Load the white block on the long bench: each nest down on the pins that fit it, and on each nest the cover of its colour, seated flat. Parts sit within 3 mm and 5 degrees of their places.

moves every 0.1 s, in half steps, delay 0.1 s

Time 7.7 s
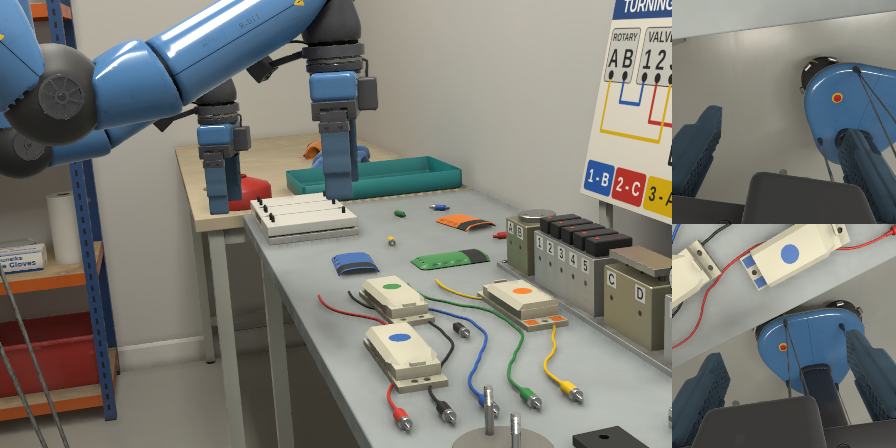C513 R498547493500600500491500400094e430512459 L451568586500600500491500400094e389531540

hold
B502501500
B506505500
B511511500
B516516500
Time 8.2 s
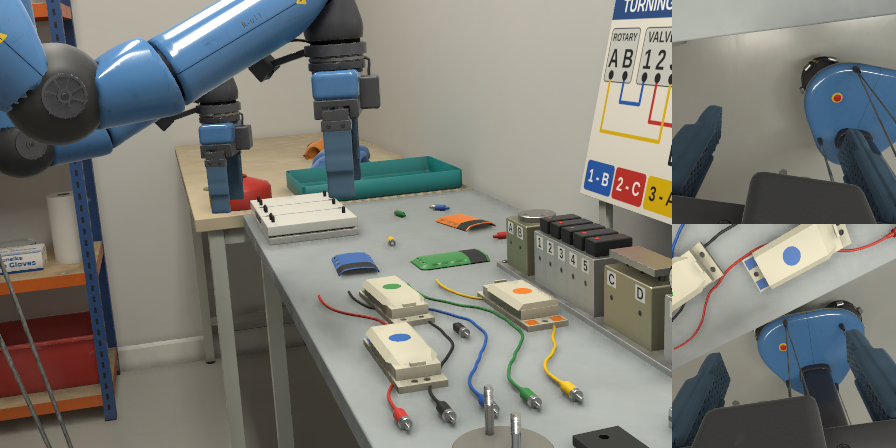C513 R499546494500600500491500400094e431512459 L452567587500600501491501400094e390531541

B522521500
B526525500
B529528500
B532530500
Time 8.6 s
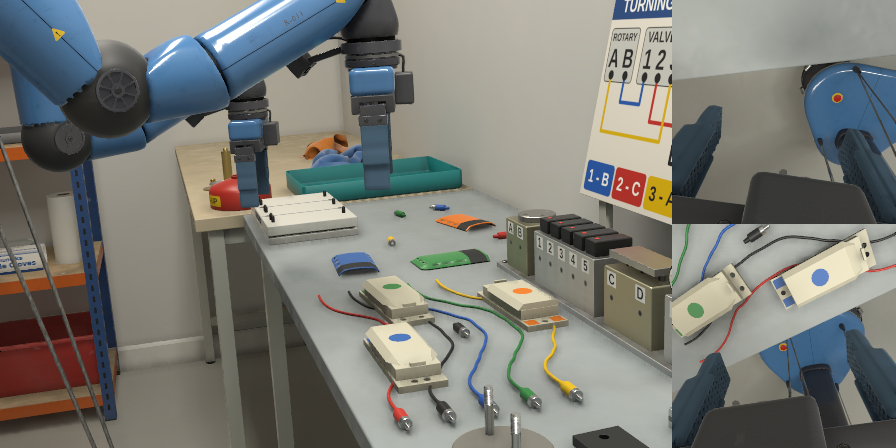C513 R511547503500600500491500400094e441512467 L463568596500600500491500400094e400531549

B534532500
B535533501
B535533501
B535532500
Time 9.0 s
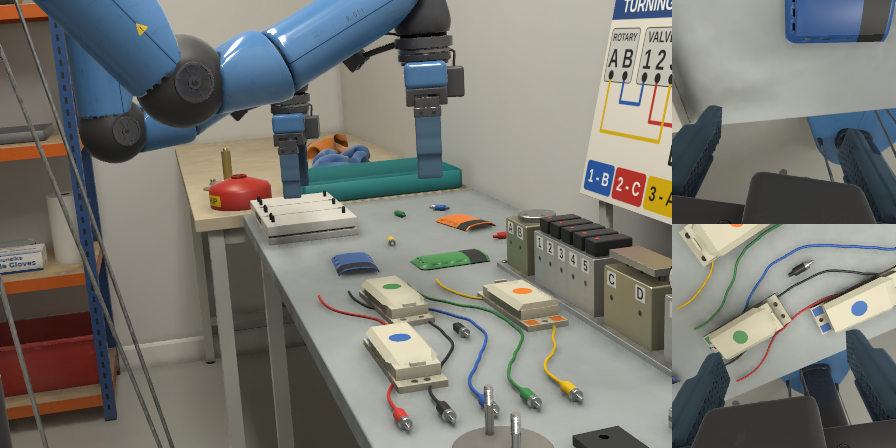C513 R527547516500600500491500400094e457512480 L480568609500600500491500400094e416531562

B533531500
B530529500
B527526500
B523521500
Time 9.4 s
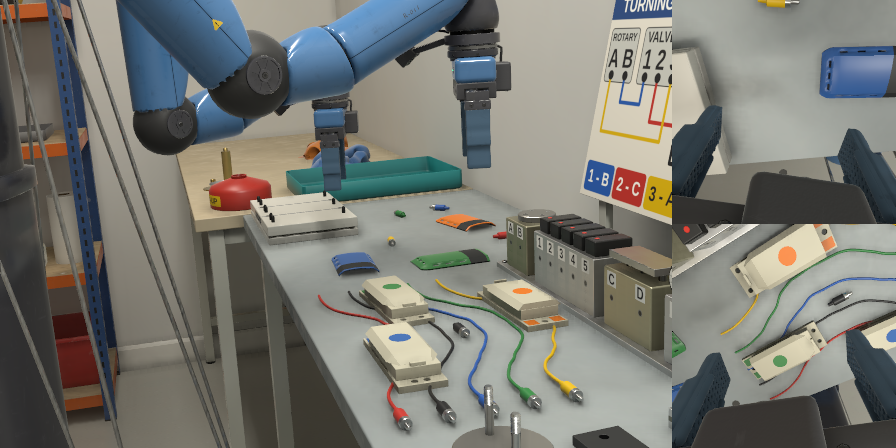C513 R543547529500600500491500400094e473512493 L496568622500600500491500400094e432531574

B518517500
B513513500
B508508500
hold
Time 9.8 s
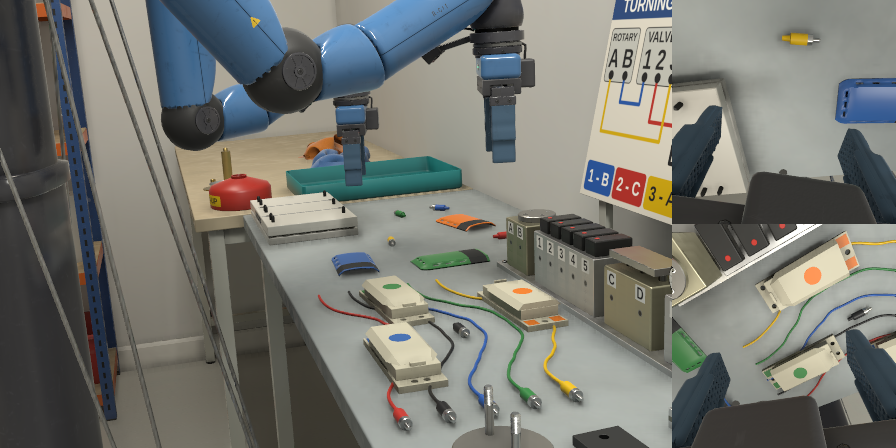C513 R551547536500600500491500400094e483512501 L504568628500600500491500400094e442531582

hold
hold
hold
hold
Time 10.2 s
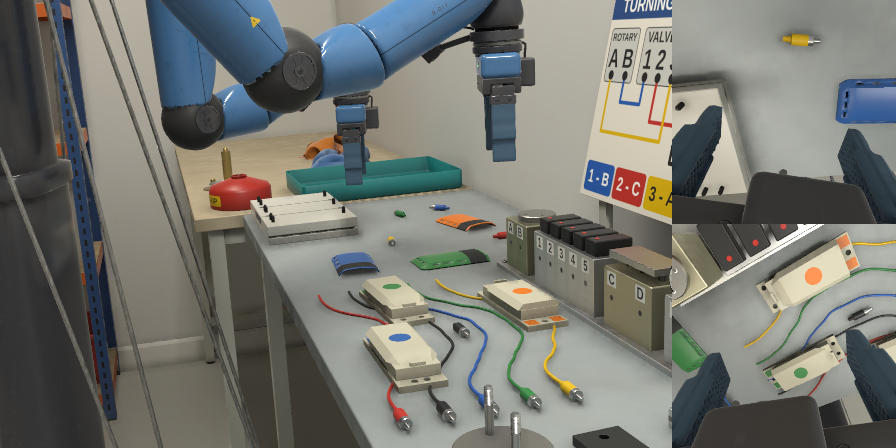C513 R550546535500600500491500400094e483512501 L503567628500600500491500400094e442531582

hold
R502504483 L510502483500502500484
R499508457 L520502458500504500500
R498512430 L530502432500510500500
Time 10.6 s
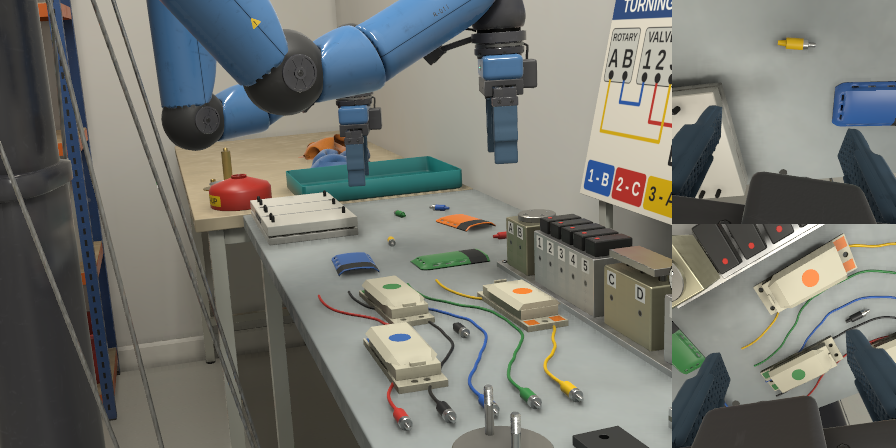C513 R551547533500600500491500400094e483513500 L505568626500600500490500401094e442531582

R497516412 L539504413500520500500
R499520401 L545506405500530500500
R498522399 L547508405498536501500
R497520402 L547508405498538499500
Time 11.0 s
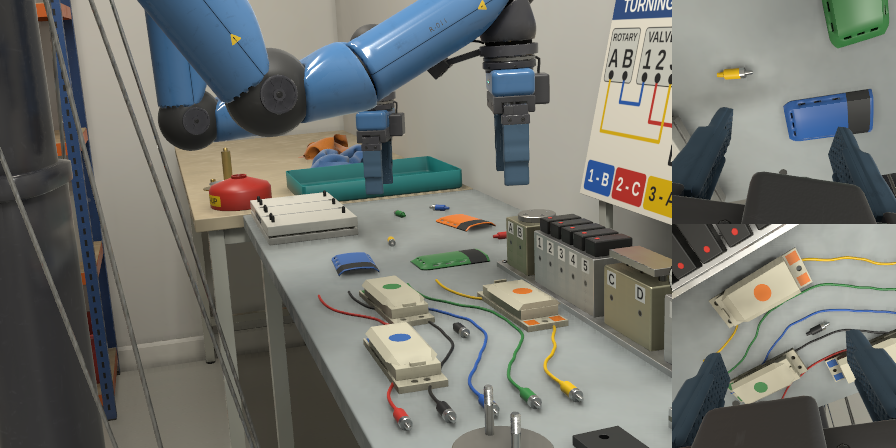C513 R550551513500600500491500400094e479517491 L514569606499600501473501404078e441531582

R492518401 L549508402498538499500
R488518400 L549506402498538499500
R482518401 L547506403498540501500
R476518401 L547506403498540501500
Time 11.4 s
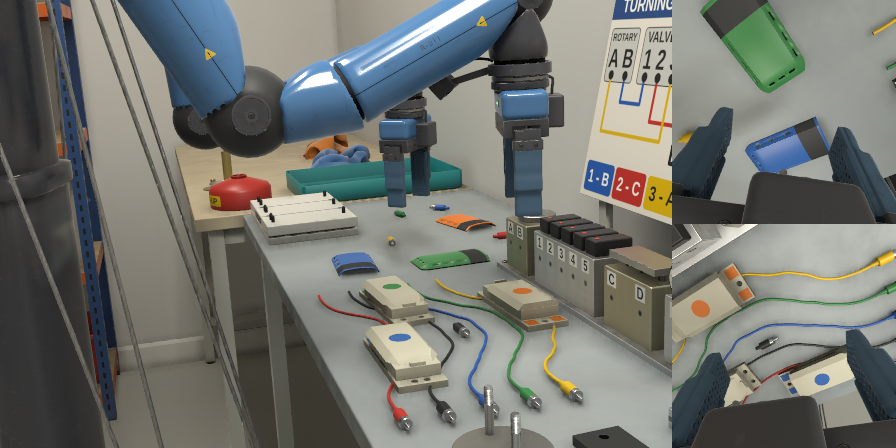C513 R548556491500600500491500400094e474521481 L525571585500600501446500416078e446531583

R474516401 L549506402498538499500
R468514403 L549506402498538499500
R461514407 L549506402498540501500
R455514408 L549506402500540500500
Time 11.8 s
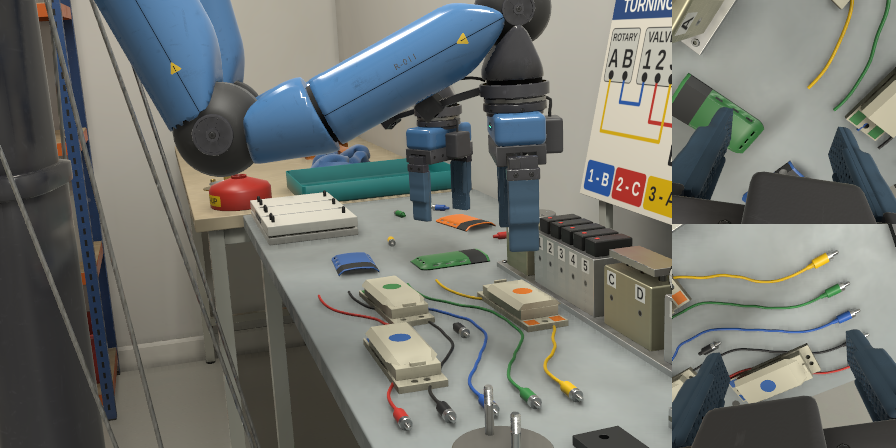C513 R542559468500600501491501400094e467525474 L535573563500600500424500436078e457530580

R452512411 L549506402499538498500
R446512413 L549510402498538499500
R443512416 L547516405498538501500
R437510419 L545526412498532501500
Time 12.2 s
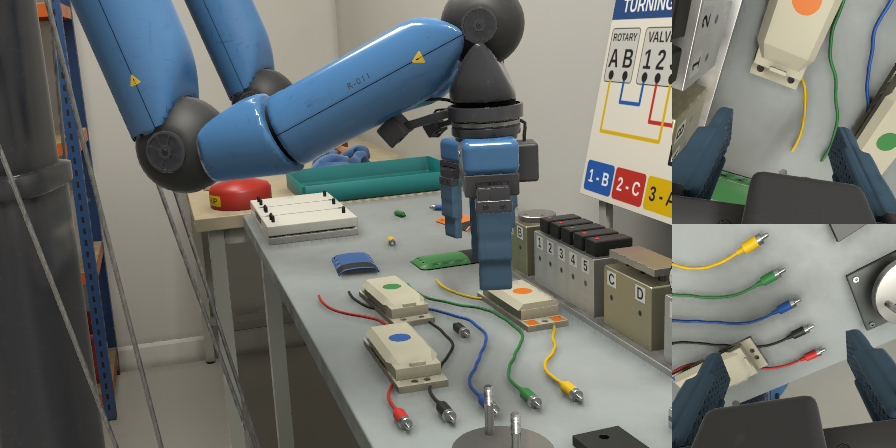C513 R530562449500600501491501400094e458528469 L546575542500600501408500461078e471526572

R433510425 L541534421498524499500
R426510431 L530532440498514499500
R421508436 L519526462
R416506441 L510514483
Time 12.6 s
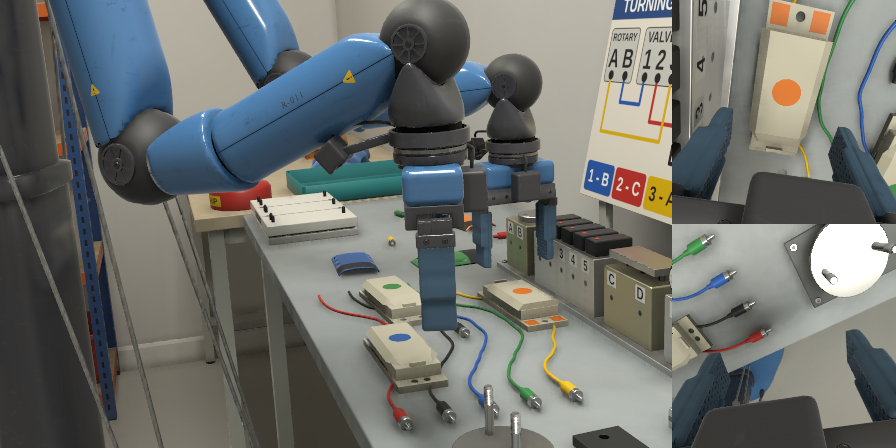C513 R513565430500600501491501400094e446530468 L554583525499600500403499475078e483519562

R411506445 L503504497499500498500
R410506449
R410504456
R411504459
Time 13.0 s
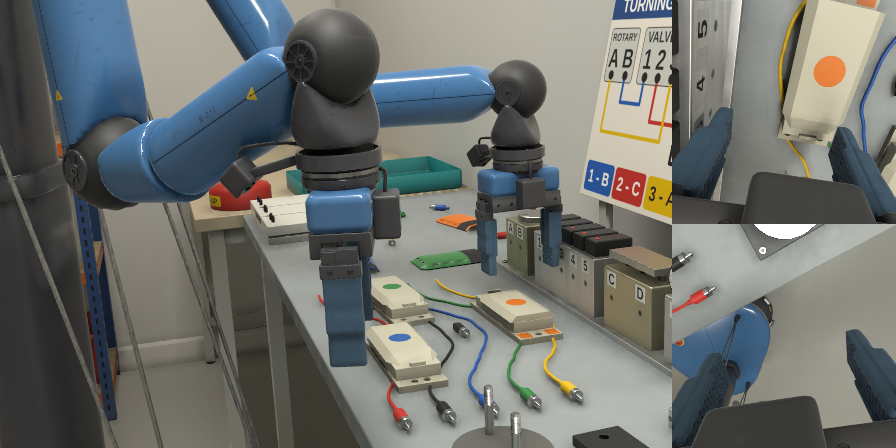C513 R495566420501600501491501400094e439531470 L554583525500600500403500475078e483519561

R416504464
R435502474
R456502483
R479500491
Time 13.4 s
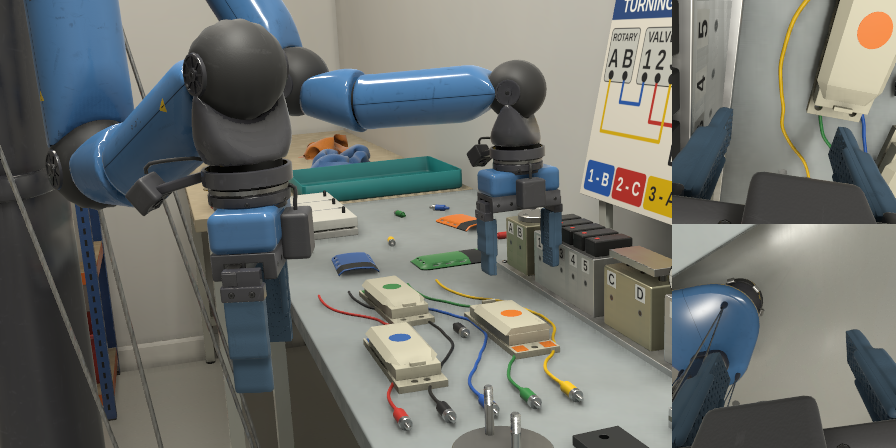C513 R479566413501600500491500400094e434531474 L554583525500600500403500475078e483519561

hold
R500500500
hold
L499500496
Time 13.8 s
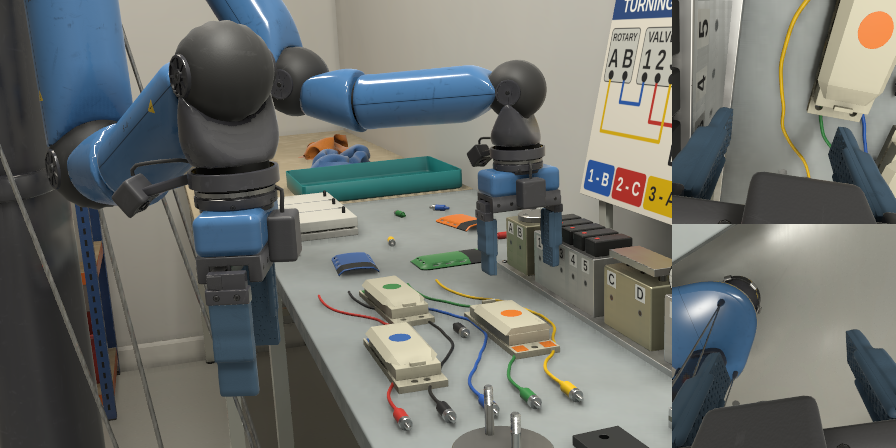C513 R477567413500600500491500400094e433531475 L554583525500600500403500475078e483519561

L493502483
L486506464
L477510446500502500500
L474512432
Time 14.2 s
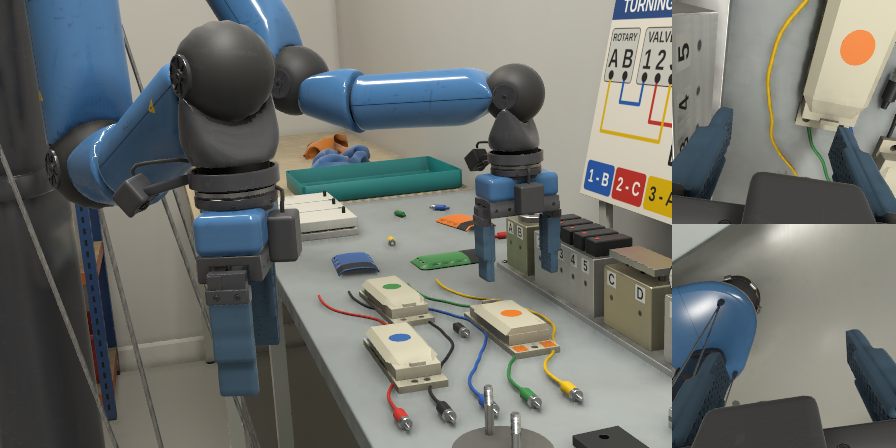C513 R477567413500600500491500400094e433531475 L552584519500600500403500476078e483518560

L473514429
L475516436
L483524459
L493530481
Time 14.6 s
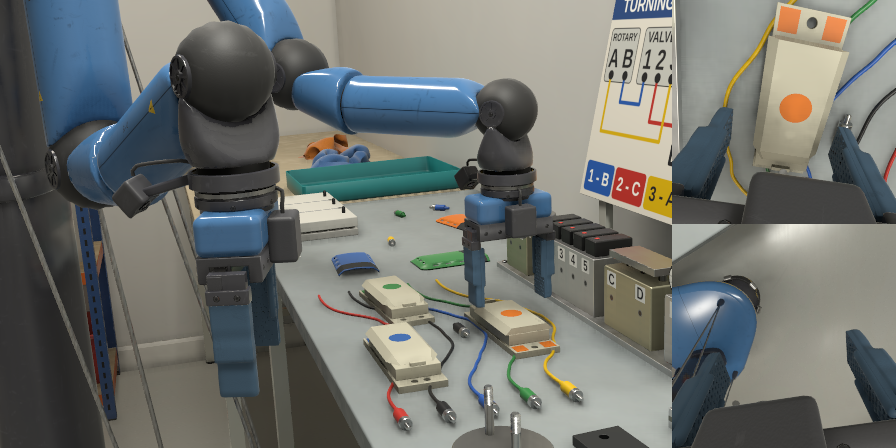C513 R477567412500600500491500400094e433531475 L546588505500600500403500476078e483516553

L498528494
L498524501
L500514500
hold
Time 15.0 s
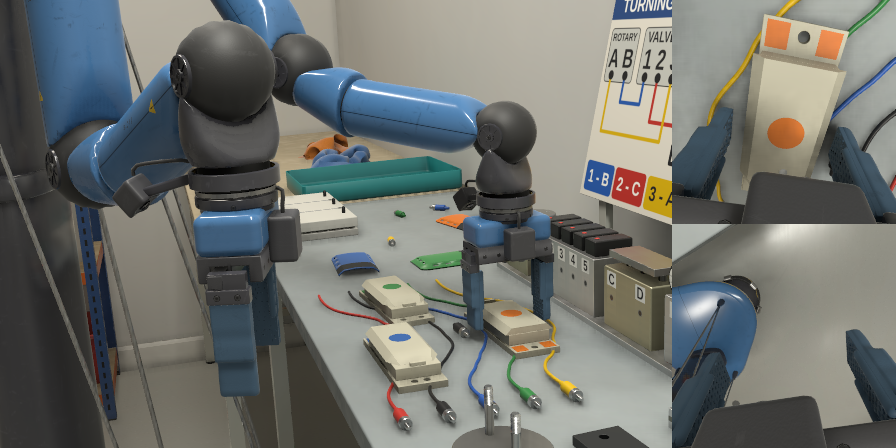C513 R477567413500600500491500400094e433531475 L546594504500600500403500476078e485514550

L500498500
L498498501500500500477
hold
L501500502
hold
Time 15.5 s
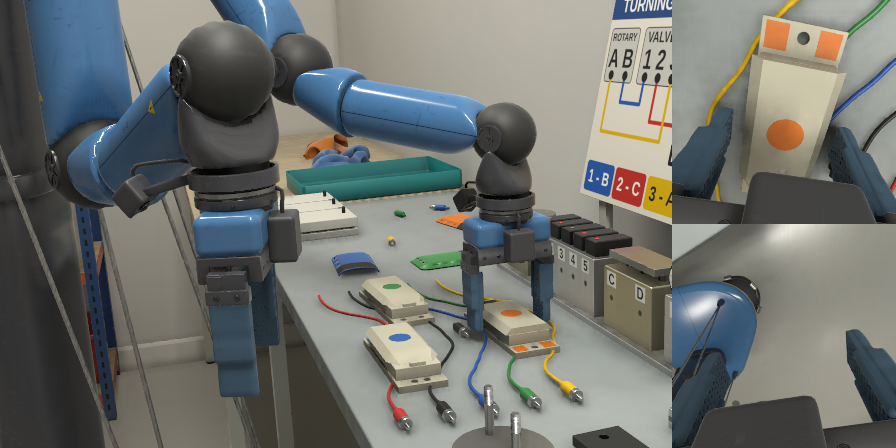C513 R477567413500600500491500400094e433531475 L546594503500600500403500476078e485514550

hold
hold
hold
hold
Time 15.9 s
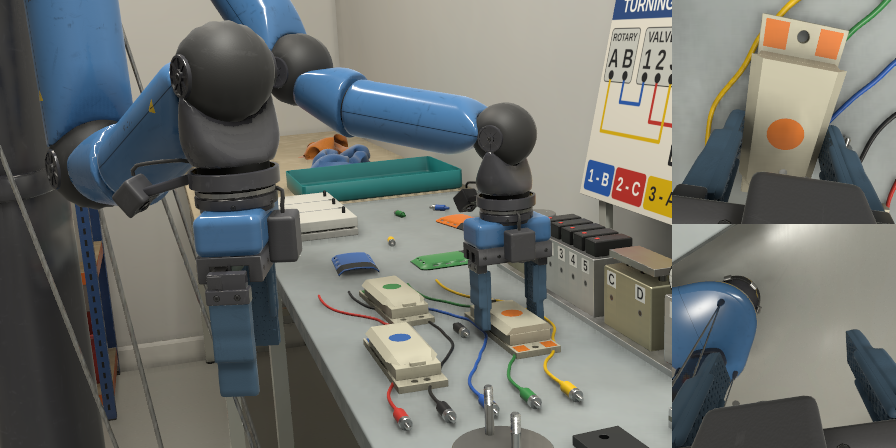C513 R477567413500600500491500400094e433531475 L546594504500600500403500476059e485514550

L500500500500500500495
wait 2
L500478500500500500504
L498454501
L496432509
L490422525
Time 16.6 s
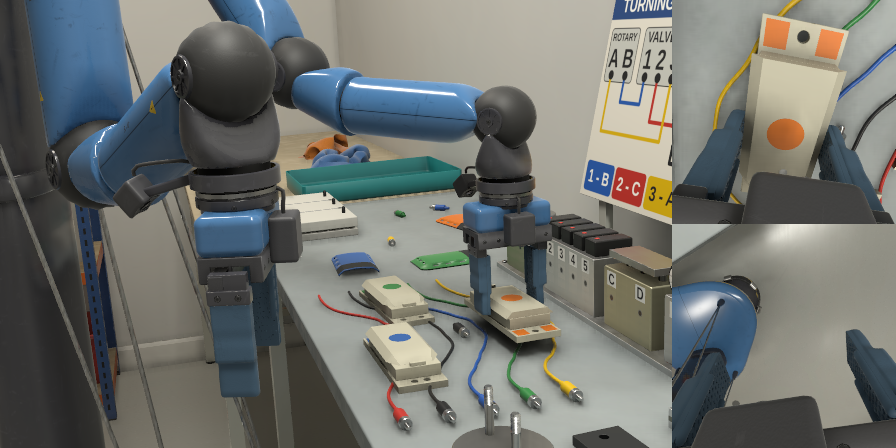C513 R477567413500600500491500400094e433531475 L546588504500600500403500476059e483515551

L482432548
L471454572500498500500
L466478590501494502500
L462494599501490502500
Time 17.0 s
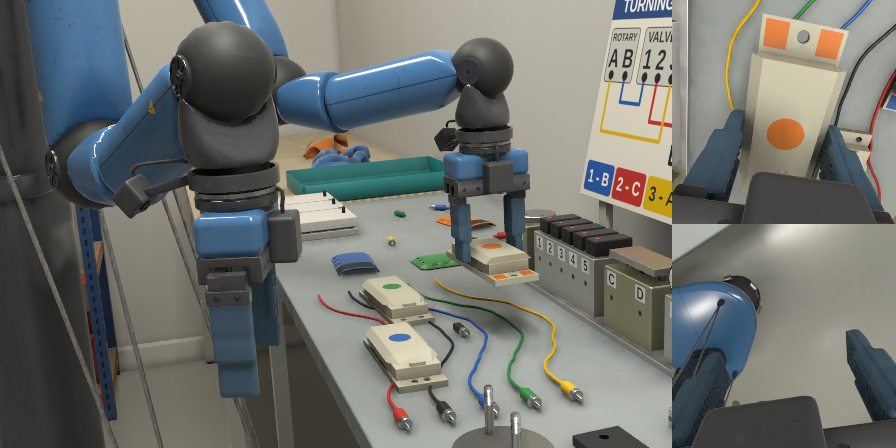C513 R477567413500600500491500400094e433531475 L540574519500600499403500474059e473524563

L459500602502484499500
L459500604502478499500
L461500601501474502500
L459500602501472502500
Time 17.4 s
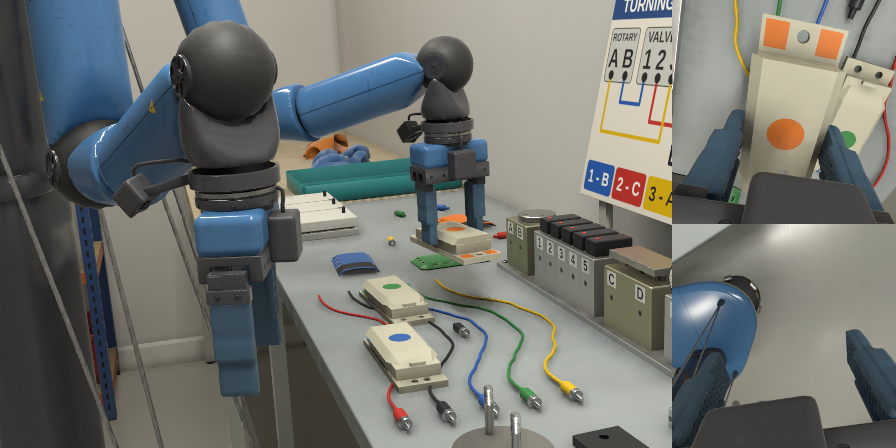C513 R477567413500600500491500400094e433531475 L531574541500600499408500460059e460529575

L459500604502472499500
L459500604502472499500
L459500604502472501500
L461500603502472501500
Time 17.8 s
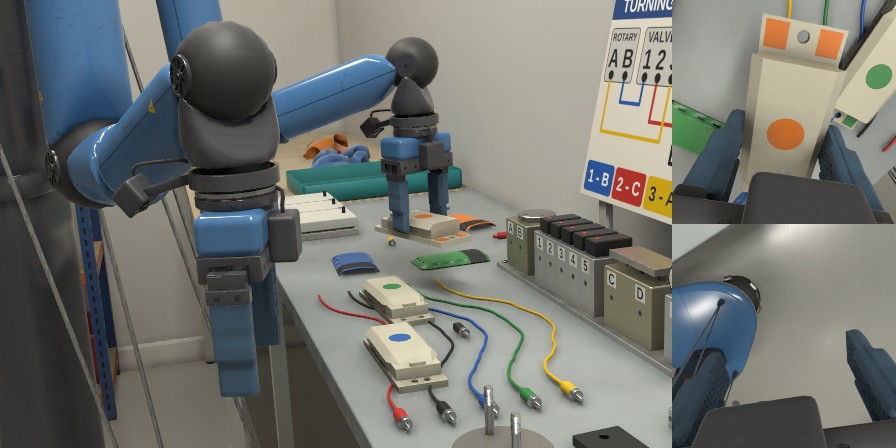C513 R477567413500600500491500400094e433531475 L524574561500600500418500443059e449531581

L461502601500472500500
L459502602500472500500
L459500604502472501500
L461498603502472501500
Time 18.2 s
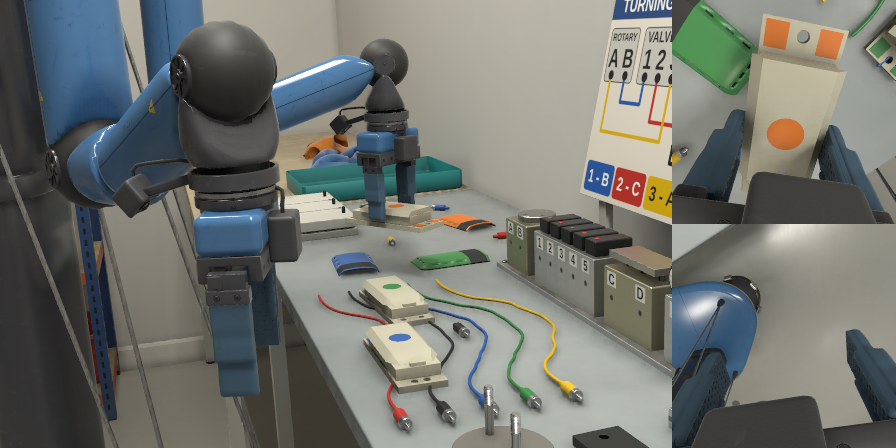C513 R477567413500600500491500400094e433531475 L515575584500600499431499427059e437531583

L461500603502472499500
L461500603502472499500
L461500603502472501500
L459500602502472501500
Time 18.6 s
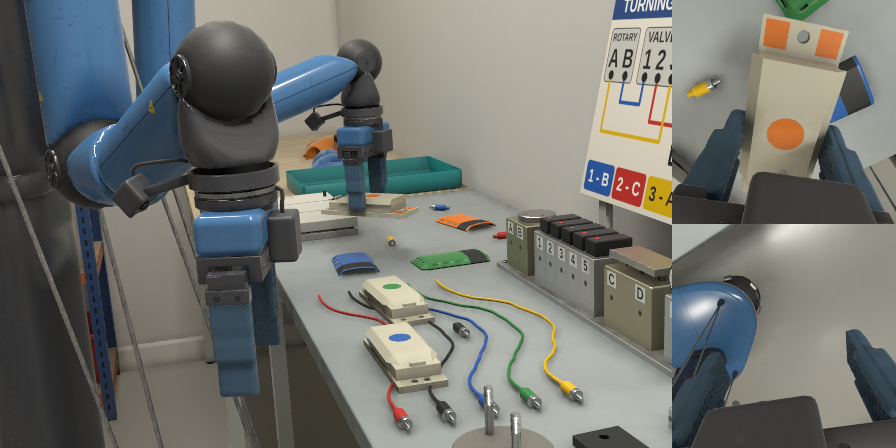C513 R477567413500600500491500400094e433531475 L506574606500600499448499414059e433531579

L459500602502470501500
L459500604502470501500
L461500603502472501500
L461500603502472501500
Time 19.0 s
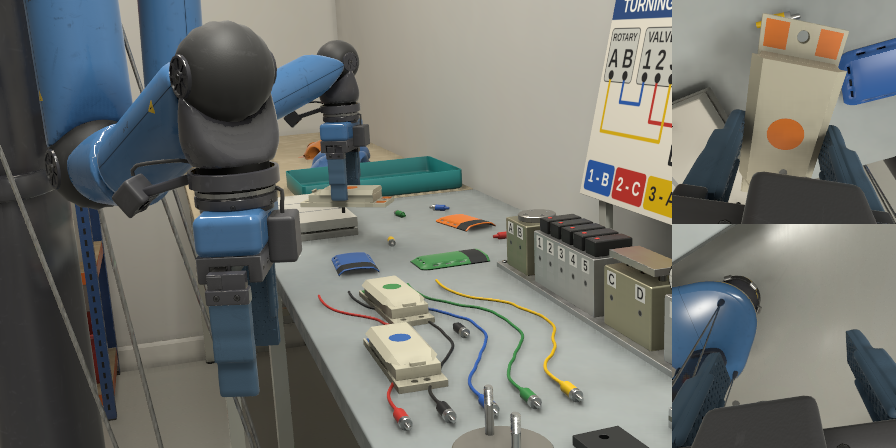C513 R477567413500600500491500400094e433531475 L497575629500600500468500405059e437531578

L460498606502472499500
L459498604500472500500
L459500604501472502500
L459500604502472501500
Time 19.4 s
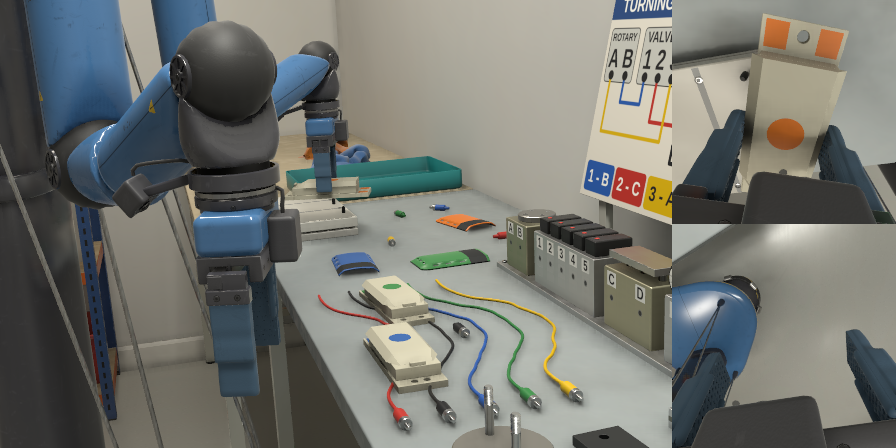C513 R477567413500600500491500400094e433531475 L489575651500600499489499401059e444531585

L459498604502472501500
L461498603501472502500
L461498603500476500500
L459500604502480499500
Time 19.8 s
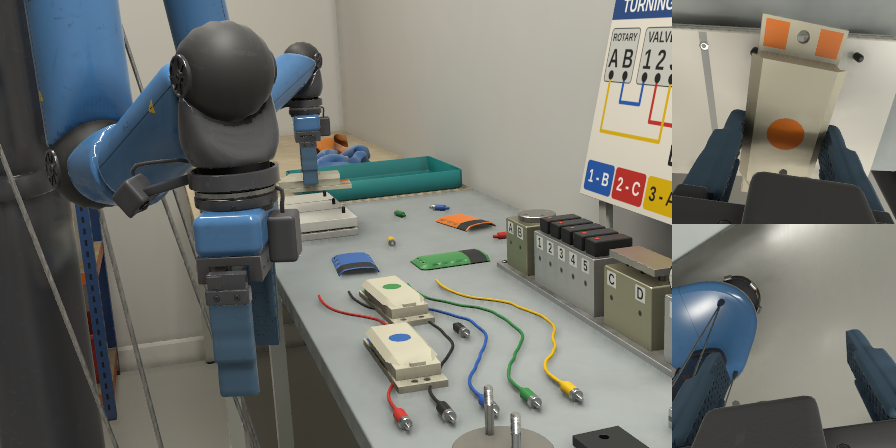C513 R477567413500600500491500400094e433531475 L480575674499600499510499400059e450529599

L461502601502484501500
L462504593502488501500
L470506574
L480506551
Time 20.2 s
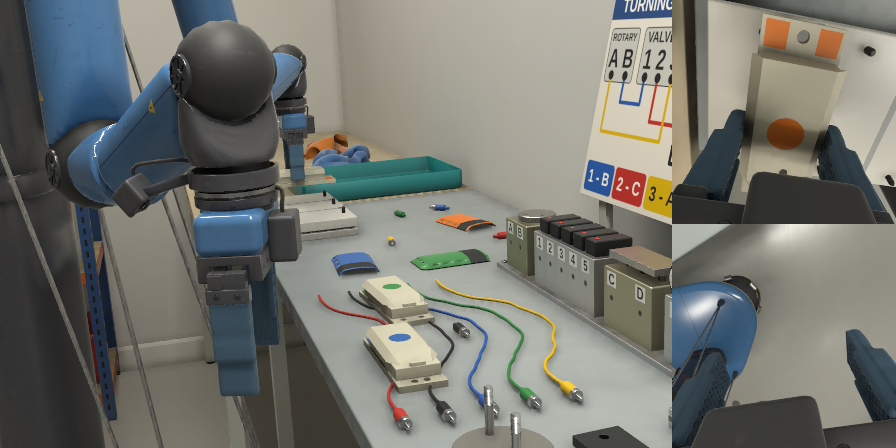C513 R477567413500600500491500400094e433531475 L472576695499600500520500402059e452524616

L490502525500498500500
hold
hold
hold
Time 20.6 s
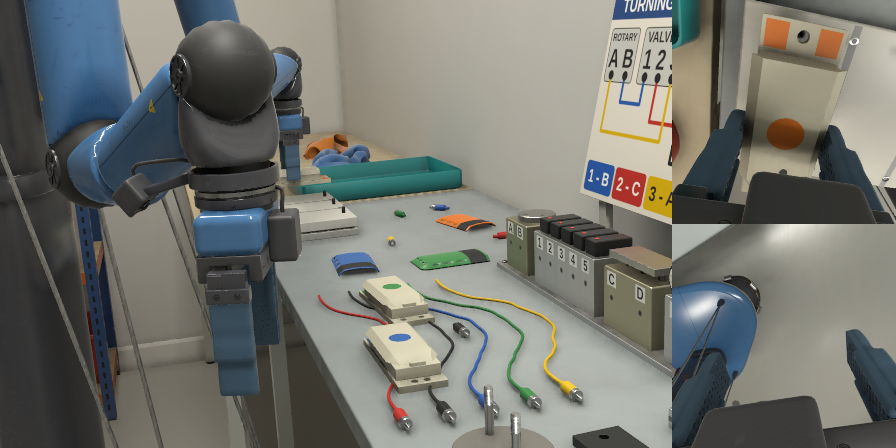C513 R477567413500600500491500400094e433531475 L470577700499600500521500402059e452522622

hold
L498512501
L498526501
L500524500502500499500
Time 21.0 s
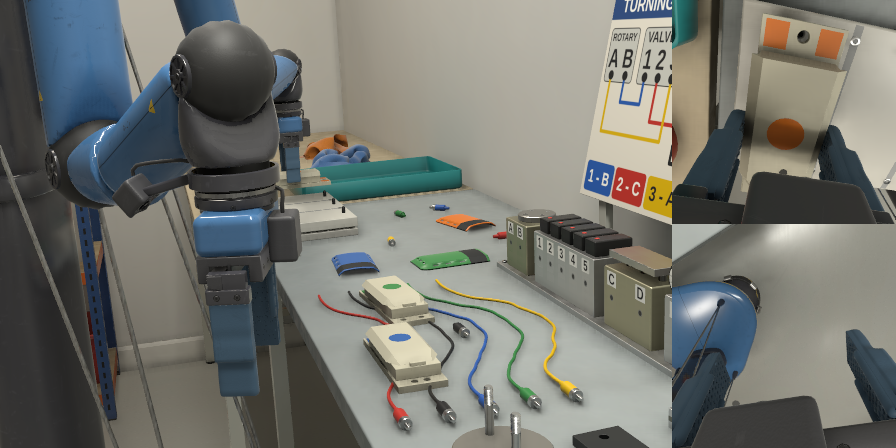C513 R477567413500600500491500400094e433531475 L470579699499600499521500402059e452522622

L499516498
L499514498
L499514498
L500514500
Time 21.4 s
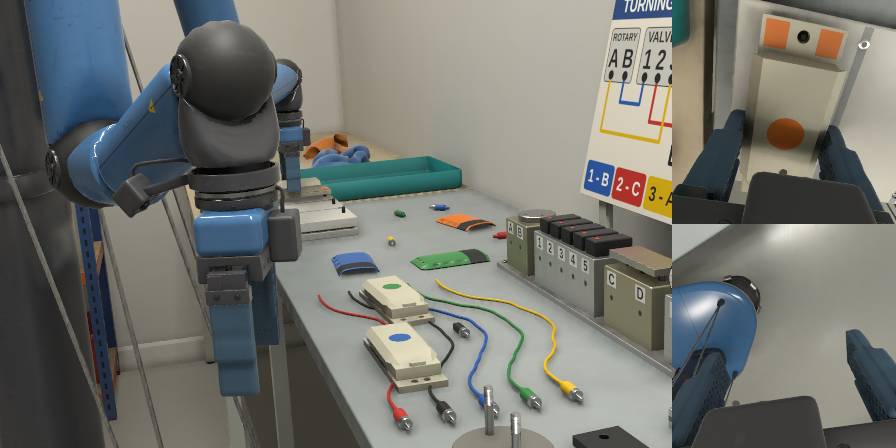C513 R477567413500600500491500400094e433531475 L470583699499600500521500402059e452522621

L500512500
L500506500
hold
hold
L500502500500500500513
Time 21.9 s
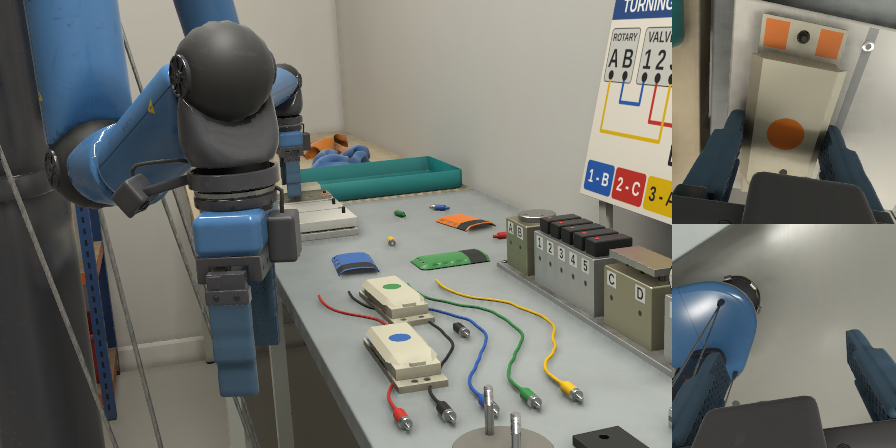C513 R477567413500600500491500400094e433531475 L470585699500600500521500402059e452522621

hold
hold
hold
hold
hold
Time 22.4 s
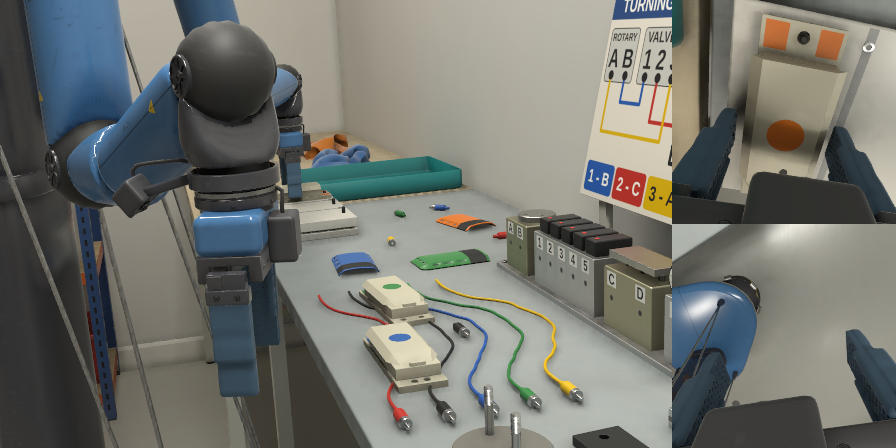C513 R477567413500600500491500400094e433531475 L470585699500600500521500402072e452522622

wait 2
L500480500
L501460498
L505456488
L511462470500500500506
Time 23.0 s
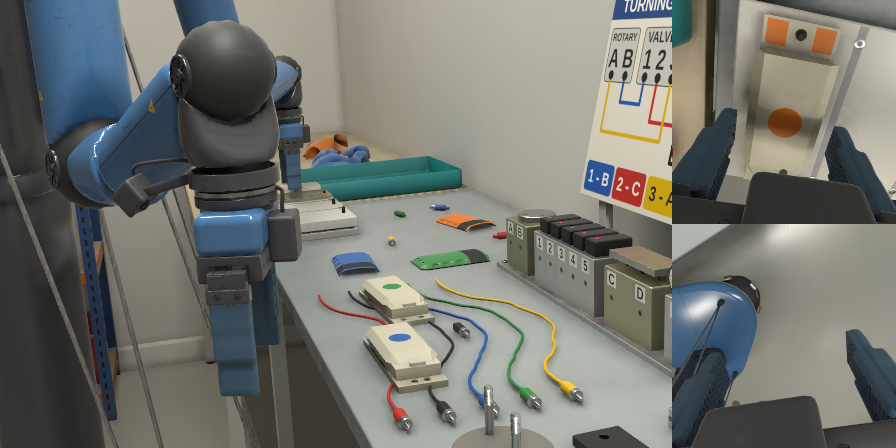C513 R477567413500600500491500400094e433531475 L470580699500600500521501402072e452522621

L523472444500496500500
L533482421498492501500
L538492407498484501500
L540500402500478500500
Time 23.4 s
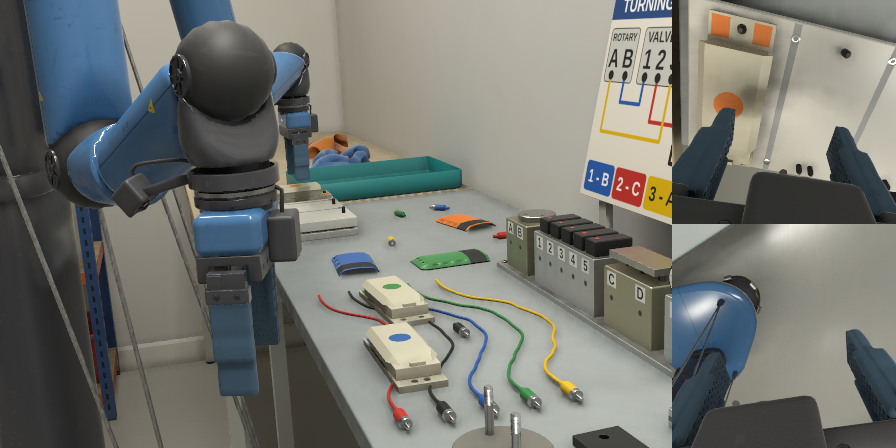C513 R477567413500600500491500400094e433531475 L476574685500600500526500403078e451526612

L540502401500472500500
L538502401498466501500
L538500401498466499500
L538500401499466498500
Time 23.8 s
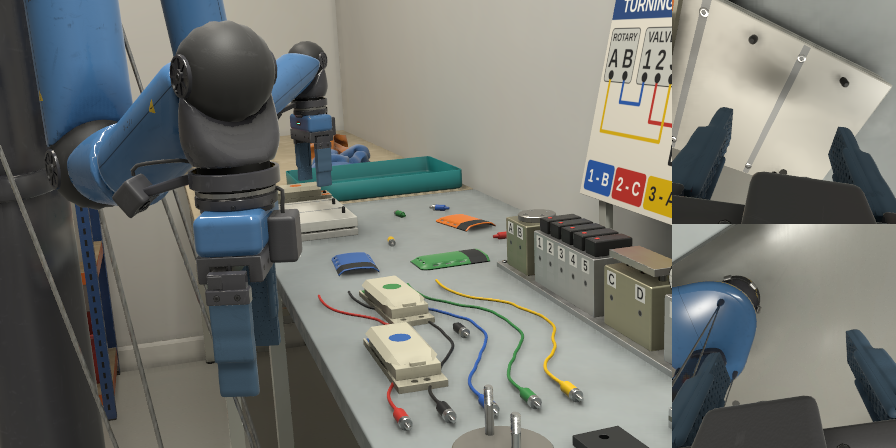C513 R477567413500600500491500400094e433531475 L484574663499600501547501412078e449530595

L538502399500464500500
L536502400498464501500
L533500398498466499500
L533500398499466498500
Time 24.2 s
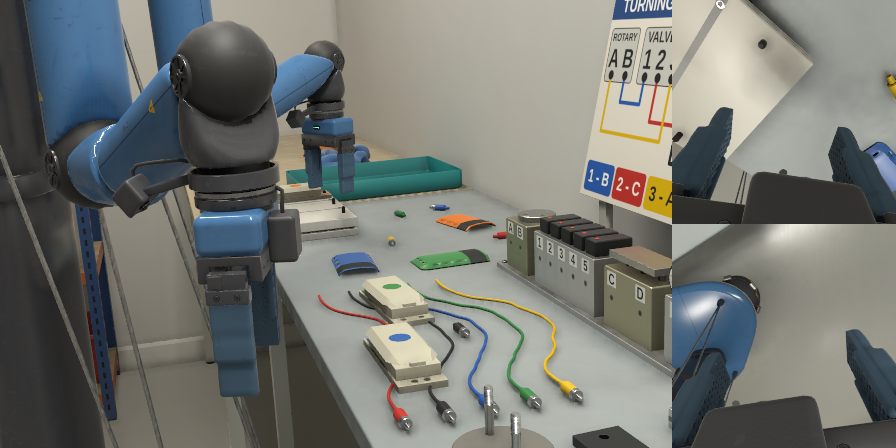C513 R477567413500600500491500400094e433531475 L492574641499600501569501427078e443531583

L531502399499466498500
L529502397498466499500
L526502396498464499500
L526502396498464499500
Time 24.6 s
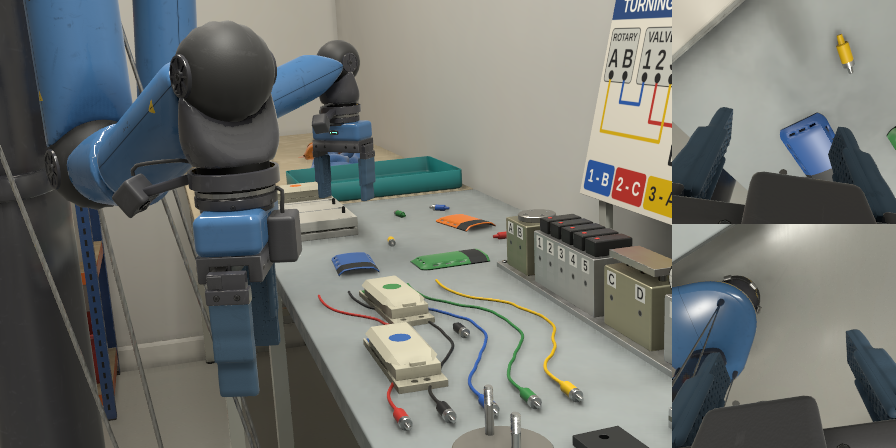C513 R477567413500600500491500400094e433531475 L499574618499600501585501447078e434531577

L526500396498466499500
L524500396498466499500
L522500395498464499500
L519502394498464501500
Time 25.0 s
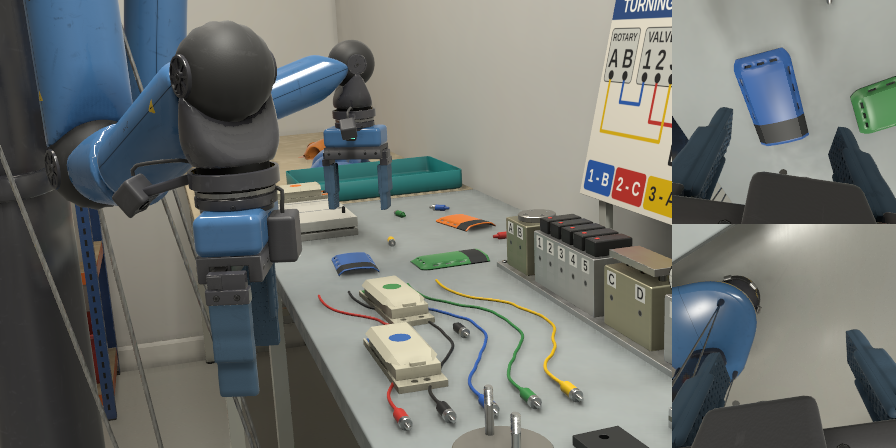C513 R477567413500600500491500400094e433531475 L504574595500600501596500472078e427530579

L518502394498466501500
L518500394498466499500
L518500394498466499500
L515502393498466501500
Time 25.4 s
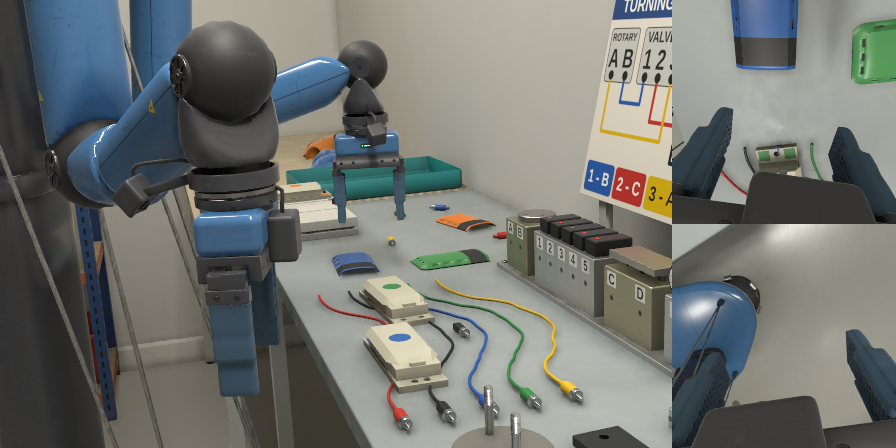C513 R477567413500600500491500400094e433531475 L508574572500600501600500498078e430530584

L515506393498468501500
L516512395498470499500
L513522399498476499500
L511530410498484501500
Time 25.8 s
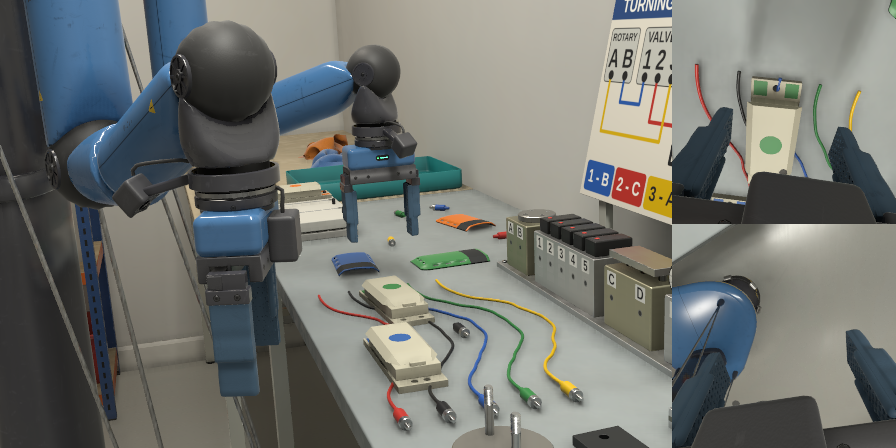C513 R477567413500600500491500400094e433531475 L511576549500600501598500521078e439531584

L509532433
L507526457
L505516478498498499500
hold
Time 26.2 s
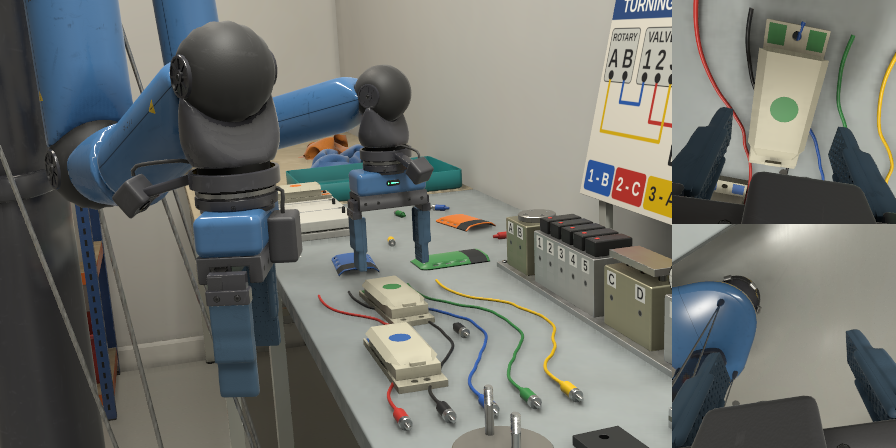C513 R477567413500600500491500400094e433531475 L512583536500600500596500526078e446531580

L500500500500500500500
hold
L499502498
L499514498
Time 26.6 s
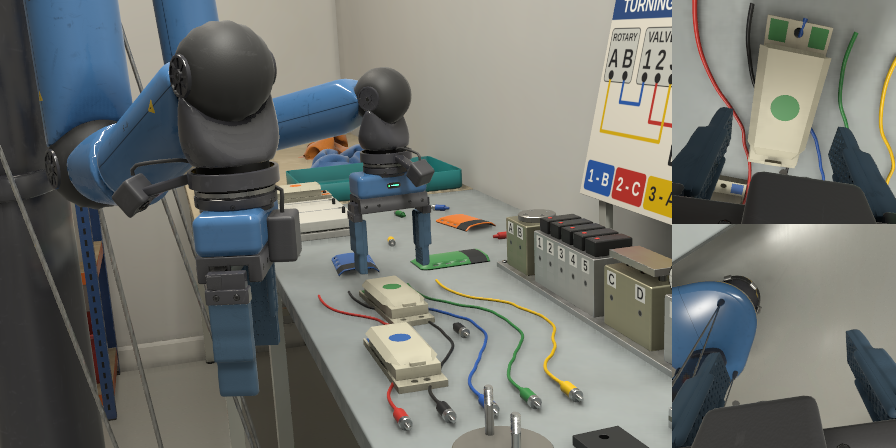C513 R477567413500600500491500400094e433531475 L512583536500600500596500527078e446531580

L500528500
L500538500
L500540500
L498532501
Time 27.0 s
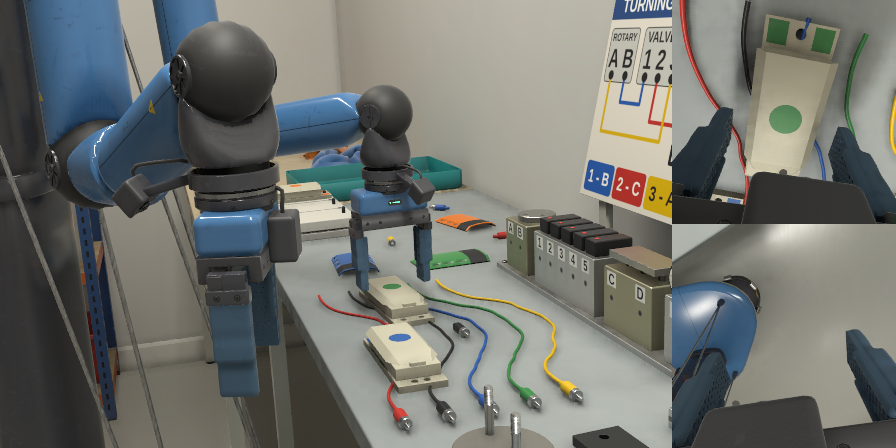C513 R477567413500600500491500400094e433531475 L512590535500600500596500527078e446531580

L500522500
L500510500
hold
L500500500500500500477
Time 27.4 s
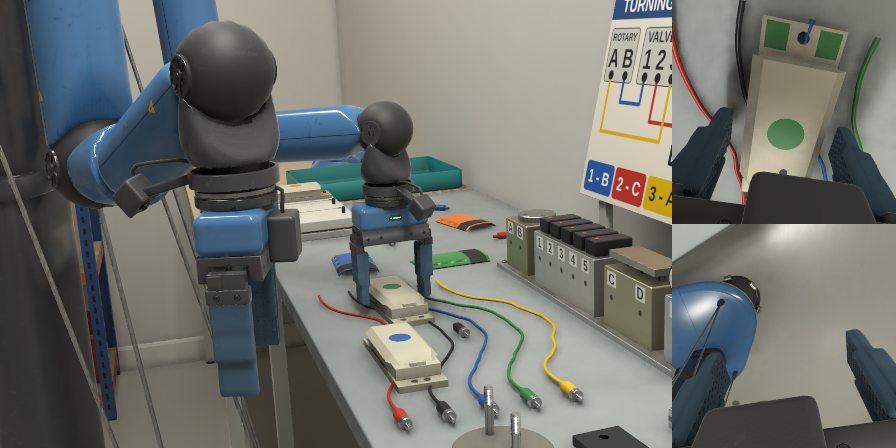C513 R477567413500600500491500400094e433531475 L512594535500600500596500527078e446531580

hold
hold
hold
hold
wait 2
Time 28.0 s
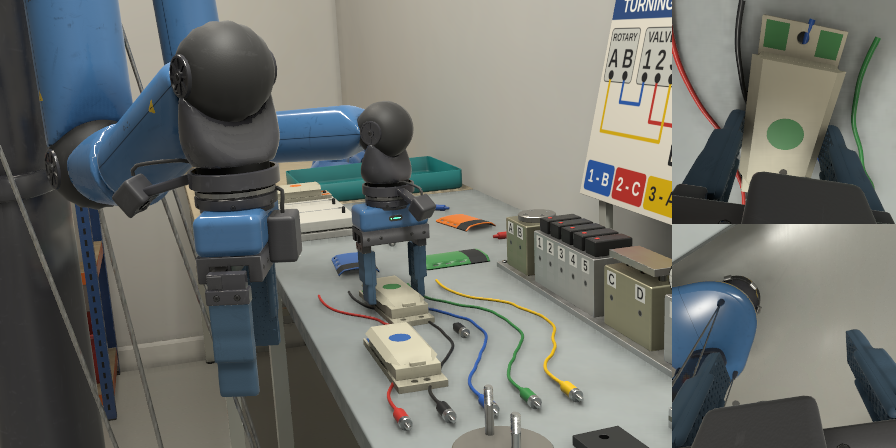C513 R477567413500600500491500400094e433531475 L512594535500600500596500527059e446531580

hold
L498498501500500500495
hold
L500500500
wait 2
L500478500500500500504
L501454502
L499432513
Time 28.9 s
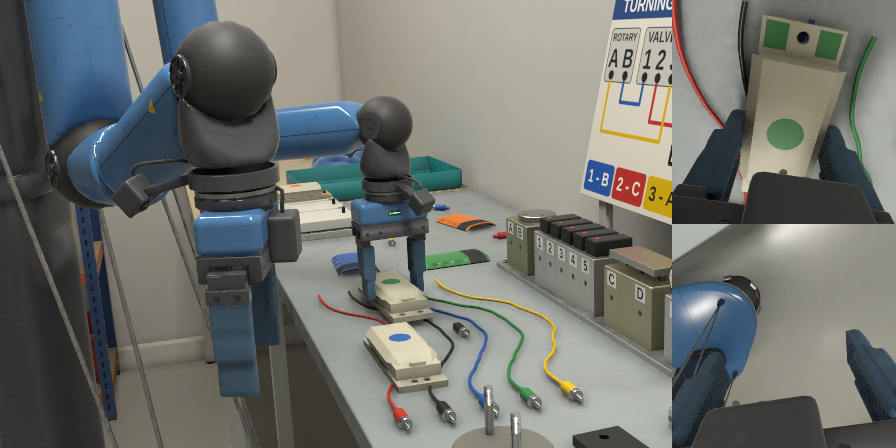C513 R477567413500600500491500400094e433531475 L512591536500600500596500527059e446531580

L497422528
L495436551500504500500
L493456574500508500500
L490476594500520500500
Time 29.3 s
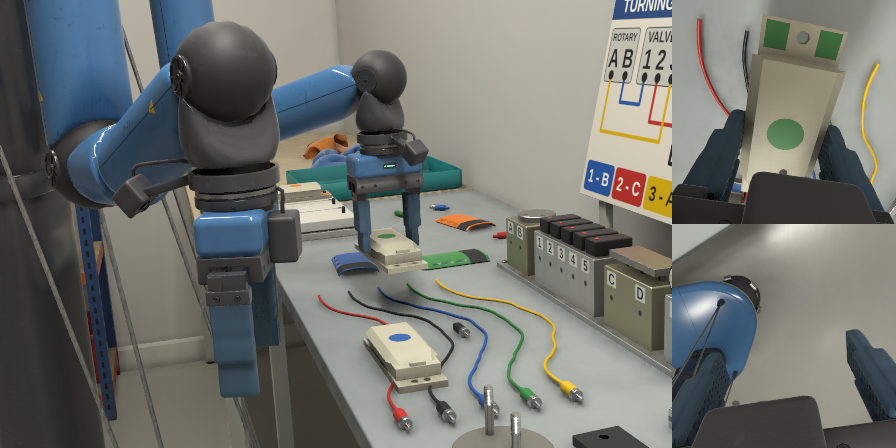C513 R477567413500600500491500400094e433531475 L512576544500600500597500525059e444531582

L489492606502534499500
L489500608502544499500
L489500608502548499500
L487500609502550501500
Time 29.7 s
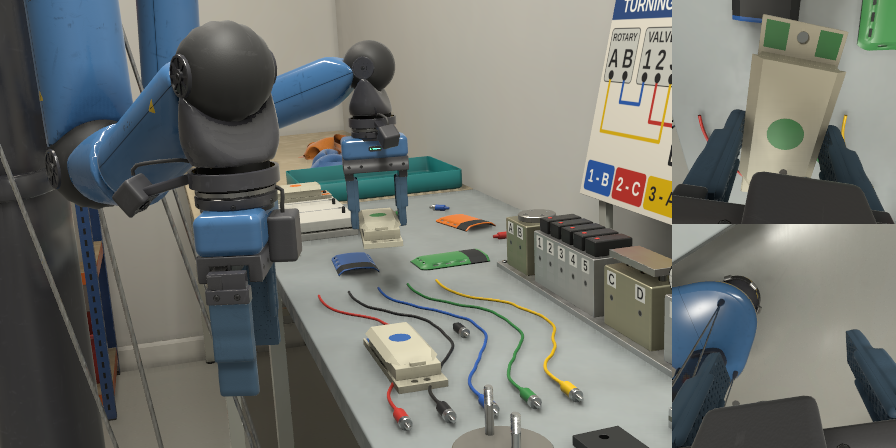C513 R477567413500600500491500400094e433531475 L509575567500600499600500498059e434531585

L485500609502550501500
L483500608502550499500
L481500608502550499500
L479500607502550499500
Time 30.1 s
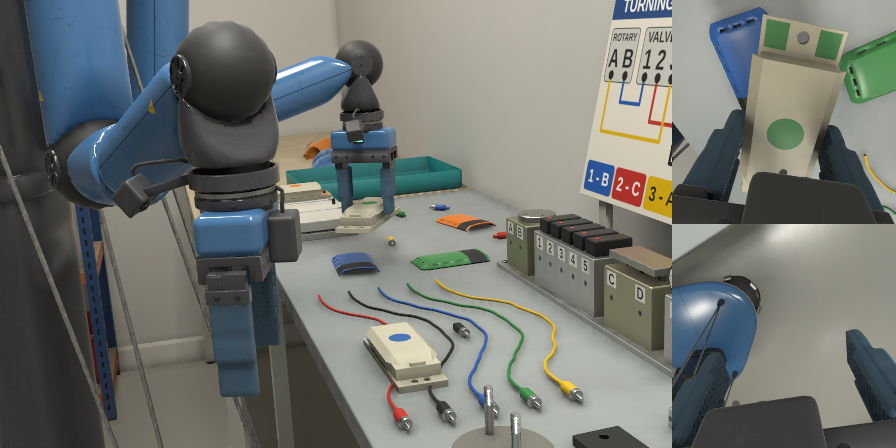C513 R477567413500600500491500400094e433531475 L506575591500600499592500460059e428530581

L474500606502550501500
L470502607502550501500
L468502606502550499500
L463502603502548499500
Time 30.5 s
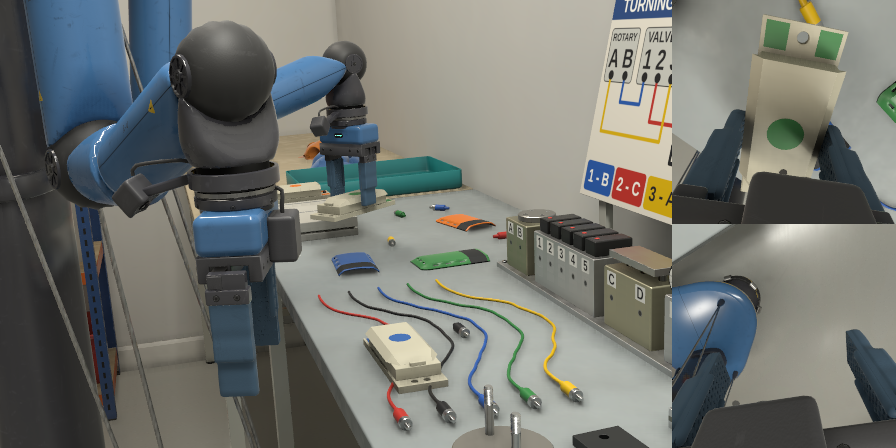C513 R477567413500600500491500400094e433531475 L499575617500600499567499426059e432531576

L459502602502550501500
L454502601502550501500
L449502598502548501500
L446502593502540501500
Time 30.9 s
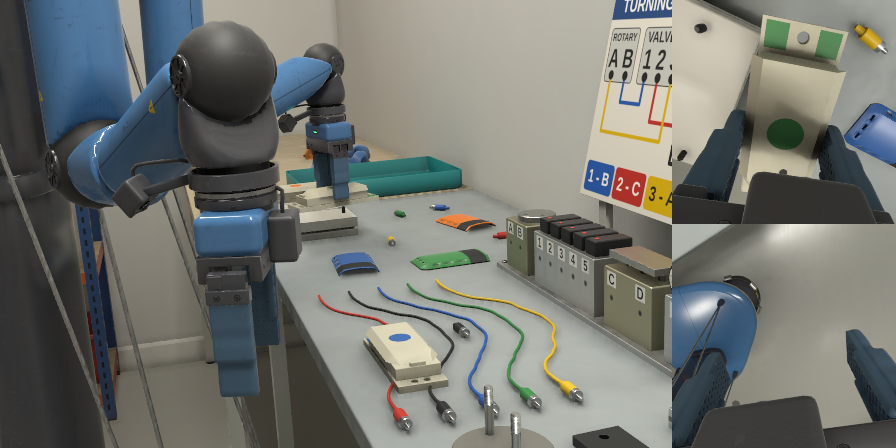C513 R477567413500600500491500400094e433531475 L491576636500600499539499408059e438531577

L448502584502530501500
L457502565501516502500
L470500543501506502500
L485500523
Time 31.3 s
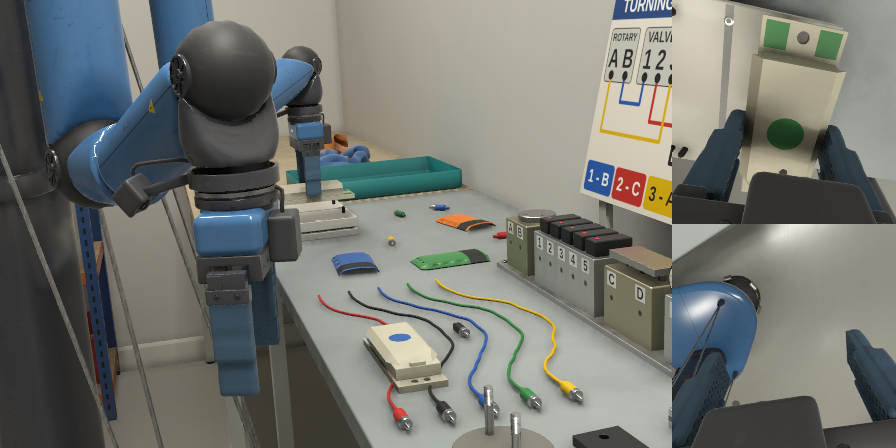C513 R477567413500600500491500400094e433531475 L481576653500600499522500402059e443531583

hold
hold
hold
L498512501
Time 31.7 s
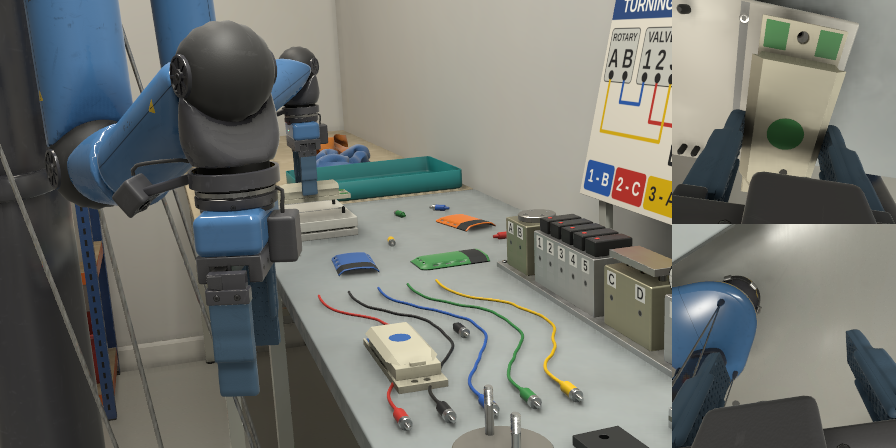C513 R477567413500600500491500400094e433531475 L480576654499600500521500402059e444531584

L498524501
L500524500
L500518500502500499500
L500514500
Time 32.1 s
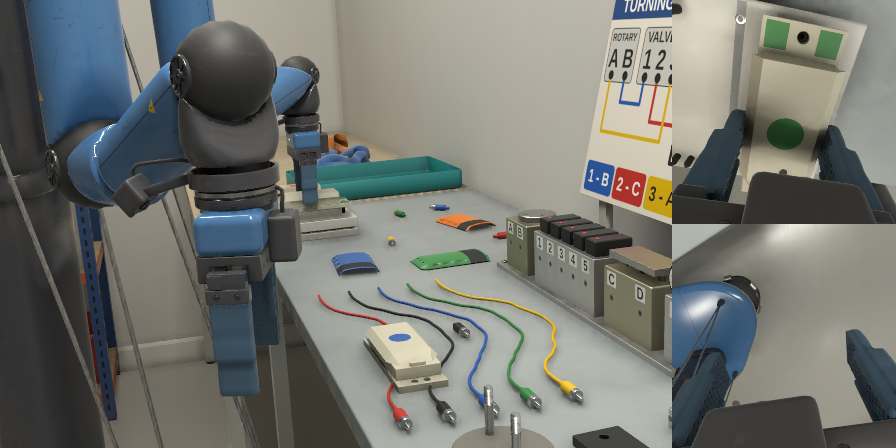C513 R477567413500600500491500400094e433531475 L480581654499600500521500402059e443531584

L500512500
L500514500
L500514500
L500508500
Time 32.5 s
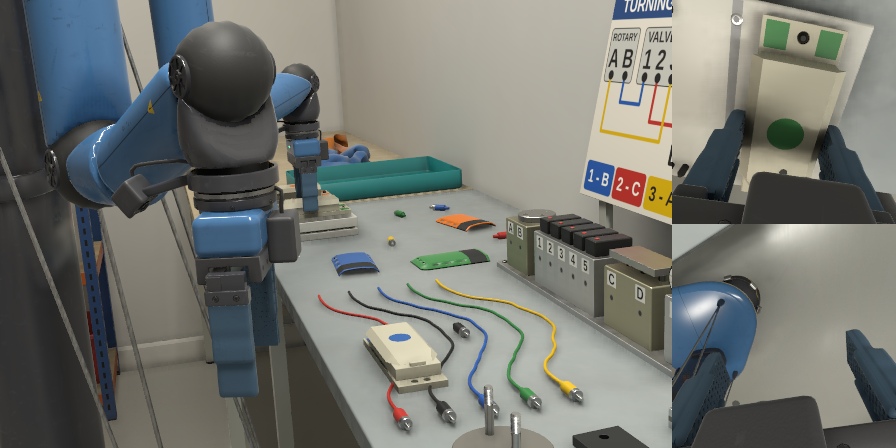C513 R477567413500600500491500400094e433531475 L479584654500600501521501402059e443531583

L500502500
hold
hold
L500502500500500500513
hold
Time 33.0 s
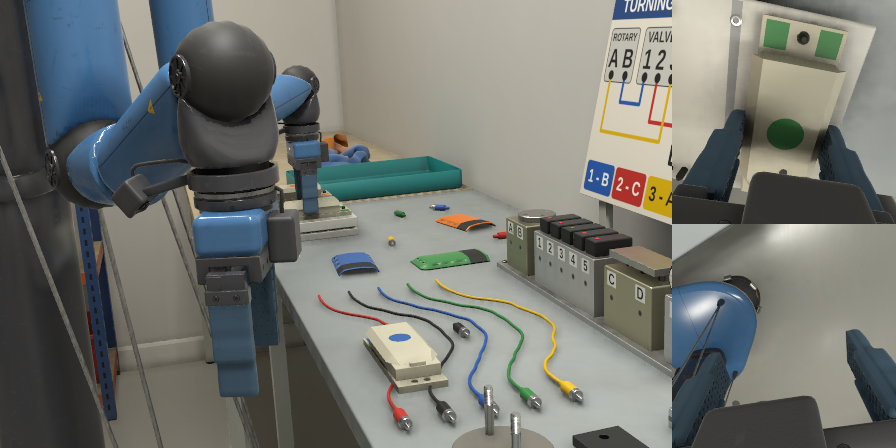C513 R477567413500600500491500400094e433531475 L479585654500600501521501402059e443531583

hold
hold
hold
hold
L500478500
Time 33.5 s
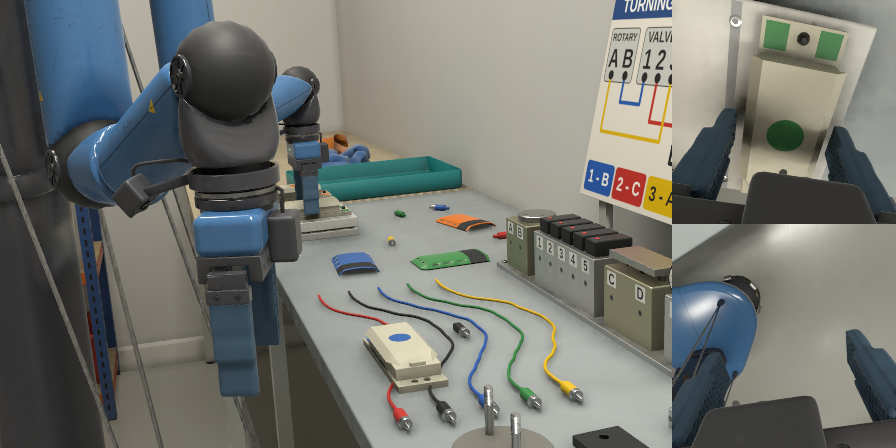C513 R477567413500600500491500400094e433531475 L479585654500600501521501402072e443531583

L501458498
L509454487
L518460473500500500506
L534474448500496500500
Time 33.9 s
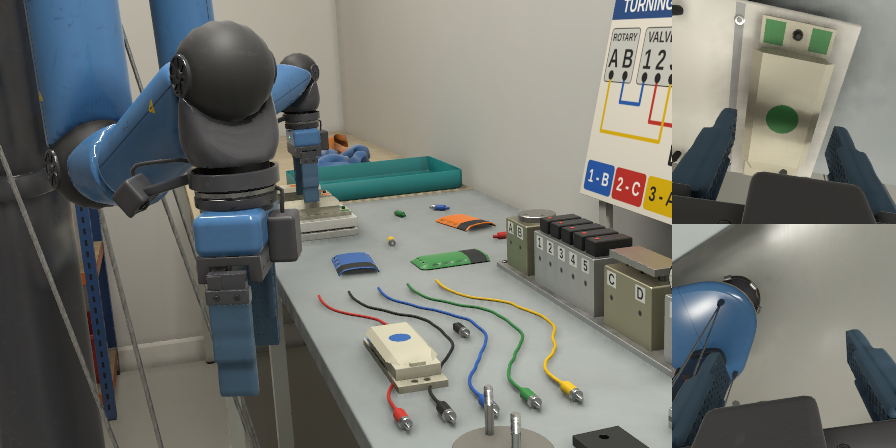C513 R477567413500600500491500400094e433531475 L480578653500600501521501402072e443531583

L549488425500490500500
L553496412498484501500
L554498405498476501500
L549500402499470498500
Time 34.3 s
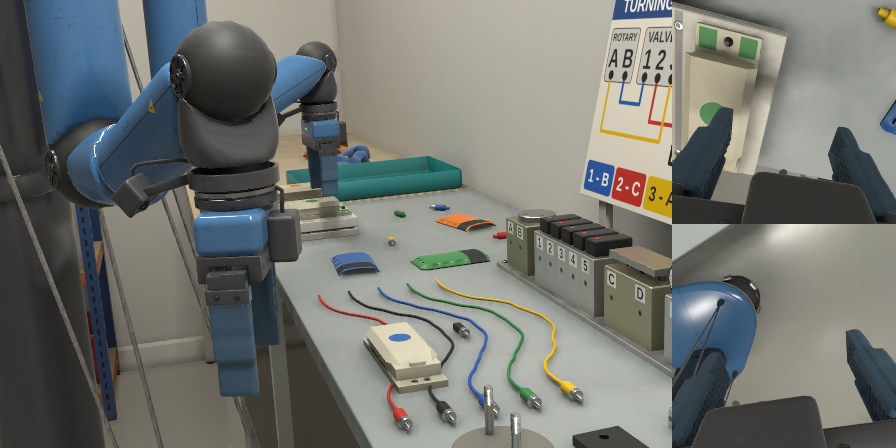C513 R477567413500600500491500400094e433531475 L490574638499600501528501404078e439531578

L542500402499468498500
L538500399498468499500
L534502394498468499500
L530502393498468499500
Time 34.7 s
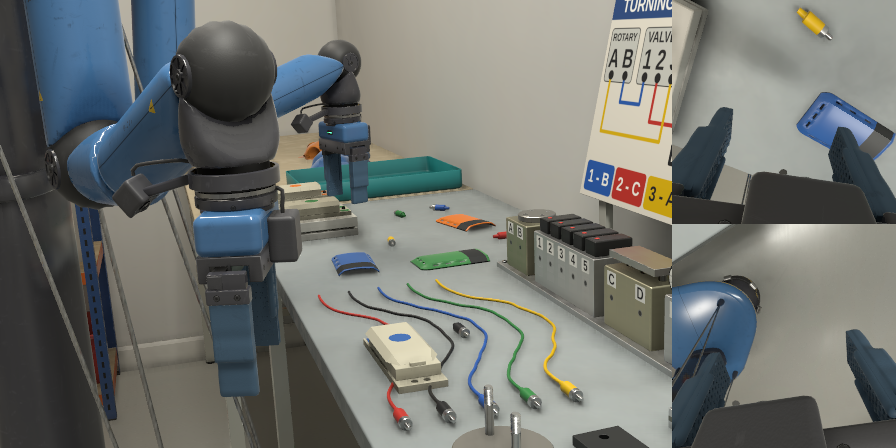C513 R477567413500600500491500400094e433531475 L499574616499600501550501413078e432531576

L526500394498466499500
L521500393498466499500
L517500392498468499500
L515500391498468499500
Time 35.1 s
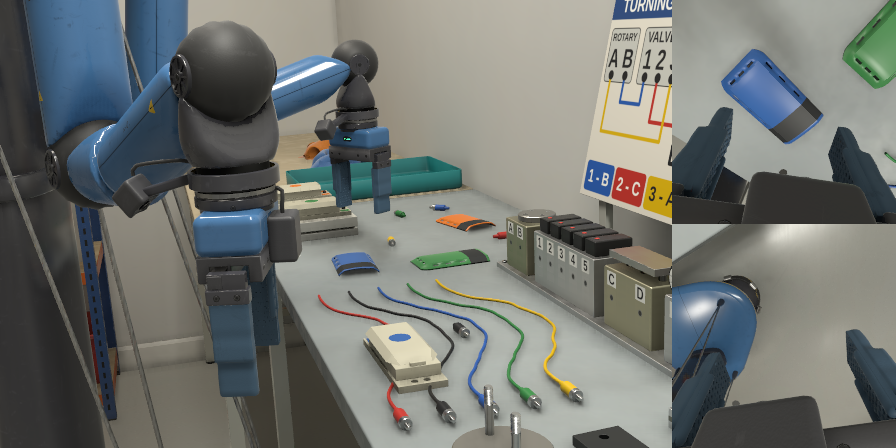C513 R477567413500600500491500400094e433531475 L505574592499600501570501429078e428530580

L512500389498466499500
L510502390498466501500
L508502390498466501500
L508500390498466499500
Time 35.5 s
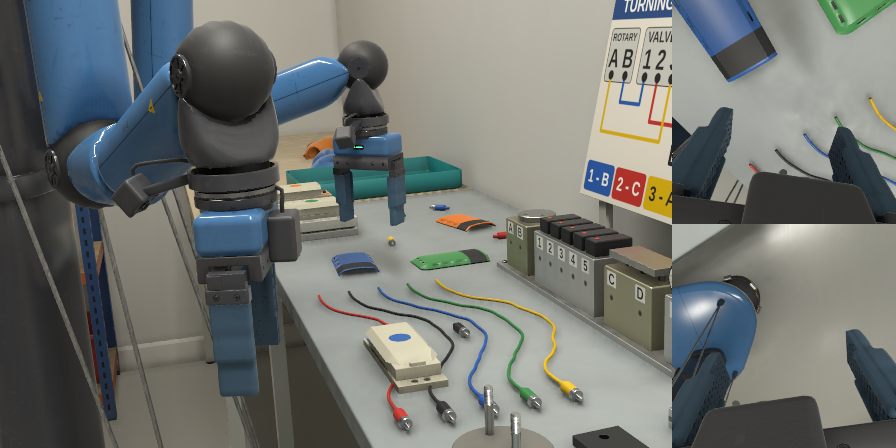C513 R477567413500600500491500400094e433531475 L508575568499600501586501448078e431531585

L506500389498468499500
L504500389498468501500
L506500389498466501500
L506500389498466499500
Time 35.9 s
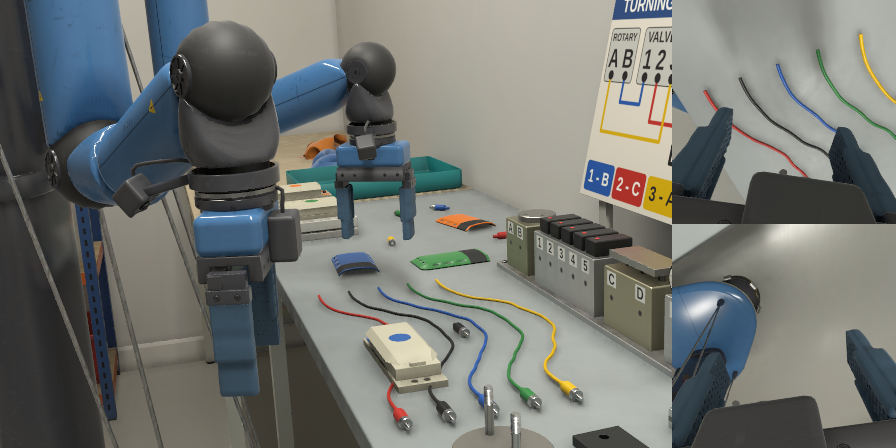C513 R477567413500600500491500400094e433531475 L509575541500600501597501475078e444531581

L506500389498468499500
L506498389498468501500
L506498389498466501500
L506504389498468499500
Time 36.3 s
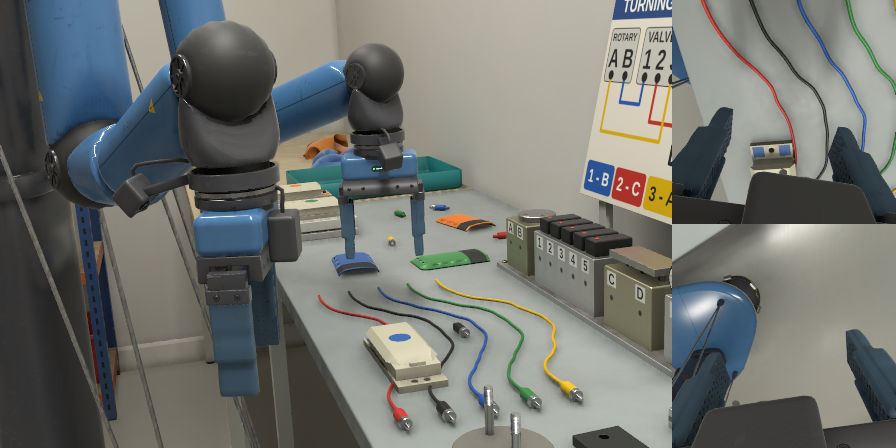C513 R477567413500600500491500400094e433531475 L510575520500600501600500496078e453530573

L506510391498472499500
L506520397498480501500
L506530405498486501500
L504532431498492501500
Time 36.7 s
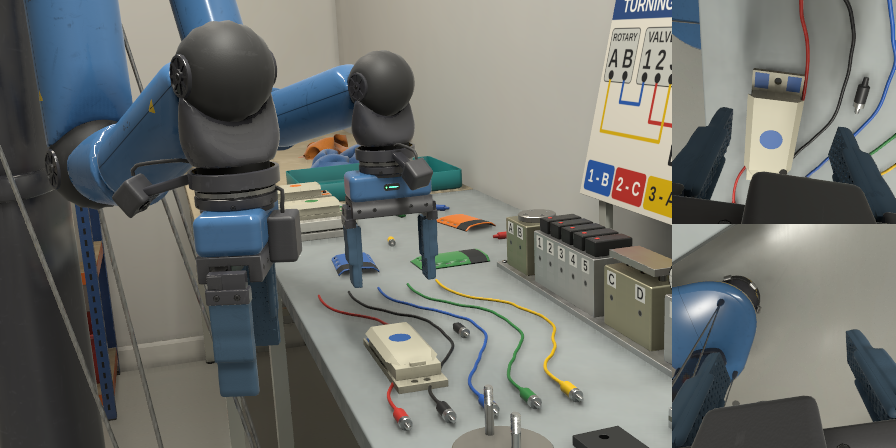C513 R477567413500600500491500400094e433531475 L511577496500600501599500517078e462526558

L503526456
L503516479498498499500
hold
hold
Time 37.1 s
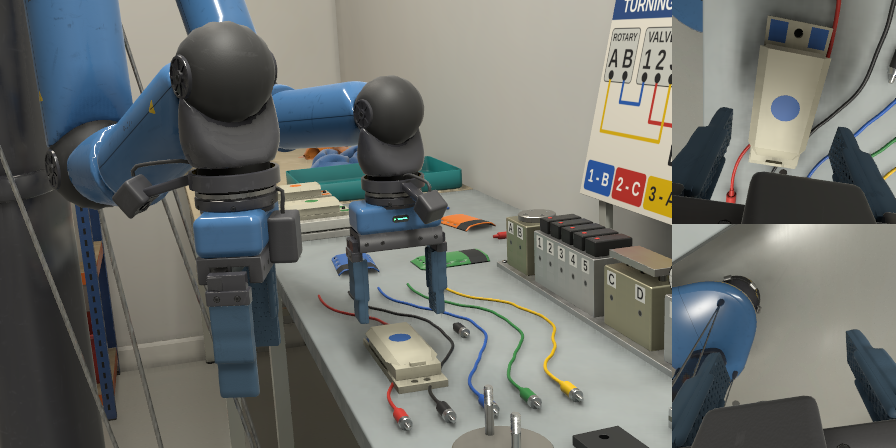C513 R477567412500600500491500400094e433531475 L511583485500600501598500521078e465522550

hold
L500514500
L499530498
L499538498
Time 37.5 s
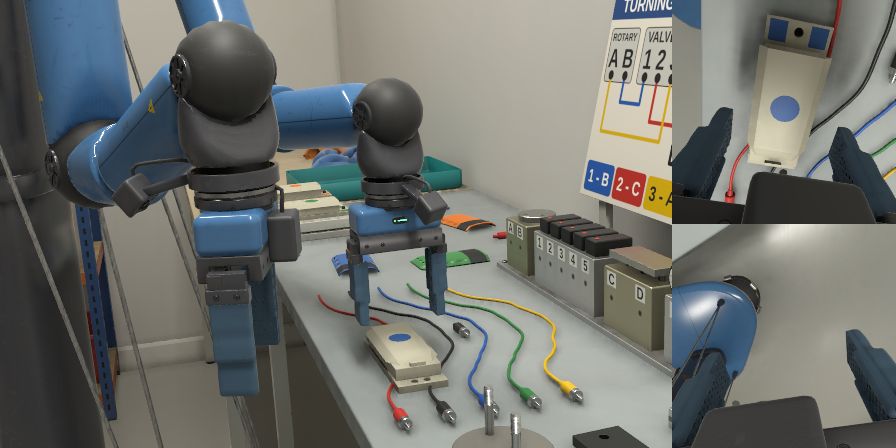C513 R477567413500600500491500400094e433531475 L511584485500600500598500521078e465522550

L500538500
L499532502
L500522500
L500510500
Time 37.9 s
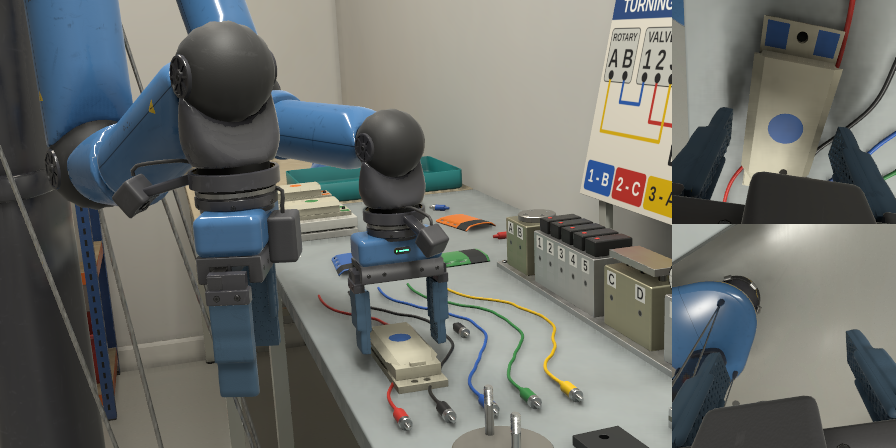C513 R477567413500600500491500400094e433531475 L511593485500600500598500521078e466522550

hold
L500500500500500500477
hold
hold
hold
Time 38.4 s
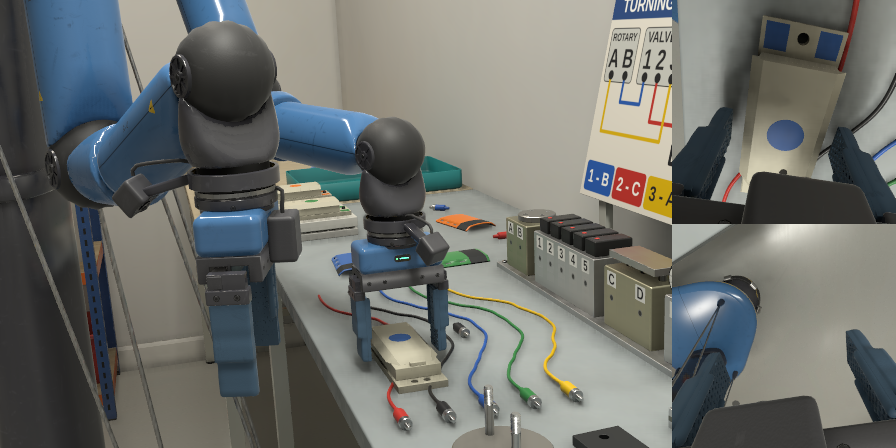C513 R477567413500600500491500400094e433531475 L511594485500600500598500521078e466522549

hold
hold
hold
L500498500500500500495
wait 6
L498476501500500500504
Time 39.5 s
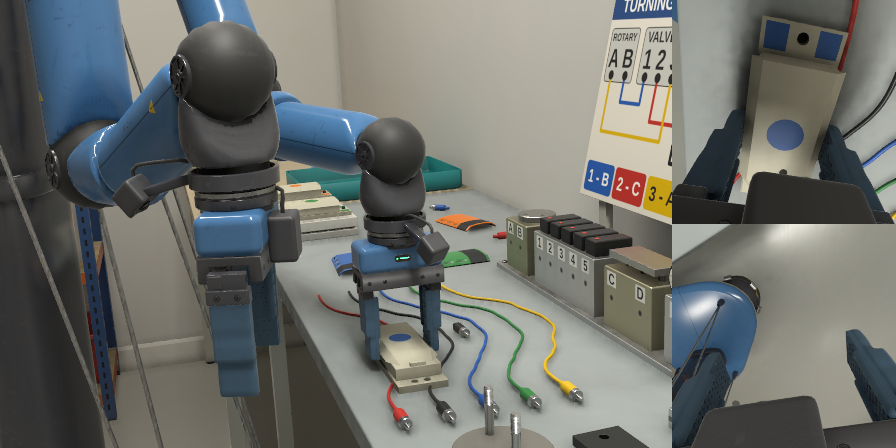C513 R477567413500600500491500400094e433531475 L511594485500600500598500521059e466522549

L499452502
L499432511
L498424525
L497434552
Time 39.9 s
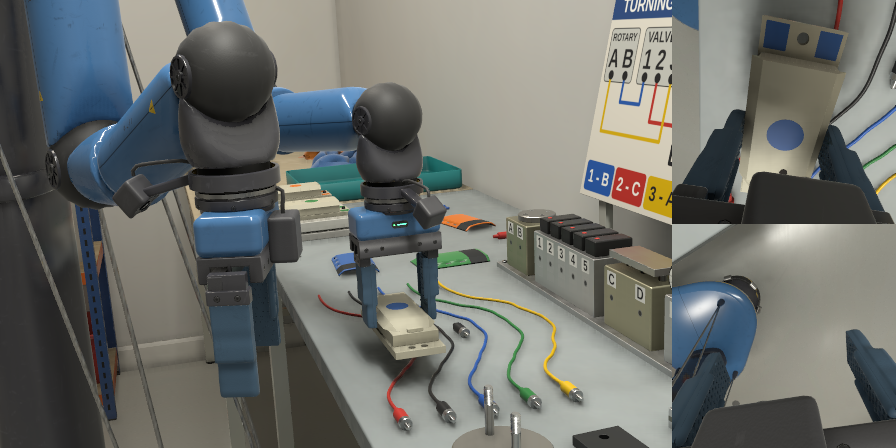C513 R477567413500600500491500400094e433531475 L511582487500600500598500521059e465523551

L498456577501504502500
L496478594501508502500
L495492607502512499500
L496500611502520499500
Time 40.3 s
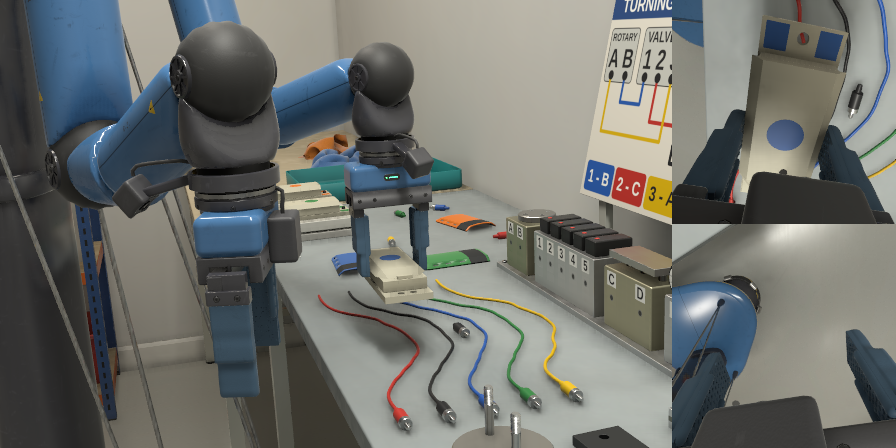C513 R477567413500600500491500400094e433531475 L511574504500600499599500517059e460527562

L496500611500524500500
L494500609500528500500
L494500609502530499500
L496500609502530499500
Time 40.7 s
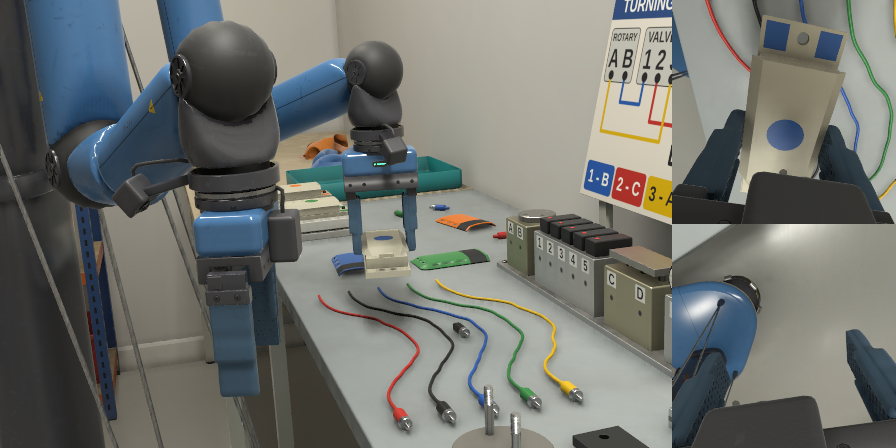C513 R477567413500600500491500400094e433531475 L509574529500600499600500497059e450531577

L496500609502530499500
L496502611502530499500
L496502611502530499500
L494500609502530499500
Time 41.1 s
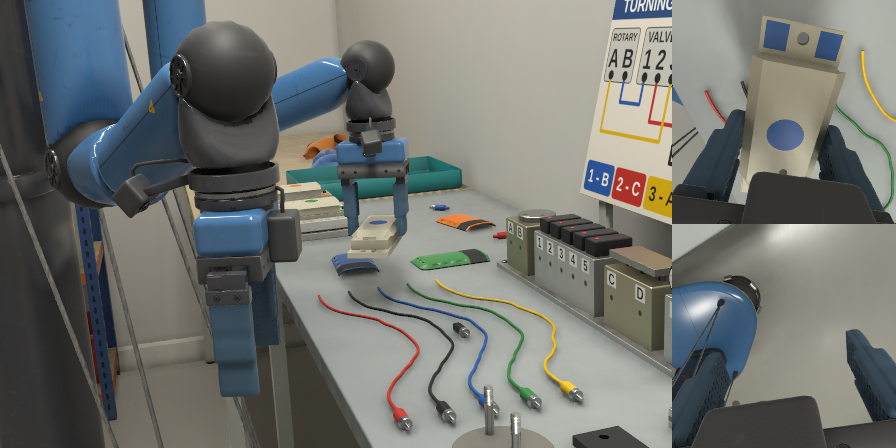C513 R477567413500600500491500400094e433531475 L509574553500600499597500474059e438531585

L494498609502530499500
L494500609502530499500
L490500610502530501500
L487500609502530501500
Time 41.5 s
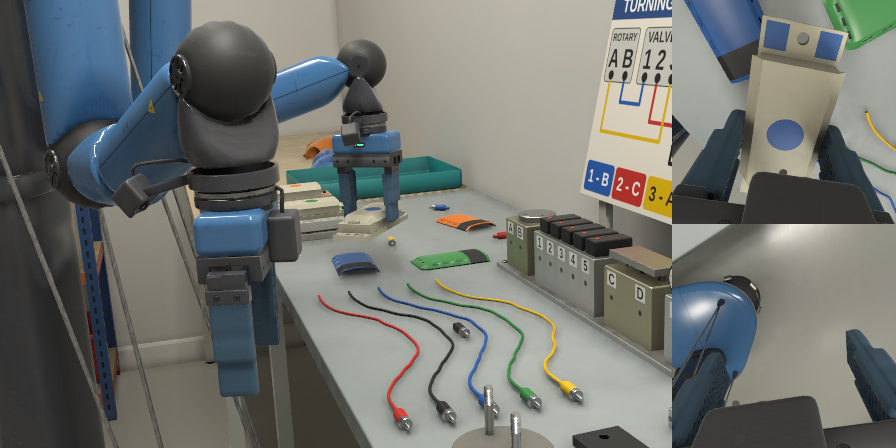C513 R477567413500600500491500400094e433531475 L507574577500600499588499453059e429530584

L485502607502530499500
L481502608502528499500
L479500609502528501500
L477500608502530501500
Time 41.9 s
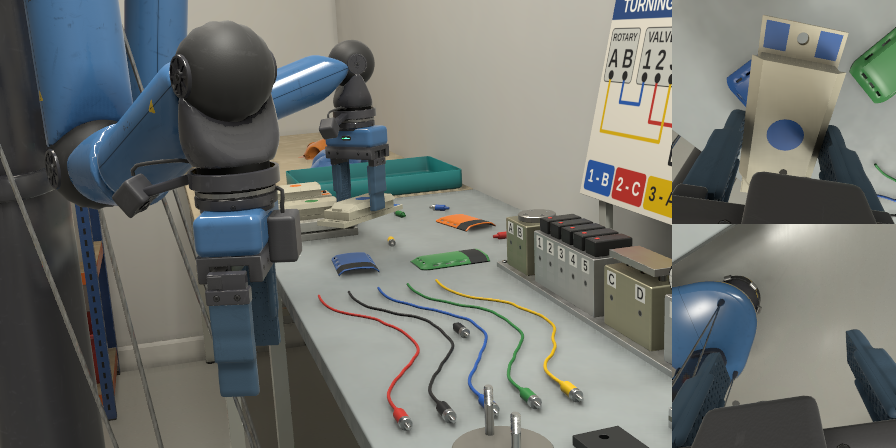C513 R477567413500600500491500400094e433531475 L503574601500600499575499434059e428530579

L475500608502530499500
L470502607502530499500
L468502608502530501500
L466502606502530501500
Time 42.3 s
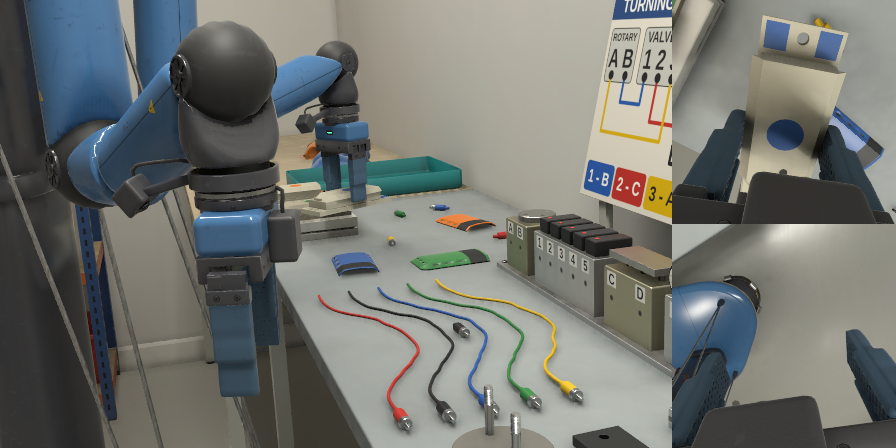C513 R477567413500600500491500400094e433531475 L497575624500600499558499419059e434531576

L464500605502530501500
L461500603502530501500
L457502602502530499500
L454502601502528499500
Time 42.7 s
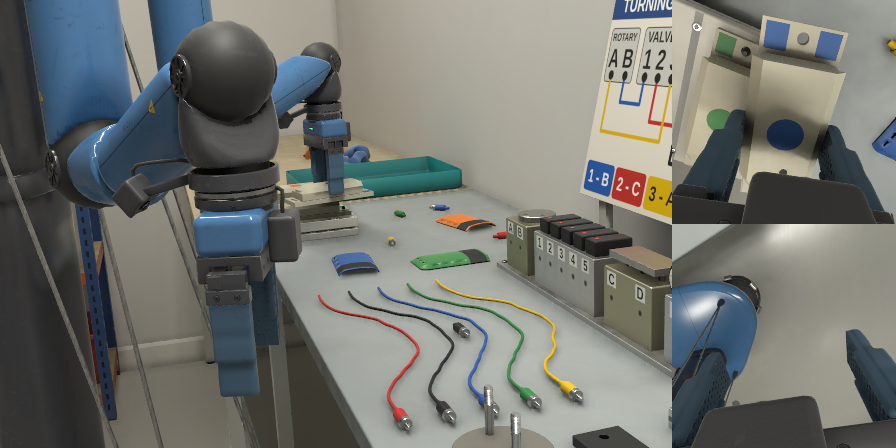C513 R477567413500600500491500400094e433531475 L488575650500600499535499406059e444531585

L454502599502522501500
L453500597501516502500
L456500590501512502500
L467500571
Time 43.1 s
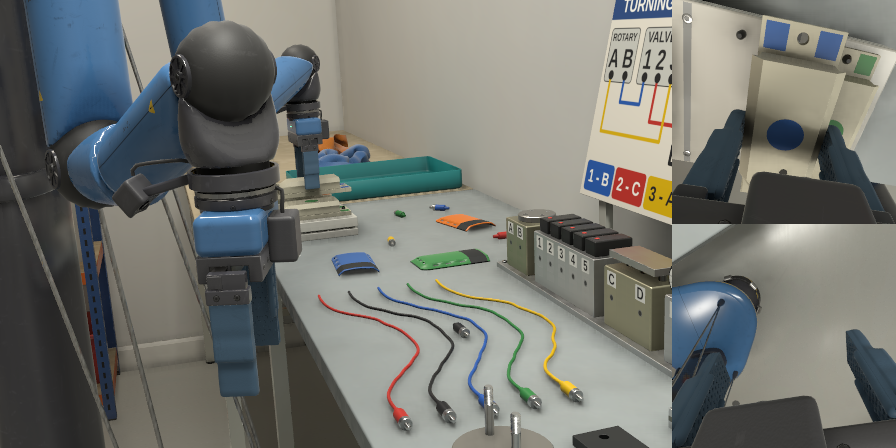C513 R477567413500600500491500400094e433531475 L479576668500600499523499403059e448530594

L477500547502502499500
L488498524502502499500
L496498507
hold
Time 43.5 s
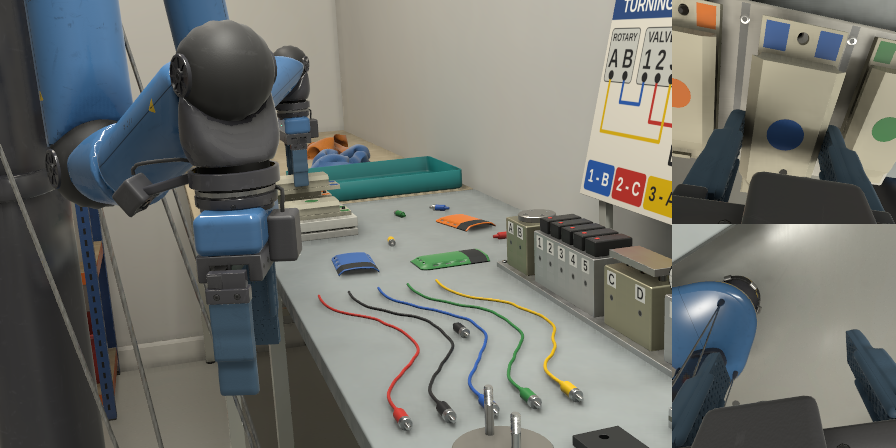C513 R477566413500600500491500400094e433531475 L475576677500600500521500402059e449529602

hold
hold
hold
hold
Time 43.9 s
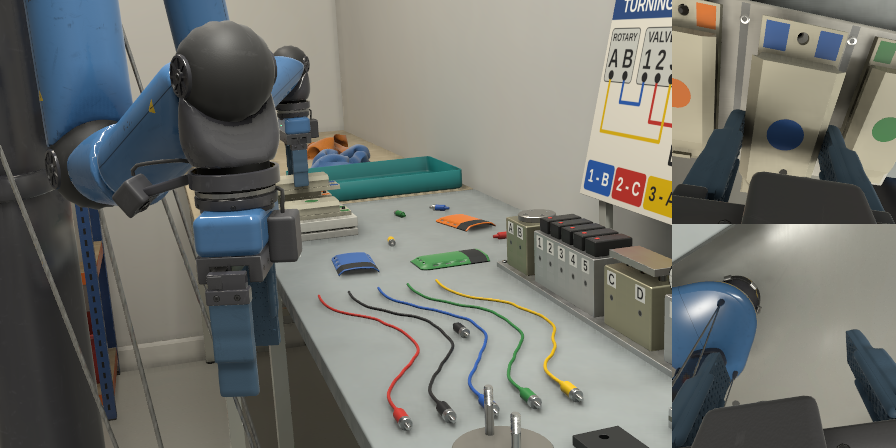C513 R477567413500600500491500400094e433531475 L475576677500600500521500402059e449529602

L500500500
hold
hold
hold
L500512500
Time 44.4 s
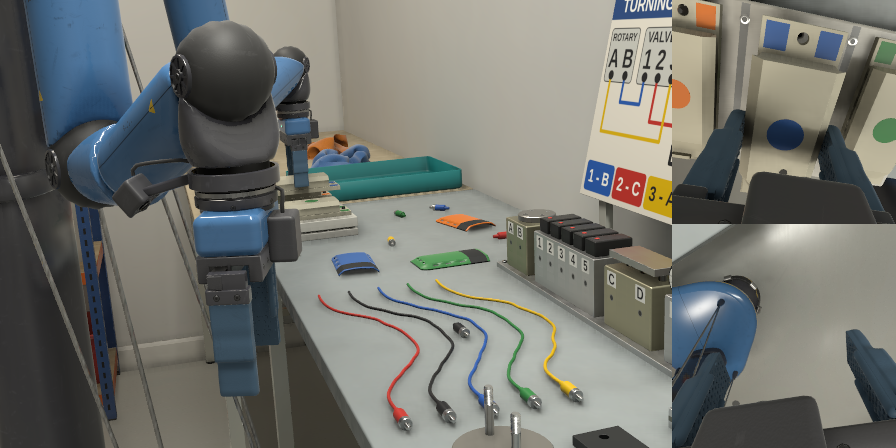C513 R477567413500600500491500400094e433531475 L475576677500600500521500402059e449529602

L500524500
L500524500
L500518500
L498514499
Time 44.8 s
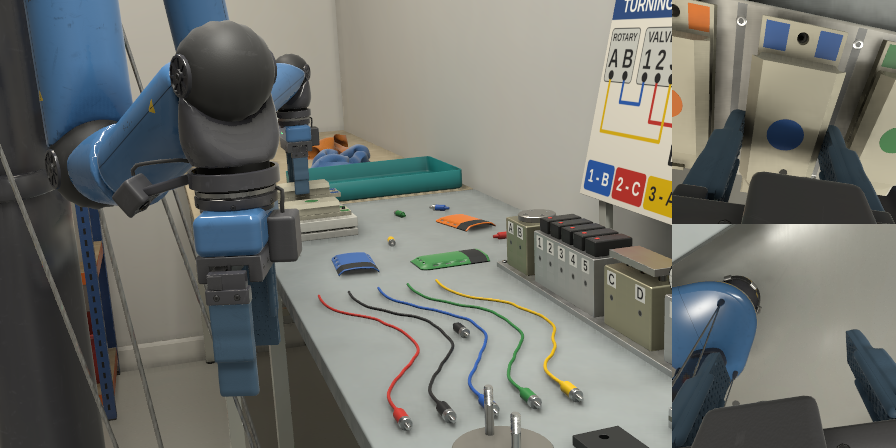C513 R477567413500600500491500400094e433531475 L475581677500600500521500402059e449529602

L498512499
L500514500
L500512500
L500506500
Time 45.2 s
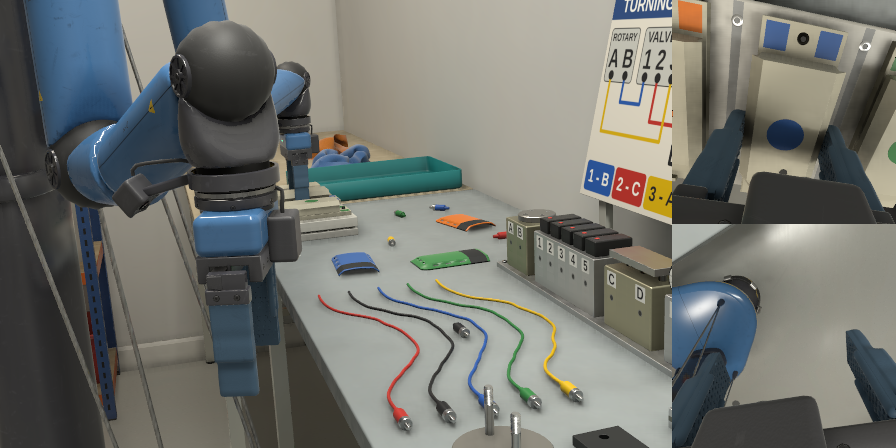C513 R477567413500600500491500400094e433531475 L475584677500600500521500402059e449529601

hold
L500500500
hold
L500502500501500502513
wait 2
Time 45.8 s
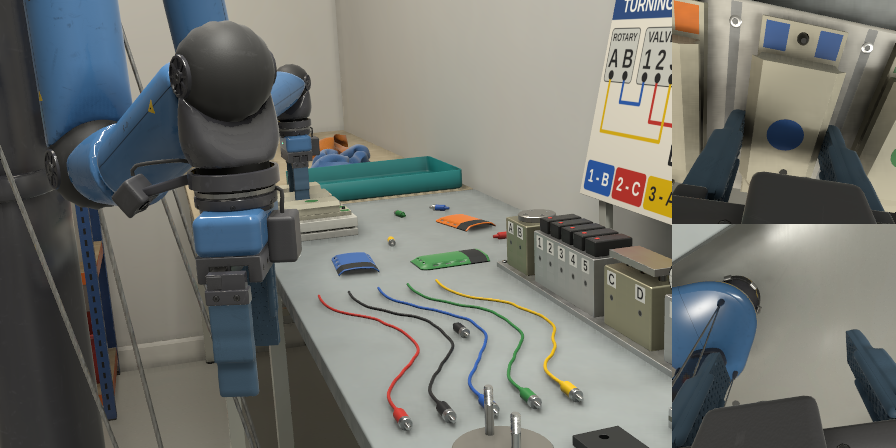C513 R477567413500600500491500400094e433531475 L475585677500600500521500402059e449529601

hold
hold
hold
L500498500
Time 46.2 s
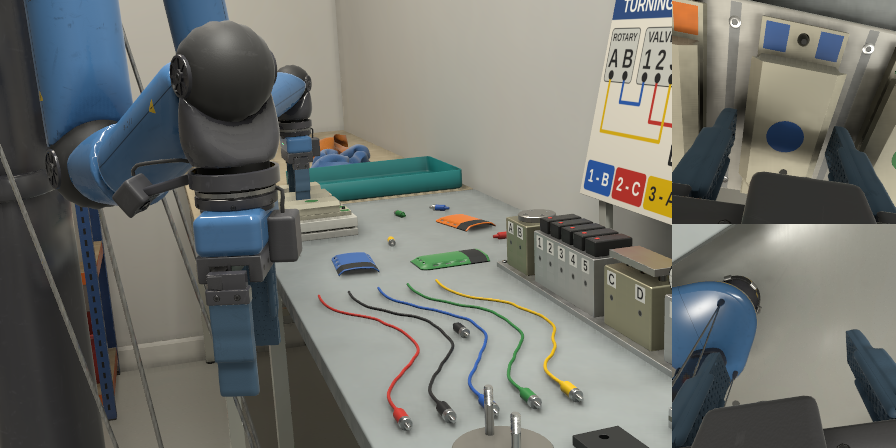C513 R477567413500600500491500400094e433531475 L475585677499600500521500402072e449529601

hold
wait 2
L500480500
L501460498
L505456488
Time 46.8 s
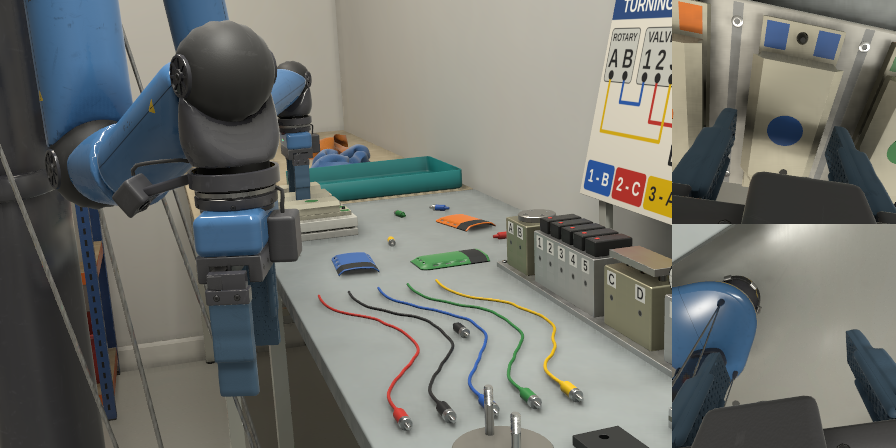C513 R477567413500600500491500400094e433531475 L475582677499600500521501402072e449529601

L513462472500502500508
L527474447500516500500
L540484423498530501500
L545494414498546501500
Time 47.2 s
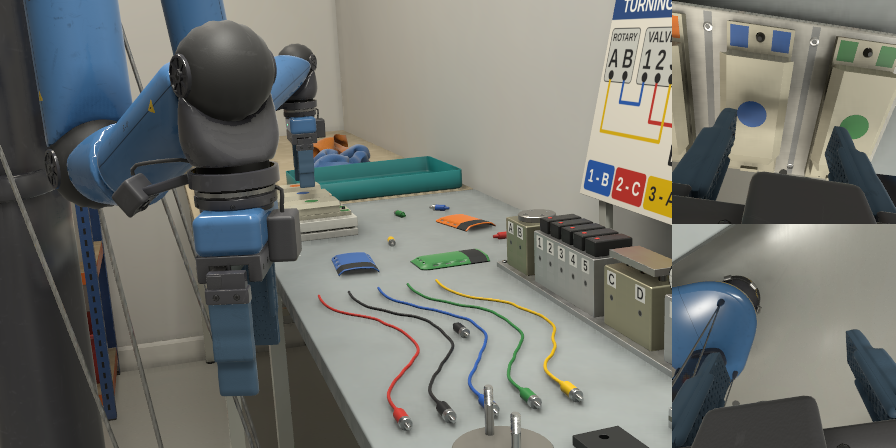C513 R477567413500600500491500400094e433531475 L479575668499600501513501401072e449530597

L545500412499556498500
L542500410499560498500
L542500410498562501500
L541500411498562501500
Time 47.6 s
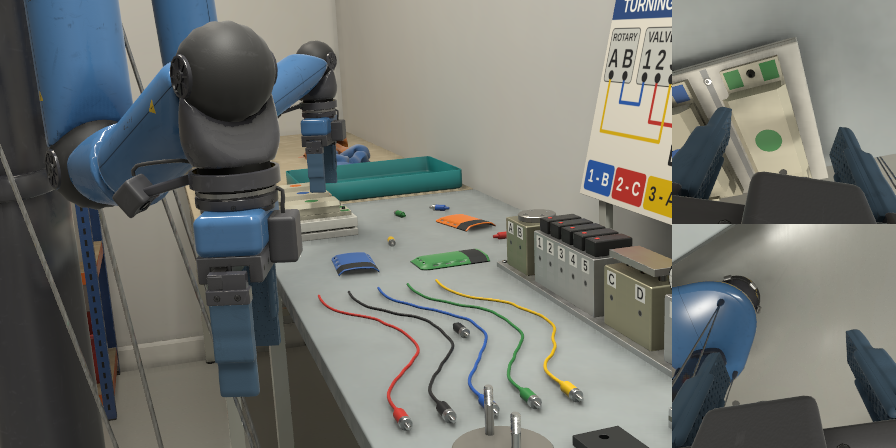C513 R477567413500600500491500400094e433531475 L489574648499600501471501404080e444531585

L538502409498562499500
L536502408498562499500
L533500406499562498500
L528500404499562498500
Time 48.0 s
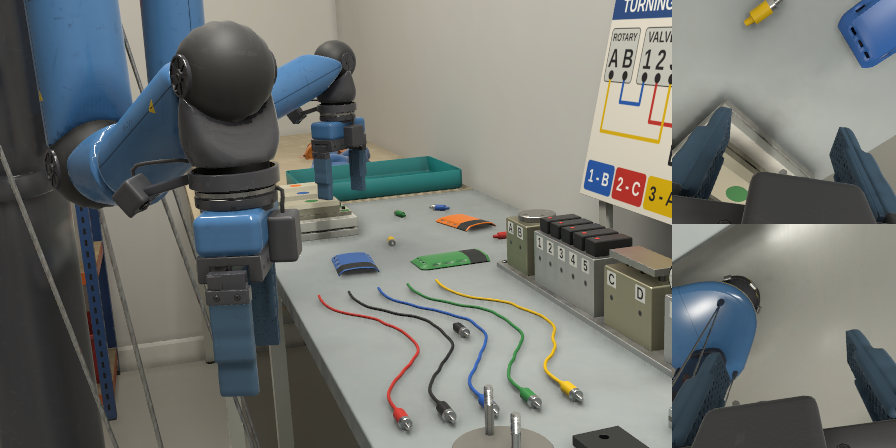C513 R477567413500600500491500400094e433531475 L498574628499600501430500429080e438531579

L521502406498560499500
L509504417498554499500
L501512427498546501500
L497532433498542501500
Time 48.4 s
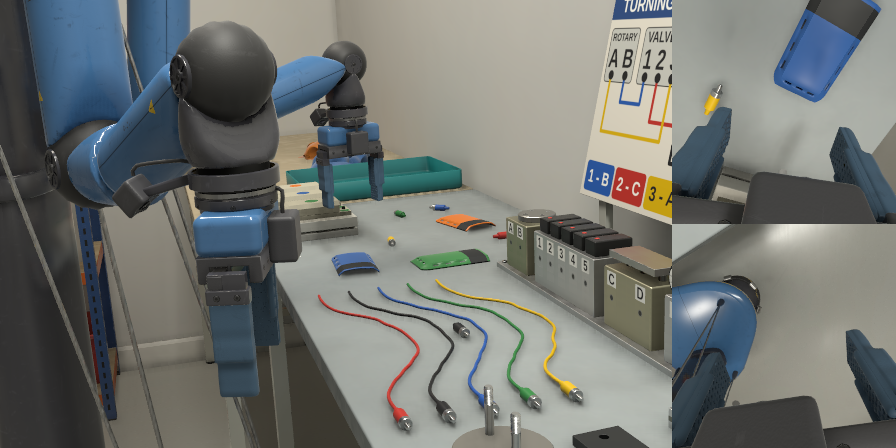C513 R477567413500600500491500400094e433531475 L501576606500600501405500469080e428530577

L493552436498538499500
L493550450498526499500
L496538468498512501500
L498520486
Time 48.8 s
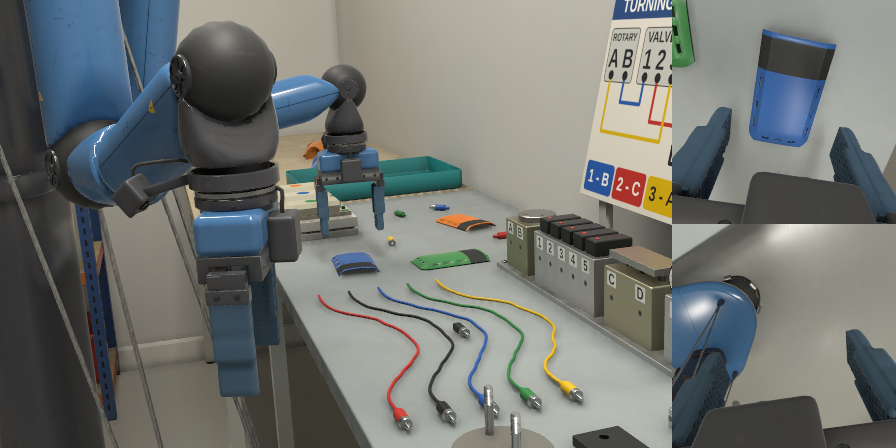C513 R477567413500600500491500400094e433531475 L500585596500600500401500488080e422529578

hold
hold
L500500500
L500502500
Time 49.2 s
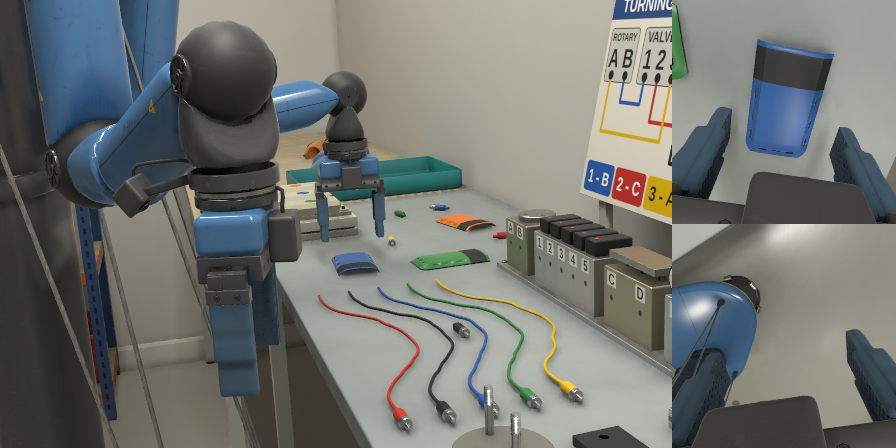C513 R477567413500600500491500400094e433531475 L500586595500600500401499489080e422529578

L500516500
L500530500
L500540500
L501542502
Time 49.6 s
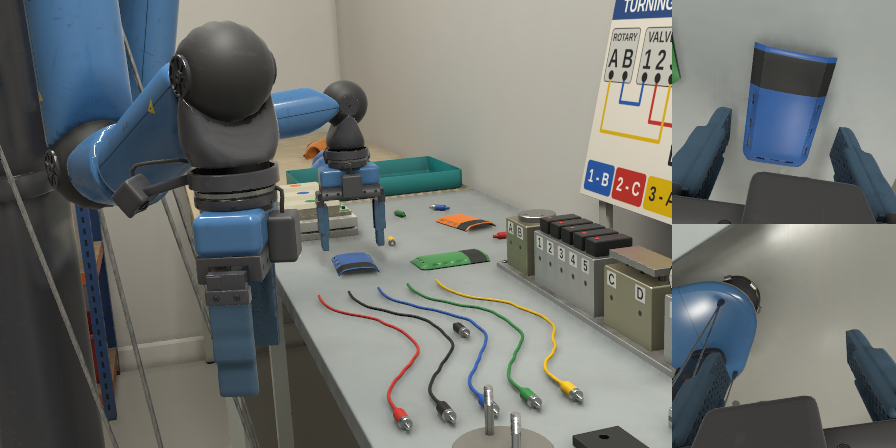C513 R477567413500600500491500400094e433531475 L500591595499600500401499489080e422529578

L501534502
L500522500
L500510500
L500502500
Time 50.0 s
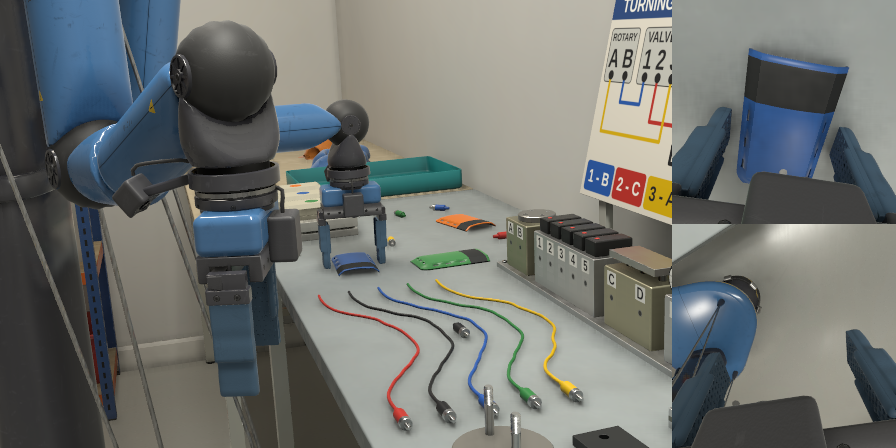C513 R477567413500600500491500400094e433531475 L500598595499600500401499488080e423529578

L500502500
L500502500500500500481
hold
L500502500500500500500
hold
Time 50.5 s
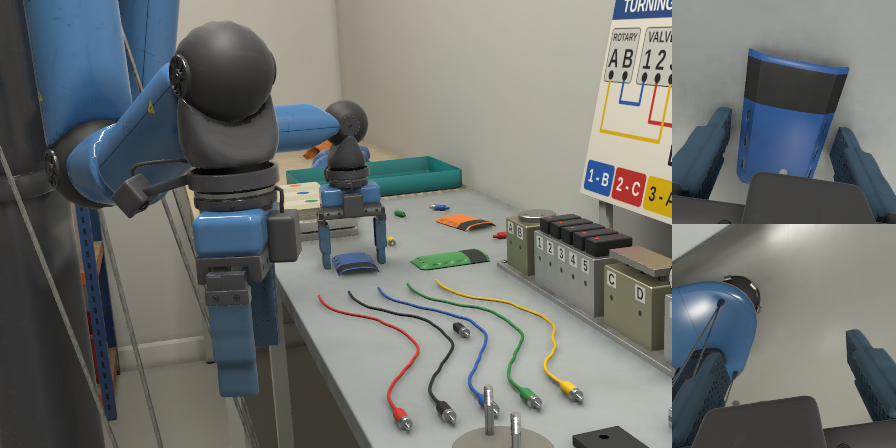C513 R477567413500600500491500400094e433531475 L500598595500600500401500488074e422529578

hold
hold
L500502500500500500495
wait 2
L500482500500500500506
L500458500
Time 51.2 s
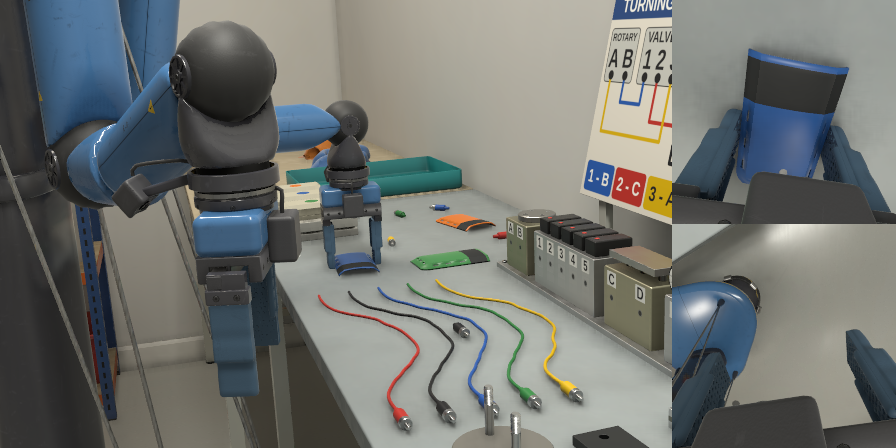C513 R477567413500600500491500400094e433531475 L500597595500600500401500488065e422529578

L501432504
L500416508
L501420518500498500500
L503436528500494500500
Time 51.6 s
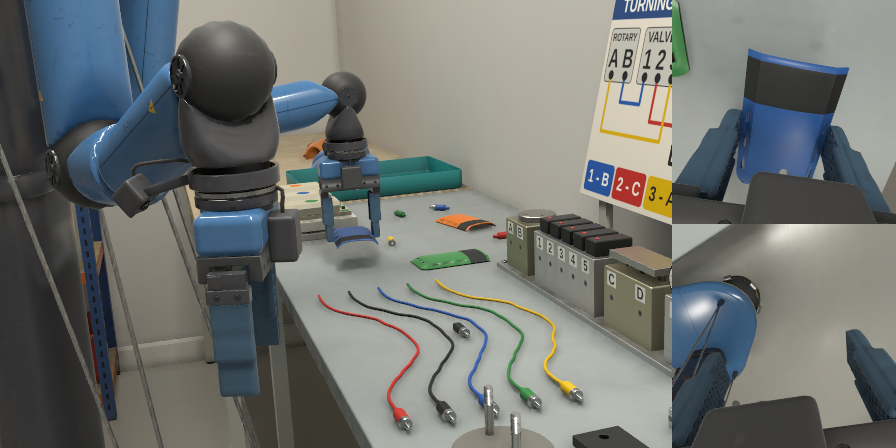C513 R477567413500600500491500400094e433531475 L500584596500600500401500488065e422529578

L505462544501486502500
L505486559501478502500
L499498573500462500500
L491500585500448500500
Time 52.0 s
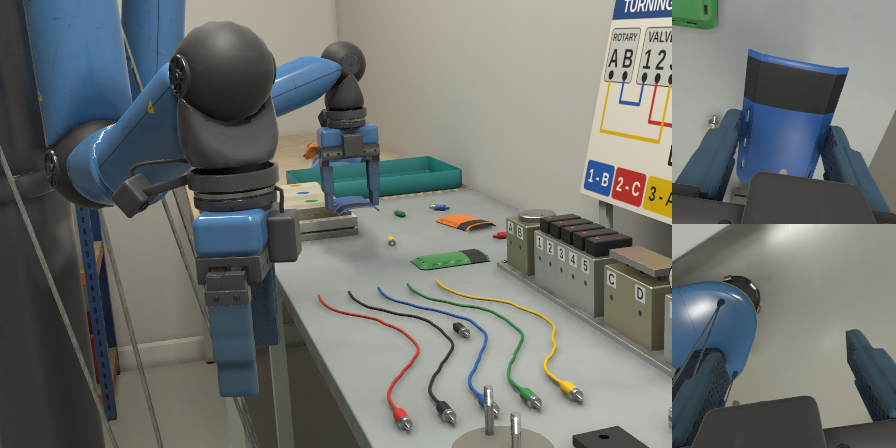C513 R477567413500600500491500400094e433531475 L501575605500600500402500478065e428530577

L485500591502442499500
L478500591502440501500
L475502587501440502500
L472502588501442502500
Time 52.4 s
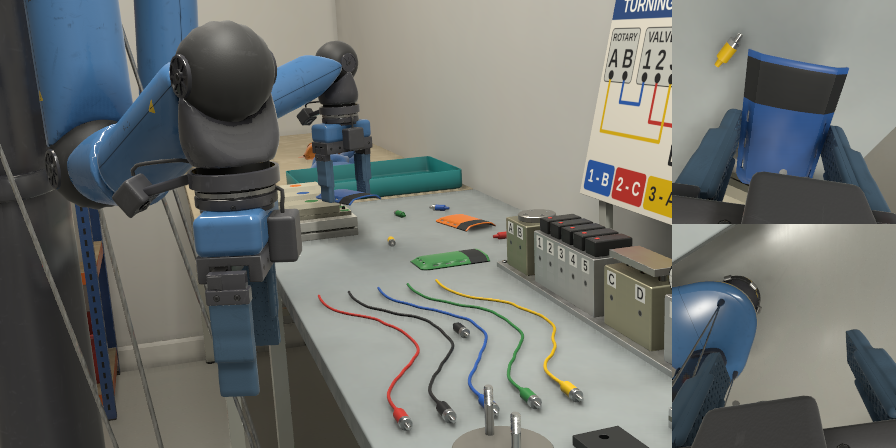C513 R477567413500600500491500400094e433531475 L498575625500600499420500440065e435531577

L469502587502442501500
L467502585502440501500
L465502586502440499500
L462502584500440500500
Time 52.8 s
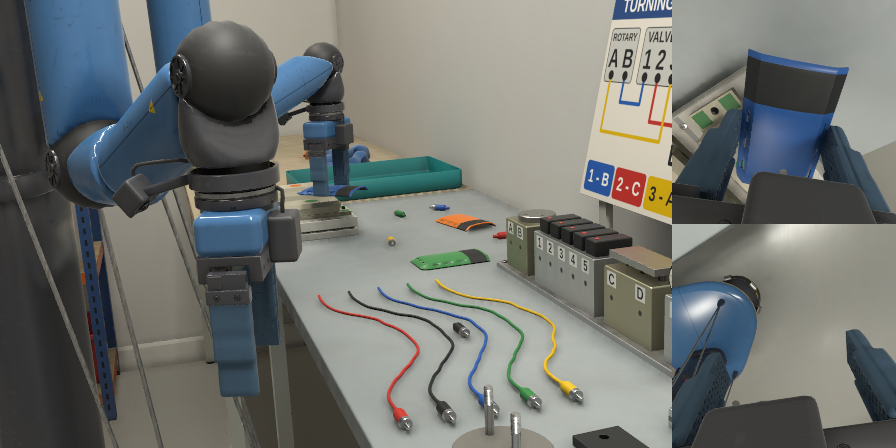C513 R477567413500600500491500400094e433531475 L491575644500600499455499411065e443531582

L460502583501440502500
L460502583502442501500
L459502581502448501500
L460502577500458500500
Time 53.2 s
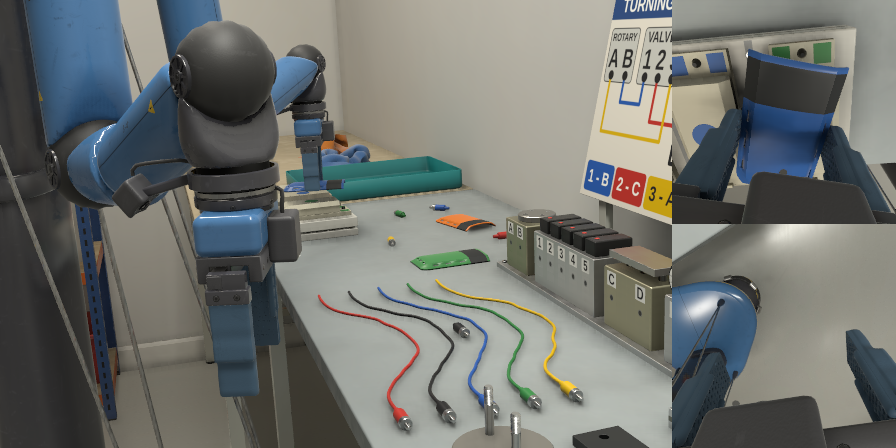C513 R477567413500600500491500400094e433531475 L482576663500600499499500400065e447531592

L468500560500474500500
L480500541501488502500
L489500520
L497498505
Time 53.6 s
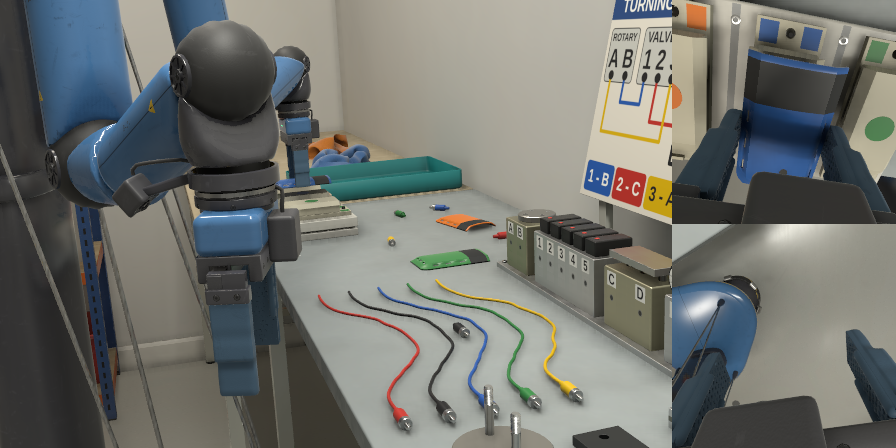C513 R477567413500600500491500400094e433531475 L475576676500600499521499402065e449529602

hold
hold
hold
hold
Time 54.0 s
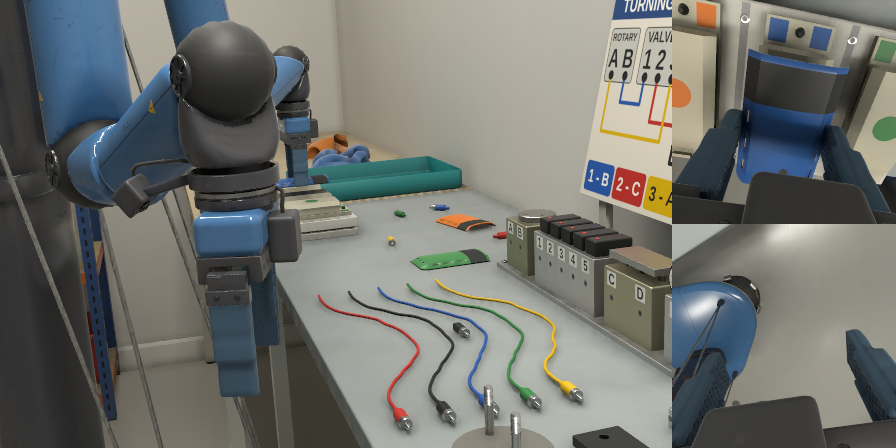C513 R477567413500600500491500400094e433531475 L475576677500600500521500402065e449529602

L500514500
L500528500
L500526500
L500518500
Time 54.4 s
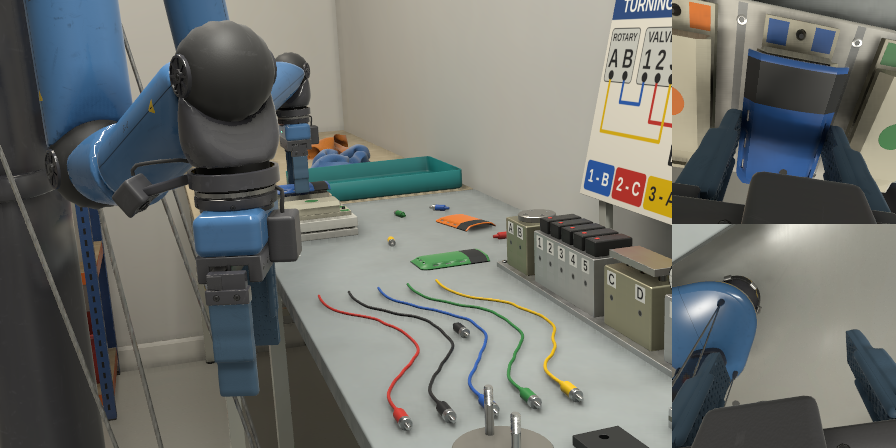C513 R477567413500600500491500400094e433531475 L475580677500600499521499402065e449529602

L500516500
L500514500
L500508500
hold
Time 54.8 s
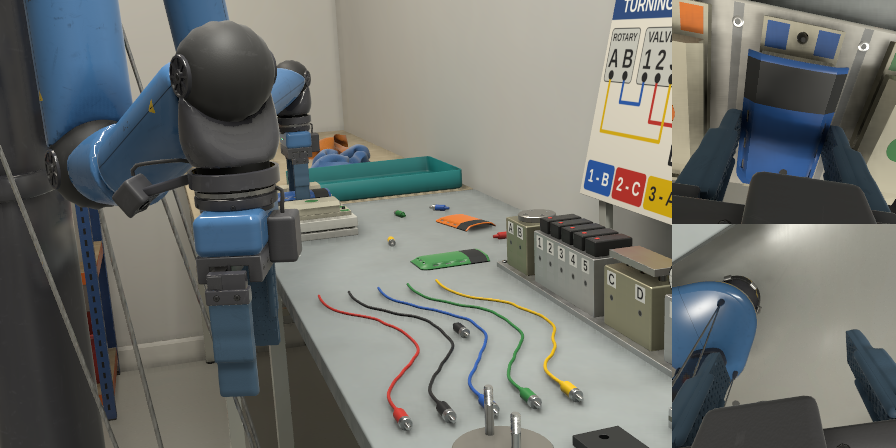C513 R477567413500600500491500400094e433531475 L475583677500600499521499402065e449529602

hold
L500502500500500500511
hold
hold
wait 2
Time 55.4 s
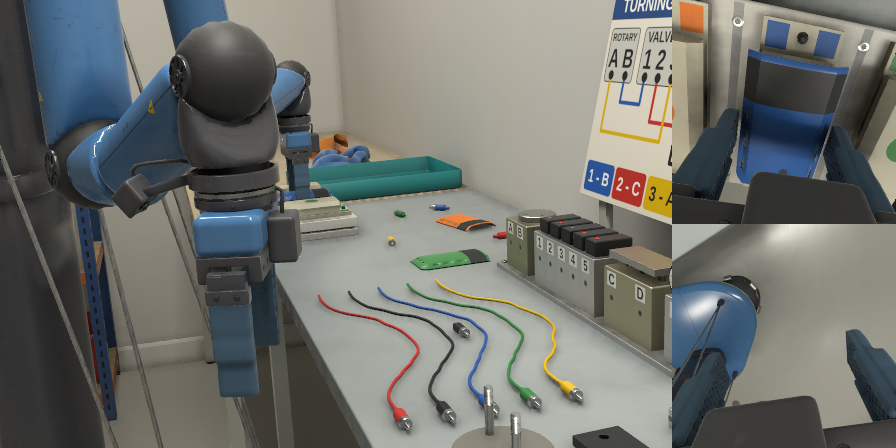C513 R477567413500600500491500400094e433531475 L475583677500600500521500402075e449529602

L500500500
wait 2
L500480500
L501464498
L506464490
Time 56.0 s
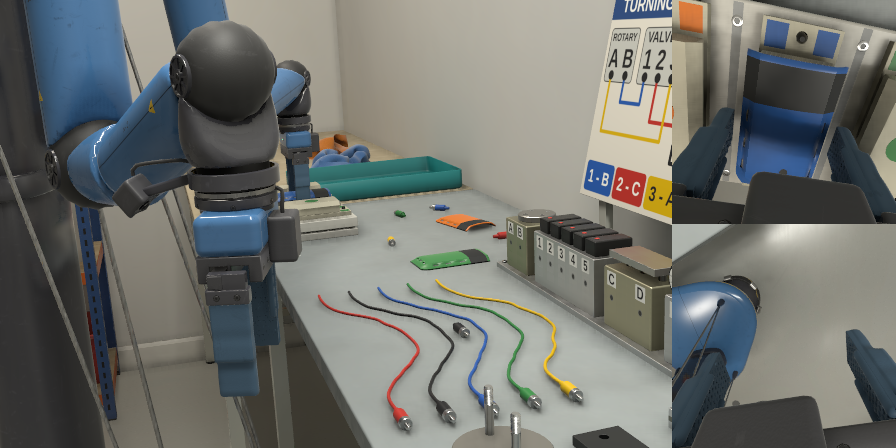C513 R477567413500600500491500400094e433531475 L475582677500600500521500402076e449529602

L515472479500500500504
L532480456
L547488436
L558494421
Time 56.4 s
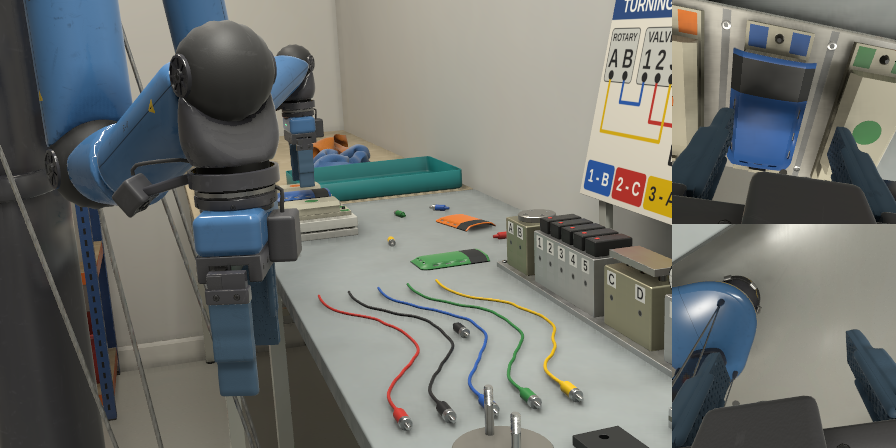C513 R477567413500600500491500400094e433531475 L479575672500600500521500402076e449530599

L562498415
L562500415499498498500
L562500415
L562500415
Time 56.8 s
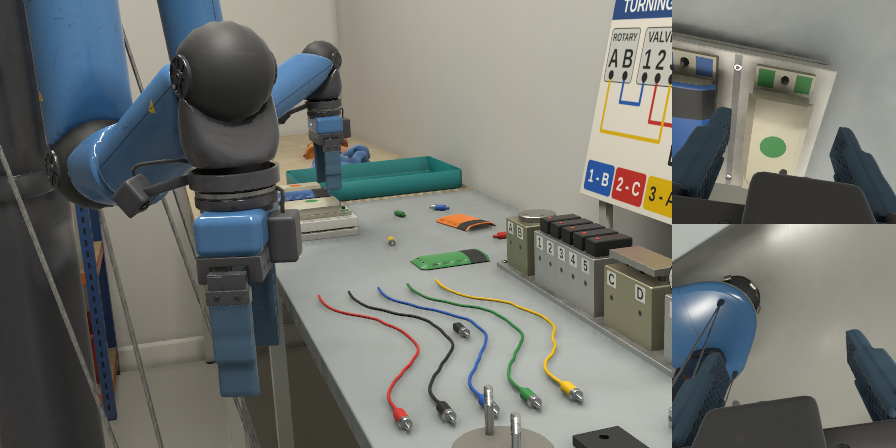C513 R477567413500600500491500400094e433531475 L492575653500600500522500402080e447531589

L562502415
L562500415498498501500
L562500415
L564500415
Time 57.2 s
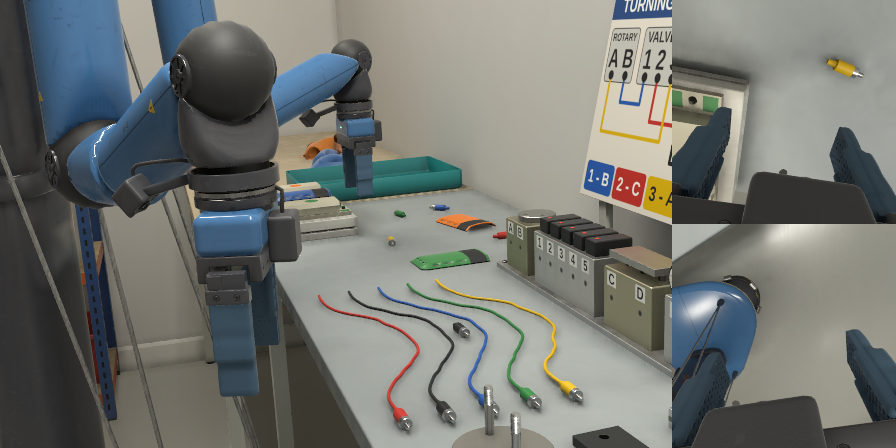C513 R477567413500600500491500400094e433531475 L506575635499600500523501403080e445531585

L564500415499498498500
L562502415
L562502415
L564508415
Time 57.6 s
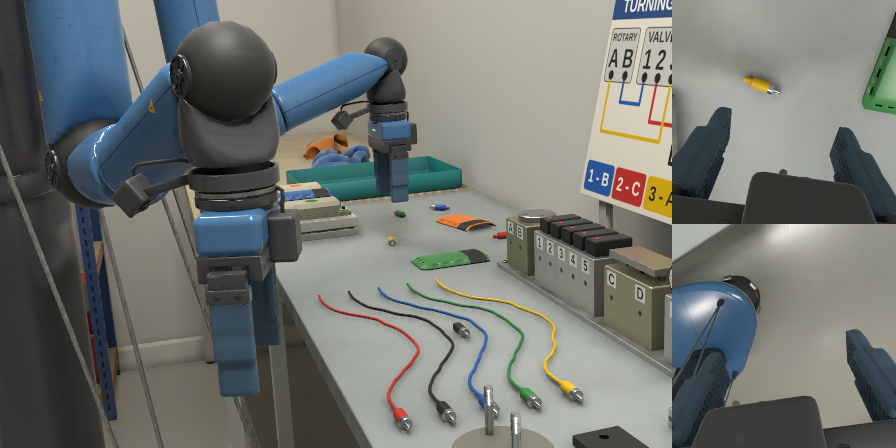C513 R477567413500600500491500400094e433531475 L520575615499600501524501403080e448531585

L563520417498498499500
L557534425
L550544437
L536542455
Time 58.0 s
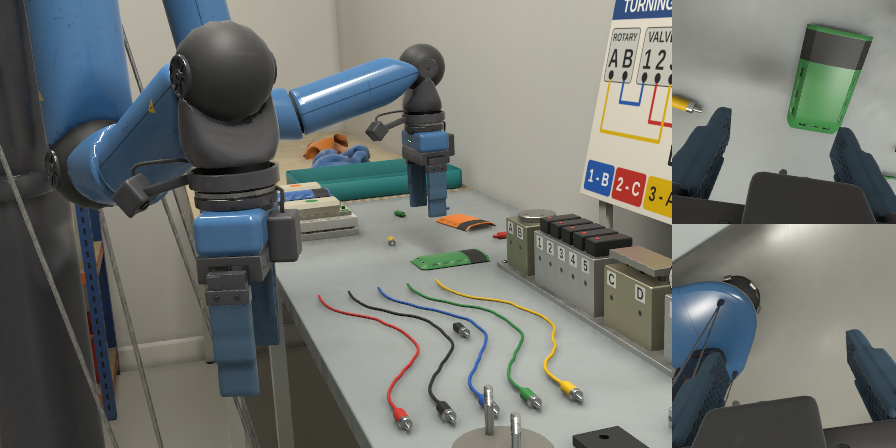C513 R477567413500600500491500400094e433531475 L533579597500600500524501403080e455530585

L522532474
L509518487
L503506497
hold
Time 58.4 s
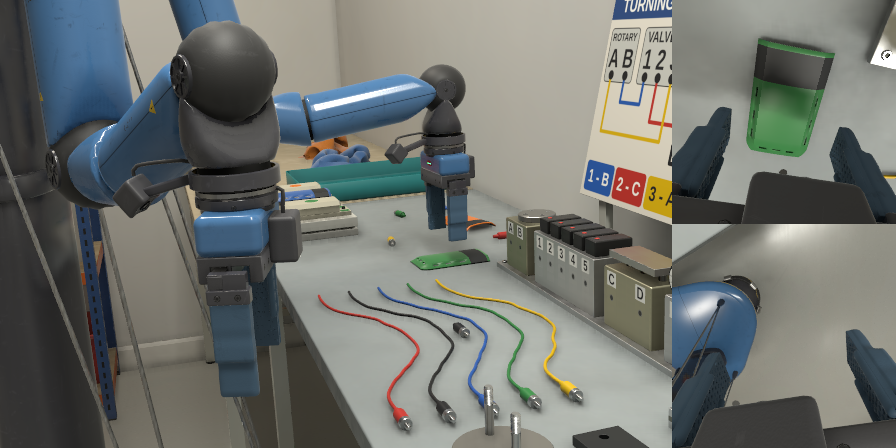C513 R477567413500600500491500400094e433531475 L538586590500600500525500403080e459530584

hold
L500514500
L500530500
L500540500
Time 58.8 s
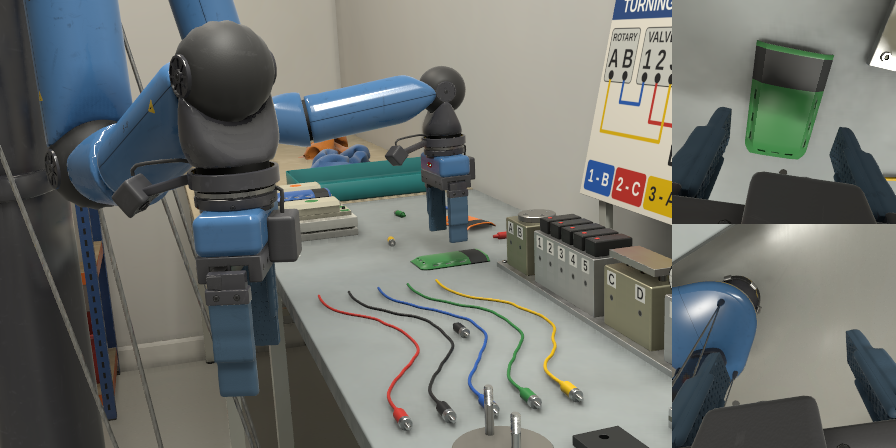C513 R477567413500600500491500400094e433531475 L538588590500600500524500403080e459530584

L501542502
L501534502
L500522500
L500510500
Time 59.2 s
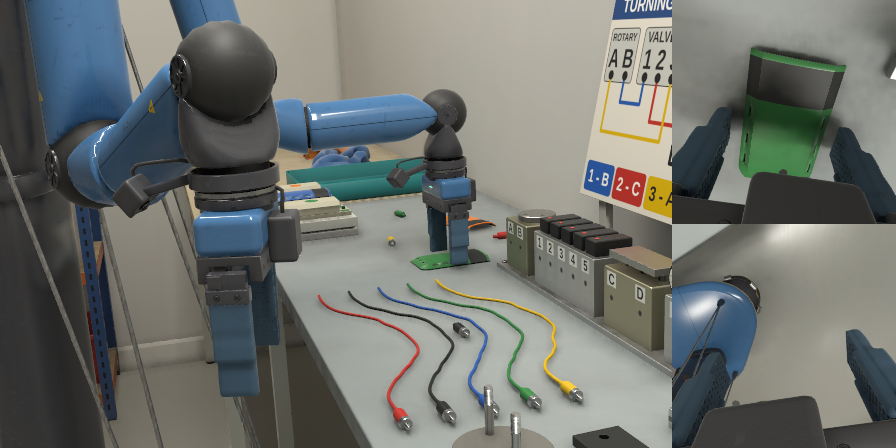C513 R477567413500600500491500400094e433531475 L538596591500600500524500403080e459530584

hold
L500500500500500500481
hold
hold
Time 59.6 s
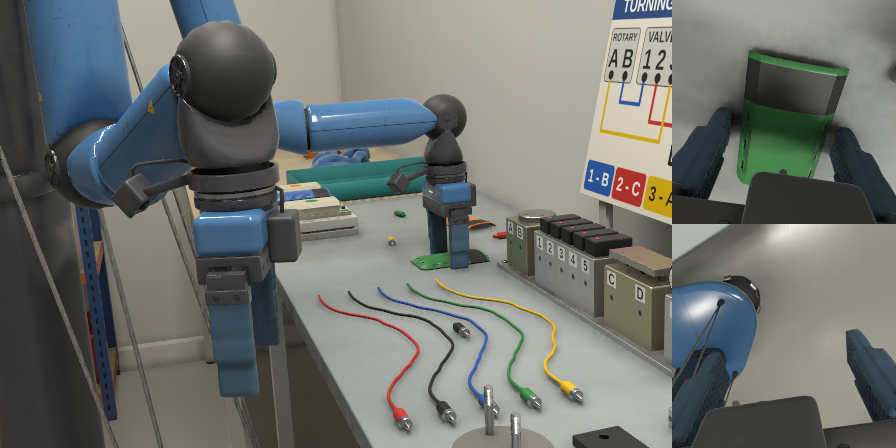C513 R477567413500600500491500400094e433531475 L538598591500600500524500403080e459530584

hold
hold
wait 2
L498500501500500500495
hold
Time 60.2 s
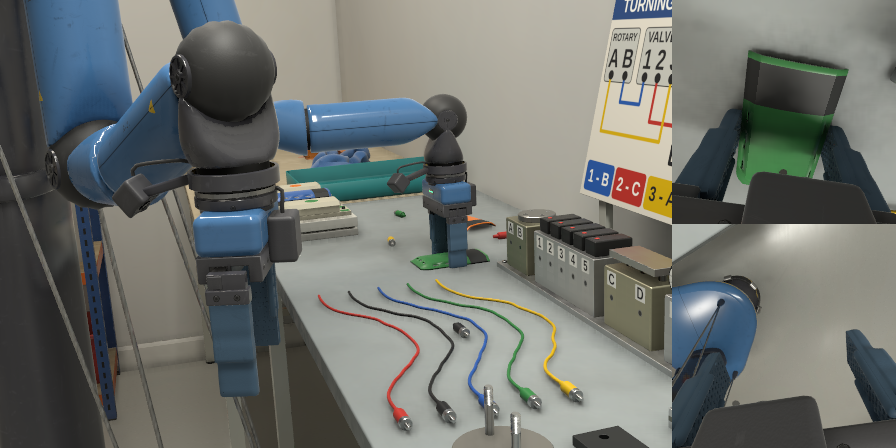C513 R477567413500600500491500400094e433531475 L538598591500600500524500403065e459530584

L500500500
hold
L500498500500500500506
L500480500
L500456500
L493430506
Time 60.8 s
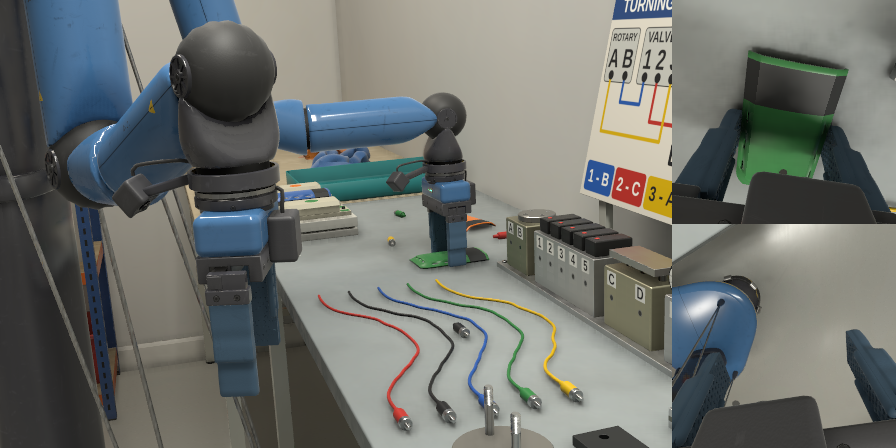C513 R477567413500600500491500400094e433531475 L538596591500600500524500403065e459530584

L486414516
L471422530
L456442547
L443470565
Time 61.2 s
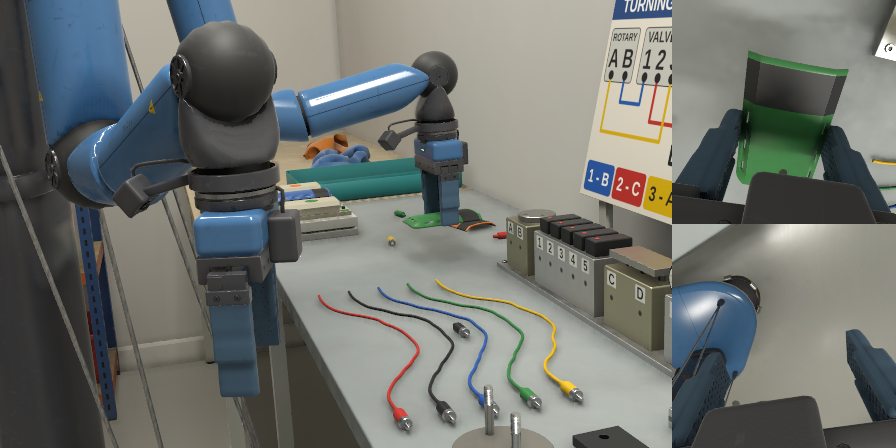C513 R477567413500600500491500400094e433531475 L535579594501600500524500403065e456530584

L429490577
L426498580501502502500
L424502582
L424504582
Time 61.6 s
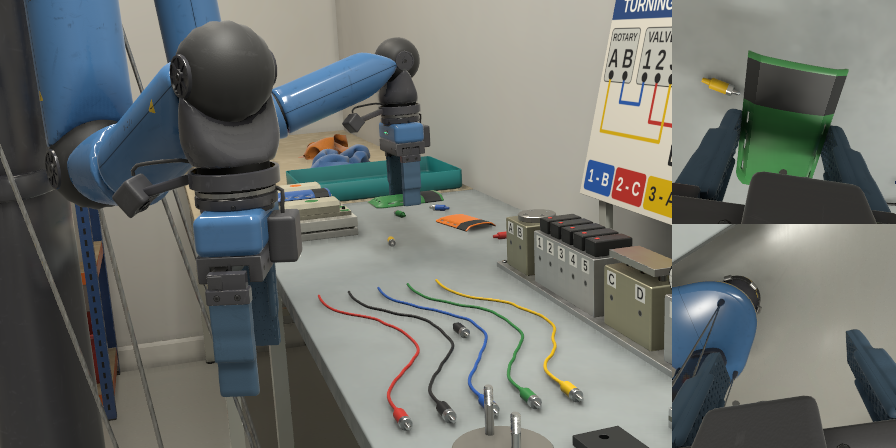C513 R477567413500600500491500400094e433531475 L519575612500600499523499403065e445531583

L426504580502502499500
L426502581
L424502582502502501500
L424504582
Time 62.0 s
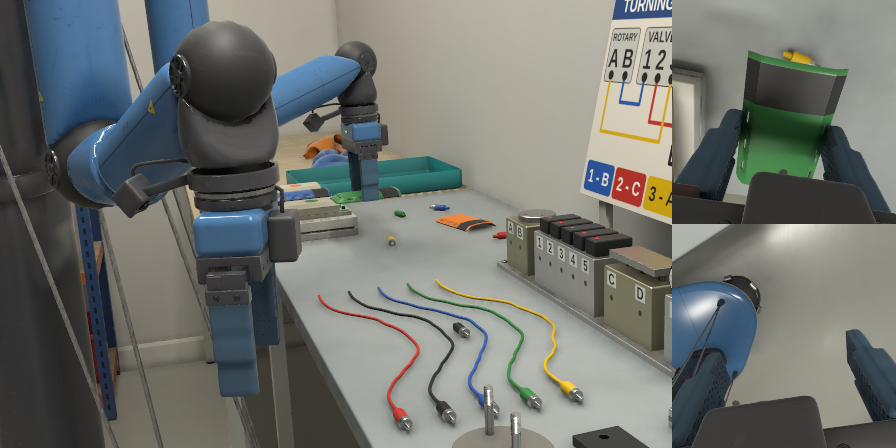C513 R477567413500600500491500400094e433531475 L505575628501600499522499403065e441531581

L424504582
L428504579501502502500
L433502574
L447502557
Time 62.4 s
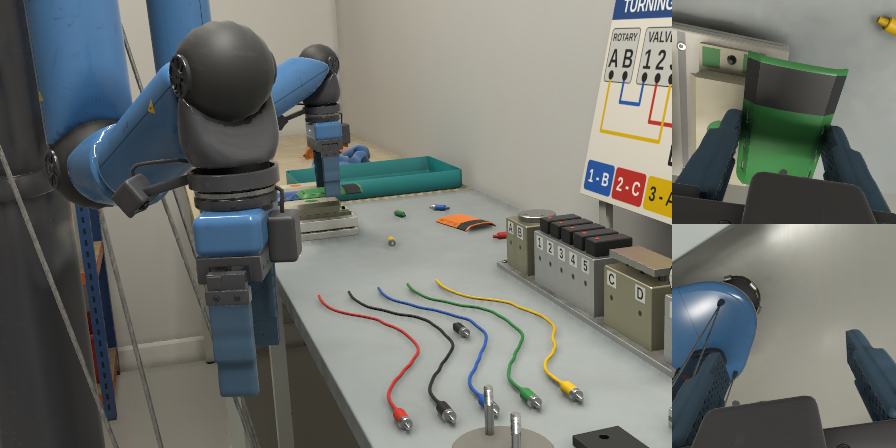C513 R477567413500600500491500400094e433531475 L488576645501600499521499402065e442531582

L463502539
L480502520
hold
hold
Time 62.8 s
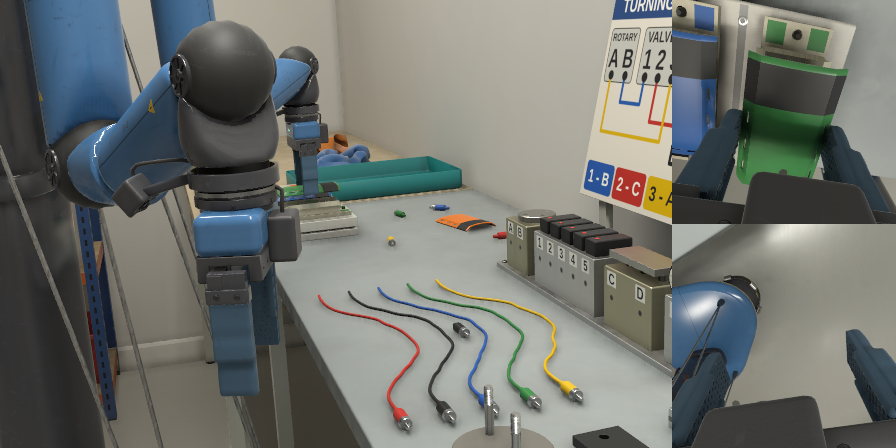C513 R477567413500600500491500400094e433531475 L480576654500600500521500402065e444531585

hold
L501514502
L501526502
L500524500
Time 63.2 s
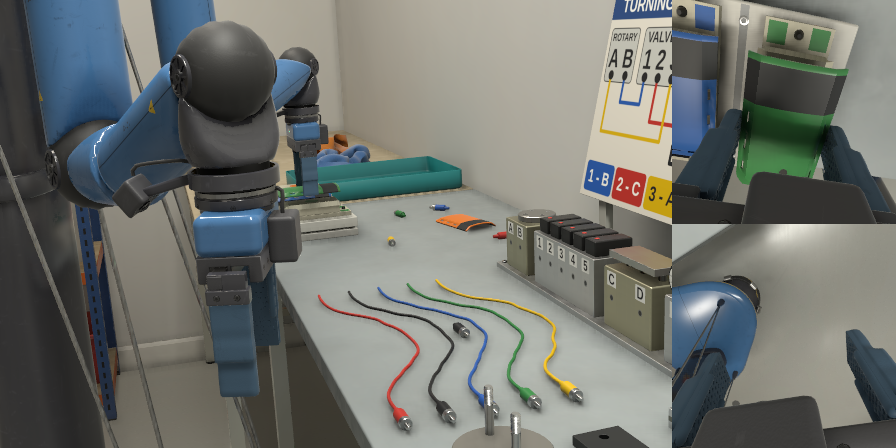C513 R477567413500600500491500400094e433531475 L480578655500600500521500402065e444531585

L500518500
L500516500
L499514498
hold
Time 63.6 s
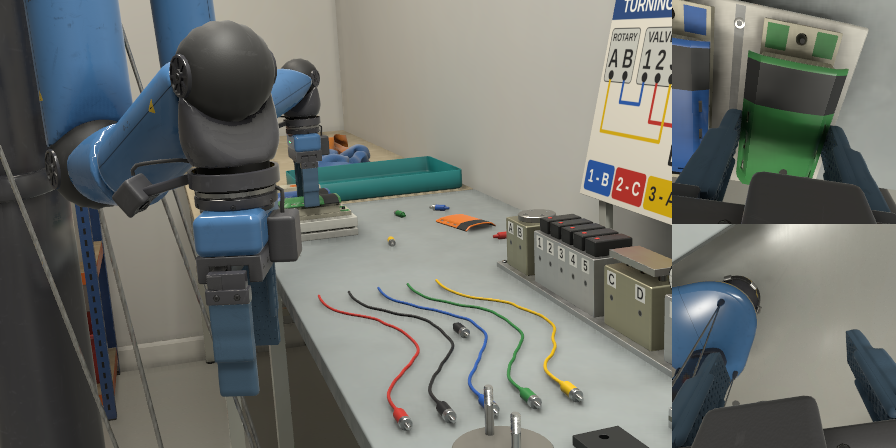C513 R477567413500600500491500400094e433531475 L480582655500600500521500402065e443531584

L500502500
hold
hold
L500502500500500500511
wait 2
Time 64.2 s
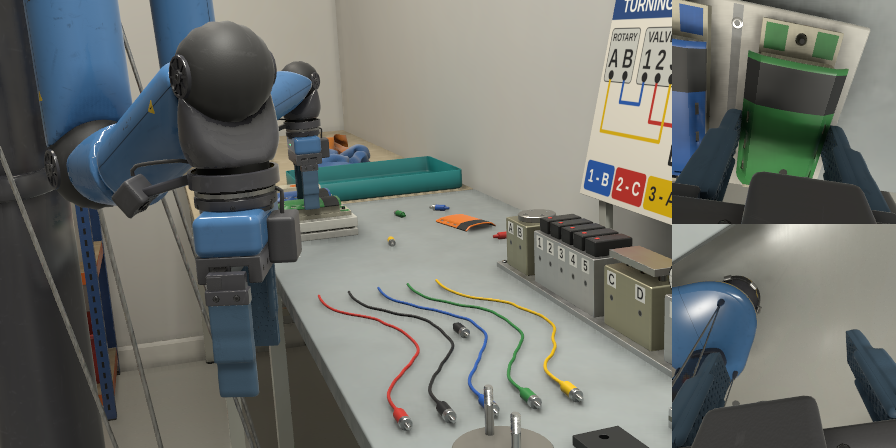C513 R477567413500600500491500400094e433531475 L480583655500600500521500402065e443531584

hold
hold
hold
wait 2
L500480500
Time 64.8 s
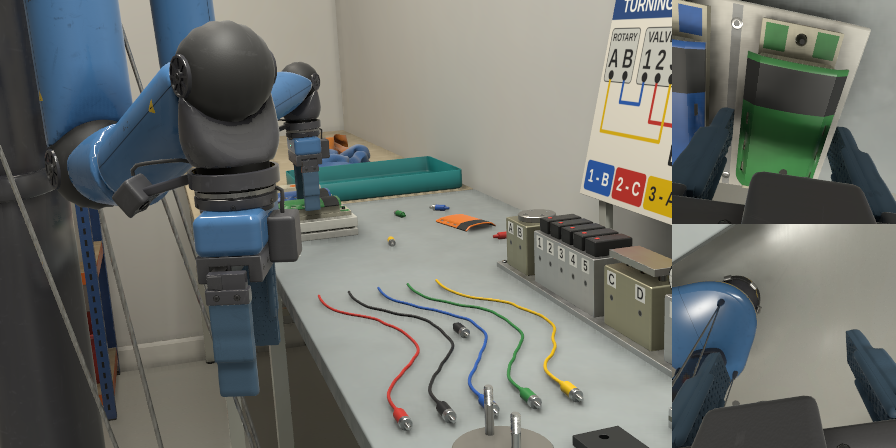C513 R477567413500600500491500400094e433531475 L480583655500600500521500402076e443531584

L502462501
L513464501
L529472501500504500504
L558480501500520500500
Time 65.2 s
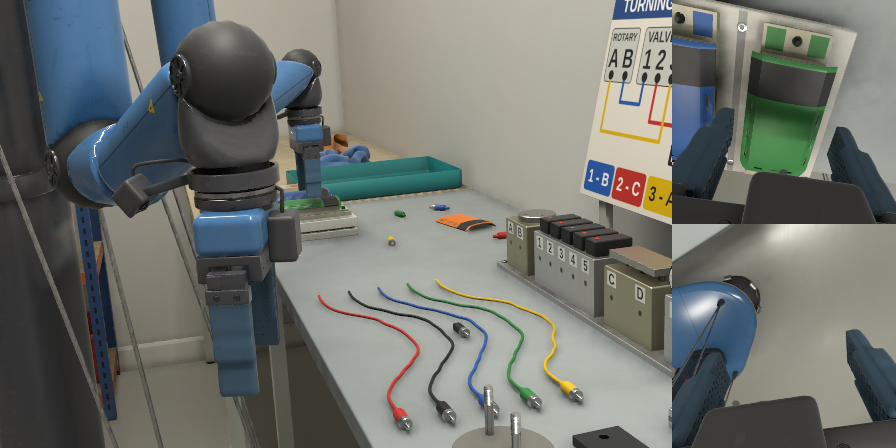C513 R477567413500600500491500400094e433531475 L482577654500600500521500402076e444531585

L585488502500534500500
L601496500500548500500
L606500501500558500500
L606500501500562500500
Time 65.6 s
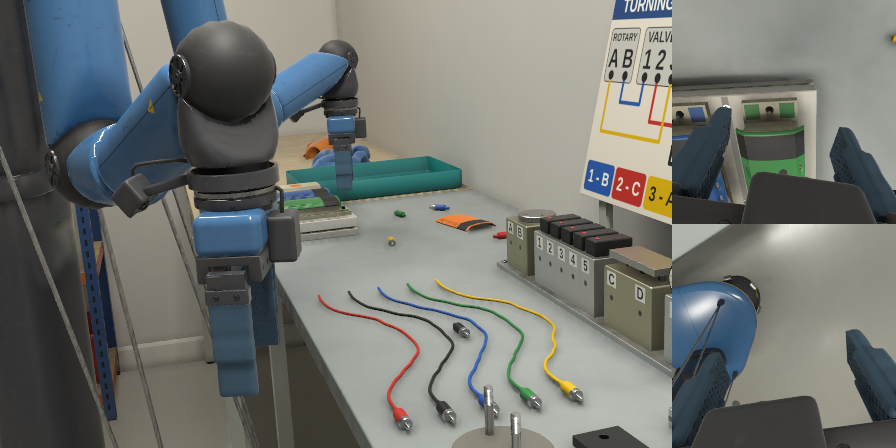C513 R477567413500600500491500400094e433531475 L501575655500600500491500400080e450530592

L608498501499564498500
L608498502499564498500
L606500503499562498500
L606508501499562498500
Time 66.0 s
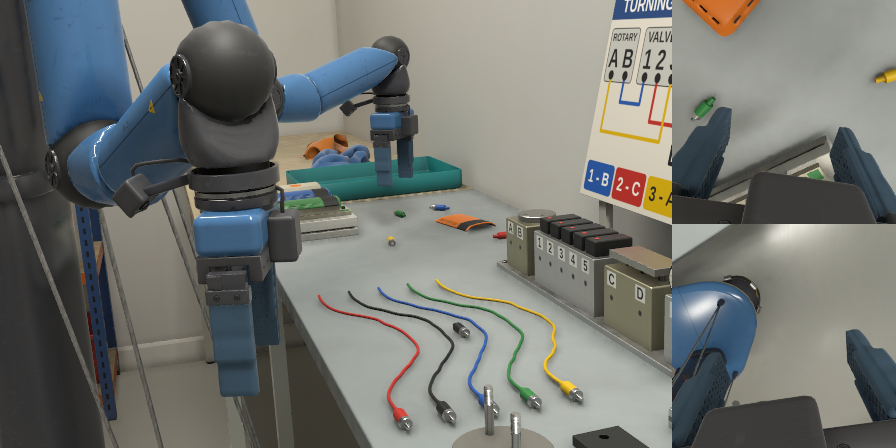C513 R477567413500600500491500400094e433531475 L525575655500600500445500417080e464527602

L604518502500560500500
L596532502500556500500
L583542501499548498500
L558542501501530498500
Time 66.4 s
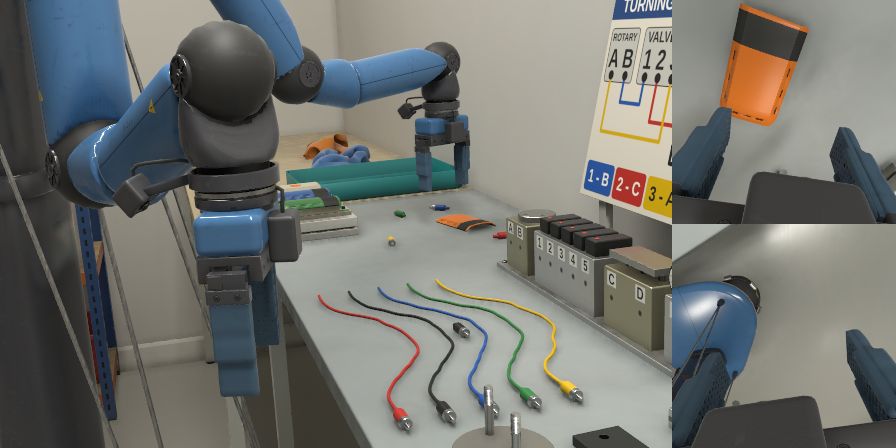C513 R477567413500600500491500400094e433531475 L547580655499600500414499449080e480519609

L533534502501512498500
L513520501
hold
hold
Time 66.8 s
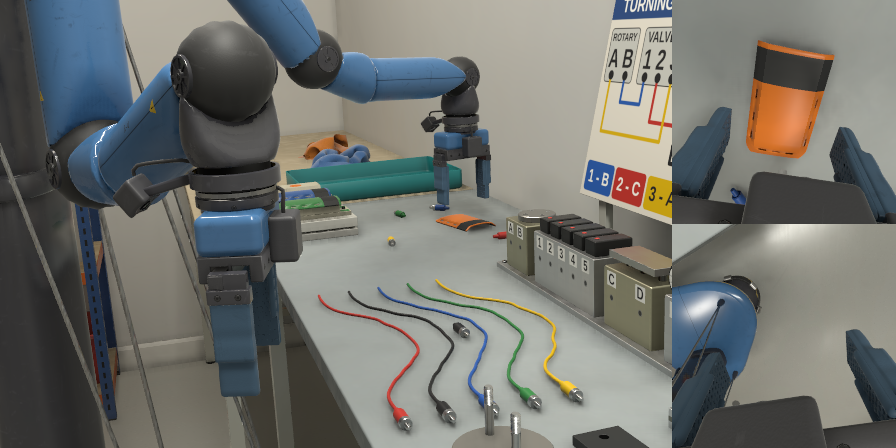C513 R477567413500600500491500400094e433531475 L554586655500600500410500457080e488513612

L500500500
hold
L500502500
L501516502
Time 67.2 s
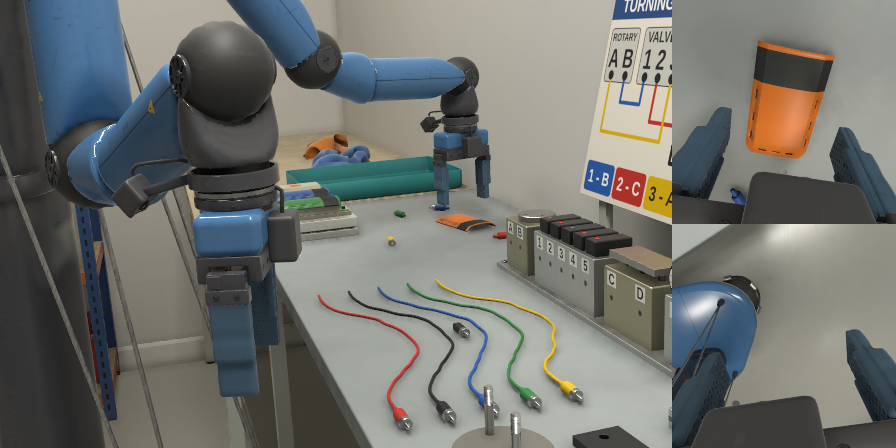C513 R477567413500600500491500400094e433531475 L554586655500600500410500457080e488513612

L499530502
L498538501
L500542500
L502534499
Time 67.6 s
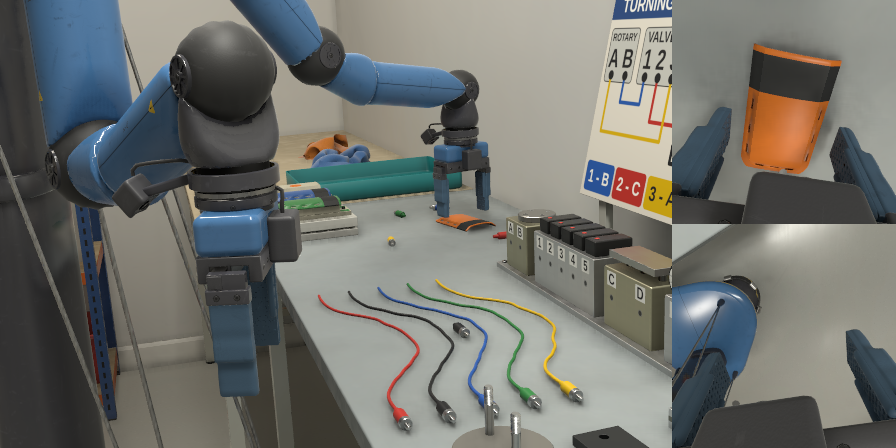C513 R477567413500600500491500400094e433531475 L554594655500600500410500457080e490512613

L500522500
L500510500
hold
L498502501500500500481
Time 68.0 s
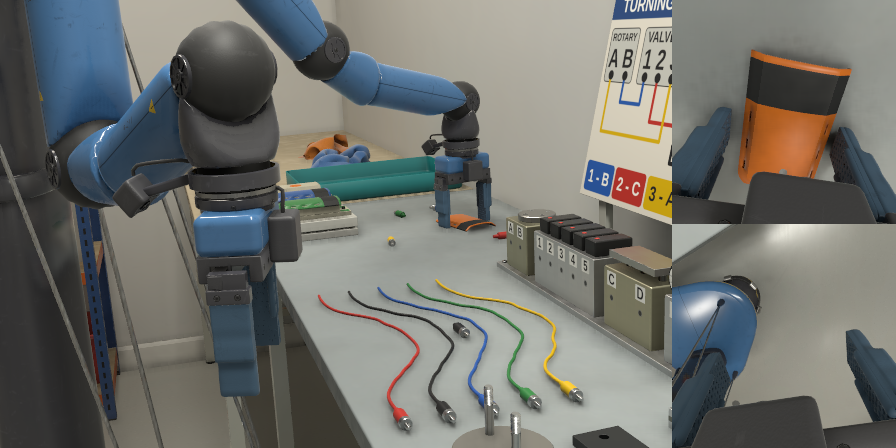C513 R477567413500600500491500400094e433531475 L554598656500600500410500457080e492510615

hold
hold
hold
L500502500
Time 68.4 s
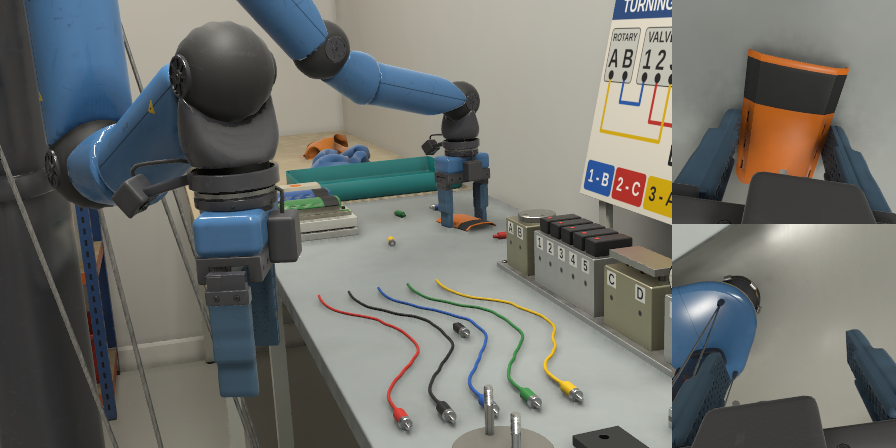C513 R477567413500600500491500400094e433531475 L554598656500600500410500457065e492510615

hold
L500502500500500500495
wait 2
L500482500500500500506
L498458501
L493432504
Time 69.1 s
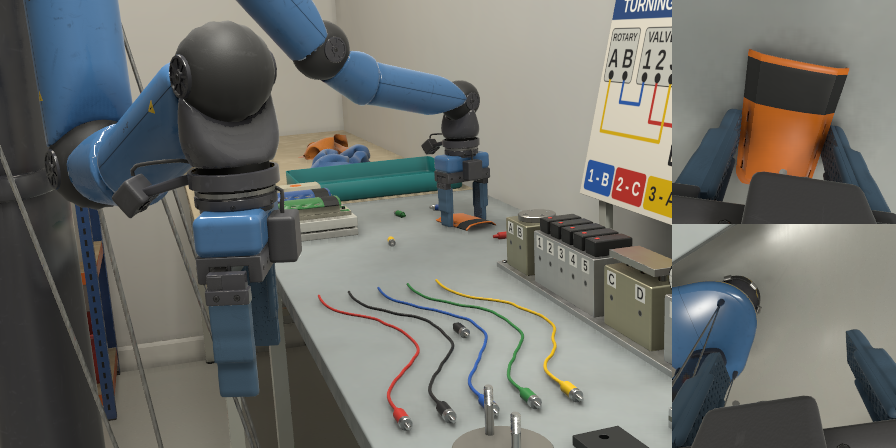C513 R477567413500600500491500400094e433531475 L554595656500600500410500457065e490512613

L484414508
L467420517
L447440526500494500500
L427464538498480501500
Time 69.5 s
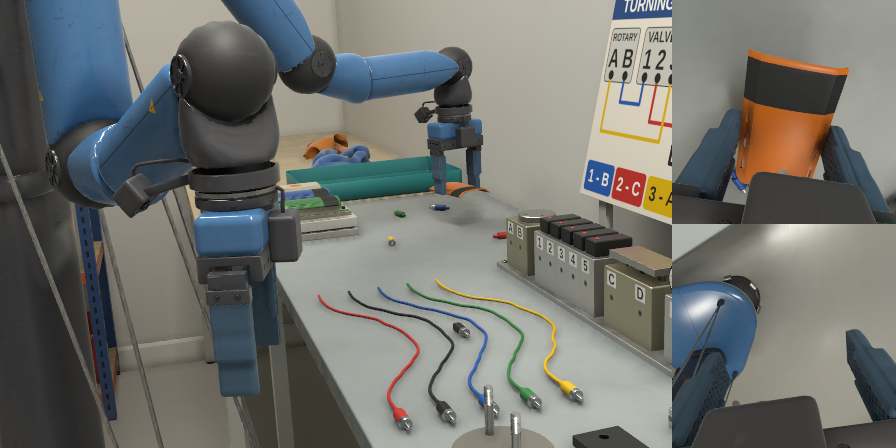C513 R477567413500600500491500400094e433531475 L550580658500600500410501457065e485516612

L413484546499466502500
L407498549501456502500
L406502550500450500500
L406500550500448500500
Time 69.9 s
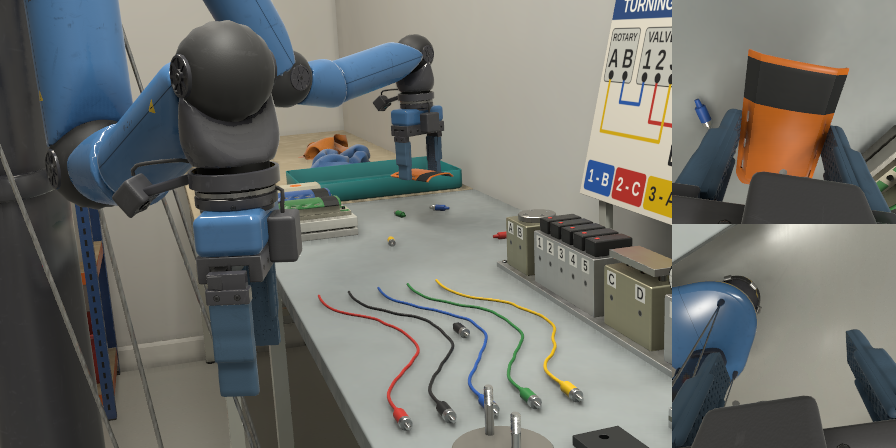C513 R477567413500600500491500400094e433531475 L532575667500600500423500437065e474520612

L406500550501448502500
L407502549501448502500
L407502549500448500500
L407502549500448500500
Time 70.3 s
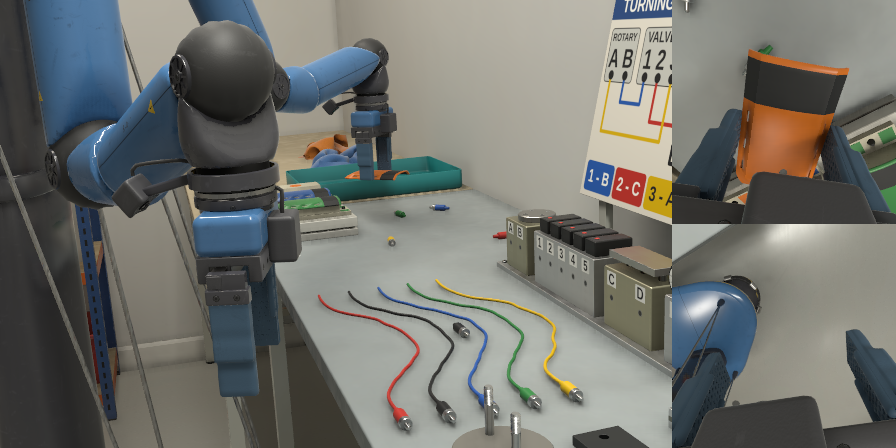C513 R477567413500600500491500400094e433531475 L511575678500600500454500411065e465523613

L407502547501448502500
L405502548501448502500
L407500549500448500500
L411500548500454500500
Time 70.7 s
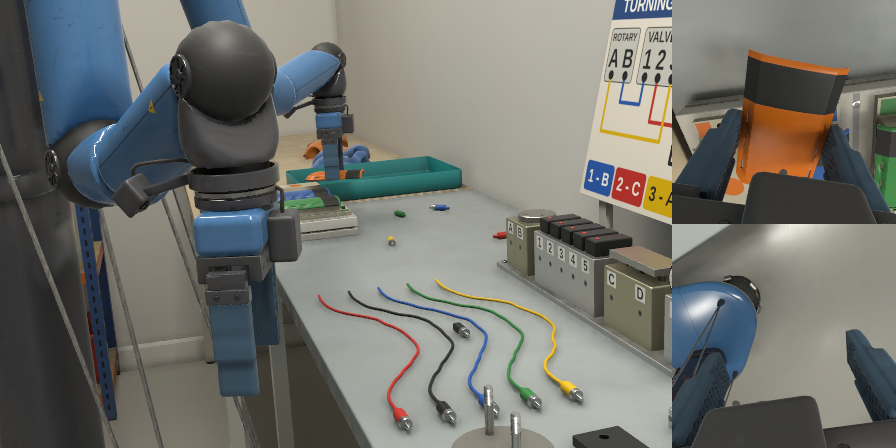C513 R477567413500600500491500400094e433531475 L490576689500600500493500400065e458524616

L416502543501464502500
L436500533501480502500
L459500523500492500500
L478500510
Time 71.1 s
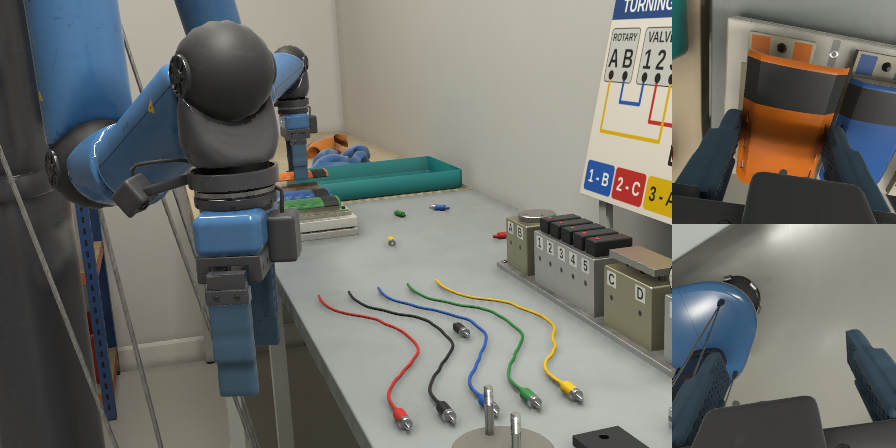C513 R477567413500600500491500400094e433531475 L473576698500600500520500402065e453522621

hold
hold
hold
L500514500
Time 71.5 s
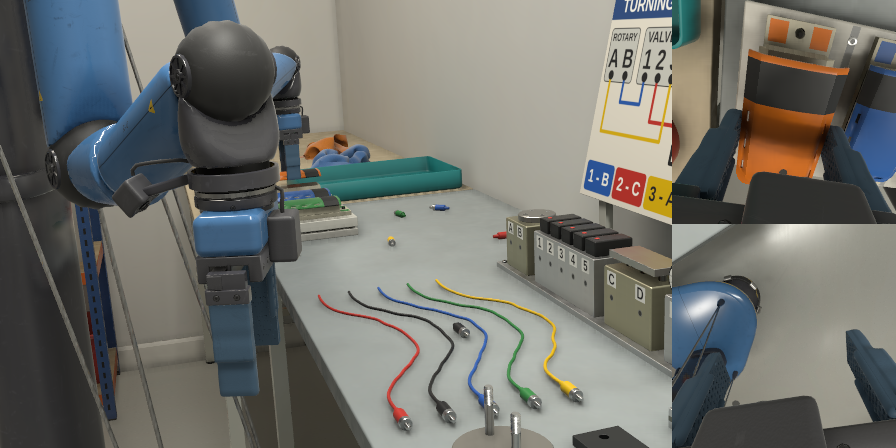C513 R477567413500600500491500400094e433531475 L470576699500600500521500402065e452522622

L500526500
L500526500
L500520500
L500516500
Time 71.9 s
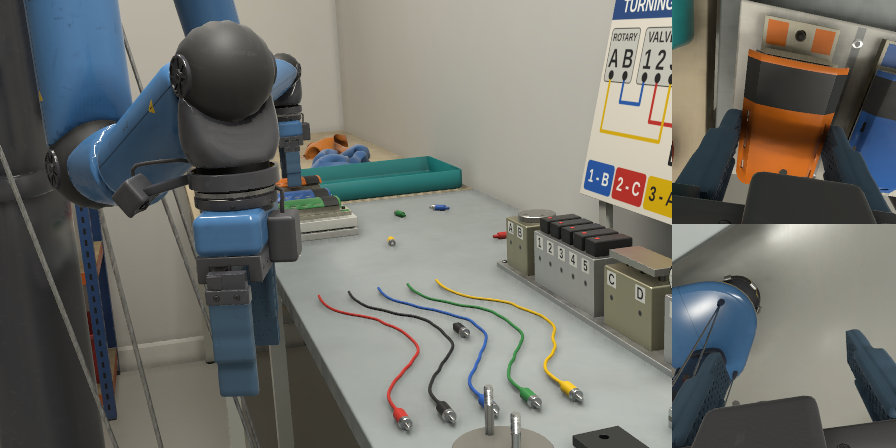C513 R477567413500600500491500400094e433531475 L470581699500600500521499402065e452522622

L500512500
L500506500
hold
hold
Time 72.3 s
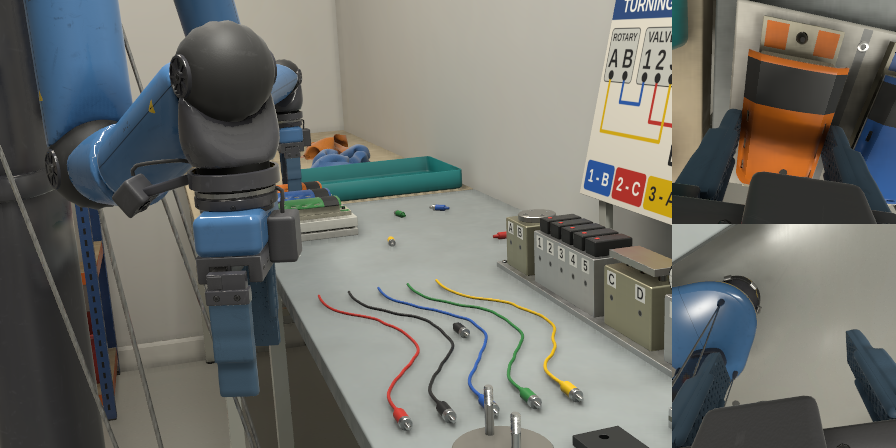C513 R477567413500600500491500400094e433531475 L470583699500600500521500402065e452522622

L500502500500500500511
hold
hold
hold
hold
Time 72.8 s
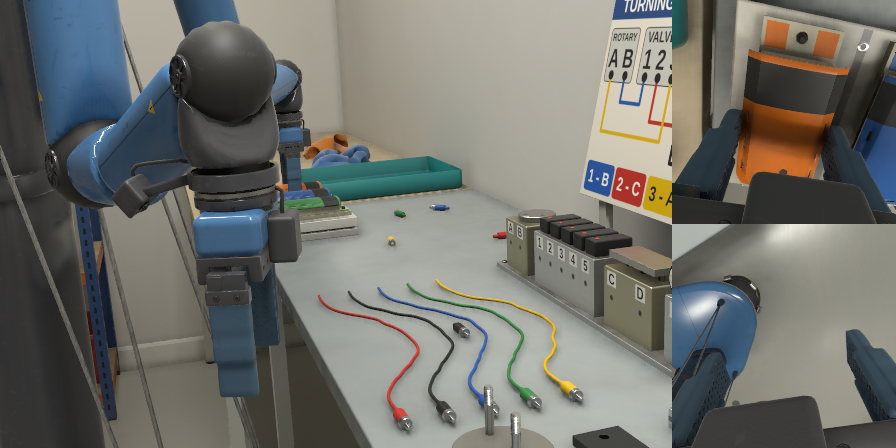C513 R477567413500600500491500400094e433531475 L470583699500600500521500402070e452522622

hold
hold
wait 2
L500484500
L500468500
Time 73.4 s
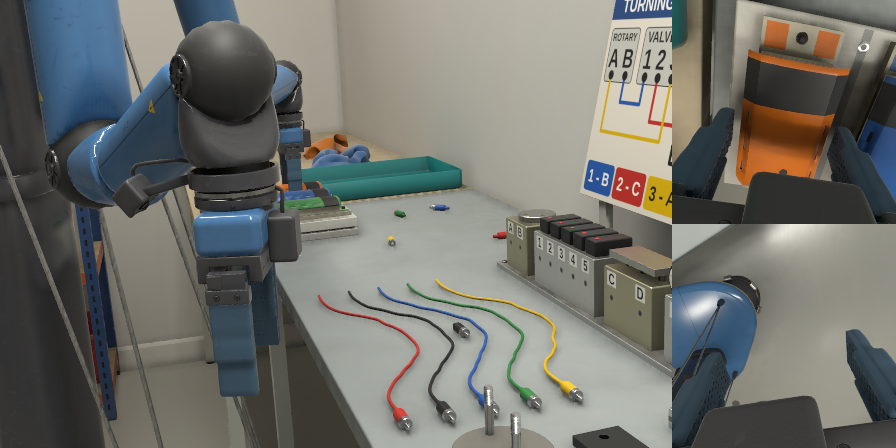C513 R477567413500600500491500400094e433531475 L470583699500600500521500402076e452522622

L495464495
L484468488
L466472474
L450476459
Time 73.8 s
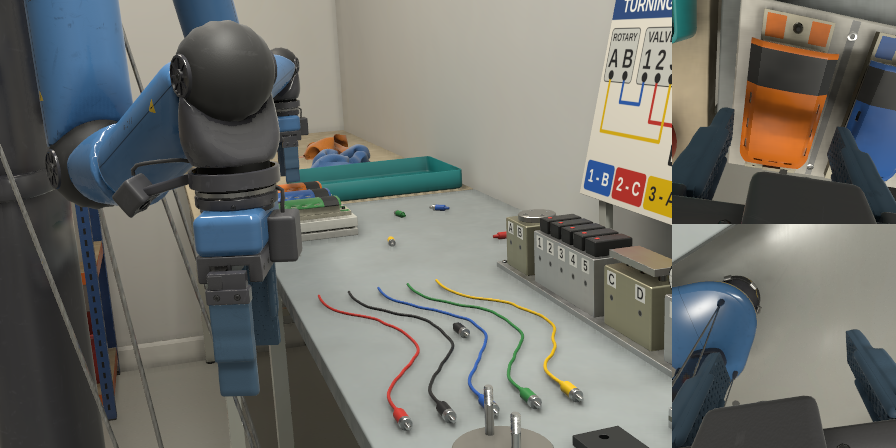C513 R477567413500600500491500400094e433531475 L468576698500600500521500402076e451523620

L439480448
L433484443
L436488445
L442490451
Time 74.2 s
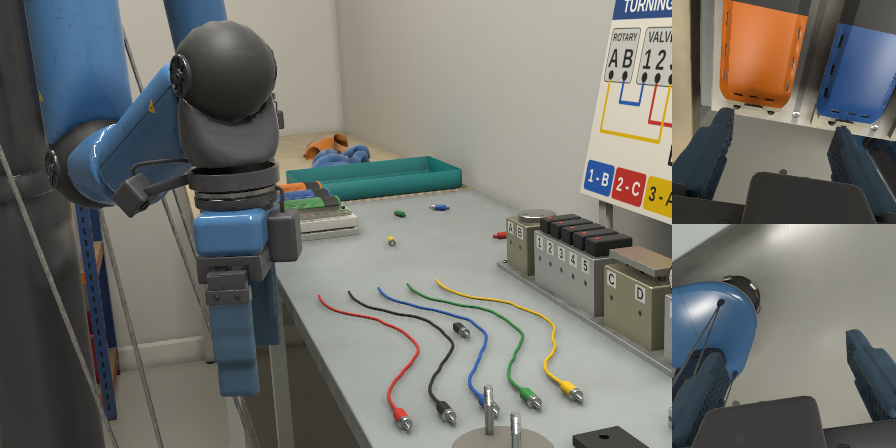C513 R477567413500600500491500400094e433531475 L454571686501600500521500402076e445528606

L455492464
L471494477
L485498490
L495500497
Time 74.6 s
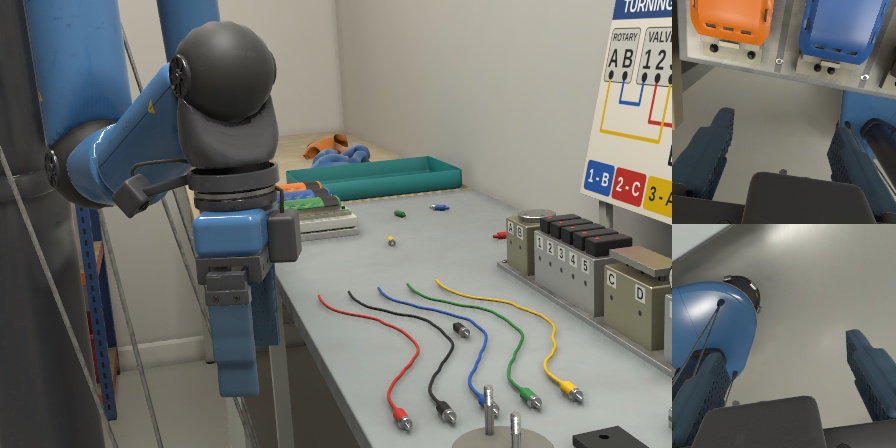C513 R477567413500600500491500400094e433531475 L446570679501600500521500402076e443529601

hold
hold
hold
hold
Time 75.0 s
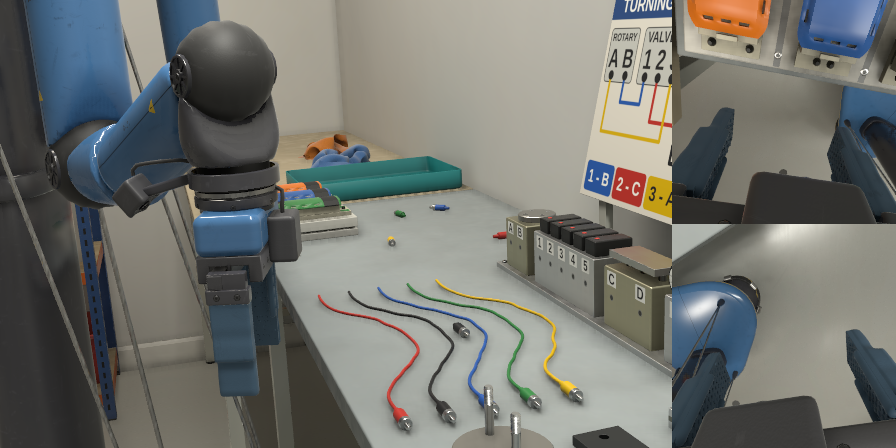C513 R477567413500600500491500400094e433531475 L445570679500600500521500402076e443529601

hold
hold
hold
hold
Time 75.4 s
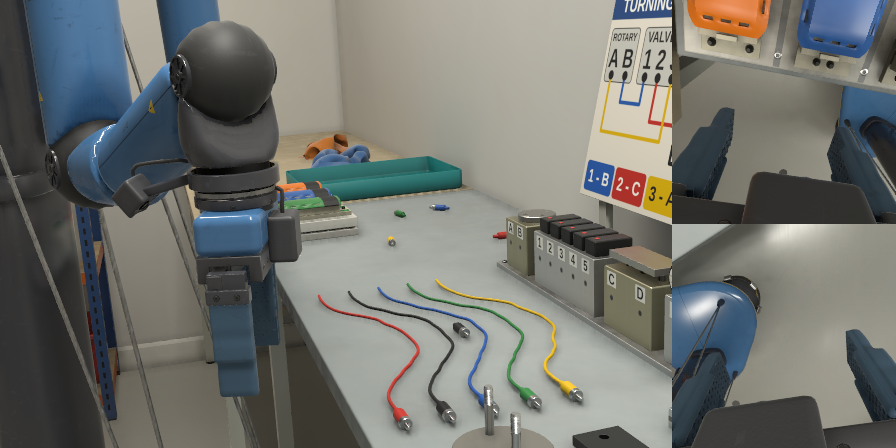C513 R477567413500600500491500400094e433531475 L445570679500600500521500402076e443529601

done
